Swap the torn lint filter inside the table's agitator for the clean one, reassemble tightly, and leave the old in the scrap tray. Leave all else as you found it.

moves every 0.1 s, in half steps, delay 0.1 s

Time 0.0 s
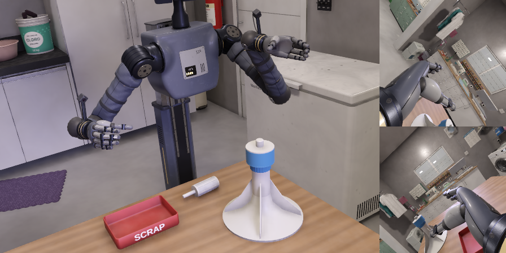C524 R439616518598507483486473405096t515488623i521606624m504606625r487607622l472604602e388652621 L573577564494501400400494506096t515512623i521394624m504394625r487393622l472396602e582643642

hold
R500494500 L500494500
R500482500e500482500 L500482500e500482500
R500468500e501466502 L500468500e500466503
R501456502e500456500 L500454503e499456498
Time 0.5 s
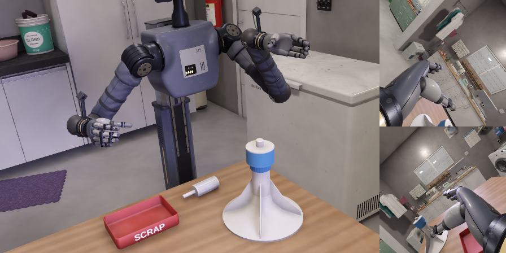C524 R439611517598507483486473405096t515488623i521606624m504606625r487607622l472604602e387648621 L573572564494501400400494506096t515512623i521394624m504394625r487393622l472396602e582639642

R501448502e496454498 L500448503e501452492
R500450500e496456498 L500452500e501454494
R500458500e500458500 L502458499e500460500
R500460500e500458500 L500460500e500460500
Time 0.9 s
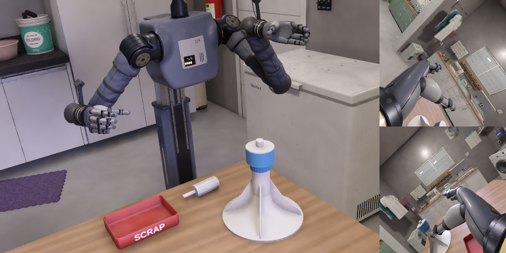C524 R439602518598507483486473405096t515488623i521606624m504606625r487607622l472604602e387640621 L573563564494501400400494506096t515512623i521394624m504394625r487393622l472396602e582631640

R500460500e501460502 L500460500e500460500
R500468500e505464503 L500468500e499466508
Re508478504 L500486500e499482511
hold
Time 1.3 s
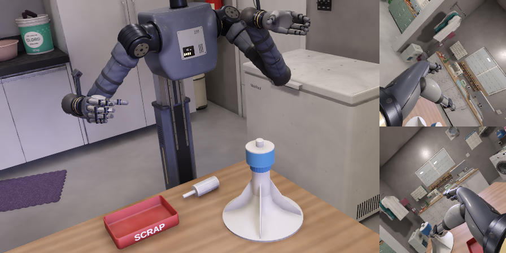C524 R439594518598507483486472405096t515488623i521606624m504606625r487607622l472604602e387631621 L573555564494501400400494506096t515512623i521394624m504394625r487393622l472396602e582623641

R500500500
hold
L500498500
hold
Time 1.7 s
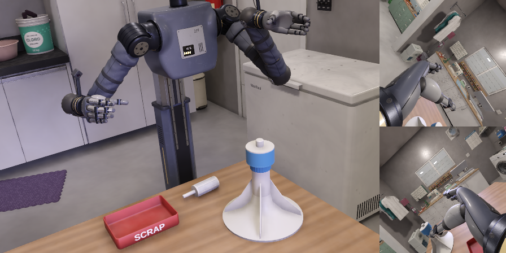C524 R439595517598507483486473405096t515488623i521606624m504606625r487607622l472604602e388630621 L573556564494501400400494506096t515512623i521394624m504394625r487393622l472396602e582622642

B503500493
B509500480
R499500498 B517499463
L499502493 B523499449
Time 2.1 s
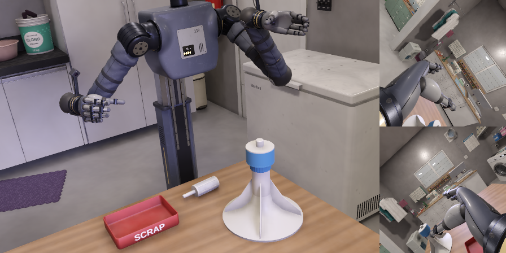C524 R432594518597507477480472406096t515488623i521606624m504606625r487607622l472604602e387630624 L569555556488501401401494512096t515512623i521394624m504394625r487393622l472396602e583622632

R499504496 L498502491 B528499440
R499502498 B530498435
B530498433
B528498439
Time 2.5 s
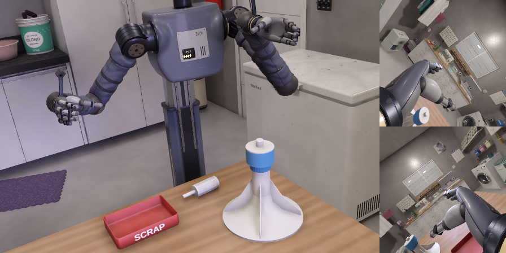C524 R410595518591507459462473412096t515488623i521606624m504606625r487607622l472604602e387630631 L552556528469501405405494531096t515512623i521394624m504394625r487393622l472396602e580622601

B525499449
B519499460
B512500474
L502498506
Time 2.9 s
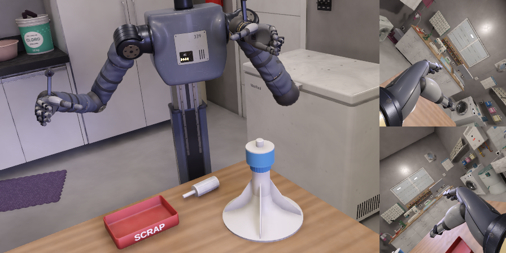C524 R397595520585507448452473417096t515488623i521606624m504606625r487607622l472604602e388630635 L539556512457501410410494543096t515512623i521394624m504394625r487393622l472396602e576622584

R502496503 L503496508
hold
hold
L500502497
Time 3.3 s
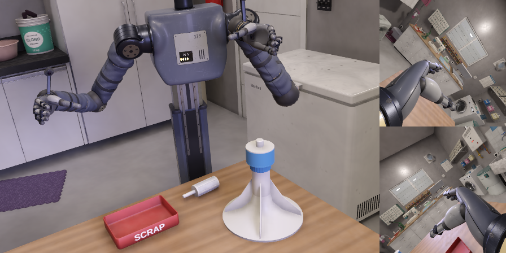C524 R397594520585507448451472417096t515488623i521606624m504606625r487607622l472604602e388630636 L539555513457501410410494543096t515512623i521394624m504394625r487393622l472396602e576622581

hold
hold
hold
hold
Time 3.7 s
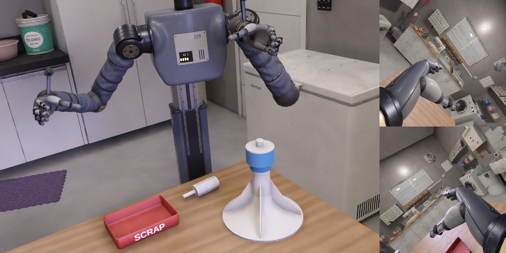C524 R397594520585507448451473417096t515488623i521606624m504606625r487607622l472604602e388630636 L539555512457501410410494543096t515512623i521394624m504394625r487393622l472396602e576622581

hold
hold
Rr500498500
Ri501500500m501500500r500475500l501490505
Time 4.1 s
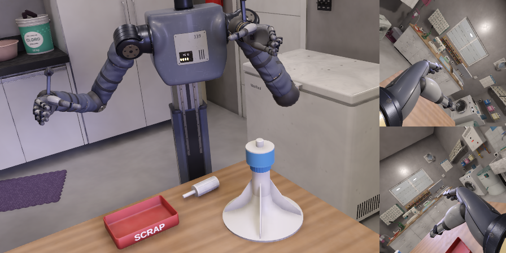C524 R397594520585507448451473417096t515488623i521606624m504606625r487607622l472604602e388630636 L539556512457501410410494543096t515512623i521394624m504394625r487393622l472396602e576622581

Ri502500500m502500500r501445484l504460505
Ri502500500r502441458l507438483
Rr502463446l506449456
Rr501488463l503477457
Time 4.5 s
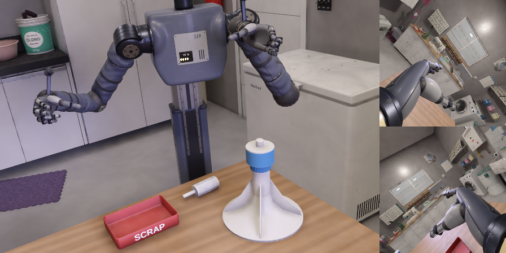C524 R397594520585507448451473417096t515488623i523605624m506606625r489541582l478541586e388630636 L539556512457501410410494543096t515512623i521394624m504394625r487393622l472396602e576622581

Rl500498474
Rr500501497l500500494
R504502499t500504501i500492501m500495500r501501499l500501496 L500502500499502498500
R521506494501496502500 L502508496498510491500
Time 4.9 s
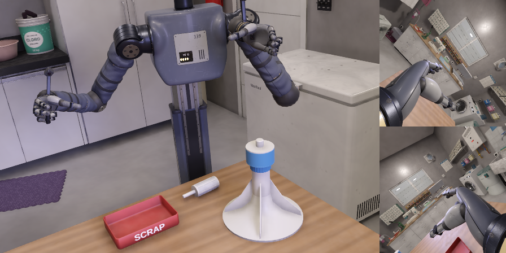C524 R397595520585507448451473417096t515489623i523603625m506605625r490540567l478538562e388630636 L538556512456501410410495544096t515512623i521394624m504394625r487393622l472396602e576623582

R539512488504492502500t500504501i501494500m500495500 L505518493496518482500
R554518481504488502500t500506501m500495500 L505524491495526474500
R564520478504486502500t500505501i500498500m500498500 L507528489494530469500
R570524476505486503500t500513502i499494501m500495500r500500498l501500498 L506532488494532467500
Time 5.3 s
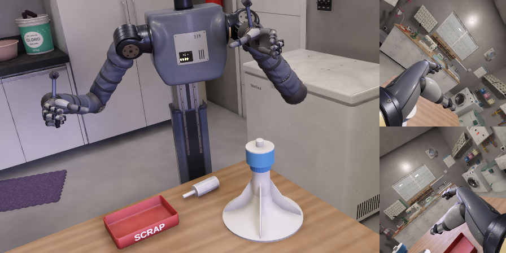C524 R406598517588509454457474413088t515495625i524597625m506599625r491541567l478539559e387631634 L538560511444506418418510557096t515512623i521394624m504394625r487393622l472396602e585624589

R574526475505484503500t500503500i500498500m500498500r500500499l501500500 L503532488494534467500e585470560
R574528475505484503500t500508501i500496501m500495500r499500498l500500499 L503530488494536467500
R573528473507484502500t500495499i500504500m501500500r499500501l500500501 L504530486491536466500
R576528473507484502500e481494459 L504530486491536466500
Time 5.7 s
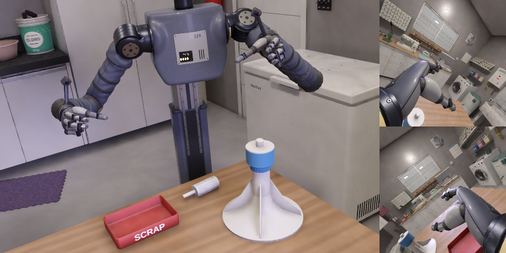C524 R423604512593513466469477408076t515503626i524593626m506595625r490541565l479539559e386631627 L538567508427519434441532574096t515512623i521394624m504394625r487393622l472396602e602618601

R576526473505484503500r500500501 L502530486493534465500
R573526473507484505500m500501500 L500528487493534465500
R571526474505486503500 L500528487495534468500
R556522481504490502500 L504520489496526475500
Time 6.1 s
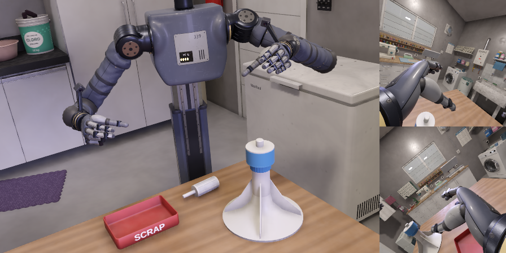C524 R440610506596516478482481404084t515497625i523597626m507596625r490541566l479539559e382630616 L538575506419536453473548584096t515512623i521394624m504394625r487393622l472396602e616602606

R540516486504492502500 L505514493495518481500
R534512488504492502500 L502512496496516482500
R534512488502492503500 L501512494498516484500e512428493
R531512488501494502500 L504512492498514484500e504454492
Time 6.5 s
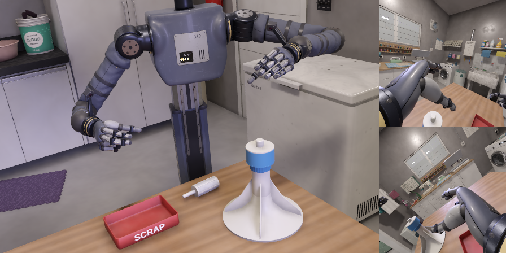C524 R450614503597518486489483402085t515497625i523597626m507597625r490541566l479539559e383630608 L538579505419547464493553585096t515512623i521394624m504394625r487393622l472396602e622584606

R531510488503494500500 L501510492496512485500e497480487
R531510491504494502500 L498510494497514487500e494512489
R530510489502494503500 L499510496497514487500
R531510488501494502500 L499510496496516485500
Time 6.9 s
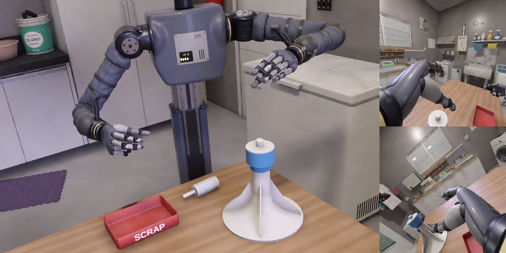C524 R457616500598519491494485401085t515497625i523597626m507597625r490541566l479539559e385631603 L539581503421554471507555583096t515512623i521394624m504394625r487393622l472396602e622579604

R546518484503492500500 L498516491495522478500
R565524479504488502500 L499520488495528471500
R576528473505486503500 L497524487492532468500
R576528471505486503500 L496524485494534467500
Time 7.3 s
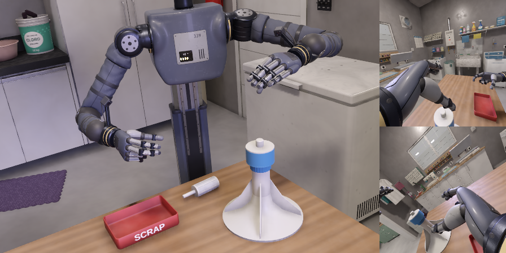C524 R471622496598520501503488401085t515497625i523597626m507597625r490541566l479539559e392633591 L538586502430570484536554576096t515512623i521394624m504394625r487393622l472396602e616586596

R576528473507486502500 L496522485494534467500
R576526473507486502500 L496520488493534465500
R576526473505486503500 L496522488493534465500
R577528475505486503500 L496522488493534465500
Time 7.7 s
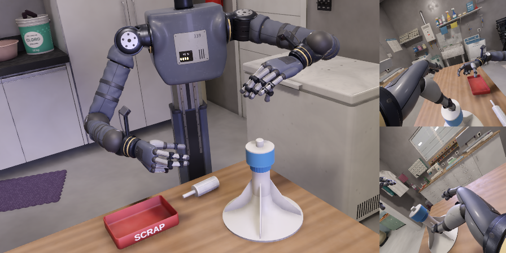C524 R486627491597521512513493401085t515497625i523597626m507597625r490541566l479539559e400635582 L538591500445584495564546562096t515512623i521394624m504394625r487393622l472396602e611584587

R576528473505486503500 L496522488493534465500
R576528473505486503500 L496520488494534467500
R576530481505486503500 L496522488494534467500
R574534490502488503500 L494524489493534465500
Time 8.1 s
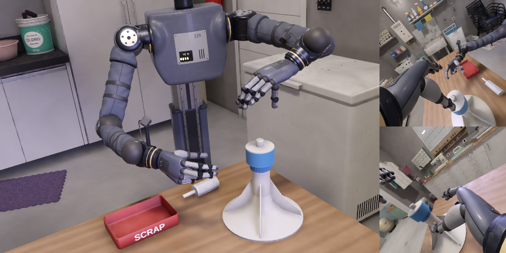C524 R505635485594523525527498404085t515497625i523597626m507597625r490541566l479539559e418634568 L538598497471596503590526536096t515512623i521394624m504394625r487393622l472396602e599578573

R566538499502492503500 L493528491491532466500
R555538508502494503500 L494536492494530469500
R543532512501496502500 L495544497495526474500
R534526511501498502500 L496550498495520481500
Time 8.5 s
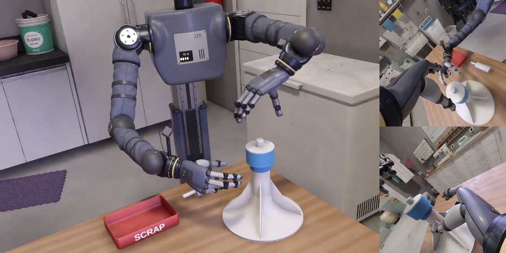C524 R518643486592524531532499405085t515497625i523597626m507597625r490541566l479539559e429635565 L538606495495600501599505513096t515512623i521394624m504394625r487393622l472396602e590574567

R522518508 L499536498497510490500
R508506504500500500500 L500512500499504496500e498494497
hold
hold
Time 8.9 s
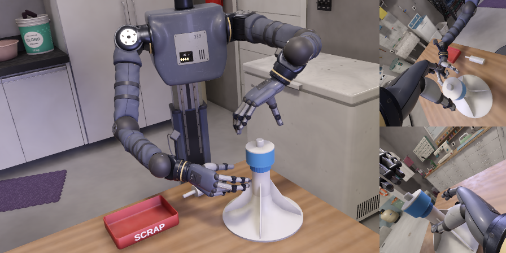C524 R521645488592524532533500405085t515497625i523597626m507597625r490541566l479539559e430636565 L538611495500600500600500508096t515512623i521394624m504394625r487393622l472396602e588575566

hold
hold
R525506506t500505500i500494500m500495500 L499530498500498500500t500499500r500504500l500503502
R550512514t500509500i500490500 L498560497t500491502i500504501m500503500
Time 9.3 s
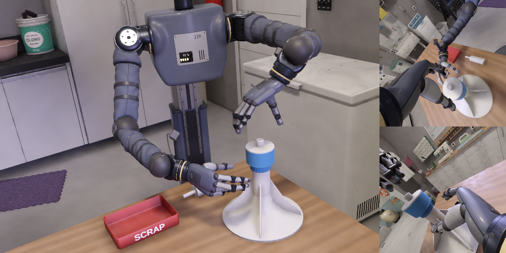C524 R521645488592524531532500405084t515497625i523597626m507597625r490541566l479539559e430636565 L538611494500600500600500508096t515512623i521394624m504394625r487393622l472396602e589574566

R560514519i500496500m500495500 L499570498t500498501i500503501l500502501
R555516518t500502500i500497500m500495500 L500566497t500490502i500505501m500504500
R542512515i500501500m500499500 L500552500t500502500i500501500m500502500
R529506511t500507500i500495500m500496500r500500499l500500499 L498536501
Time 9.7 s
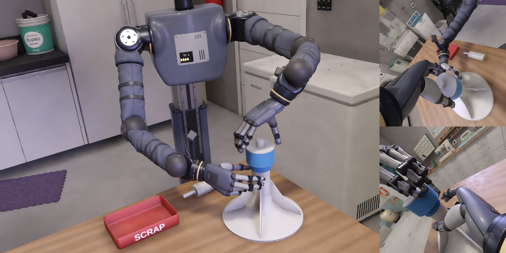C524 R533648491592524532533500405070t515505625i523589626m506590625r490541566l479539559e437637566 L538626494500600500600500509091t515504625i521399626m504397625r488397622l472400605e588582566

R514504504t500501500i500498500m500498500r500499500l500499500 L498518501i500498500
Rt500506500i500497500m500495500r500500499l501500500
Rt501516499i500492500m500490499r500500497l501500498
Rt500498500i500501500m500501500r500500501l500500501
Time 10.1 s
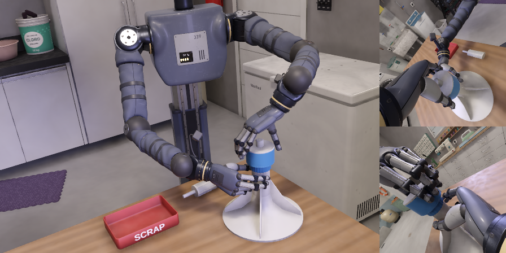C524 R536649492592524531532500405061t515509625i523586626m506586625r490540565l479539559e440637567 L537630494500600500600500509096t515508624i521397625m504398625r488397622l472400605e587584566

Rt499498499i500499499m500498500r500500501l500500501 Lt500496500i500503500m500504500r500504500l500504502
Rt499497499i500496499m500495500 Lt500488500i500510500m500512500r500512500l500511504
Rt500498500i500496500m500495500 Lt500488500i500511500m500512500r500512500l500511504
Rt500498500i500495500m500495500 Lt500489500i500510500m500512500r500512500l500508502
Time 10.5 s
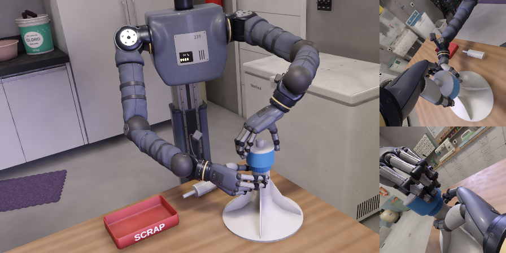C524 R536649492592524531532500405054t515511624i523580625m506580625r490540566l479539560e440637567 L537630494500600500600500509077t515499624i521407626m504408625r488408622l472410609e588584567

Ri500495500m500501500 Lt500499500i500504500m500501500r500505500l500502501
R500498503m500501500 Lt500488501m500503500l500498500
Rt500504500i500499500m500498500 Lt501474500i500509501m500506500
Rt501514499i500494500m500492499r500500498l500500498 Lt501464496i499514500m500509499
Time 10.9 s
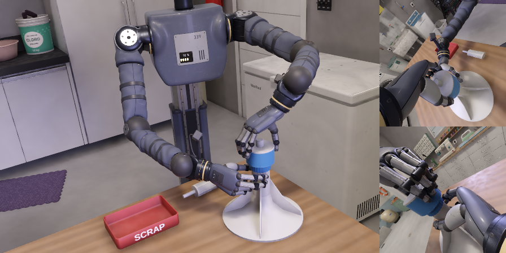C524 R536649492592524531532500405054t515510624i523579625m506580625r490540566l479539560e440637567 L538630494500600500600500509074t516497625i521409626m504408625r488412622l472410609e588584567

Rt502525496i499489498m499487497r500500497 Lt501467496i499515500m500510499
Rt502529494i499485498m499485496r500500497l501500497 Li499516500m500512499r500505500l500501500
Rr500500497
Rt502530493i499482497m500482495r500500497l501501498
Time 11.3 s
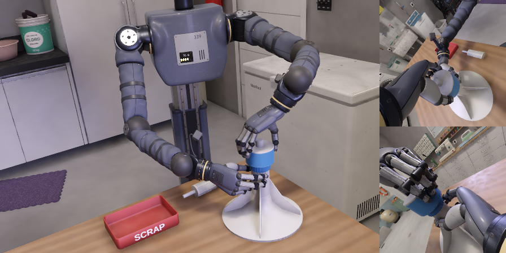C524 R536649492592524531532500405045t515517624i523577625m506577625r490540563l479539556e440637567 L538630494500600500600500509072t516496625i521409626m504408625r487413622l472411609e588584567

Rr500500497l501501498
Rr500500497l500500498
R501500502t502530492l500500498
Rr500501497l500500498
L500498500500494500500
Rl500501498 L503498500500488500500t499468497
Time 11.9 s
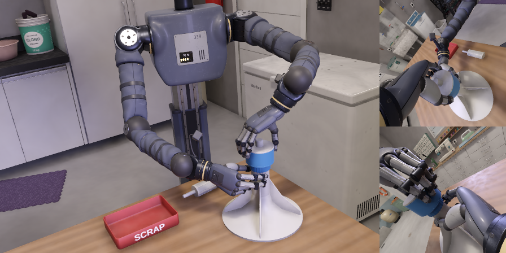C524 R536649492592524531532500405045t515516624i524576626m507576625r490540559l479540553e440637566 L538630494500600500600500509072t516496625i521409626m504408625r487413622l472411609e588584567

L502498499500480500500
Rr500501499 L502498499499470498500e528492516
L499498498499450498500t504468497
L500498497500432500500t507467497
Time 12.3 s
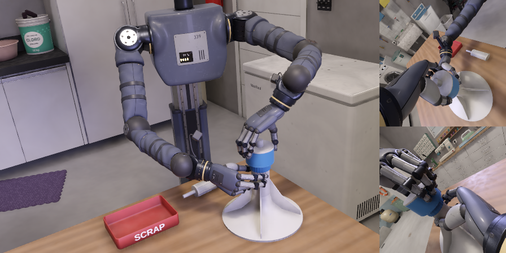C524 R536649492592524532533500405045t515517624i524577626m507577626r490541557l478541551e440637566 L537630494500600500596500526072t510496624i522410626m505408625r487412622l472411609e594584570

Rt503529493r499501499l500501500 L500498497500422500500
L499498498499418498500t509467497
L497498500499418498500
L496498501500418500500e505494503
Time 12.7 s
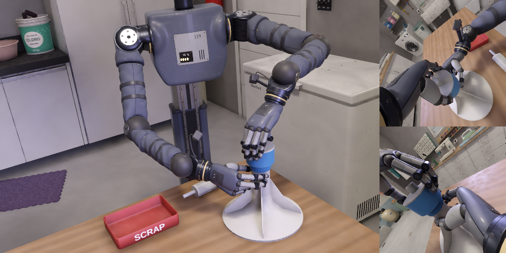C524 R536649492592524532533500406045t515517624i524577626m507577626r490542556l478542551e440637566 L537629494501600500566499575072t517496625i521409626m504408625r487414622l472411609e601581575

L494498499498418501500t501468496r501502500
L495500497500414500500
L495498497500406500500
L493498495500400500500e444500458
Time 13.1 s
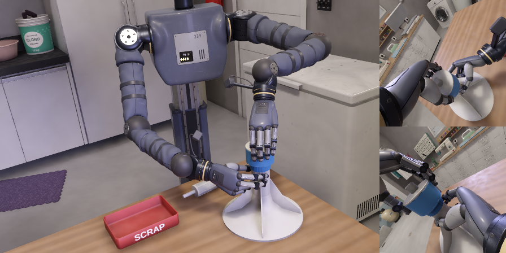C524 R536649492592524532533500406045t515517624i524577626m507577626r490542556l478542551e440637566 L537629494500600501508500600072t517496625i521409626m504408625r487414622l472411609e597582572

L495498494500396500500t500468496e429500452
L495498494499396498500e419502452
L498498494500396497500e407504453
L499498496502396499500r502504500
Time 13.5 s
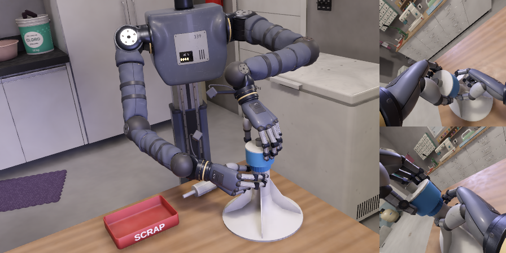C524 R536649492592524532533500406045t515517624i524577626m507577626r490542556l478542551e440637566 L536629492499600499443500582072t515496625i521410626m504408625r487413622l472411609e585582565

L499498496502396499500e398484461
L499498498502402499500e404456466
L499498498502412499500e409456475
L499496498502432499500t505468497
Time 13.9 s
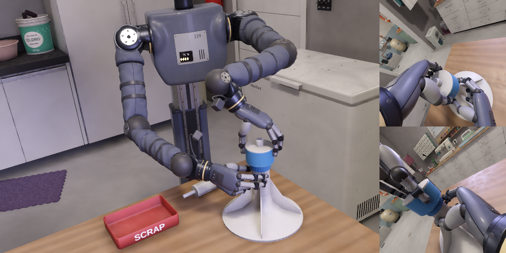C524 R536649492592524532533500405045t515517624i524577626m507577626r490542556l478542551e440636566 L537629491500600500401500511072t513496625i521409626m504407625r487413622l472411609e561576556

L498496501500454500500
L498498501500474500500
hold
hold
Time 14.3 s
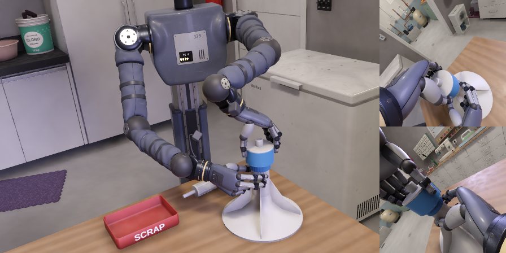C524 R536649492592524531532500405045t515517624i524577626m507577626r490542556l478542551e440636566 L537629491500600499402500482072t514496625i521409626m504407625r487412622l472411609e554576555

L500500500500500500500
Rt504530492r500501500
hold
hold
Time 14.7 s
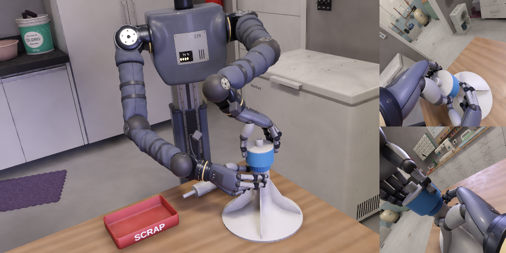C524 R536649492592524531532500405045t515517624i524577626m507577626r490543556l478542551e440636566 L537629491500600499402500481072t514496625i521409626m504407625r487413622l472411609e554576555

hold
L498498501503502500500t503484500i499508501m500506500r501502500
L497498500503504500500t500499500i500501500m500501500r500501500
L497498500503506500500t500502500i500499500m500499500r500498500l500498500e500488500
L496498501501510502500t500503500i500498500m500497500r500497500l500497499e506486498
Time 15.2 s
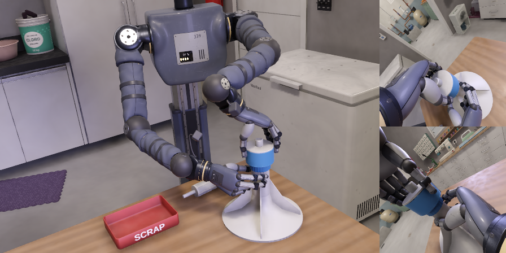C524 R536649492592524531532500405045t515517624i524577626m507577626r490543556l478542551e440636566 L537629491500600499401500484076t514497624i521408626m503406626r487412622l472411609e554575555

L497498502501518502500t500503500i500497500m500496500r501496500l500496499
L497500505503530500500t500509500i500492500m500492500r501489500l500491496
L498500504503552500500t501509500i500494500m500492500r501488499l500490495
L498498504501572502500i500495499m501496499r500491499e574484513
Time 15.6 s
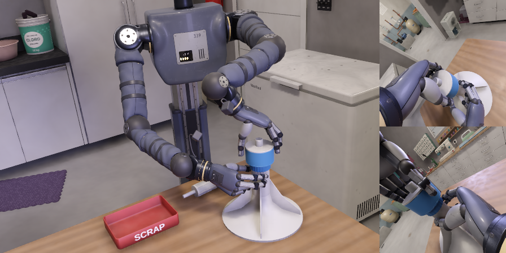C524 R536649492592524532532500405045t516517624i524577626m507577626r490543556l478542551e440636567 L536629491500600500400500509093t514506625i521400626m503398626r488400622l473403606e562574556

L498498504500586500500m501500500
L499500506500596500500t500501500r500499500
L499500506501600502500
L499500506501600502500
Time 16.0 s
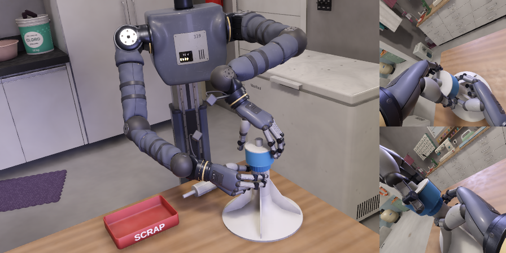C524 R536649492592524531532500405045t516517624i524577626m507577626r490543556l478542551e440637567 L536629492500600500424500565096t515509624i521398625m504398626r487397621l473402605e576571560

L501500504500600500500
L501500504500600500500e574496546
L501500504501598502500
L501498504501594502500
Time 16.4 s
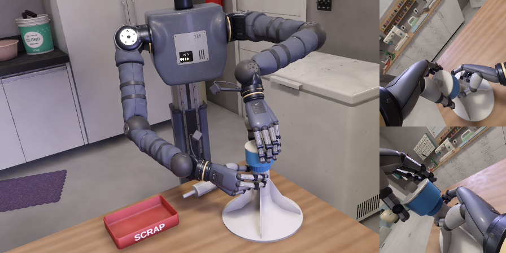C524 R536649492592524531532500405045t516517624i524577626m507577626r490543556l478542551e440637567 L536629493501600501491500600096t515509624i521398625m504398626r488397621l473402605e594571569

L501498502500586503500
L503498500500576503500
L504500499501572502500
L503500500501572502500
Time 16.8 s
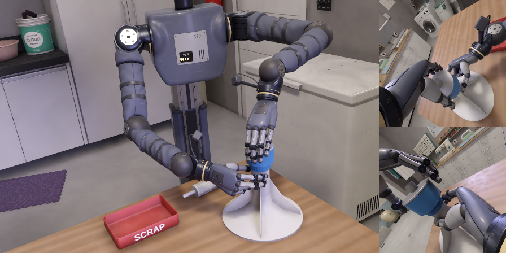C524 R536649492592524531532500405045t516517624i524577626m507577626r490543556l478542551e440637567 L536629493501600500558499581096t515509624i521398625m504398626r488397621l473402605e601573574

L502500503500572503500
L502500503500574500500
L503500500500576500500
L503500500500572500500
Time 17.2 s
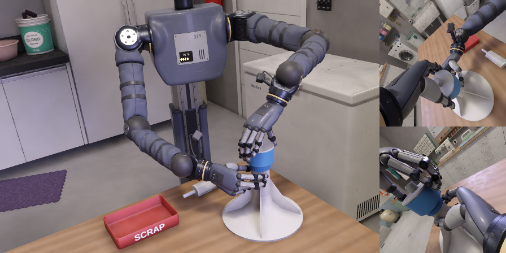C524 R536649492592524531532500405045t516517624i524576626m507577626r490543556l478542551e440637567 L537629494500600500590500544096t515509624i521398625m504398626r488397621l473402605e598578572

L501500502500556500500
L501498502500536500500
L501500502500516500500
hold
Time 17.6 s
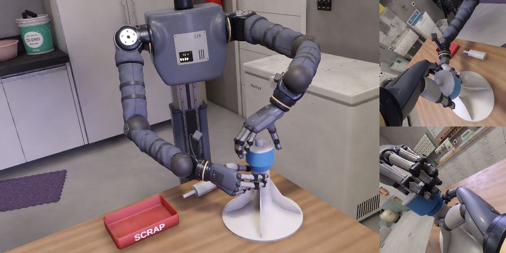C524 R536649492592524532532500405045t516517624i524576626m507577625r490543556l478542551e440637567 L537629494500600500600500509096t515509624i521398625m504398626r488397621l473402605e589580566

hold
Lt500498500i500502500m500501499r500503500l499502501
Lt500490500i500511500m500509499r500511500l500510504
Lt500488500i500513500m500512500r500513500l500511503
Lt500489500i500512500m500513500r500513500l500506502
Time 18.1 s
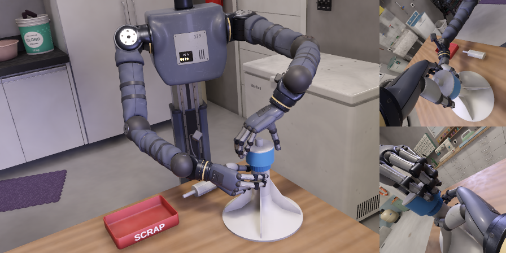C524 R536649492592524532533500405045t516517624i524576626m507577625r490543556l478542551e440637567 L537629494500600500600500509088t515505625i521402625m504401625r488401621l473406608e588580566

Lt500501500i500505500m500505500r500506500l499501500
L500498500t500496500i500502500m499500500r500504500l499498499
Lt501482500i500508500m500502500
Lt501469498i500514500m500506500
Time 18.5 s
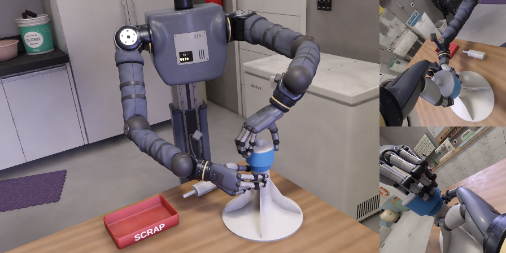C524 R536649492592524532532500405045t516517624i524576626m507577625r490543556l478542551e440637567 L537629494500600500600500509075t515500624i521410625m504409625r488414621l473417611e588580566

Lt501464497i499518500m500509500
L501498502500490500500t501466497i499519500
L501498502500476500500t501465496i499521499m500511499r500503500l499498498
L501498502500454500500t502466496m500512499r500505500e542494528
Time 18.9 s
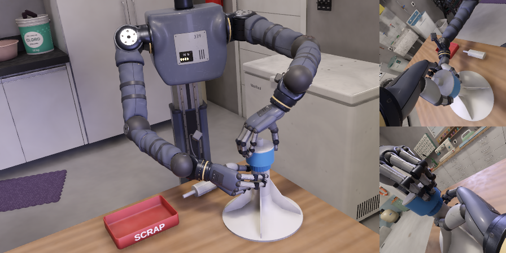C524 R536649492592524532533500405045t516517624i524576626m507577625r490543556l478542551e440637567 L538629494500600500599500512072t515496625i521409625m504408626r488414621l473417611e589580567

L500500500499434498500
L498498501499426498500
L498498501498426501500e537470524
L497498500498428501500
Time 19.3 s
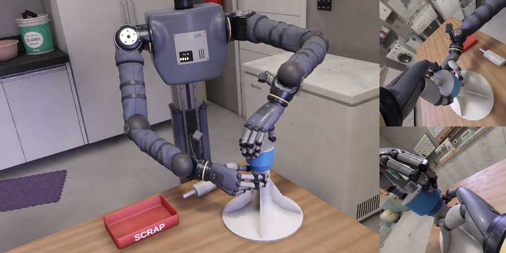C524 R536649492592524532533500405045t516517624i524576626m507577625r490543556l478542551e440637567 L537629494500600500581500559072t515497625i521410625m504409625r487415621l472415609e600576574

L496498501500428500500
L496498501500428500500e499490498
L496498501500426500500
L494498499500418500500
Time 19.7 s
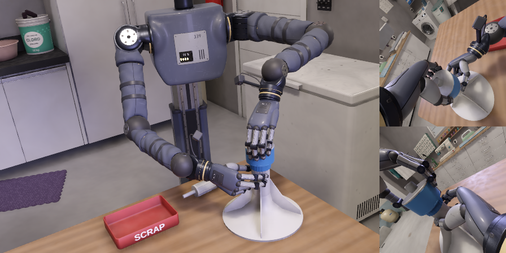C524 R536649492592524532533500405045t516516624i524576626m507576625r490543556l478542551e441636567 L537629494500600500538500593072t515496625i521410625m504409625r487415621l472415609e601573574

L494498499500410500500e464496470
L493498498500404500500
L492498496500398500500e430502453
L493498495500396500500e419498452
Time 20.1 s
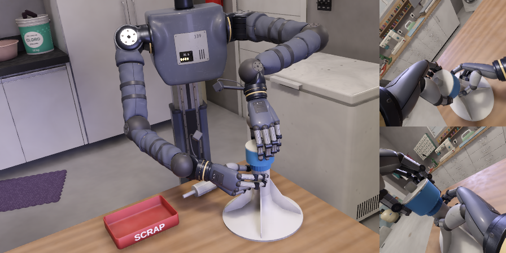C524 R536649492592524532533500405045t516516624i524576626m507576625r490543556l478542551e440637567 L537629493500600500470500595072t514497624i521410625m504409625r487415621l472415609e590573567

L495498497500396500500
L495498497502396499500
L496498495502396499500
L498498497502402499500e398510471
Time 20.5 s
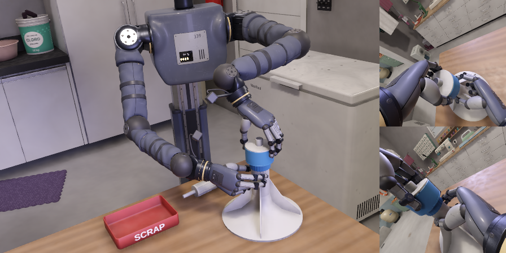C524 R536649492592524531532500405045t516516624i524576626m507576625r490543556l478542551e440636567 L537629492499600500411500545072t512497624i521410625m504409625r487414621l472415609e571575558

L497498500502412499500t506466496m501512499e407486479
L497498500500432500500
L496496501500454500500
L496498501503474500500
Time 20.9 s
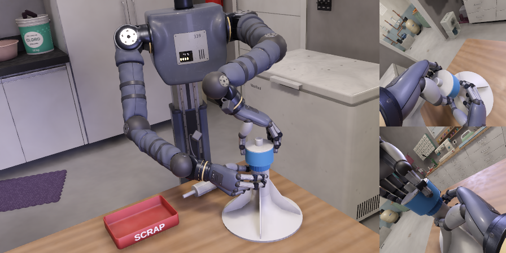C524 R536649492592524531532500405045t516516624i524576626m507577625r490543556l478542551e440636566 L537629491500600499401500488072t513496624i521410625m504408626r487414621l472415609e555574555

hold
L496498501500498500500
Lt506466496i498521499
L496498501501500502500
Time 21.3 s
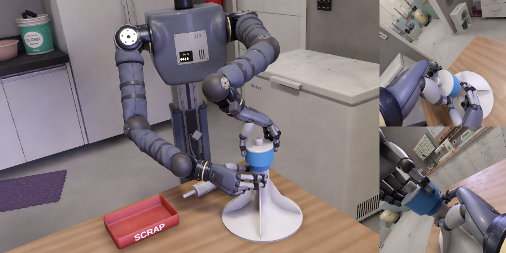C524 R536649492592524531532500405045t516516624i524576626m507577625r490543556l478542551e440636566 L537629491501600499402500481072t513496624i521410625m504408626r487414621l472415609e554574555

L500500500500500500500
hold
hold
hold
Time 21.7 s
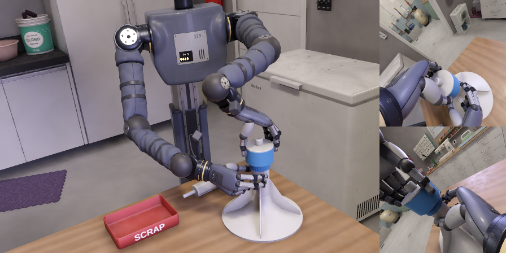C524 R536649492592524531532500405045t516517624i524576626m507577625r490543556l478542551e440636566 L537629491501600499402500481072t514496625i520410625m503408626r487414621l472415609e554575555

hold
L496498501503502500500t503483499i500511500m501506499r501502500
L494498499503506500500t500501500i500501500m500501500r500501500
L494498499501506502500t500502500i500499500m500499500r500498500l500498500
L496498501501508502500t500503500i500498500m500498500r500497500l500497500
L494498502503518500500t500503500i500497500m500497500r500496500l500496500
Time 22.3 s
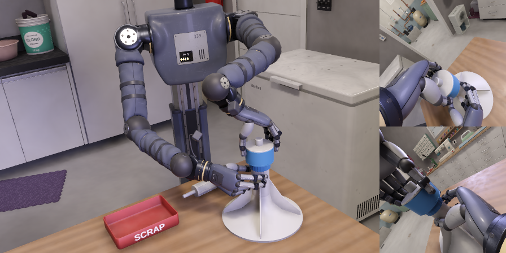C524 R536649492592524531532500405045t516516624i524576626m507577625r490543556l478542551e440636566 L537629491500600499401500484077t514499624i520407625m503406626r486413622l472413609e555574555

L494498505503532500500t500507500i500493500m500493500r501491499l501493499
Rt502530492i498482495 L495500504501552502500t501509500i500491500m501489500r501484499l500488496
L498500504501570502500i501493500m501492500r501487500
L501500504500586500500i501498500m501498500r501494500l499493497e584482520
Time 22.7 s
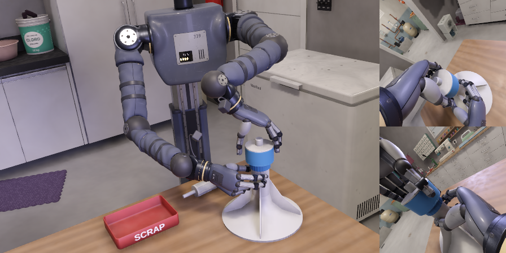C524 R536649492592524531532500405045t516516624i524576626m507576625r490543556l478542551e440636567 L536628491500600500400500509092t514506624i520399625m503399626r487402621l473405607e562574556

L501500504500596500500m500502500r500500501
L499500506503600500500
L501498504501602502500i500501500r500501500e587484539
L501500504500602500500
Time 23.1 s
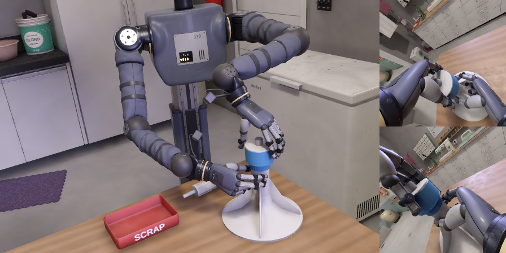C524 R536649492592524531532500405045t515516624i523576625m507576625r490543556l478542551e440637566 L536629492500600500431500572096t515509624i521397625m504397626r487396622l472398604e581571561

L501500504500600500500
L501500504501598502500e561502541
L500500503501596502500e546488533
L501498502500586503500
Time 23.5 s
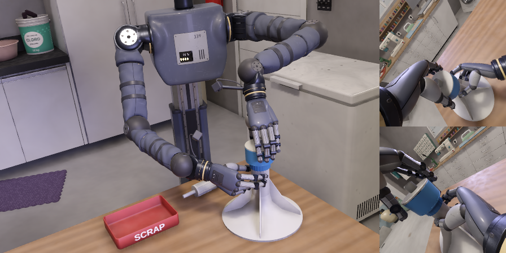C524 R536649492592524532532500405045t515516624i523576625m507576625r490543556l478542551e440636567 L536629493501600501501499600096t515509624i521398625m504397626r487397621l471398604e596569571

L503498500500576503500
L504500502501570502500
L503500500501568502500
L503500500501570502500
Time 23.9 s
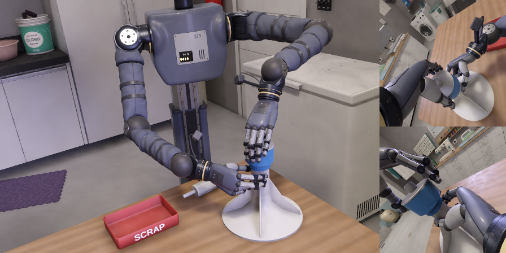C524 R536649492592524532532500405045t515516624i523576625m507576625r490543556l478542551e440636567 L536628494501600500564499577096t515509624i521398625m504397626r487397621l471398604e600572574

L501498502500572500500e474546483
L503498500500574500500
L504502502501572502500
L501500502498558501500
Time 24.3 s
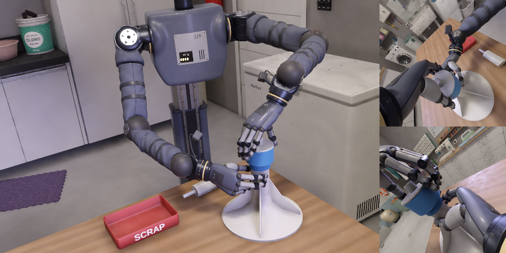C524 R536649492592524532532500405045t515516624i523576625m507576625r490543556l478542551e440637566 L537628494501600500592499539096t515509624i521398625m504397626r487397621l471398604e595579571

L501500502500538500500
L501498502500518500500
hold
hold
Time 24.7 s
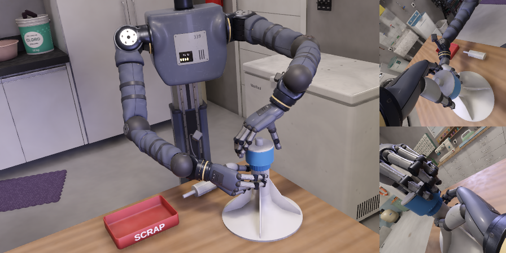C524 R536649492592524532533500405045t515516624i523576625m507576625r490543556l478542551e440637566 L537628494499600500600501508096t515509624i521398625m504397626r487397621l471398604e588580566

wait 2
Lt500495500i500506500m500504499r500506500l501504502
Lt500488500i500513500m500511499r500513500l501509504
Lt500488500i500512500m500512500r500513500l501510504
Lt500489500i500510500m500513501r500512500l500509503
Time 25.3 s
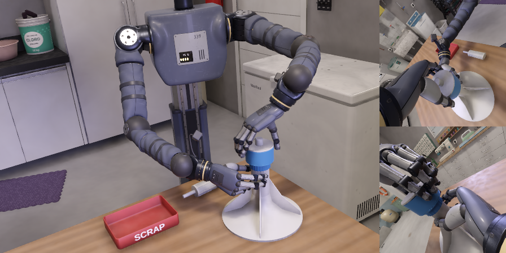C524 R536649492592524532533500405045t515516624i523576625m507576625r490543556l478542551e440637566 L537628494500600500600500509079t515500625i521408625m504405625r488406621l472405607e588580566

Lt500498500i500501500m500500501r500504500
Lt500486501i500507501m500501500l500502501
Lt501473499i499513500m500504499
Lt501466497i499518500m500508499
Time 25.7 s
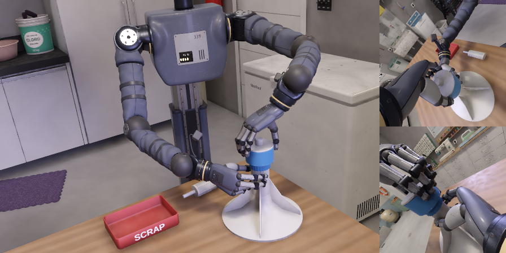C524 R536649492592524532533500405045t515516624i523576625m507576625r490543556l478542551e440637566 L537628494499600500600501509075t515499624i521409625m504408626r488413621l472411609e588580566

L500500500500498500500
L500500500500484500500t502467496i499520499m501510499r500502500l500502500
L501500502500468500500
L501500502499446498500
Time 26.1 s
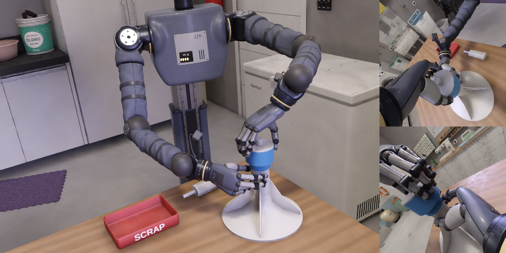C524 R536649492592524532533500405045t515516624i523576625m507576625r490543556l478542551e440637566 L537628494500600500599500514072t515496625i521409625m504408625r488413621l473412609e590580567

L498500501499428498500i499521499r500504500
L498498501500424500500
L498498501501426502500
L496500501500426500500
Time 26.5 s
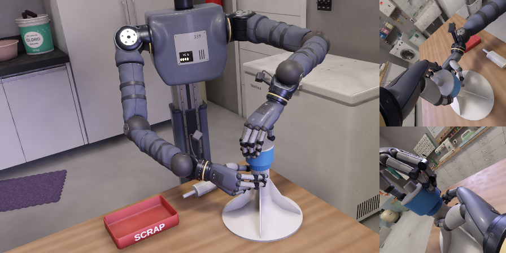C524 R536649492592524532533500405045t515516624i523576625m507576625r490543556l478542551e440637566 L537628494500600500581500558072t515496625i521409625m504408625r487414621l472413609e599578574

L496498501500424500500
L496498501500422500500
L494498499500418500500
L494498499500410500500
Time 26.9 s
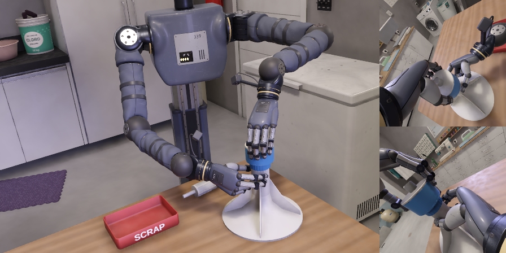C524 R536649492592524532533500405045t515516624i523575625m507576625r490543556l478542551e440637567 L537628494500600500529500596072t515496624i521409625m504408625r487414621l472413609e600573574

L493498498500404500500
L495498497500400500500
L495498497500396500500e420502451
L493498495502394499500
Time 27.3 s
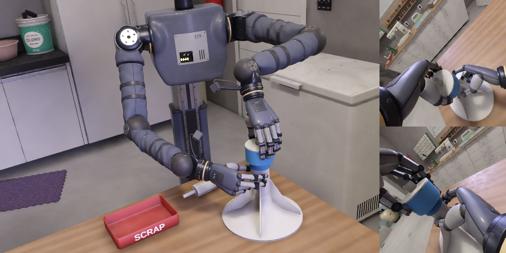C524 R536649492592524532533500405045t515516624i523575625m507576625r490543556l478542551e440637567 L537628493499600500457500590072t514496624i521410625m504408625r487414621l472413609e588574565

L493498495502396499500
L496498495502396499500t505467496m500510499r501504500e399510462
L498498497502400499500e398494468
L496498498502410499500t507467496e405482476
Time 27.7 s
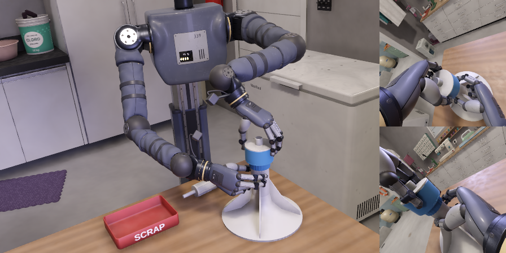C524 R536649492592524532532500405045t515516624i523576625m507576625r490543556l478542551e440636567 L537628492500600500409500542072t512496624i521410625m504408625r487414621l472413609e572576559

L496498498500426500500
L497496500500446500500
L497498500501468502500
L497498500501486502500
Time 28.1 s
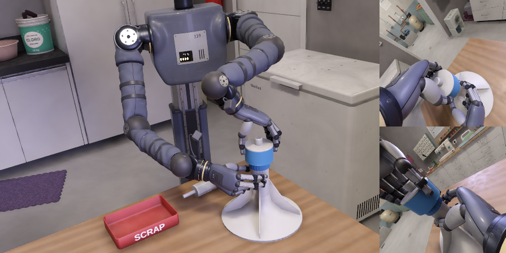C524 R536649492592524531532500405045t515516624i523576625m507576625r490543556l478542551e440636566 L537628492500600499401500484072t514496624i521409625m503408625r487414622l472413609e555575555

L496498501
hold
hold
L500500500500500500500
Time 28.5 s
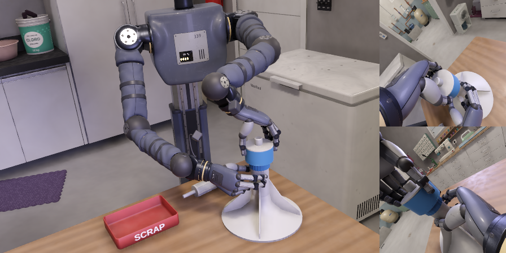C524 R536649492592524531532500405045t515516624i523576625m507576625r490543556l478542551e440636566 L537628492500600499402500481072t514496624i521409625m503408625r487414622l472413609e554575555

hold
hold
hold
L497498500503502500500t504479499i499514500m500507500r501503500
L496498501503504500500t501495500i500503500m500502500r500501500
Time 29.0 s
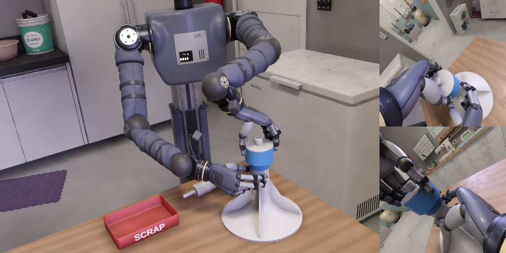C524 R536649492592524531532500405045t515516624i523576625m507576625r490543556l478542551e440636566 L537628492501600499402500481072t514496624i521409625m503408625r487414622l472413609e554575555

L496498501501506502500t500501500i500499500m500499500r500499500l500499500
L496498501501510502500t500502500i500498500m500498500r500497500l500498500
L496498501503520500500t500503500i500497500m500497500r500496500l501499500
L496498501503534500500t500506500i500496500m500495500r501493500l500495499e531482504
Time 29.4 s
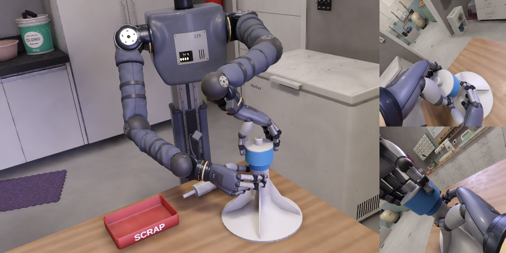C524 R536649492592524531532500405045t515516624i523576625m507576625r490543556l478542551e440636566 L536628491501600499400500491078t514498624i520405625m503405625r487411622l472411609e557575555

L498498504501556502500t500510500i500492500m501489500r501485500l500488495
L499498506501576502500i500494501m501490500r501488500e578476515
L501500504503594500500m501496500l500492496
L501502504503606500500m500502500r500499500
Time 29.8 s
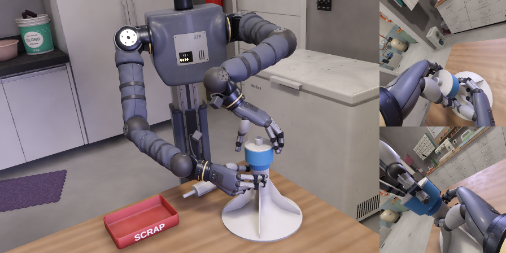C524 R536649492592524531532500405045t515516624i523576625m507576625r490543556l478542551e440637566 L536628492500600500411500545096t514508624i521398625m504394625r488397622l472400604e572570558

L501500504500610500500
L501498504500610500500m500502500
L498500504501610502500
L500500503501608502500e569502545
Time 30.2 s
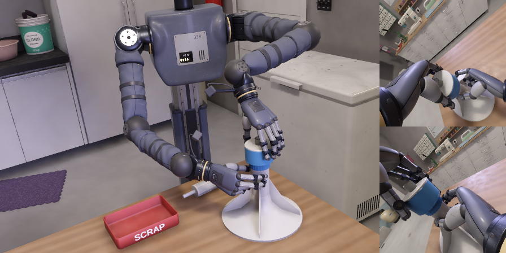C524 R536649492592524531532500405045t515516624i523576625m507576625r490543556l478542551e440637566 L536628493501600500465500594095t514508624i520400626m504397625r487397622l472398603e588569565

L502500503500596503500
Ri499484496 L502498503500584503500
L501500502501578502500
L502500499501574502500
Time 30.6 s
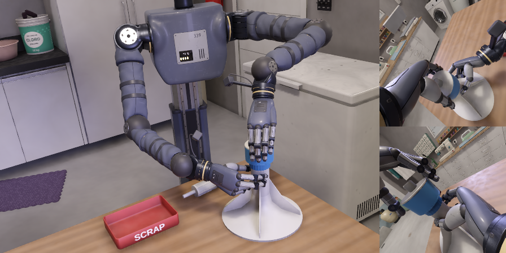C524 R536649492592524531532500405045t515516624i524576625m507576625r490543556l478542551e440636567 L536628494501600500535499594095t514508624i520400626m504397625r487397622l472398603e600570573

L503500500500572503500
L504498502500572503500
L504500502500576500500
L501500502500576500500
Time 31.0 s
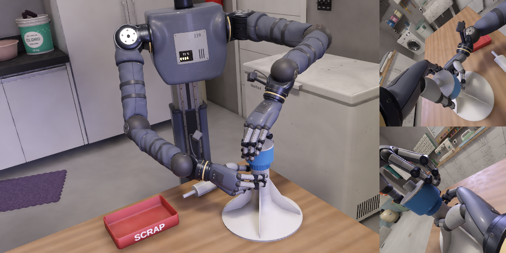C524 R536649492592524531532500405045t515516624i524576625m507576625r490543556l478542551e440636567 L537628494500600500580500561095t514508624i520400626m504397625r487397622l472398603e600574574

L501500502500562500500
L501500502500544500500
L501500502500522500500e485498491
hold
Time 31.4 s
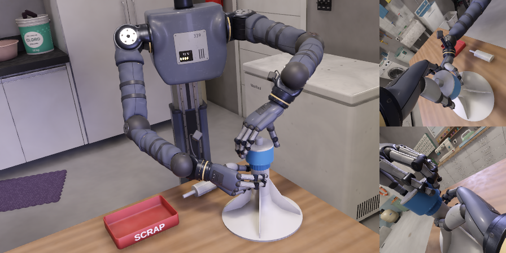C524 R536649492592524532532500405045t515516624i524576625m507576625r490543556l478542551e440636567 L537628494500600500597500523095t514508624i520400626m504397625r487397622l472398603e592578568

L503498500500500500500
L501500502
Lt501496500i501500499m500504500r500504500
Lt501488500i501508499m500512500r500511500l500506503
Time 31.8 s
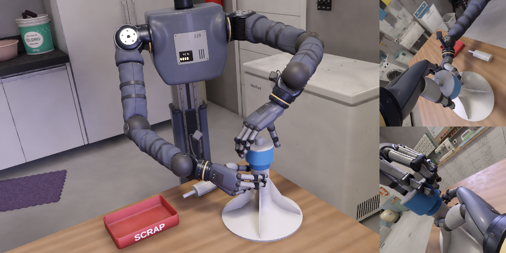C524 R536649492592524532532500405045t515516624i524576625m507576625r490543556l478542551e440636567 L537628494500600500597500522093t515507624i521400626m504398625r487398622l472398603e592578568

L500500500t500488500m500512500r500511500
Lt500489500i500507499m500512500r500511500
Lt500502500i500508499m500505500r500504500l500507503
Lt500492501i500502501m500501500r500504500l500507503
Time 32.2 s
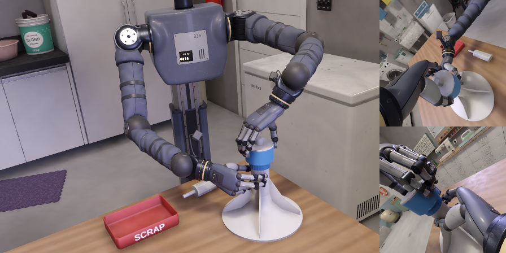C524 R536649492592524532532500405045t515516624i524576625m507576625r490543556l478542551e440636567 L537628494500600500597500523075t515499624i521408625m504409625r488411622l472404606e592578568

Lt500478500i499507501m500504500
Lt501464497i499512500m500506499
L500500500500498500500t501464496i499515500m500508499
L498500501500484500500i499516500m501510499
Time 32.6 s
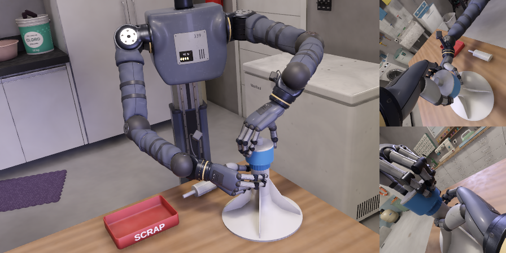C524 R536649492592524531532500405045t515516624i524576625m507576625r490543556l478542551e440636567 L537628494500600500597500523073t515496625i521409626m503408625r488413622l472411609e592578568

L498498501500468500500t502467496i499517500
L500500500499448498500
L498500501499430498500e539472528
L497498500500424500500
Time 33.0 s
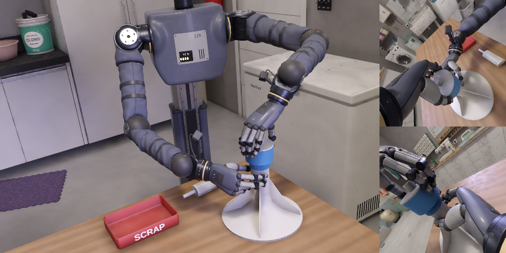C524 R536649492592524532532500405045t515516624i524576625m507576625r490543556l478542551e440636567 L537628494501600500582499557072t515495625i522408626m504408625r487413622l472411609e599575573

L497498500498426501500
L496498501498428501500
L496498498501428502500
L496498498500424500500m500512499r500504500
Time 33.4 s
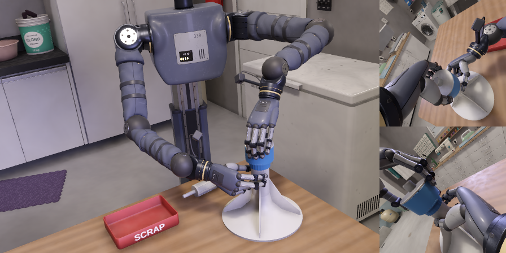C524 R536649492592524532533500405045t515516624i524576625m507576625r490543556l478542551e440636567 L537628494500600500546500589072t515495625i522408626m504407625r487413622l472411609e602570575

L496498498500422500500
L495498497500410500500
L495498497500396500500
L495498494500388500500e418502447
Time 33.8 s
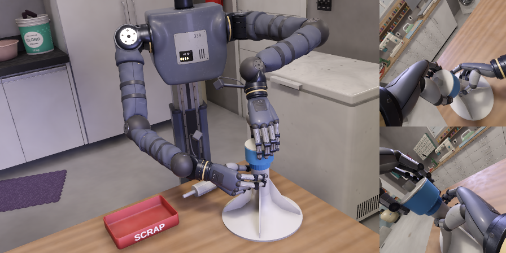C524 R536649492592524532532500405045t515516624i524576625m507576625r490543556l478542551e440636567 L536628494500600500482500598072t514495625i521408626m503408625r487414622l472411609e596568570

L495498494500386500500e404500446
L498498494502386499500t505468496r501502500
L498498494502386499500
L499496496502392499500
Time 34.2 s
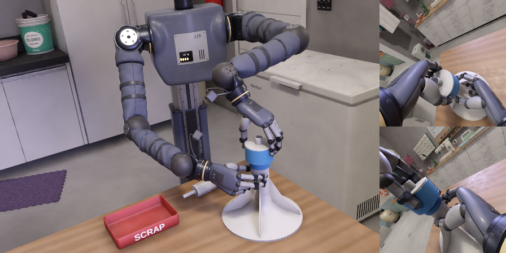C524 R536649492592524531532500405045t515516624i524576625m507576625r490543556l478542551e440637566 L536628492499600500414500551072t513496624i521408626m503408625r487414622l472411609e578570560

L499494498502404499500t506468496r500504500e400508477
L500494500502426499500
L498492501500450500500
L500494503500472500500i499518500r501502500
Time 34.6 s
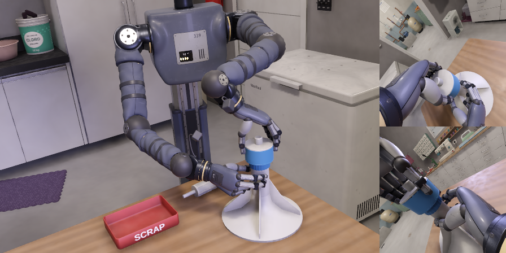C524 R536649492592524531532500405045t515516624i524576625m507576625r490543556l478542551e440636566 L537627492500600500401500489072t515495625i521408626m503408625r487414622l472411609e558573555

L498496504501488502500t502468496r501500500
hold
hold
R500498500 Lt500469496i499519500m502512499r500502500
hold
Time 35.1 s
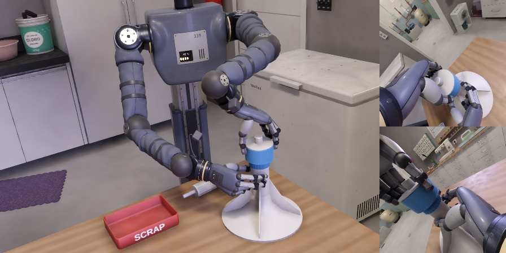C524 R536649492592524531532500405045t515516624i524576625m507576625r490543556l478542551e440636567 L537627492500600500402500481072t517495625i521408626m503408625r487414622l472411609e554573555

hold
L498500501500500500500
Rt502524495i498488498m500488496 L500498500
R500500503t501508499i499496500m500496499 L500488500
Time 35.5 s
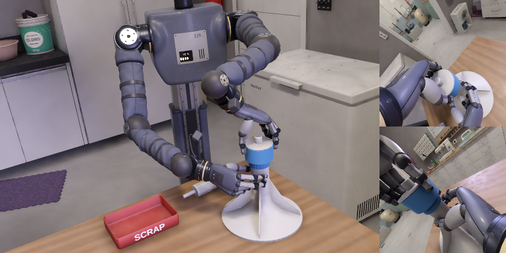C524 R536649492592524532532500405045t515516624i524576625m507576625r490543556l478542551e440636566 L537627492500600500402500481072t517495625i521408626m504407625r487414622l472411609e554573555

Rt500499500i500501500m500501500 L500476500
Rt500498500i501502500m500502500 L498462501
Rt500497500i501503500m500503500e498500501 L500450503t499469496e503458500
Rt500496500i500504500m500504500 L504436505500504500500e512436503
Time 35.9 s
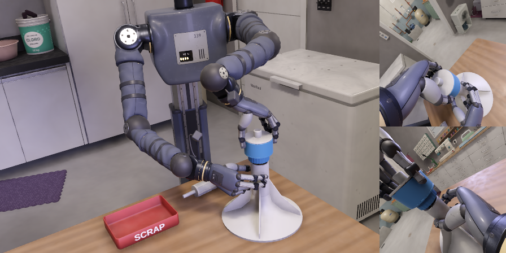C524 R536649492592524531532500405050t515513624i524578625m507579625r490543556l478542551e440636567 L536621492500600500402500481072t516495625i521408626m504408625r487414622l472411609e554571555

Rt500489500i500512500m500511500r500498503l501498502 L509428511500510500500e524432504
Rt500485500i500516500m500515500r500499503l500499502 L521450530500522500500e562438515
Rt500489500i500512500r500498506l501498505 L533478548500536500500e594444525
Rr500500504l500500504 L540492557501544502500e601442538
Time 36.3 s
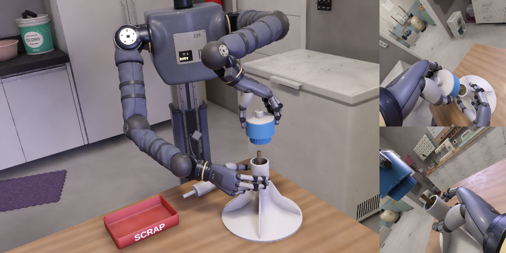C524 R536649492592524531532500405076t515501624i524593625m507592625r490542559l478540553e440636567 L539609496501600499400501494072t515495624i521408626m504408625r487414622l472411609e561557556

Rr500500503l500499502 L542496563503548500500e593438547
R500498500r500500502l500500502 L540496567503550500500e589450552
Rr500500502 L538498567503550500500e591468558
Rr500500502 L541498565500548500500
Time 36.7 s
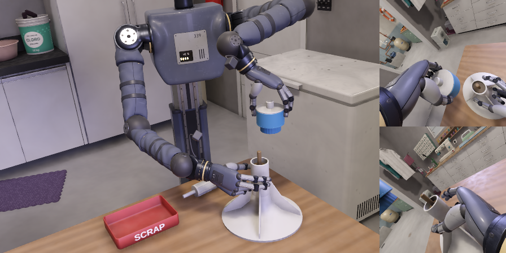C524 R536649492592524532532500405082t515498624i524595625m507595625r490541563l478540557e440636566 L549608510500600500405500530072t515495624i521408626m504408625r487414622l472411609e583544566

Rr500500502l501500502 L542498563500548500500
L536498558503544500500
Rr500499501 L528498549503536500500
Rr500499501 L518498529502522499500
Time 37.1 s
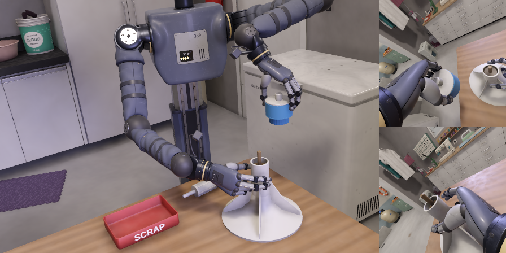C524 R536649492592524532532500405082t515498624i524595625m507595625r490541565l479539559e440636566 L557608524500600500421500561072t515495624i521408626m504408625r487414622l472411609e602542580

L506498511500508500500
hold
hold
R500480500502500496500t500502500i500497500m499498500
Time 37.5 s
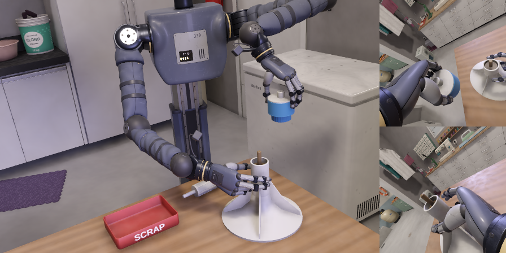C524 R536649492592524531532500405082t515498624i524595625m507595625r490540566l479540559e440636566 L559608526500600500425500567072t515495624i521408626m504408625r487414622l472411609e607543586

R500458500503500490500t500506500i500494500m499495500
R499448498504500486500i500494500m500495500
R496448498506500482500t500505500i500494500m500495500
R499454498506500482500t500505500i500494500m500495500
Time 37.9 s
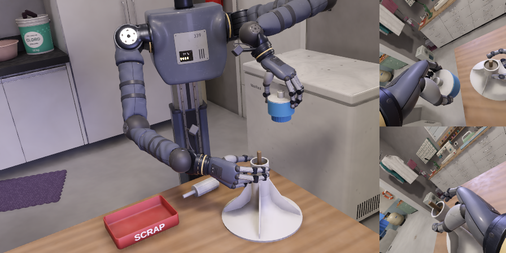C524 R536638492594513532532500405070t515504624i524588625m506590625r490540566l479540559e440636566 L559608526500600500425500566072t515495624i521408626m504408625r487414622l472411609e607543585

R500468500505500483500t500505500i500494500m500495500
R500482500504500489500t500505500i500494500m500495500
Rt500505500i500495500m500495500
R500498500t500505500i500495500m500495500
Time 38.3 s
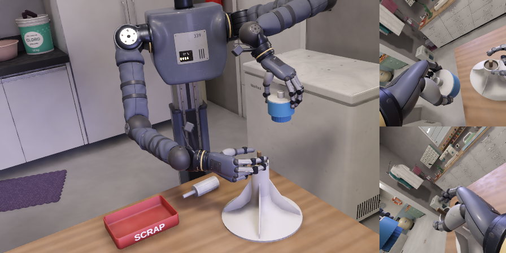C524 R536634492594505532532500405059t515509624i524582625m506584625r490540566l479540559e441636567 L559608526500600500425500566072t515495624i521408626m504408625r487414622l472411609e607543585

Rt500505500i500495500m500495500
Rt500504500i500495500m500495500
Rt500504500i500495500m500495500
Rt500504500i500495500m500495500
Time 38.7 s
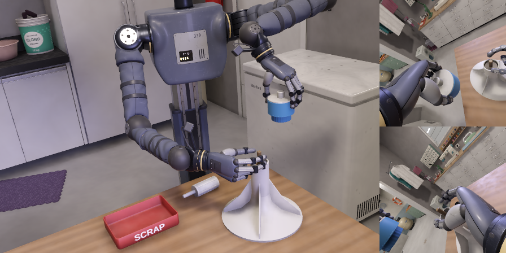C524 R536633491594505532532500405047t515514624i524575625m506578625r490540566l479540559e441636567 L559608526500600500425500566072t515495624i521408626m504408625r487414622l472411609e607543585

Rt500504500i500496500m500495500
Rt500504500i500496500m500495500
Rt500504500i500496500m500495500
Rt500504500i500496500m500495500
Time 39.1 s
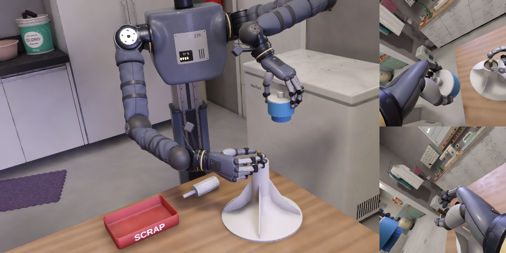C524 R536633491594505532532500405037t515519624i524570625m506571625r490540566l479540559e441636567 L559608526500600500425500566072t515495624i521408626m504408625r487414622l472411609e607543585

Rt500504500i500496500m500495500
Rt500504500i500496500m500495500
Rt500504500i500496500m500495500
Rt500505500i500496500m500495500
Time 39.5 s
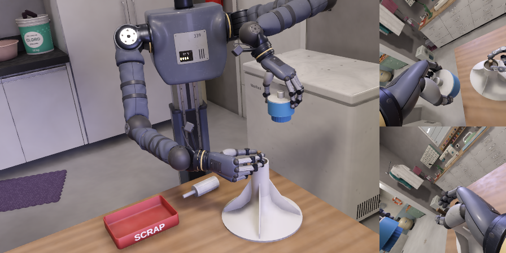C524 R536633491594505532532500405026t516524624i524565625m506565625r490540566l479540559e441636567 L559608526500600500425500566072t515495624i521408626m504408625r487414622l472411609e607543585

Rt499505500i500496500m500495500
Rt499505500i500495500m500495500
Rt500505500i500495500m500495500
Rt500505500i500495500m500495500
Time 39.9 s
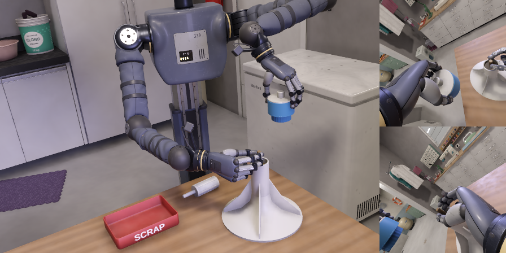C524 R536633491594505532532500405013t515530624i524559625m506558625r490540566l479540559e441636567 L559608526500600500425500566072t515495624i521408626m504408625r487414622l472411609e607543585

Rt500505500i500495500m500495500
Rt500501500i500495500m500499500
Rt500502499i500499499m500498499
Rt501508498i499498499m500496498r500500499l500500499
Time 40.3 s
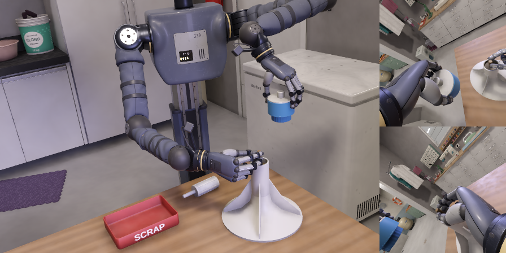C524 R536633491594505532532500405009t515531625i524555626m506556626r490540566l479540559e441636567 L559608526500600500425500566072t515495624i521408626m504408625r487414622l472411609e607543585

Rt501515496i498496498m500494497r500500497l500500497
Rt501516495i498494498m499493497
Ri499493497r500500497
Rt501515495i499492497m499492496r500500497l501501498
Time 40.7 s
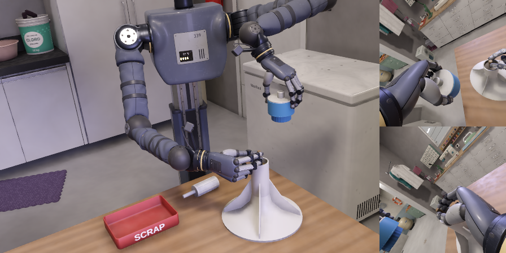C524 R536633491594505532532500405006t515534624i523556625m506555626r490540563l479540557e441636567 L559608526500600500425500566072t515495624i521408626m504408625r487414622l472411609e607543585

Rl501501498
Rr500500497l501501498
Rl500500498
Rr500501497l500500498
R500498500 Lr501502500
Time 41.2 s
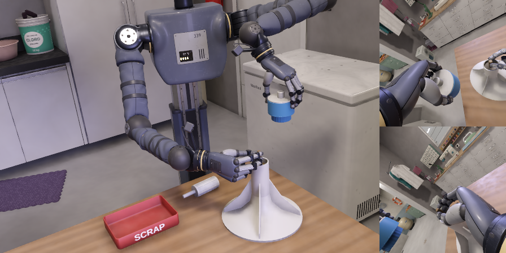C524 R536633491594505532532500405006t515534624i524555625m506555625r490540559l479541553e441636567 L559608526500600500425500566072t515495624i521408626m504408625r487414622l472411609e607543585

R500486500r500501498l500501498
R500468500
R498448501e478490482
R498430501r500501499e462478468
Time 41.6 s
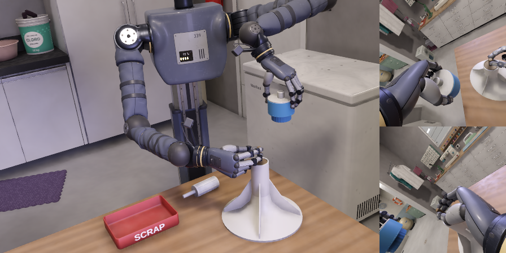C524 R536629491594505532532500405006t515534624i524555625m506555625r490541557l478541552e440636566 L559608526500600500425500566072t515495624i521408626m504408625r487414622l472411609e607543585

R498414501e462470461
R496402501e473470465
R483406501497500502500r499501499e475476471
R464420503493500508500e463476476
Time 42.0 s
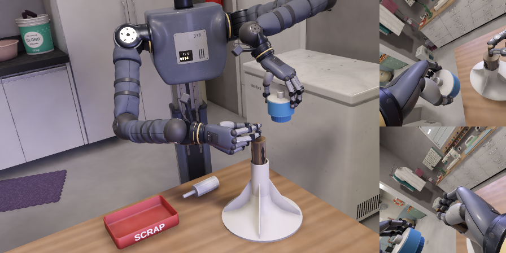C524 R535609491594506532532500405006t515534624i524555625m506555625r490542557l478542551e433630559 L559608526500600500425500566072t515495624i521408626m504408625r487414622l472411609e607543585

R434454504490500516500
R412486505485502522500 L498498501
R417508504481502525500
R434518504481502528500
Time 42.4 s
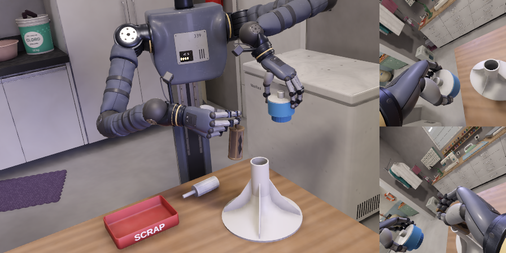C524 R520602492593522529531495405006t515534624i524555625m506555625r490542556l478542551e420626556 L559608526500600500425500566072t515495624i521408626m504408625r487414622l472411609e607543586

R451524503481502528500
R460528504481502528500
R461530505479502529500
R461528505479502529500
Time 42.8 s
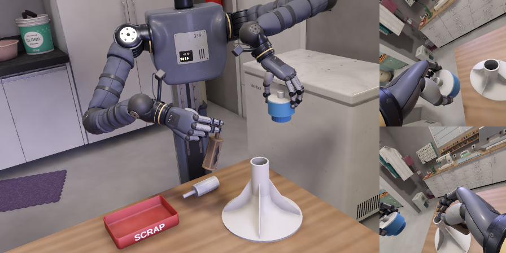C524 R507610493585548521531487406006t515534624i524555625m506555625r490542556l478542551e406621558 L559608526500600500425500566072t515495624i521408626m504408625r487414622l472411609e607543586

R461528505481502528500
R461530505481502528500
R460532504479502529500
R460534504481502530500
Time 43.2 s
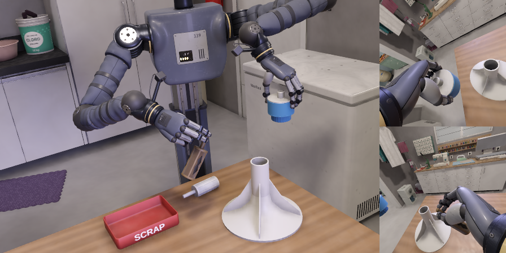C524 R499616493575565513533481407006t515534624i524555625m506555625r490542556l478542551e400619560 L559608526500600500425500566072t515495624i521408626m504408625r487414622l472411609e607543586

R458538505482502529500
R455542505481502528500
R452546507479504529500
R449550507479504529500 Lt502469497i498519500
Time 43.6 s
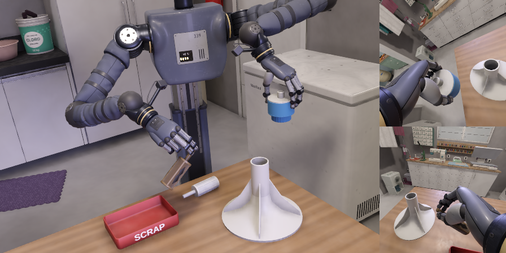C524 R489626494558581500536475410006t515534624i524555625m506555625r490542556l478542551e393617563 L559608526500600500425500566072t515495624i521408626m504408625r487414622l472411609e607543586

R448556505481502528500
R448560505481502528500
R445564505479504529500
R442566507481504530500
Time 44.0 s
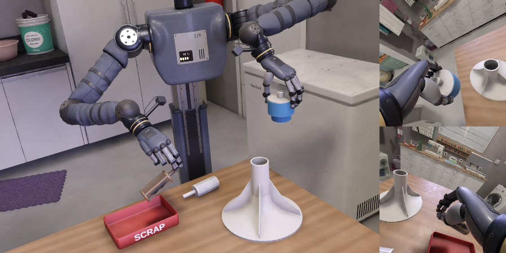C524 R474641494536592484540469414006t515534624i524555625m506555625r490542556l478542551e384616572 L559608526500600500425500566073t516495625i521408626m504408625r487414622l472411609e607543586

R442568507482502529500
R444568506483502526500
R451560506485502522500
R461546502486502518500
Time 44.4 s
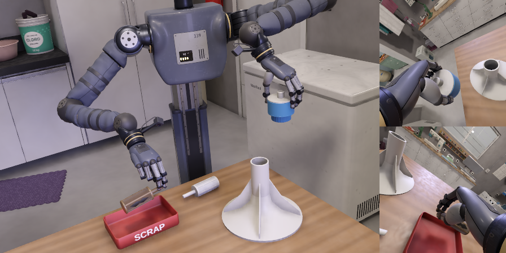C524 R463654495519594472545467417006t515534624i524555625m506555625r490542556l478542551e381617579 L559608526500600500425500566073t516495625i521408626m504408625r487414622l472411609e607543586

R478526502
R496508501498500504500
Lt500468496m501512500
hold
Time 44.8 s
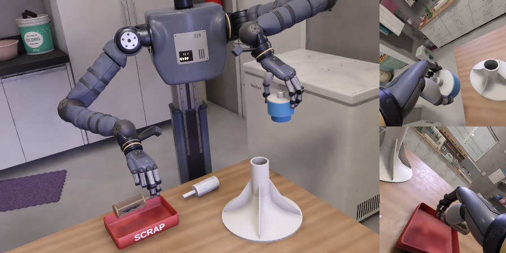C524 R459659495512594468547466418006t515534624i524555625m506555625r490542556l478542551e380619583 L559608526500600500425500566072t516495625i521408626m504408625r487414622l472411609e607543586

R500502500
R500522500
R500542497499502498500
R502554496
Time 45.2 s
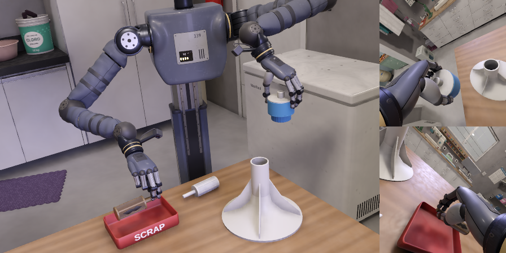C524 R459662495512594468547466418006t515534624i524555625m506555625r490542556l478542551e380619583 L559608526500600500425500566072t515495625i521408626m504408626r487414622l472411609e607543586

R500556497
R500548500
R500540500
R500530500m500493497
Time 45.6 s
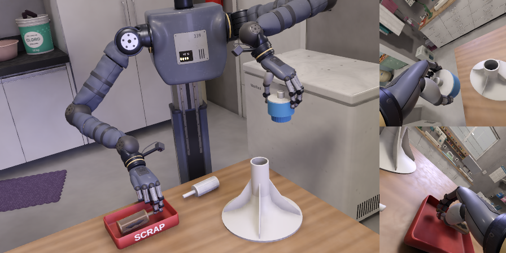C524 R459674495513594468546465418006t515534624i524555625m506555625r490542556l478542551e384625585 L559608526500600500425500566072t515495625i521408626m504408626r487414622l472411609e607543586

R500522500
hold
hold
R498500501
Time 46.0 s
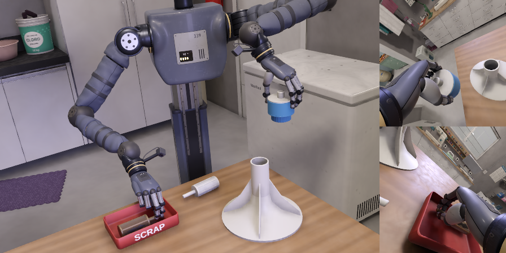C524 R459678494513594467546465418006t515534624i524555625m506555625r490542556l478542551e386627586 L559608526500600500425500566072t515495625i521408626m504408626r487414622l472411609e607543586

hold
hold
hold
R500500500503500500500t501508498i499496499m500496499
Rt499500500i500499500m500499500
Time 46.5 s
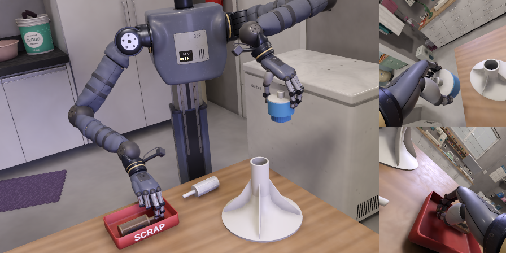C524 R459678495513594468546466418006t515534624i524555625m506555625r490542556l478542551e386627586 L559608526500600500425500566072t515495625i521408626m504408626r487414622l472411609e607543586

R500500500504500502500t500498500i500502500m500501500e497492490
Rt500498500i500503500m500503500e496492488
R500500500501500502500t500497500i500504500m500504500
R500498500501500502500t500493500i500509500m500511500r500499502l500499502
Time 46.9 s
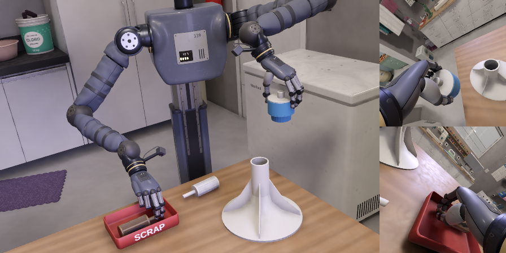C524 R459678495512595470546468417011t515531625i524557625m507557626r490542556l478542551e385625585 L559608526500600500425500566072t515495625i521408626m504408626r487414622l472411609e607543586

R500484500499500498500t500486500i500515500m500517499r501497503l500498504
R500466500495500497500t501485499i500517500m500517499r500498506l500499503
R501444502t501490500i500514500m500512500r500499504l501498503
R505430509r500500503l501498503
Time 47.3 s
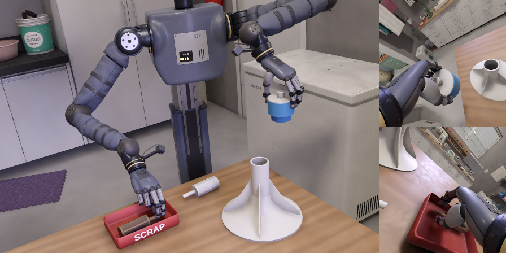C524 R459674495512594468546466418039t515519625i524571625m507573625r490540560l478540555e384625585 L559608526500600500425500566072t515495625i521408626m504408626r487414622l472411609e607543586

R517432538498496497500t500499500r500500502l501499503
R532444569498492494500r500500502
R541466595498492494500r500500502
R546486604497492492500r500500502l500500501
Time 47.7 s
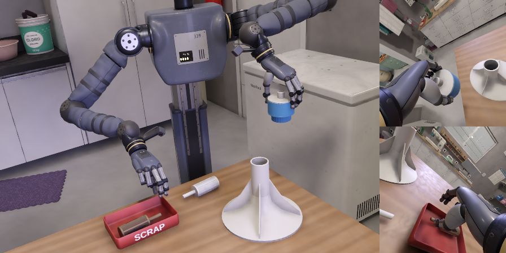C524 R463660503515593467547464420049t515515624i524579625m507579626r490540563l479538558e380621587 L559608526500600500425500566072t515495625i521408626m504408626r487414622l472411609e607543586

R547502598497492492500r500500502l500500501
R544516582498492494500
R532538544l500501501
R517550509e520518515
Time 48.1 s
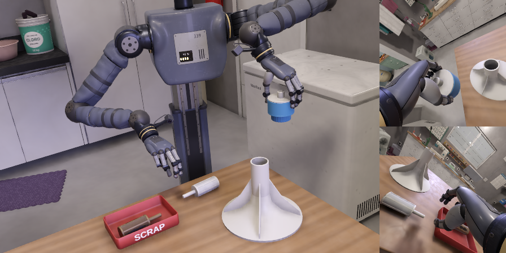C524 R473659524522591466550460423049t515515624i524579625m507579626r490540566l478539559e381626600 L559608526500600500425500566072t515495625i521408626m504408626r487414622l472411609e607543586

R508536497500498500500e510508503
hold
hold
hold
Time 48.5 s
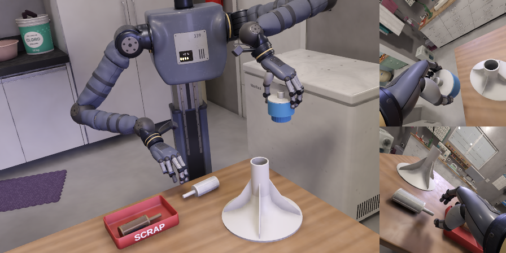C524 R476667524523591466551459424049t515515624i524579625m507579626r490540566l478539560e384629602 L559608526500600500425500566072t515495625i521408626m504408626r487414622l472411609e607543586

hold
hold
R507516499t500505500i500495500m500494500
R514532499
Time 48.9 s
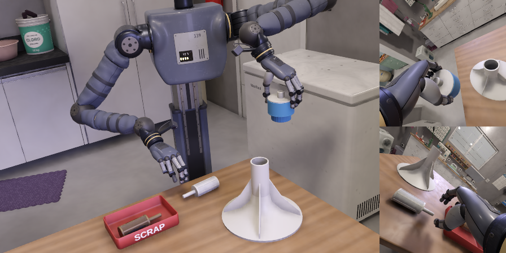C524 R476666525523591466551459424049t515515624i524579625m507579626r490540566l478539560e383629602 L559608526500600500425500566072t515495625i521408626m504408626r487414622l472411609e607543586

R516538495t500505500i500495500m500494500
R513540490t500504500i500495500m500494500
R510538487t500504500i500495500m500494500
R507532487t500504500i500495500m500494500
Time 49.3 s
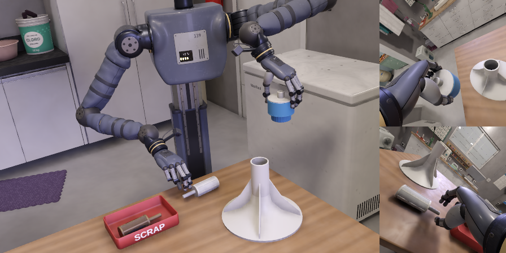C524 R479675523523591466551459424037t515520624i524573625m507572626r490540566l478539560e388633603 L559608526500600500425500566072t515495625i521408626m504408626r487414622l472411609e607543586

R504518492t500504500i500495500m500494500
R502506499t500504500i500495500m500494500
Rt500504500i500495500m500494500
Rt500505500i500495500m500494500
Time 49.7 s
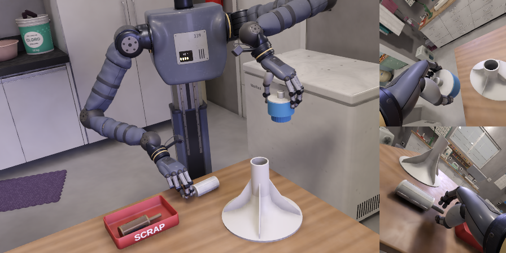C524 R480679521523591466551459424024t515525624i524566625m507563626r490540566l478539560e391635602 L559608526500600500425500566072t515495625i521408626m504408626r487414622l472411609e607543586

Rt499505500i500495500m500494500
Rt499505500i500495500m500494500
Rt500505500i500495500m500494499
Rt500505500i500494500m500494499
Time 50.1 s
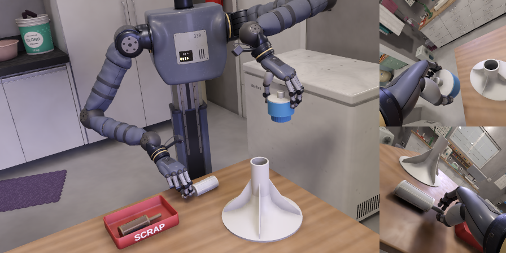C524 R480679521523591466551459424012t515531625i524559626m507556626r490540566l478539560e391635602 L559608526500600500425500566072t515495625i521408626m504408626r487414622l472411609e607543586

Rt500500499i500494500m500499499
Ri500494500
Rt500507498i499498499m499496498
Rt501514497i498497498m499493498r500501498l501500498
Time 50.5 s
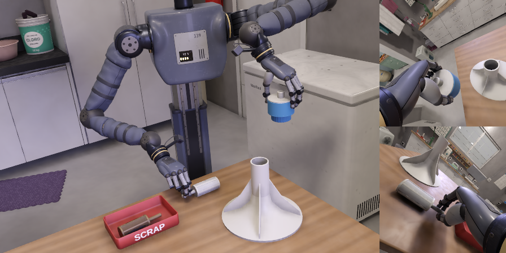C524 R480679521523591466551459424010t515530624i525555626m507555626r490540566l478539560e391635602 L559608526500600500425500566072t515495625i521408626m504408626r487414622l472411609e607543586

Rt502519495i498495497m499492497r500500497
Ri498493497m499491496r500500497l501500497
R500496500r500500497
R500484500r500500497l501500498
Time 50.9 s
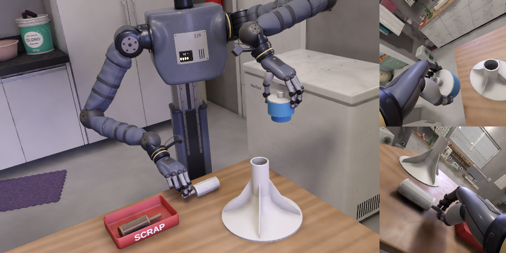C524 R480679521523591466551459424007t515533624i523555626m506554626r490540563l479539557e391635602 L559608526500600500425500566072t515495625i521408626m504408626r487414622l472411609e607543586

R500468500t501516495r500500497l500500498
R501448502
R504430499497498502500r500500497l500500498
R512422496488494507500
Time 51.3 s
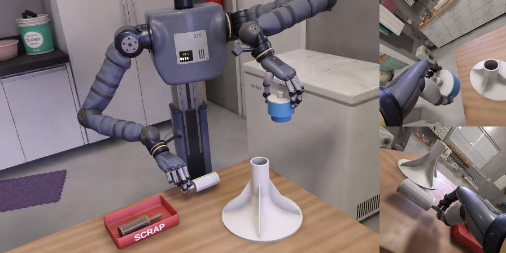C524 R480670522522591466551459424007t515533624i523555626m506554626r490540560l479540555e388633599 L559608526500600500425500566072t515495625i521408626m504408626r487414622l472411609e607543586

R522422493480490510500r500501498l500501498e498490466
R527430492476488514500e506494462
R528438491472488517500e511498466
R528442491472486517500m500491495r499501499l500501499e514500466
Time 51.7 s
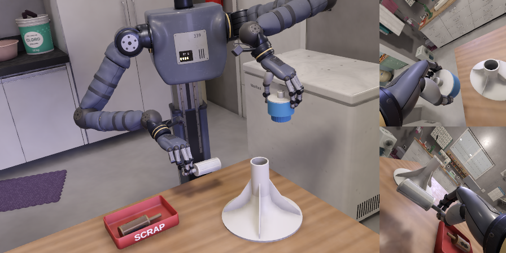C524 R484654519517587453561453436007t515533624i523555626m506554626r490541558l478540552e389631592 L559608526500600500425500566072t515495625i521408626m504408626r487414622l472411609e607543586

R528442491474486515500e516498465
R528444491474486515500e514496463
R528444491472486517500r500501499l500501499e516494462
R528446491472488517500e516494462
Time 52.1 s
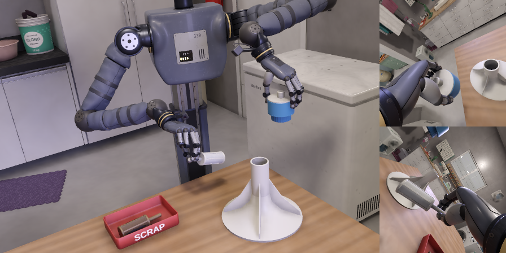C524 R490642517513579439571450451007t515533624i523555625m507554626r490541557l478541552e392631586 L559608526500600500425500566072t515495625i521408626m504408626r487414622l472411609e607543586

R528446491474488515500
R528448491474486515500
R528450491472486517500
R529452488472486517500
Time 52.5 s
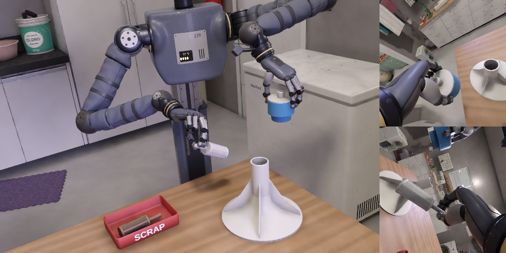C524 R497629514510564424583453471007t515533624i523555625m507554626r490542556l478542551e397628575 L559608526500600500425500566072t515495625i521408626m504408626r487414622l472411609e607543586

R529454488474486515500
R529458488474486515500
R530460489473486514500
R531460488471486515500
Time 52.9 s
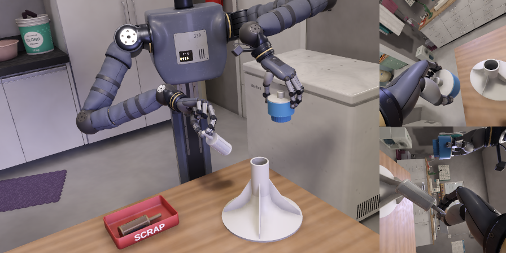C524 R503618510511548413591460489007t515533624i523555625m507554626r490542556l478542551e400625566 L559608526500600500425500566072t515495625i521408626m504408626r487414622l472411609e607543586

R530462487472488517500i499494498m498490495r500501500
R530464487474488515500
R530466487474486515500
R530466487472486517500
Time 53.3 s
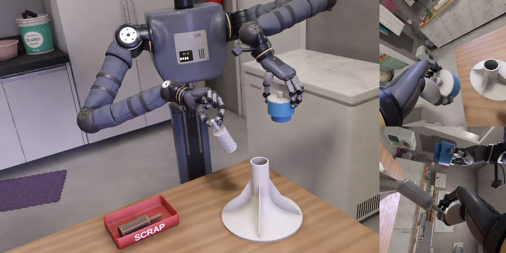C524 R510609507515531406595471506007t515533624i523555626m506554626r490543556l478542551e404620558 L559608526500600500425500566072t515495625i521408626m504408626r487414622l472411609e607543586

R532466485472486517500
R541472481474486515500
R551480475474486515500
R566492468477488516500t500515496
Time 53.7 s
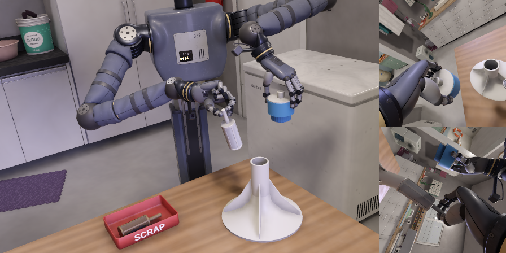C524 R519602503522513403597486520007t515533624i523555626m506554626r490543556l478542551e409614550 L559608526500600500425500566072t515495625i521408626m504408626r487414622l472411609e607543586

R578504464480490513500
R571510467485492510500
R554512475489494506500
R529506488
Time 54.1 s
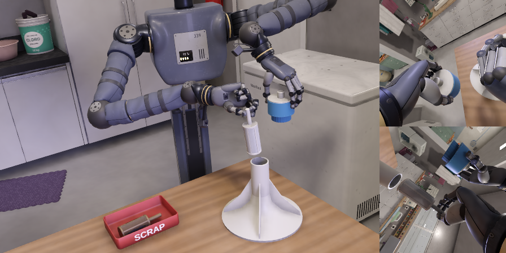C524 R535602495528501404596499528007t515533625i523555626m506554626r490543556l478542551e421612545 L559608526500600500425500566072t515495625i521408626m504408626r487414622l472411609e607543586

R508502497
hold
hold
hold
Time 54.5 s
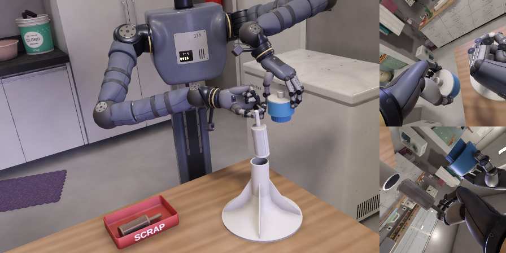C524 R537603494529500404596499529007t515533625i523555626m506554626r490543556l478542551e422612545 L559608526500600500425500566072t515495625i521408626m504408626r487414622l472411609e607543586

hold
hold
R498500501498500501500 Lt500469496i500519500m501512499
hold
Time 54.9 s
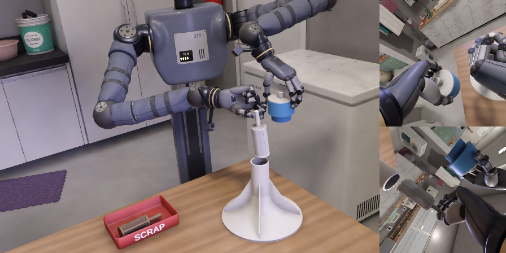C524 R537603494529500404596500529007t515533625i523555626m506554626r490543556l478542551e422612545 L559608526500600500425500566072t515495625i521408626m504408626r487414622l472411609e607543586

hold
R503508500499500508500
R503520500498500517500
R502522499498500514500
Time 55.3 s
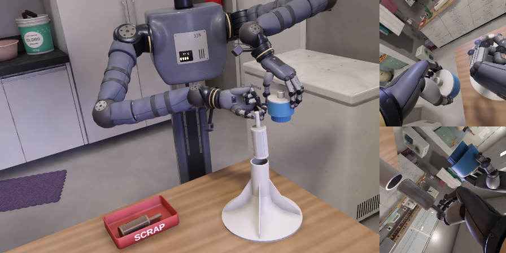C524 R538604494529500404596504529007t515533625i523555626m506554626r490543556l478542551e422611544 L559608526500600500425500566072t515495625i522408626m504408626r488414622l472411609e607543586

R500520500e500496497
R501516502e500504503
R498514501e499508506
hold
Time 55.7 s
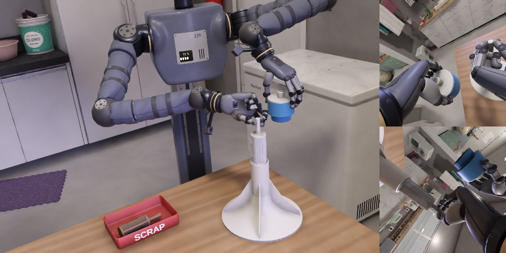C524 R538609494529501404595509529007t515533625i523555626m506553626r490543556l478542551e422610544 L559608526500600500425500566072t515495624i522408626m504408626r488414622l472411609e607543586

R500502500
Lt502469496i498519500r500502499
hold
R500502500
R498520501 Lr500501500
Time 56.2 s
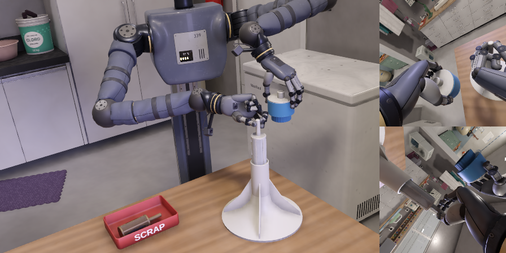C524 R538610494529501404595509529007t515533625i523555626m506553626r490543556l478542551e422611544 L559608526500600500425500566072t515495624i522408626m504408626r487414621l472411609e607543586

R498542501
R500556500t499515495m499490494
R500560500
R501562502
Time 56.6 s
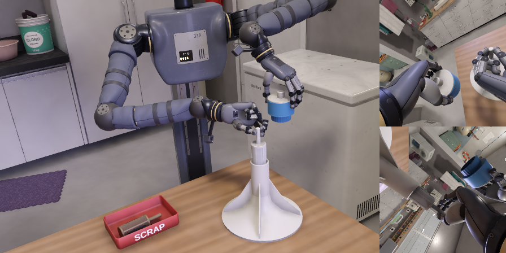C524 R538618494529502404595509529007t515533625i523555626m506553625r490543556l478542551e423616547 L559608526500600500425500566072t515495624i522408626m504408626r487414621l472411609e607543586

R501560502
R498548501
R498536501
R500526500
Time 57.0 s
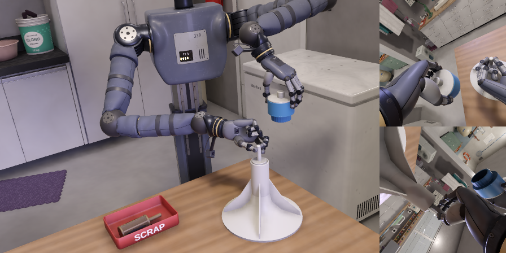C524 R538631494529501404595509529007t514532625i523555626m505553625r490543556l478542551e424626555 L559608526500600500425500566072t515495624i522408626m504408626r487414621l472411609e607543586

R500518500
R500508500
hold
hold
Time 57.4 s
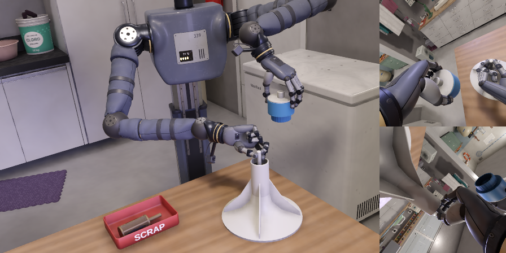C524 R538634494529501404595509529007t514532625i523555626m505553625r490543556l478542551e425627557 L559608526500600500425500566072t515495624i522408626m504408626r487414621l472411609e607543586

Rt500509498i500497499m500495498
R498502501500498500500t500501500i500499500m500499500
R498502501500496500500t500499500i500501500m500501500
R497502502t500498500i500503500m500503500
R494502518t500497499i500504499m500504499
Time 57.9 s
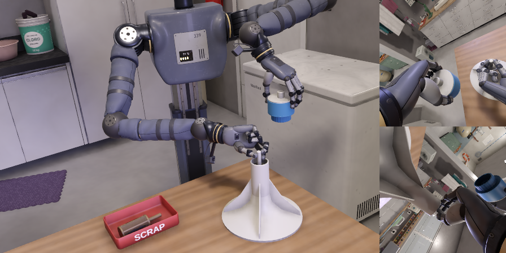C524 R538634494531501405595508531009t514530625i523555626m505554626r490543556l478542551e425627557 L559608526500600500425500566072t515495624i522408626m504408626r487414621l472411609e607543586

R490500533502504499500t500494499i500511500m500510499r500499502l500499501
R483494544513504490500t501487500i501518500m500517500l500499502
R479490547525500480500t501481500i499522500m500521501r500498506l501498505
R479492534536498472500t501478500i500524500m501523501r500499504l501499503
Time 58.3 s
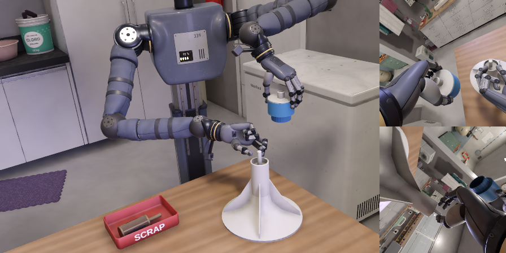C524 R535634501529504404595504529027t514524624i524567626m505565625r490542558l478541552e422629560 L559608526500600500425500566072t515495624i522408626m504408626r487414621l472411609e607543586

R481492515544498465500t500487500i500515500m501517500l501499505
R484492505549498462500r500500502l501499504
R482494504549498462500
R482494506547498463500r500500502
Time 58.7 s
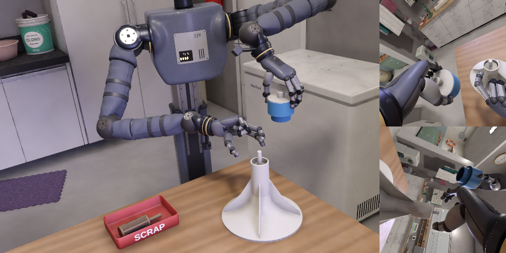C524 R531633506535527410592471527069t515504625i524589626m506588625r490541562l479540558e416632566 L559608526500600500425500566072t515495624i522408626m504408626r487414621l472411609e607543586

R481494505547498463500r500500502l500500501
R483496501549502462500r500500502
R483500498547506463500r500500502
R483502495548510464500 Lt503469497i498519500
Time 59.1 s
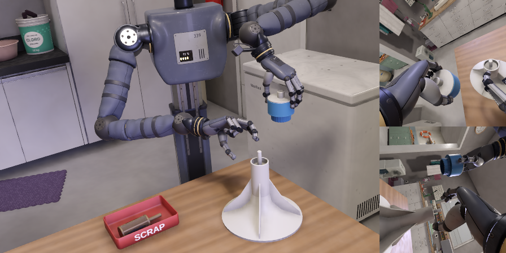C524 R527633507547548426576435506070t515504625i524589626m506589625r490541565l479539560e414636573 L559608526500600500425500566072t515495624i522408626m504408626r487414621l472411609e607543586

R484504492548512464500
R485506491547514466500
R485506491548516467500
R486508488548516464500
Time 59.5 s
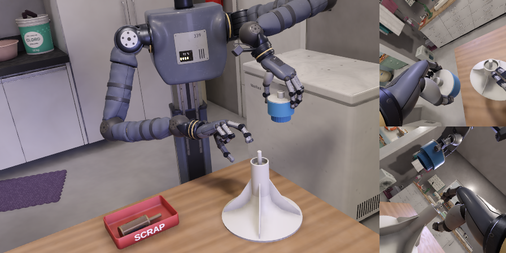C524 R525634506555558440557421477070t515504625i524589626m506589625r490541566l479539560e416640580 L559608526500600500425500566072t517495625i521408626m504408626r487414621l472411609e607543586

R487510487546516464500e531522539
R490514485544516463500 Lt500469496
R491514482544518463500
R494516482544518463500
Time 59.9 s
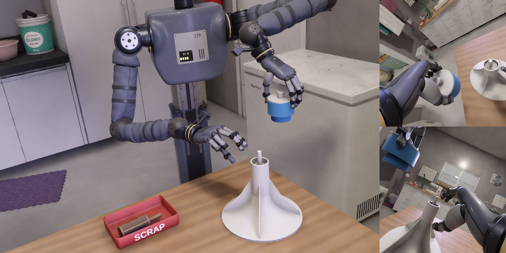C524 R522637504566560454530423443070t515504625i524589626m506589625r490541566l479539560e423645589 L559608526500600500425500566072t517495625i521408626m504408626r487414621l472411609e607543586

R495516484544516463500
R499520483546512461500
R504520482546508461500
R506520482546506461500
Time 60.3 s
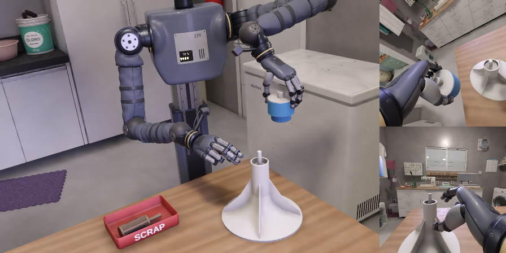C524 R522640500578552466502444417070t515504625i524589626m506589625r490541566l479539560e434648596 L559608526500600500425500566072t516495625i521408626m504408626r487414621l472411609e607543586

R506520482546506461500
R509522483546504461500
R515522483543504461500
R532524482535504470500e533496487 Lt499469497r501501500
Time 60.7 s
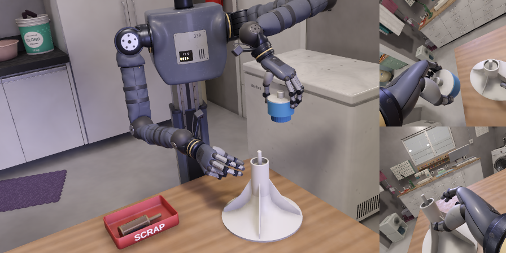C524 R524645497591536479486479403070t515504625i524589626m506589625r490541566l479539560e440648596 L559608526500600500425500566072t516495625i521408626m504408626r487414621l472411609e607543586

R552524485524502481500e535492477
R551516488511502491500e529490475
R539510492e519492482
R520504497e510496490
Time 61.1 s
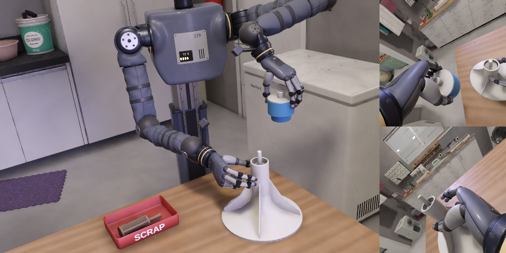C524 R533649493596524483482500402070t515504625i524589626m506589625r490541566l479539560e446647591 L559608526500600500425500566073t515496625i521408626m504408626r488414621l472411609e607543586

R506500501e503500498
Re501500502
R498500501
hold
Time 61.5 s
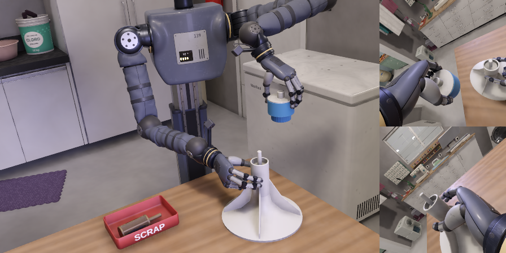C524 R536649493596524483482500402070t515504625i524589626m506589625r490541566l479539560e448646590 L559608526500600500425500566073t514496625i521408626m504408626r488414621l472411609e607543586

hold
hold
Rt500503500i500496500m500495500 L486500478500484500500t502468496i498518500
R500500503 L471502454500466500500e439494441
Ri500496500m500495500 L461502437502454499500
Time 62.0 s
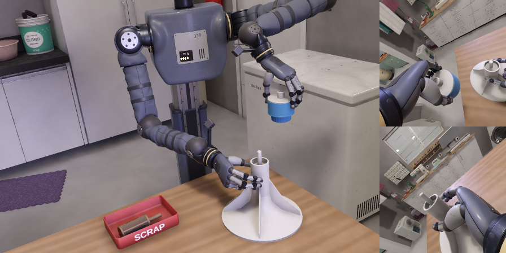C524 R536649493595524483482500402066t515506625i524587626m506587625r490541566l479539560e448646590 L557608523499600500420500560072t515496625i521408626m504408626r488414621l472411609e601542579

Rt500503500i500495500m500495500 L456502431500448497500
Ri500495500m500495500 L456502431499446498500
Rt500503500i500495500m500495500 L457502432498448501500
Rt500503500i500495500m500495500 L458502434498448501500
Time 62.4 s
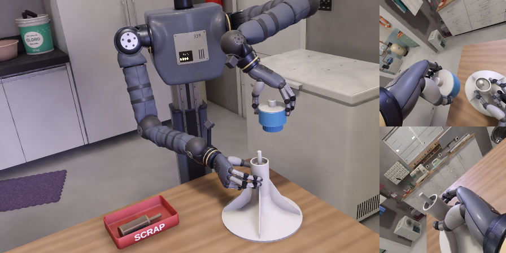C524 R536650493596524483482500402057t515509625i524581626m506580625r490541566l479539560e448647590 L547609508500600501403500524072t515495625i521408626m504408626r488414621l472411609e580546564

Rt500503500i500495500m500499500 L460506433499448498500
Rt500503500i500499500 L462518438499454498500
Rt500504500i500501500 L469534451497462500500
Rt500504500 L486548476497478500500e449566484
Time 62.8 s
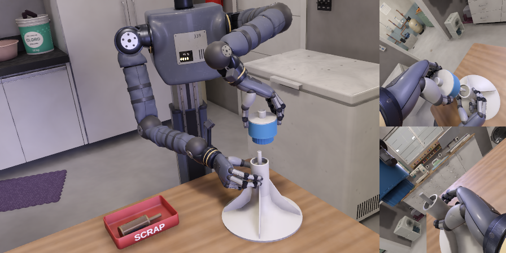C524 R536650493596524482482500402052t515512625i524578626m506579626r490541566l479539560e448647590 L539611495500600501400500491072t515495625i521408626m504408626r488414621l472411609e561553557

Rt500504500 L499552493
Rt500505500 L507534499
Rt501505499i500497499m500497499
Rt501517497i499491499m500490498r500500498l500500498
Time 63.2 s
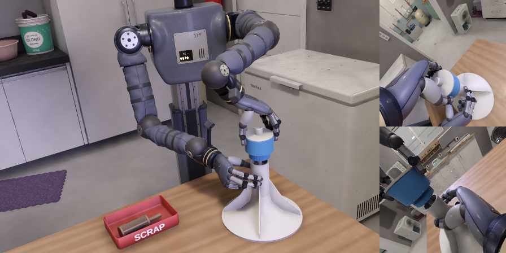C524 R536650493595524483482500402049t515516625i524580626m506580626r490541566l479539560e448646590 L537621492500600500402500481072t515495625i521408626m504408626r488414621l472411609e554563555

Rt502528493i499485498m500485496r500500497 L500498500
Rt503530492i499484497m500483495l501500497
Rt503531491i499483497m500482495r500500497
Rr500500497l501501498
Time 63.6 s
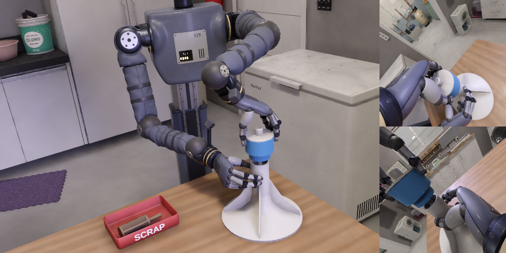C524 R536650493596524483482500402045t515518624i524578625m506578625r490541563l479539557e448646590 L537621492500600500402500481072t515495625i521408626m504408626r488414621l472411609e554563555

Rl500500498
Rr500500497l500500498
L498500501
Rr500501497l500501498 L497508502
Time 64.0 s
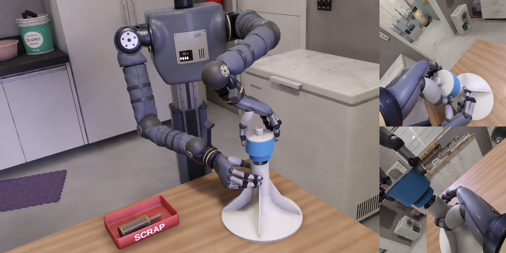C524 R536650493596524483482500402045t515517624i524578625m507578625r490540560l479540555e448646590 L537621492500600500402500481072t515495625i521408626m504408626r488414621l472411609e554563555

L497518502
L497518502
Rr499501498l500501498 L498516501
L498514501
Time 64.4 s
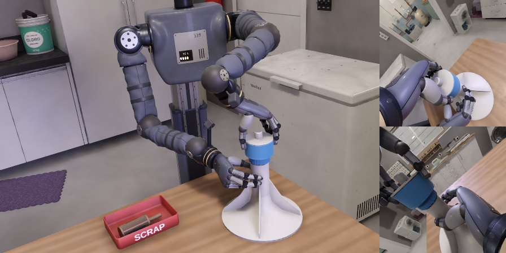C524 R536650493596524483482500402045t515517624i524578625m507578625r490541558l479541553e448646590 L537624492500600500402500481072t515495625i521408626m504408626r488414621l472411609e554565555

L501514502
Re500502500 L501512502e500518500
L500512500e501518502
L498508501e500512500
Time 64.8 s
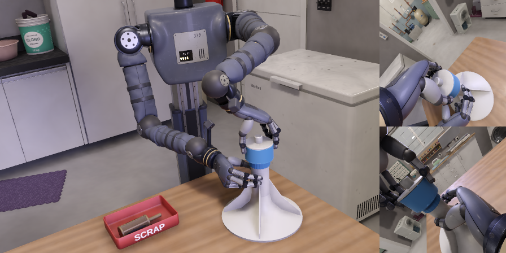C524 R536650493596524483482500402045t515517624i524578625m507578625r490542556l478541551e448646590 L537627492500600500402500481072t515495625i521408626m504408626r488414621l472411609e554569555

L498502501i499519500r500502501
hold
hold
L498502501501514502500r500503500
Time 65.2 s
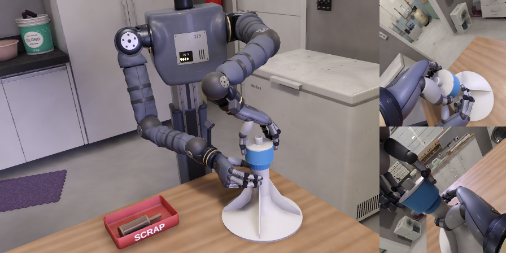C524 R536650493596524483482500402045t515517624i524578625m507578625r490542556l478541551e448647590 L537628492500600500402500481072t515495625i521408626m503408626r487413622l472411609e554569555

L498502501501532502500
L498502501500554500500
L498504501500572500500
L500504503500588500500e582474520
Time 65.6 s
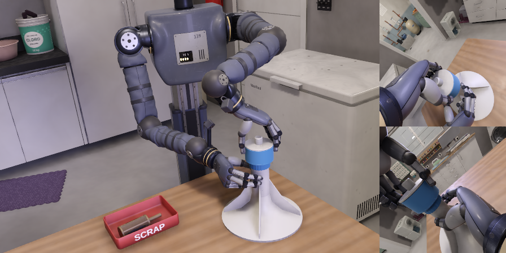C524 R536650493596524483482500402045t515517624i524578625m507578625r490542556l478541551e448647590 L537628492500600500401500511072t515495625i521408626m503408626r487414622l472411609e565567556

L500504503500600500500r500501500
L501504504501604502500e594478535
L501504504501604502500
L502504503500604500500e582490543
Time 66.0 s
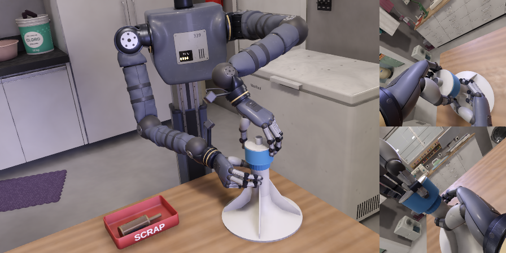C524 R536650493596524483482500402045t515517624i524578625m507578625r490542556l478541551e447646590 L536628493500600500435500576072t516495625i521408626m503408626r487414622l472411609e584562563

L504504505500604500500
L504504505500598500500
L505504503500590500500e547498534
L505504503501580502500
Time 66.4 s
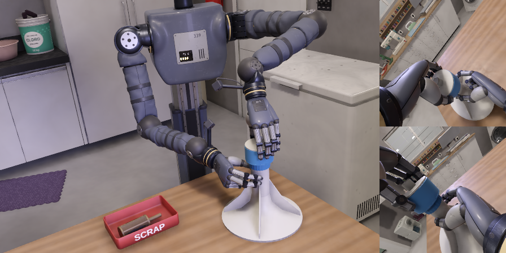C524 R536650493596524483482500402045t515517624i524578625m507578625r490542556l478541551e448646590 L537628493501600500497500600072t516495625i521408626m503408625r487414622l472411609e596562570

L504504502501572502500t499469497m502512499r501501500
L504504502500566500500
Rt504531492r500501500 L506504501500566500500
L504504499503566500500
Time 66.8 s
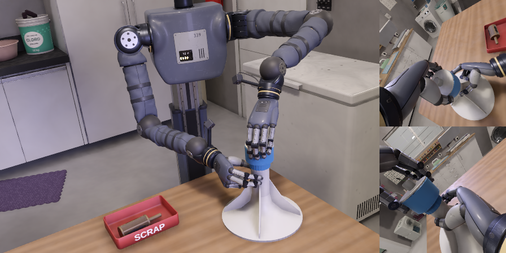C524 R536650493596524483482500402045t515517624i524578625m507578625r490542556l478541551e448646590 L537628494501600499557500583072t516495625i521408626m504408625r487414622l472411609e601565574

L504504499503566500500e487562490
Re493504495 L504504499500570500500t498469496r500502500e476576486
L504504499500574500500
L504506499503570500500
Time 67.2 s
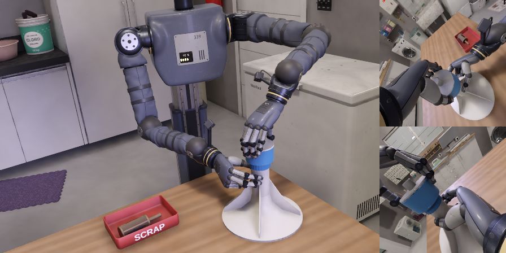C524 R536650493595524483482500402045t515517624i524577625m507577625r490543556l478541551e447646590 L538628493500600499590500543072t517495625i521408626m504408625r487414622l472411609e596577571

L503504500503556500500
L502504499500536500500
L500504500500516500500
hold
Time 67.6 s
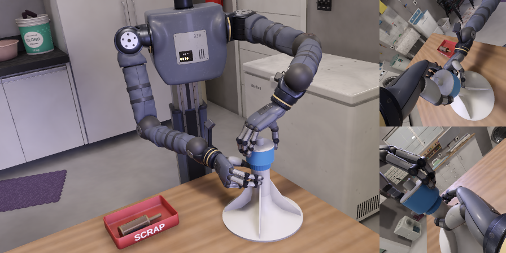C524 R536650493596524483482500402045t515517624i524577625m507577625r490543556l478541551e447646589 L538628493499600499600501509072t516495625i522408626m504408625r487414622l472411609e589579566

hold
L500500500500500500500
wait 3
L500498500t497469496r501501500
hold
hold
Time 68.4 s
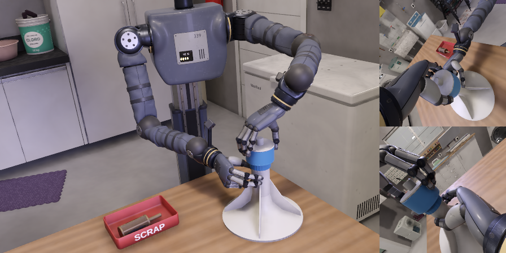C524 R536650493595524483482500402045t515517624i524577625m507577625r490543556l478541551e447646590 L538628493499600499600501508072t516495625i522408626m504408625r487414622l472411609e588579566

Lr500503500
L500500500t498475498i499515500m501509499
L500502500500498500500t499490500i499506500m500504500r500501500
L500504500502494499500t500501500i500499500m500499500r500499500l500499500
L502504499502494499500t500502500i500498500m500498500r500497500l500498499
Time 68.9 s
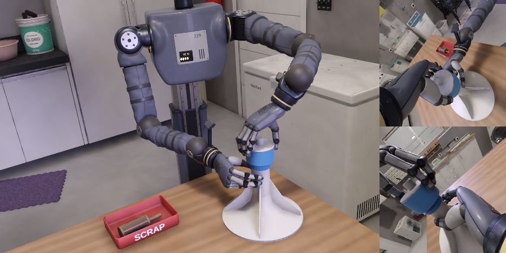C524 R536650493595524483482500402045t515517624i524577625m507577625r490543556l478541551e447646589 L538628493499600499600501510074t515496624i522408626m504407625r487414622l472411609e589579566

L502504499499492498500t500503500i500497500m500497500r500496500l500497499
L500504500500482500500t500503500i500497500m500496500r500495500l500495498
L498500501500472500500t500510500i499493500m500491500r500486500l499489495
L498498504500452500500m500494500l499490496
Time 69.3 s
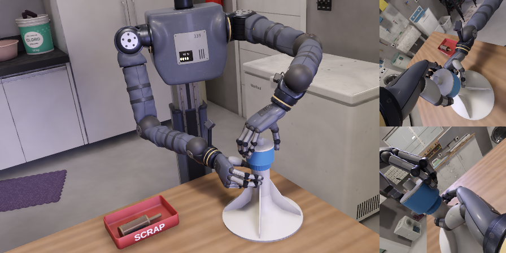C524 R536650493596524483482500402045t515517624i524577625m507577625r490543556l478541551e447646590 L538629493500600500598500518081t515500624i522404626m504404625r487410622l473409609e591579568

L497498502499432498500i499495500r500492499l499491496
L497498502500426500500e541468526
L497498502498428501500i500498500
L496498501498430501500r500499500
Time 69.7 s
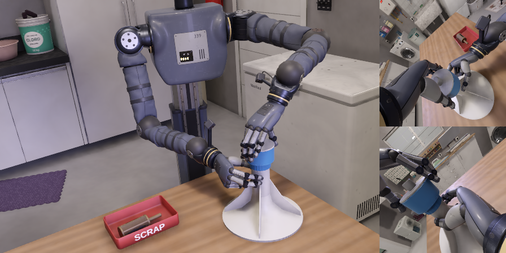C524 R536650493595524483482500402045t516517624i524577625m507577625r490543556l478541551e447647589 L538629493501600500580499559096t515508624i521397625m504398625r487398622l472399604e599576573

L493498501501428502500e507482505
Rt503532491m499484496e495494497 L496498501501426502500i500501501
Re495490497 L494498499500424500500e486494488
L495498497499416498500
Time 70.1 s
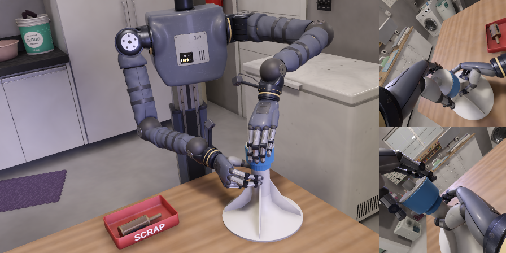C524 R536650493595524483482500402045t515517624i524577625m506577625r490543556l478541551e447646589 L537628493500600500531500595096t515508624i521396625m504398625r487397622l472398604e600570573

L495502497500406500500
L498498494500400500500e438502457
Re499500498 L498500494500398500500
L499500496499396498500e414504453
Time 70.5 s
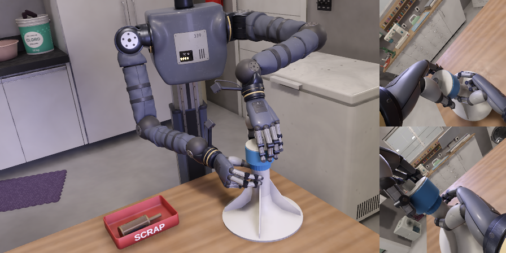C524 R536650493595524483482500402045t515517624i524577625m506577625r490543556l478541551e446646589 L537628492499600500461500592095t515508624i521399626m504398625r487397622l472398604e588571565

Re499504498 L500502500502396499500
L502498499502398499500
L500502500502400499500
L501500502502408499500e407510476
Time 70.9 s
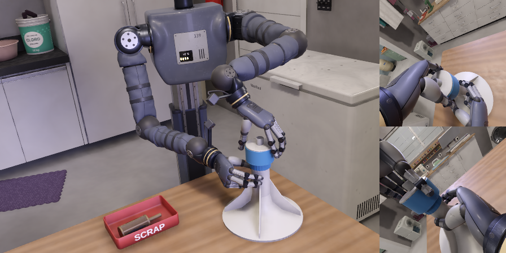C524 R536650493595524483482500402045t515517624i524577625m506577625r490543556l478541551e446646589 L537628491500600499407500538095t515508624i521399626m504398625r487397622l472398604e568574557

L501502504503422500500e421498483
L501500504501442502500
L500500503500464500500
L500500503500482500500
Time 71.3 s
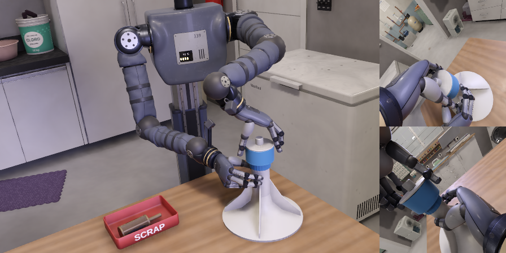C524 R536650493595524483482500402045t515517624i524577625m506577625r490543556l478541551e447646589 L538629491499600500401499485095t515508624i521399626m504398625r487397622l472398604e555575555

hold
hold
Li500497499l500501500
Lt500491500i500506500m500509500r500509500l501507503
Lt500488500i500508500m500512500r500512500l501507503
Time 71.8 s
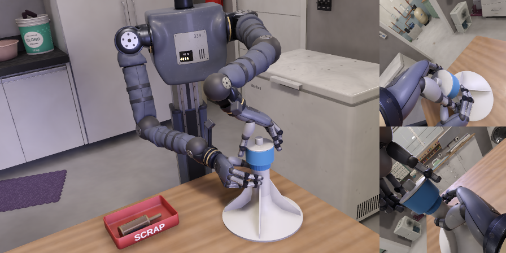C524 R536650493595524483482500402045t515517624i524577625m506577625r490543556l478541551e446646589 L538629492500600500402500480094t515508624i521399626m504398625r487397622l472400604e554575555

Lt500489500i500504500m500511500r500511500
Lt500494500i500492498m500510500r500510500l500509503
Lt500490501i500498500m500502500r500499500l500500501
Lt501477500i499508502m500505500
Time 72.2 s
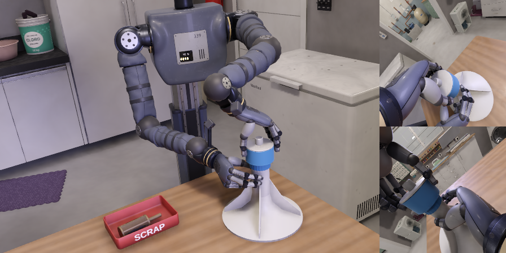C524 R536650493595524483482500402045t515517624i524577625m506577625r490543556l478541551e446646589 L538629492500600500402500481079t515498624i521399626m504408626r487412622l473409608e554575555

Lt501468498i499517503m500508499
Li499512502m500509499
L497500500502510499500t501468497i499513501m500510499r500501500l500501501
L494500499502524499500
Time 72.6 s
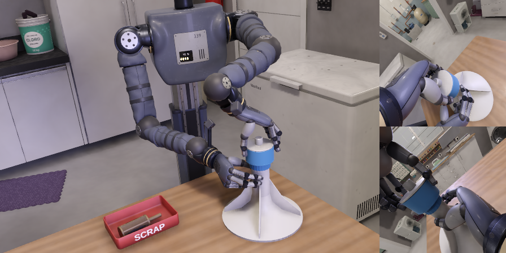C524 R536650493595524483482500402045t515517624i524577625m506577625r490543556l478541551e446646589 L538629492499600500402499481076t515497625i521404627m504408625r487407622l473406607e554575555

L493500501500542500500
L494500502500564500500e563490509
L495500504499584498500
L497500505500596500500e590482524
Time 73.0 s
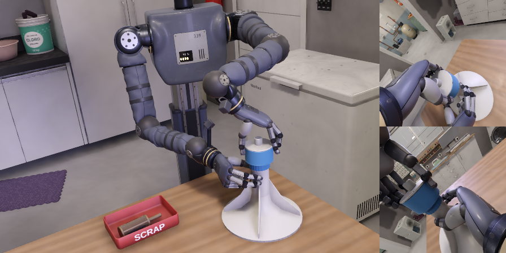C524 R536650493595524483482500402045t515517624i524577625m506577625r490543556l478541551e446646589 L537629492500600500402500521075t515496625i521403627m503408625r487408622l473407608e568573557

L497500505500600500500
L498500507500602500500e591486538
L501500507500604500500
L501502507500604500500e579494545
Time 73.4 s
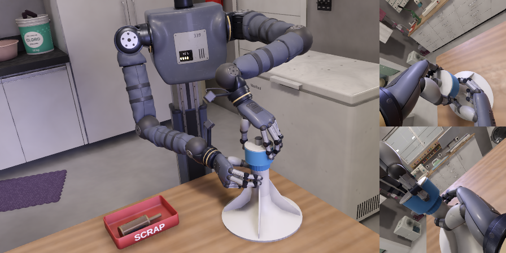C524 R536650493595524483482500402045t515517624i524577625m506577625r490543556l478541551e446646589 L536629492500600501445499584075t516496625i521403627m503408625r487408622l472407608e588570565

Re502502499 L502502506500602500500
L503502508500600500500e558492541
L505502506500590500500t499469497i500512501m501510499e541486529
L507502502498578501500
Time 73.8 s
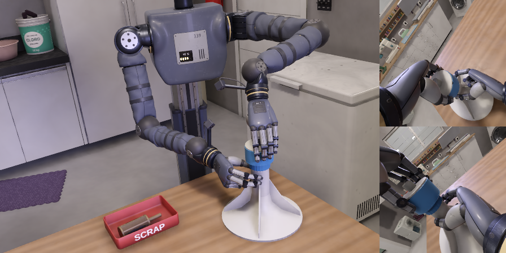C524 R536650493596524483482500402045t515517624i524577625m506577625r490543556l478541551e446647589 L536629494501600500519499598075t516496625i521403627m503408625r487408622l472407608e600568573

L507502502500570503500
L508502501501568502500
L507502499500568500500
L507502499500568500500
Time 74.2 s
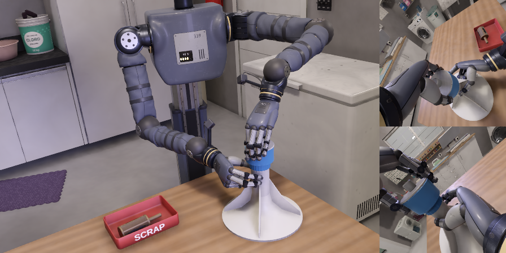C524 R536650493596524483482500402045t515517624i524577625m506577625r490543556l478541551e446647589 L536629494500600500563500578075t514496625i522403627m504408625r487408622l472407608e601570574

L509502498501570502500e470554481
L508502497503576500500e452546471
L506502498501568502500
L506502498501550502500
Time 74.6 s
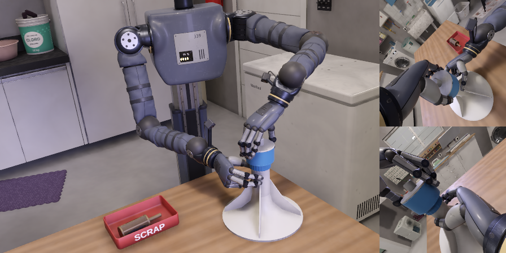C524 R536650493595524483482500402045t515517624i524577625m506577625r490543556l478541551e447646589 L537629494500600500596500527075t515496625i522403627m504408625r487408622l472407608e592580569

L504500499500530500500
hold
hold
Lt501469497i498512501m501510499
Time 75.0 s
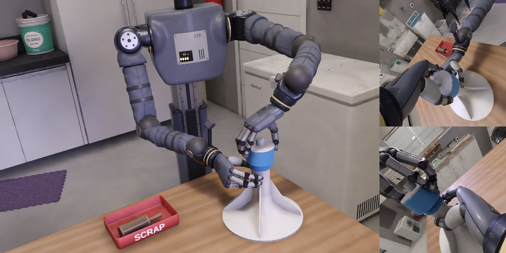C524 R536650493595524483482500402045t515517624i524577625m506577625r490543556l478541551e447646589 L538629494500600499600500508075t515496625i522403627m504408625r487408622l472407608e589580567

hold
L502500499503498500500t500484500i499506501m501505500
L503502498503494500500t499500500i501500500m499500500
L503502498500492500500t500501500i500498500m500498500r500498500l500499499
L504502499500492500500t500502500m500497500r500497500l500497499
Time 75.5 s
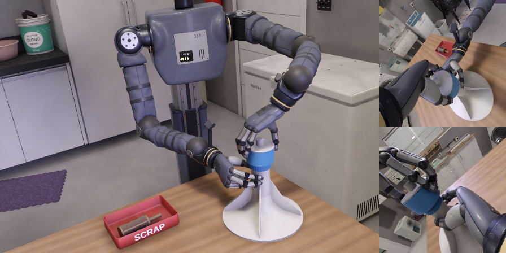C524 R536650493595524483482500402045t515517624i524577625m506577625r490543556l478541551e447646589 L538629494500600499600500510078t515498625i523403627m504407625r487408622l472407608e589580567

L503502500503486500500t500503500m500496500r500495500l500496498
L500500500503476500500t500508500i499498499m500492500r500491500l500492497
L497500500500458500500t500508500i499495499r500492500l500493497
L496500501500438500500t500506499i499493498l499494497
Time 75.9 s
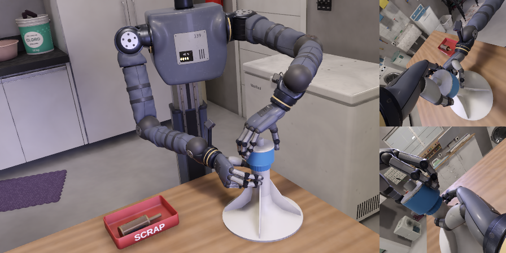C524 R536650493595524483482500402045t515517624i524577625m506577625r490543556l478541551e447646589 L538629494500600500598500520086t514502625i522401626m504402625r487402622l473404607e591581568

L496498501500426500500i500495499m500499500e545478531
L497498500498426501500
L496498498498428501500
L494498499500426500500i500502501
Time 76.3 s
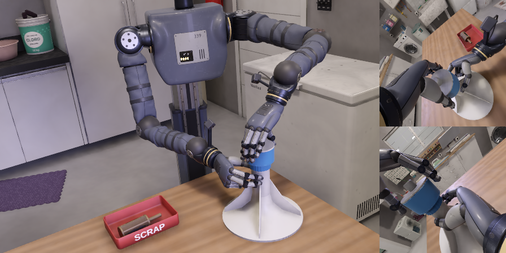C524 R536650493595524483482500402045t515517624i524577625m506577625r490543556l478541551e446646589 L538629494500600500575500566096t515508624i521395624m504398625r487397622l472398604e600577574

L496498498500424500500i500503501
L498498497500422500500
L496498495500414500500
L496498495500406500500
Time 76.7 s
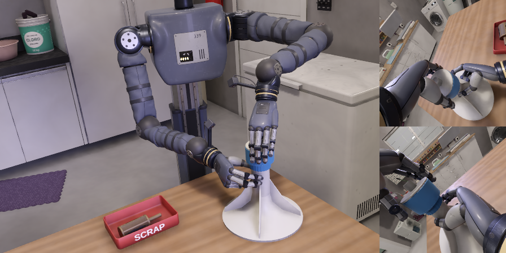C524 R536650493595524483482500402045t515517624i524577625m506577625r490543556l478541551e446646589 L537629493500600500527499596095t515508624i521399626m504398625r487397622l472398604e600573574

L499500496500402500500
L501500494499398498500
L499500496499396498500
L500500497502398499500e414506458
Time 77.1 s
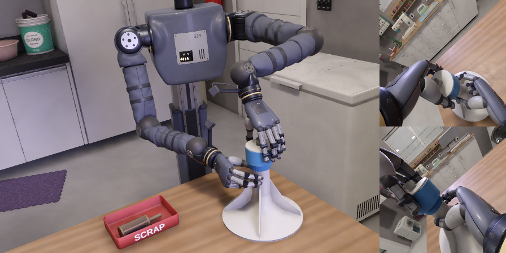C524 R536650493595524483482500402045t515517624i524577625m506577625r490543556l478541551e447646589 L537629492499600499447500585095t515508624i521399626m504398625r487397622l472398604e585575564

L502500499502398499500
L503498500502398499500
L500502503503406500500e409500475
L500502503503418500500e416484480
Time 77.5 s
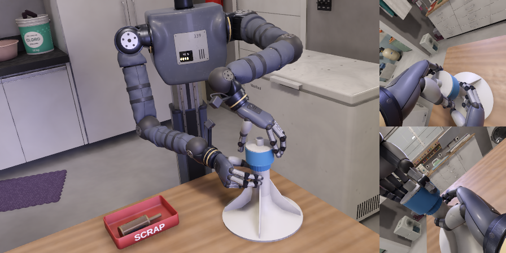C524 R536650493595524483482500402045t515517624i524577625m506577625r490543556l478541551e447646589 L538629491500600499405500532095t515508624i521399626m504398625r487397622l472398604e570577558

L501498502502438499500
L500498503500460500500
L500500503500480500500
hold
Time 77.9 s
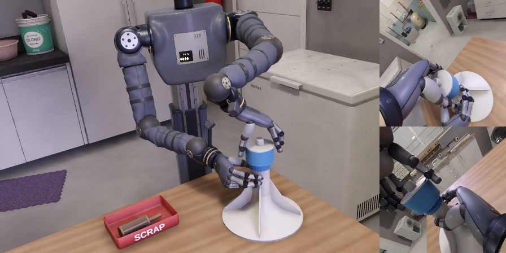C524 R536650493596524483482500402045t515517624i524577625m506577625r490543556l478541551e447646589 L538629491500600500401500484095t515508624i521399626m504398625r487397622l472398604e555575555

hold
L498500501500500500500t500496501i500500499m500503500r500502500
Lt500487501i500508500m500511500r500511500l500506503
Li500508499m500512500r500511500
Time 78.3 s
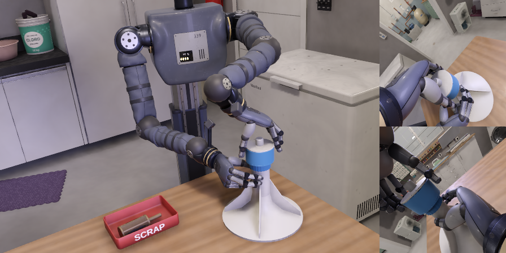C524 R536650493595524483482500402045t515517624i524577625m506577625r490543556l478541551e447646589 L538629491500600500402500481091t515506624i521401626m504399625r487399622l472398604e554575555

Lt500490500i500506499m500512500r500511500l501506503
Lt500505499i500507499m499500500r500504500l501506503
Lt500497500i499500500m500501500r500503500l500506502
Lt501483501i500505501m500504500
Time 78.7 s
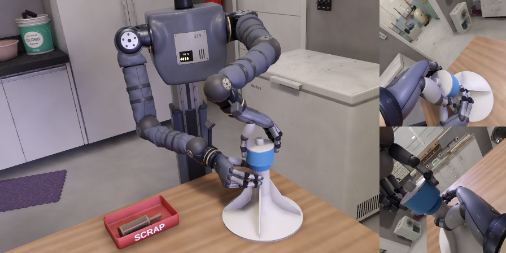C524 R536650493595524483482500402045t515517624i524577625m506577625r490543556l478541551e446646589 L538629491500600500402500481076t515500624i521410625m504408625r487411622l473409608e554575555

Lt501470499i499511501m500508499
Lt501468497i500515500m500510499
L500500500500512500500i499517500m500512499r500501500
L497500500500528500500r500504500l500501500e527490502
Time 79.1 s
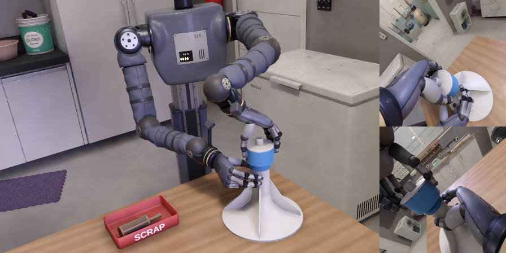C524 R536650493596524483482500402045t515517624i524577625m506577625r490543556l478541551e447646589 L537629491500600500401500485072t515495625i521409626m503408625r487411622l472410609e555575555

L496498501500550500500m501512499
L497500502500570500500r501505500
L497500502500586500500
L497500505500598500500e592484527
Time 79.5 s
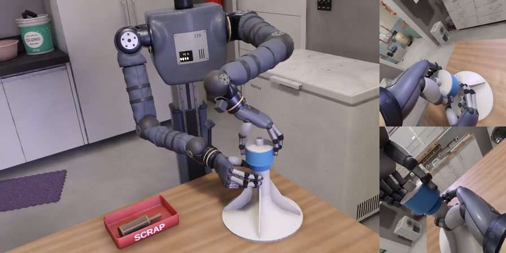C524 R536650493595524483482500402045t515517624i524577625m506577625r490543556l478541551e446646589 L537629492500600500403500526072t516496625i521409626m503408625r487413622l472411609e565573556

L497500505500602500500
L499500506500604500500e588486538
L501500507501604502500
L501500507501602502500t498470497i500517500e576490545
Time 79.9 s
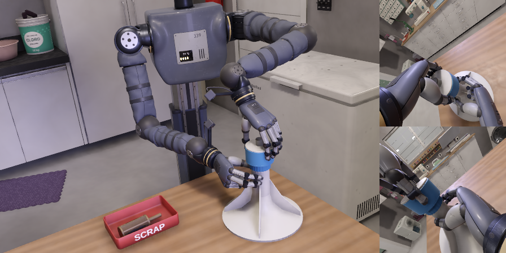C524 R536650493596524483482500402045t515517624i524577625m506577625r490543556l478541551e446646589 L536629493500600500451500587072t517496625i521409626m504408625r488413622l472411609e585570563

L502502506500600500500
L505502506500598500500e552492538
L507500505501588502500e535490526
L505500503501576502500
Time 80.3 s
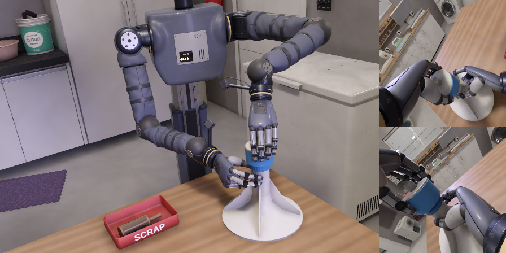C524 R536650493595524483482500402045t515517624i524577625m506577625r490543556l478541551e446647589 L536630494501600500524500597072t517495625i521409626m504408625r488413622l472411609e599568572

L507500502501570502500t496470497
L507500502501568502500
L507500499500568500500
L507500499500568500500e479548486
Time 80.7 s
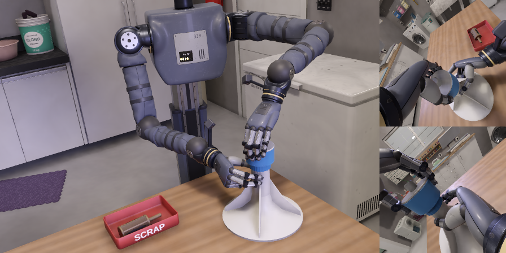C524 R536650493595524483482500402045t515517624i524577625m506577625r490543556l478541551e447647589 L537630494500600499576500566072t516495625i522409626m504408625r488413622l472411609e601573574

L509500498503572500500e463550476
L509502498503574500500e450538468
L506500498501562502500e451514467
L504500499502544499500
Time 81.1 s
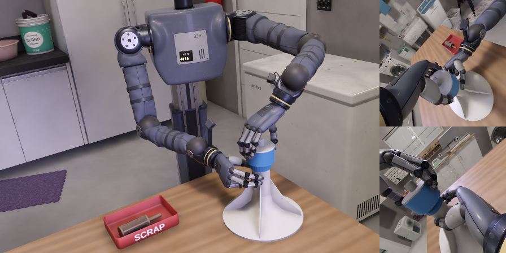C524 R536650493595524483482500402045t515517624i524577625m506577625r490543556l478541551e447646589 L538630494499600499598501519072t516495625i522409626m504408625r488412622l472411609e592580569

L504500499502524499500
hold
hold
L500500500500500500500
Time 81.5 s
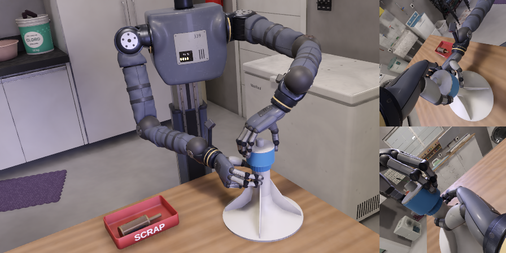C524 R536650493595524483482500402045t515517624i524577625m506577625r490543556l478541551e447646589 L538630494500600499600501508072t515495625i522409626m504408625r488412622l472411609e589580567

hold
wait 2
L498500501500500500500
hold
hold
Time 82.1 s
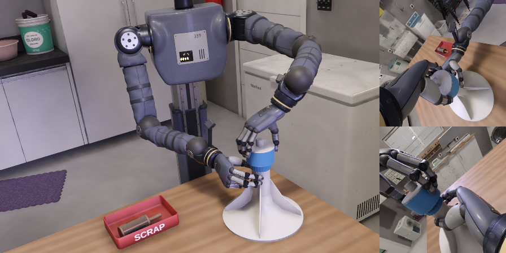C524 R536650493595524483482500402045t515517624i524577625m506577625r490543556l478541551e447646589 L538630495499600499600501507072t515496625i521410626m504408625r488412622l472411609e589580567

hold
hold
L502500499502496499500t499483500i500509501m500507500r500502500
L503500498502492499500t500498500i500501500m500501500r500501500
L503500498502492499500t500501500i500499500m500499500r500499500l500498500
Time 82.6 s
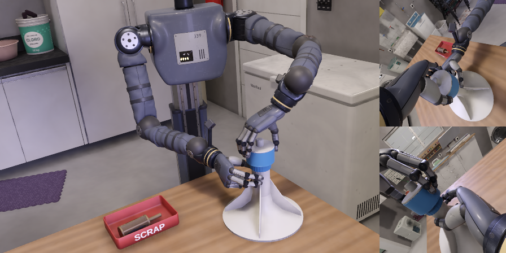C524 R536650493595524483482500402045t515517624i524577625m506577625r490543556l478541551e447646589 L538630495500600500600501509072t514496625i522409626m504408625r488412622l472411609e589580567

L503500498500490500500t500503500i500498500m500498500r500497500
L502500499500482500500t500504500i500497500m500497500r500496500l500497499
L500500500500468500500t500508500i499493500m500494500r500490500l500492497
L498500501499448498500t500509500m500491500r500490500l500489495
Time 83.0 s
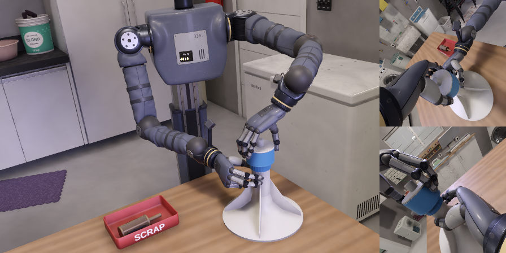C524 R536650493595524483482500402045t515517624i524577625m506577625r490543556l478541551e447646589 L538630494500600500598500518079t514499625i522406626m504404625r488409622l472409608e591581568

L496500501500432500500i498496500m500494500r500491500e546484533
L496498501500426500500i499495499m500498500
L496498501500426500500
L494500499498426501500i500497499m500501500
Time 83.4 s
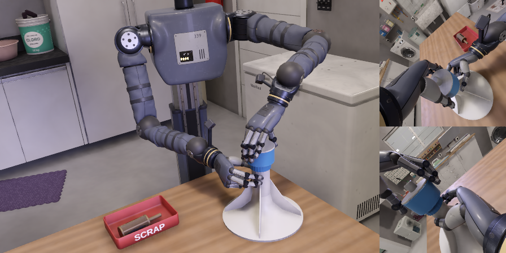C524 R536650493595524483482500402045t515517624i524577625m506577625r490543556l478541551e447646589 L538630494501600500580499561095t515507624i521397625m504397625r488397622l472400605e600577574

L494498499498426501500t501501500i500501501
L496498498500424500500
L495498497500418500500
L495498494500410500500
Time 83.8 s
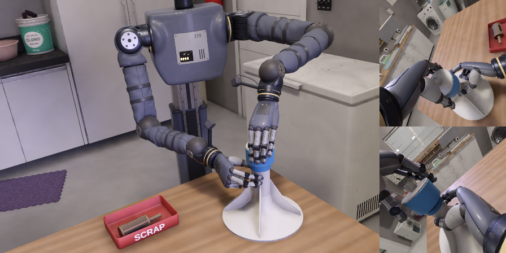C524 R536650493595524483482500402045t515517624i524577625m506577625r490543556l478541551e447646589 L537630494500600500534500594096t515509624i521397625m504397625r488397622l472400604e601572575

L496500495500404500500
L498500494500400500500
L501500494500398500500e426506454
L500500497502396499500
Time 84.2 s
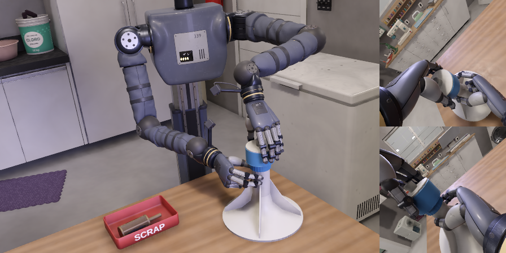C524 R536650493595524483482500402045t515517624i524577625m506577625r490543556l478541551e447646589 L537630493499600500464500593096t515509624i521397625m504397625r488397622l472399604e591574567

L500498497502396499500
L502498499502398499500e406510465
L501502502502402499500
L501502502502410499500e407502476
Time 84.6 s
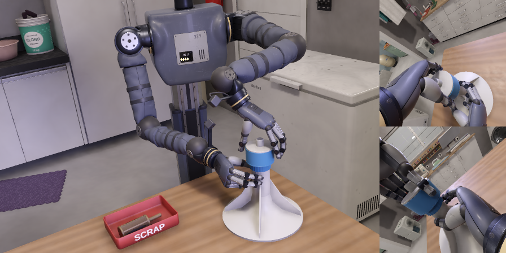C524 R536650493595524483482500402045t515517624i524577625m506577625r490543556l478541551e447647589 L538630491499600499409500541096t515509624i521397625m504397625r488397622l472399604e573576559

L501502504503428500500e424488481
L500498503502450499500
L501498502502470499500
L501500502500486500500
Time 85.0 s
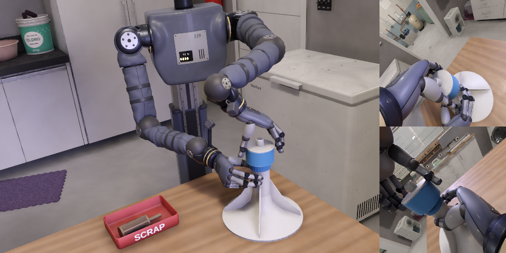C524 R536650493595524483482500402045t515517624i524577625m506577625r490543556l478541551e447646589 L538630492500600500401500484096t515509624i521397625m504397625r488397622l472399604e555575555

hold
hold
Lt500497500i500505500m500503500r500502499l500503502
Lt500488500i500513500m500511500r500510499l500510504
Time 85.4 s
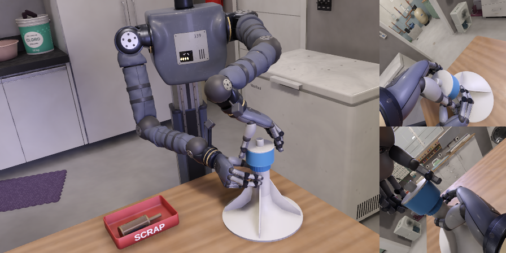C524 R536650493595524483482500402045t515517624i524577625m506577625r490543556l478541551e447646589 L538630492500600500402500480094t515508624i521399625m504398625r488398622l472400605e555575555

Lt500488500i500512500m500512500r500511500l500510504
Lt499489500i500512500m500512500r500512500l500507503
Lt499503500i500506500m500505500r500505500l500505501
Lt500493501i500503501m500501500r500506500
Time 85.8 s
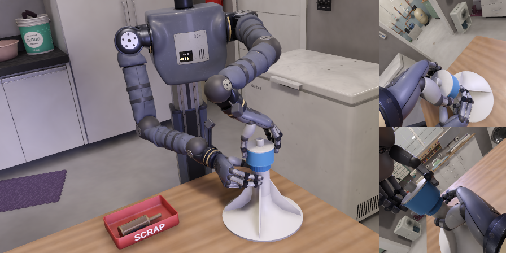C524 R536650493595524483482500402045t515517624i524577625m506577625r490543556l478541551e447646589 L538630492500600500402500481075t515500624i521411625m504409626r488411622l472410609e555575555

Rt502532491 L498498501t501479500i500508500m500503499
Lt502465498i500513500m500506500
L498498501500502500500t502464496i500517499m500508499r500504500
L498498501500514500500m500509499r500505500
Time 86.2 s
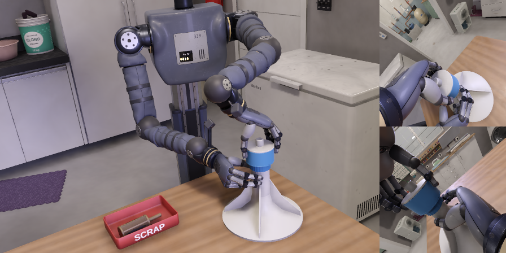C524 R536650493596524483482500402045t515517624i524577625m506577625r490543556l478541551e447646589 L538630492500600500402500481072t516497625i521411625m504408625r487413622l472413609e555575555

L496498501500528500500t501467496i499518499m500510499e528490503
L496498501500548500500
L496500501500570500500t499468496i499519499
L497500502500588500500e583484519
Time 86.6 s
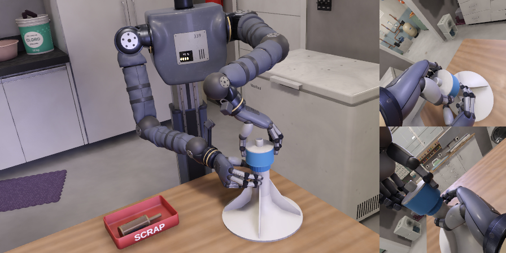C524 R536650493595524483482500402045t515517624i524577625m506577625r490543556l478541551e447646589 L537630492500600500400500510072t517496625i521410625m504408625r487414622l472413609e561574556

L497500505500598500500
L498500507500602500500e593482534
L498500507501604502500t497468496
L501500507503604500500e586488544
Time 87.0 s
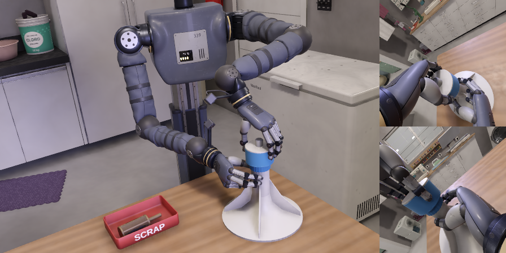C524 R536650493595524483482500402045t515517624i524577625m506577625r490543556l478541551e446646589 L536630492500600500434500575072t518496625i521410625m504408625r487414622l472413609e580570561

L502500509500602500500
L503500508500600500500e566500545
L505502506501600502500e551488536
L507502505501590502500t495469496i500520499m501511499r501505500e537488527
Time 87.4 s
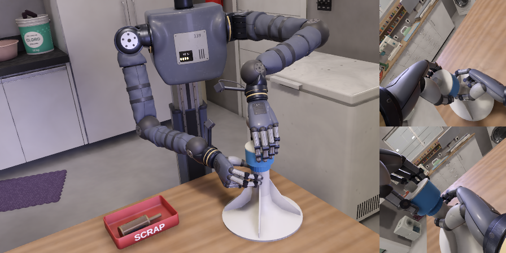C524 R536650493595524483482500402045t515516624i524576625m506577625r490543556l478541551e447646589 L536630494501600500507500600072t517495625i521409625m504408625r487414622l472413609e596569571

L507500505501576502500e521502517
L507500502501568502500
L508500501501568502500
L508500501501568502500
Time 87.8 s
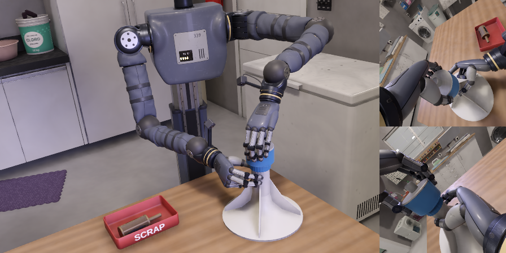C524 R536650493596524483482500402045t515516624i524576625m506576625r490543556l478541551e447646589 L537630495500600500567500574072t516495625i521410625m504408625r487413622l472413609e601571575

L507500499502568499500e479558489
L507500499502562499500
L506500501503552500500
L503500500503536500500t493469496i500521499r502505499
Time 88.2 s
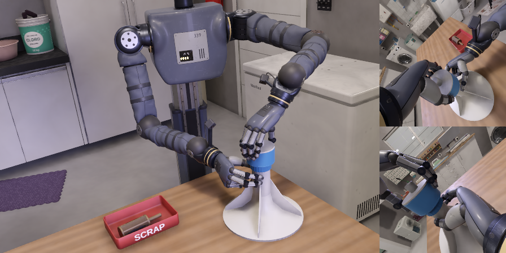C524 R537650493595524482482500402045t515516624i524576625m506576625r490543556l478541551e447646590 L538630494500600499591500542072t519495625i521409625m504408625r487414622l472413609e598578573

L503500500503520500500
L503500500502510499500t491469496
L504500502502508499500
L504500502500510500500t489469496r501505500
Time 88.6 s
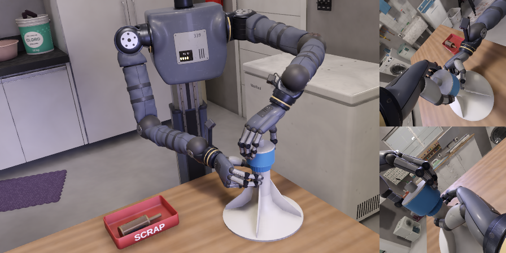C524 R536650493595524482481500402045t516516625i524576625m506576625r490543556l478541551e447646590 L538630494500600499596500530072t520495625i520409625m503408625r487414621l472413609e594580570

L503500500501510502500
L501500502503508500500t487469496
L501500502502508499500
hold
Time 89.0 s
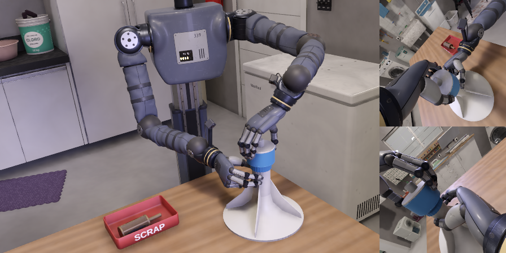C524 R536650493595524481481500402045t516516625i524576625m506576625r490543556l478541551e448646590 L538630494500600499597500525072t519495625i520409625m503408625r487414622l472413609e593580570

L503500500502506499500t486469495m502511499r502505500
Rt501534491m500487497
L501500502501506502500
hold
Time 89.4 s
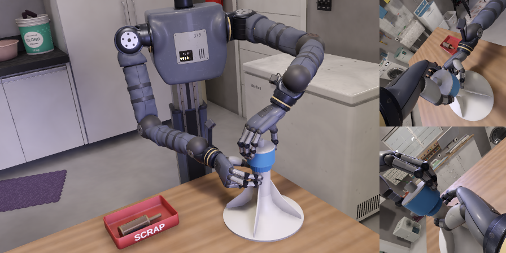C524 R536650493595524481481500402045t516516625i524576625m506576625r490543556l478541551e448646590 L538630494500600499597501524072t518496625i520409625m504408625r487414622l472413609e593580569

L501500502502506499500t486469495
hold
hold
Rt500521496i499492499m500492498 Lt494482499i501512500m502507500r501503500
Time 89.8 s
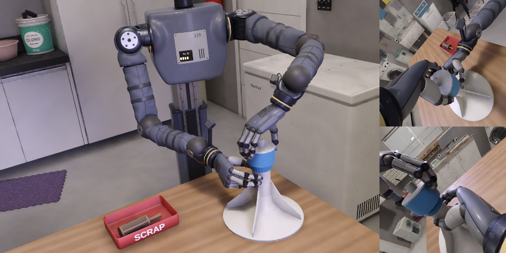C524 R536650493595524481481500402045t516516625i524576625m506576625r490543556l478541551e448646590 L538630494500600499597500523072t517496625i520409625m504408625r487413622l472413609e593580569

R498498501500498500500t500504500i500499500m500498500 L503500500503506500500t499497500i500502500m500501500r500501500
Rt500499500i500501500m500501500 Lt500501500i500499500m500499500r500499500l500499500
R500498503500500500500t500498500i500503500m500503500 L502500503500506500500t499502500i500498500m500498500r500497500l500497500
Rt500498499i500504500m500504500e495504497 L500500503500506500500t499503500i500497500m500497500r500496500l501498500
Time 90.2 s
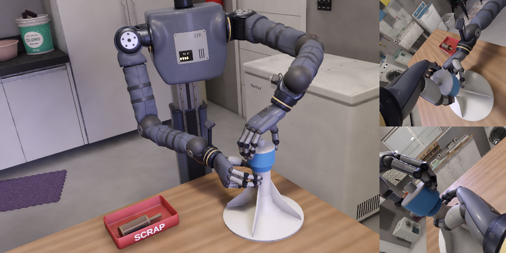C524 R536650493595524481480500402050t516513625i524577625m506577625r490543556l478541551e448646591 L538630494500600499598500520076t518498625i520407625m504406625r487412622l472411609e592580569

R501500502500502500500t500494499i500506500m500506500r500499501l500499501 Lt499507500i500495500m500494500r500491500l501495499
Rt500488499i500513500m500514500r500499504l501498503e497502500 L500500500502504499500t499513499i500487499m500488500r500487500l500486494
R498498501t499483500i500520501m500520501l501498505 L500498500t498512498i500489499r500485500
R488496501500496500500t500481499i500521499m500522500r500499507e470498485 L500486500500496500500i501495499
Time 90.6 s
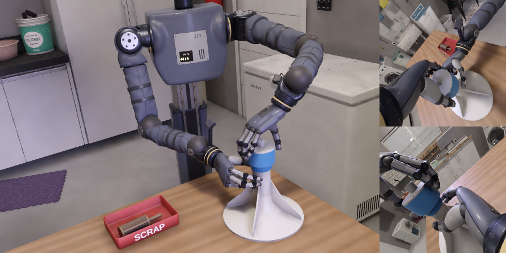C524 R536650493595524480479500402069t516504624i524588626m507588625r490541559l478540553e448647591 L539630494500600500598500518096t517508624i520396624m503397625r487400622l473402606e592581568

R477494503500492500500t500487499r500499505e446496474 L498468501500492500500t499502499l499495497
R462490507r500499505l500500502e438498483 L498446501500494500500
R451488508r500500502 L498430504498498501500
R439482513l500500502 L501424524488500501500
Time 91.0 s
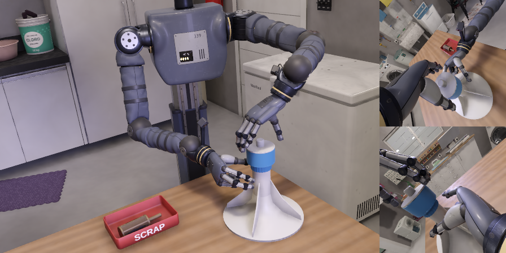C524 R528648494595524483482500402096t516488623i524603625m507606625r490540565l478539557e436647588 L538619495500600499598500521096t516512623i521395624m504393625r487393622l472398603e594576569

R429474513i500503499r500500501 L503426546480500500500e563470547
R430468514l500500502 L505434562473500501500e573470560
R437462514e435492505 L505446568471500502500
R447468511 L504458560474500503500
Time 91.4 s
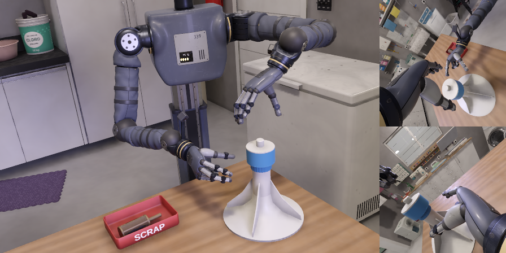C524 R515642497595524483482500402096t516488623i524605625m507606625r490540566l478539559e424647590 L539606504500598483598504521096t516512623i521395624m504393625r487393622l472398603e605571578

R458474505l501500500 L500466546480500503500
R477488503 L500486526490502500500
hold
hold
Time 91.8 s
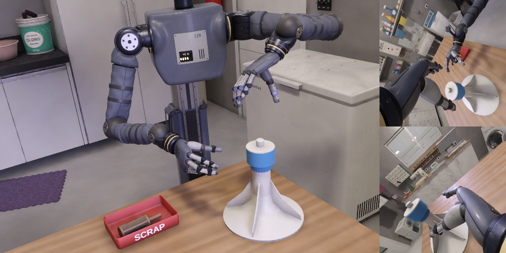C524 R507637499596524483482500402096t516488623i524606624m507606625r490540566l479539559e415644591 L539600512499595470598508520096t516512623i521395624m504393625r487393622l472398603e614568588

L499500498501500502500
L498500501
hold
R500500500 Ll500498499
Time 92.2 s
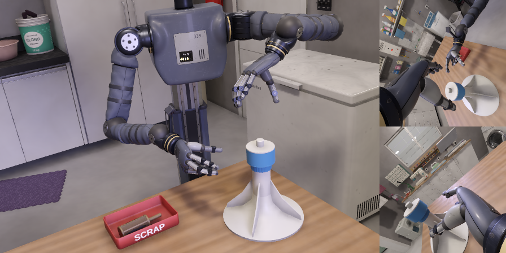C524 R507637498596524483482500402096t516488623i524606624m507606625r490540566l479539559e415644591 L539600512498596471598508520096t516512623i521395624m504393625r487393622l472397603e614569588

hold
hold
hold
hold
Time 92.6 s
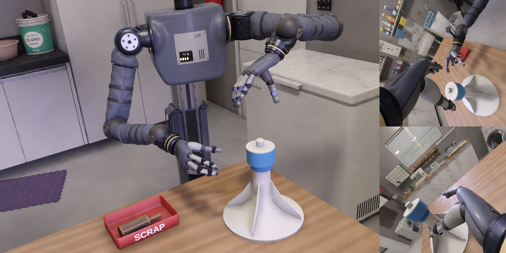C524 R507637498596524483482500402096t516488623i524606624m507606625r490540566l479539559e415644590 L539600512498596471598508520096t516512623i521395624m504393625r487393622l472396602e614569588

hold
hold
hold
hold
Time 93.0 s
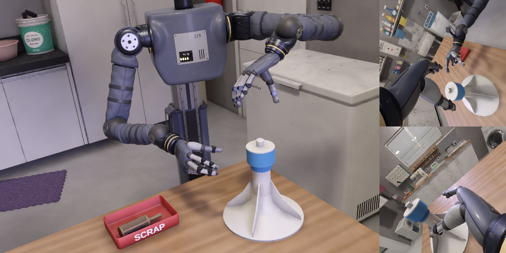C524 R507637498596524483482500402096t516488623i524606624m507606625r490540566l479539559e415644590 L539600512498596471598508520096t516512623i521395624m504393625r487393622l472396602e614569588

hold
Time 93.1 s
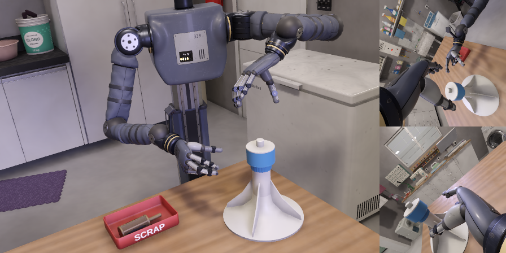C524 R507637498596524483482500402096t516488623i524606624m507606625r490540566l479539559e415644590 L539600512498596471598508520096t516512623i521395624m504393625r487393622l472396602e614569588

hold
hold
hold
hold
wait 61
done
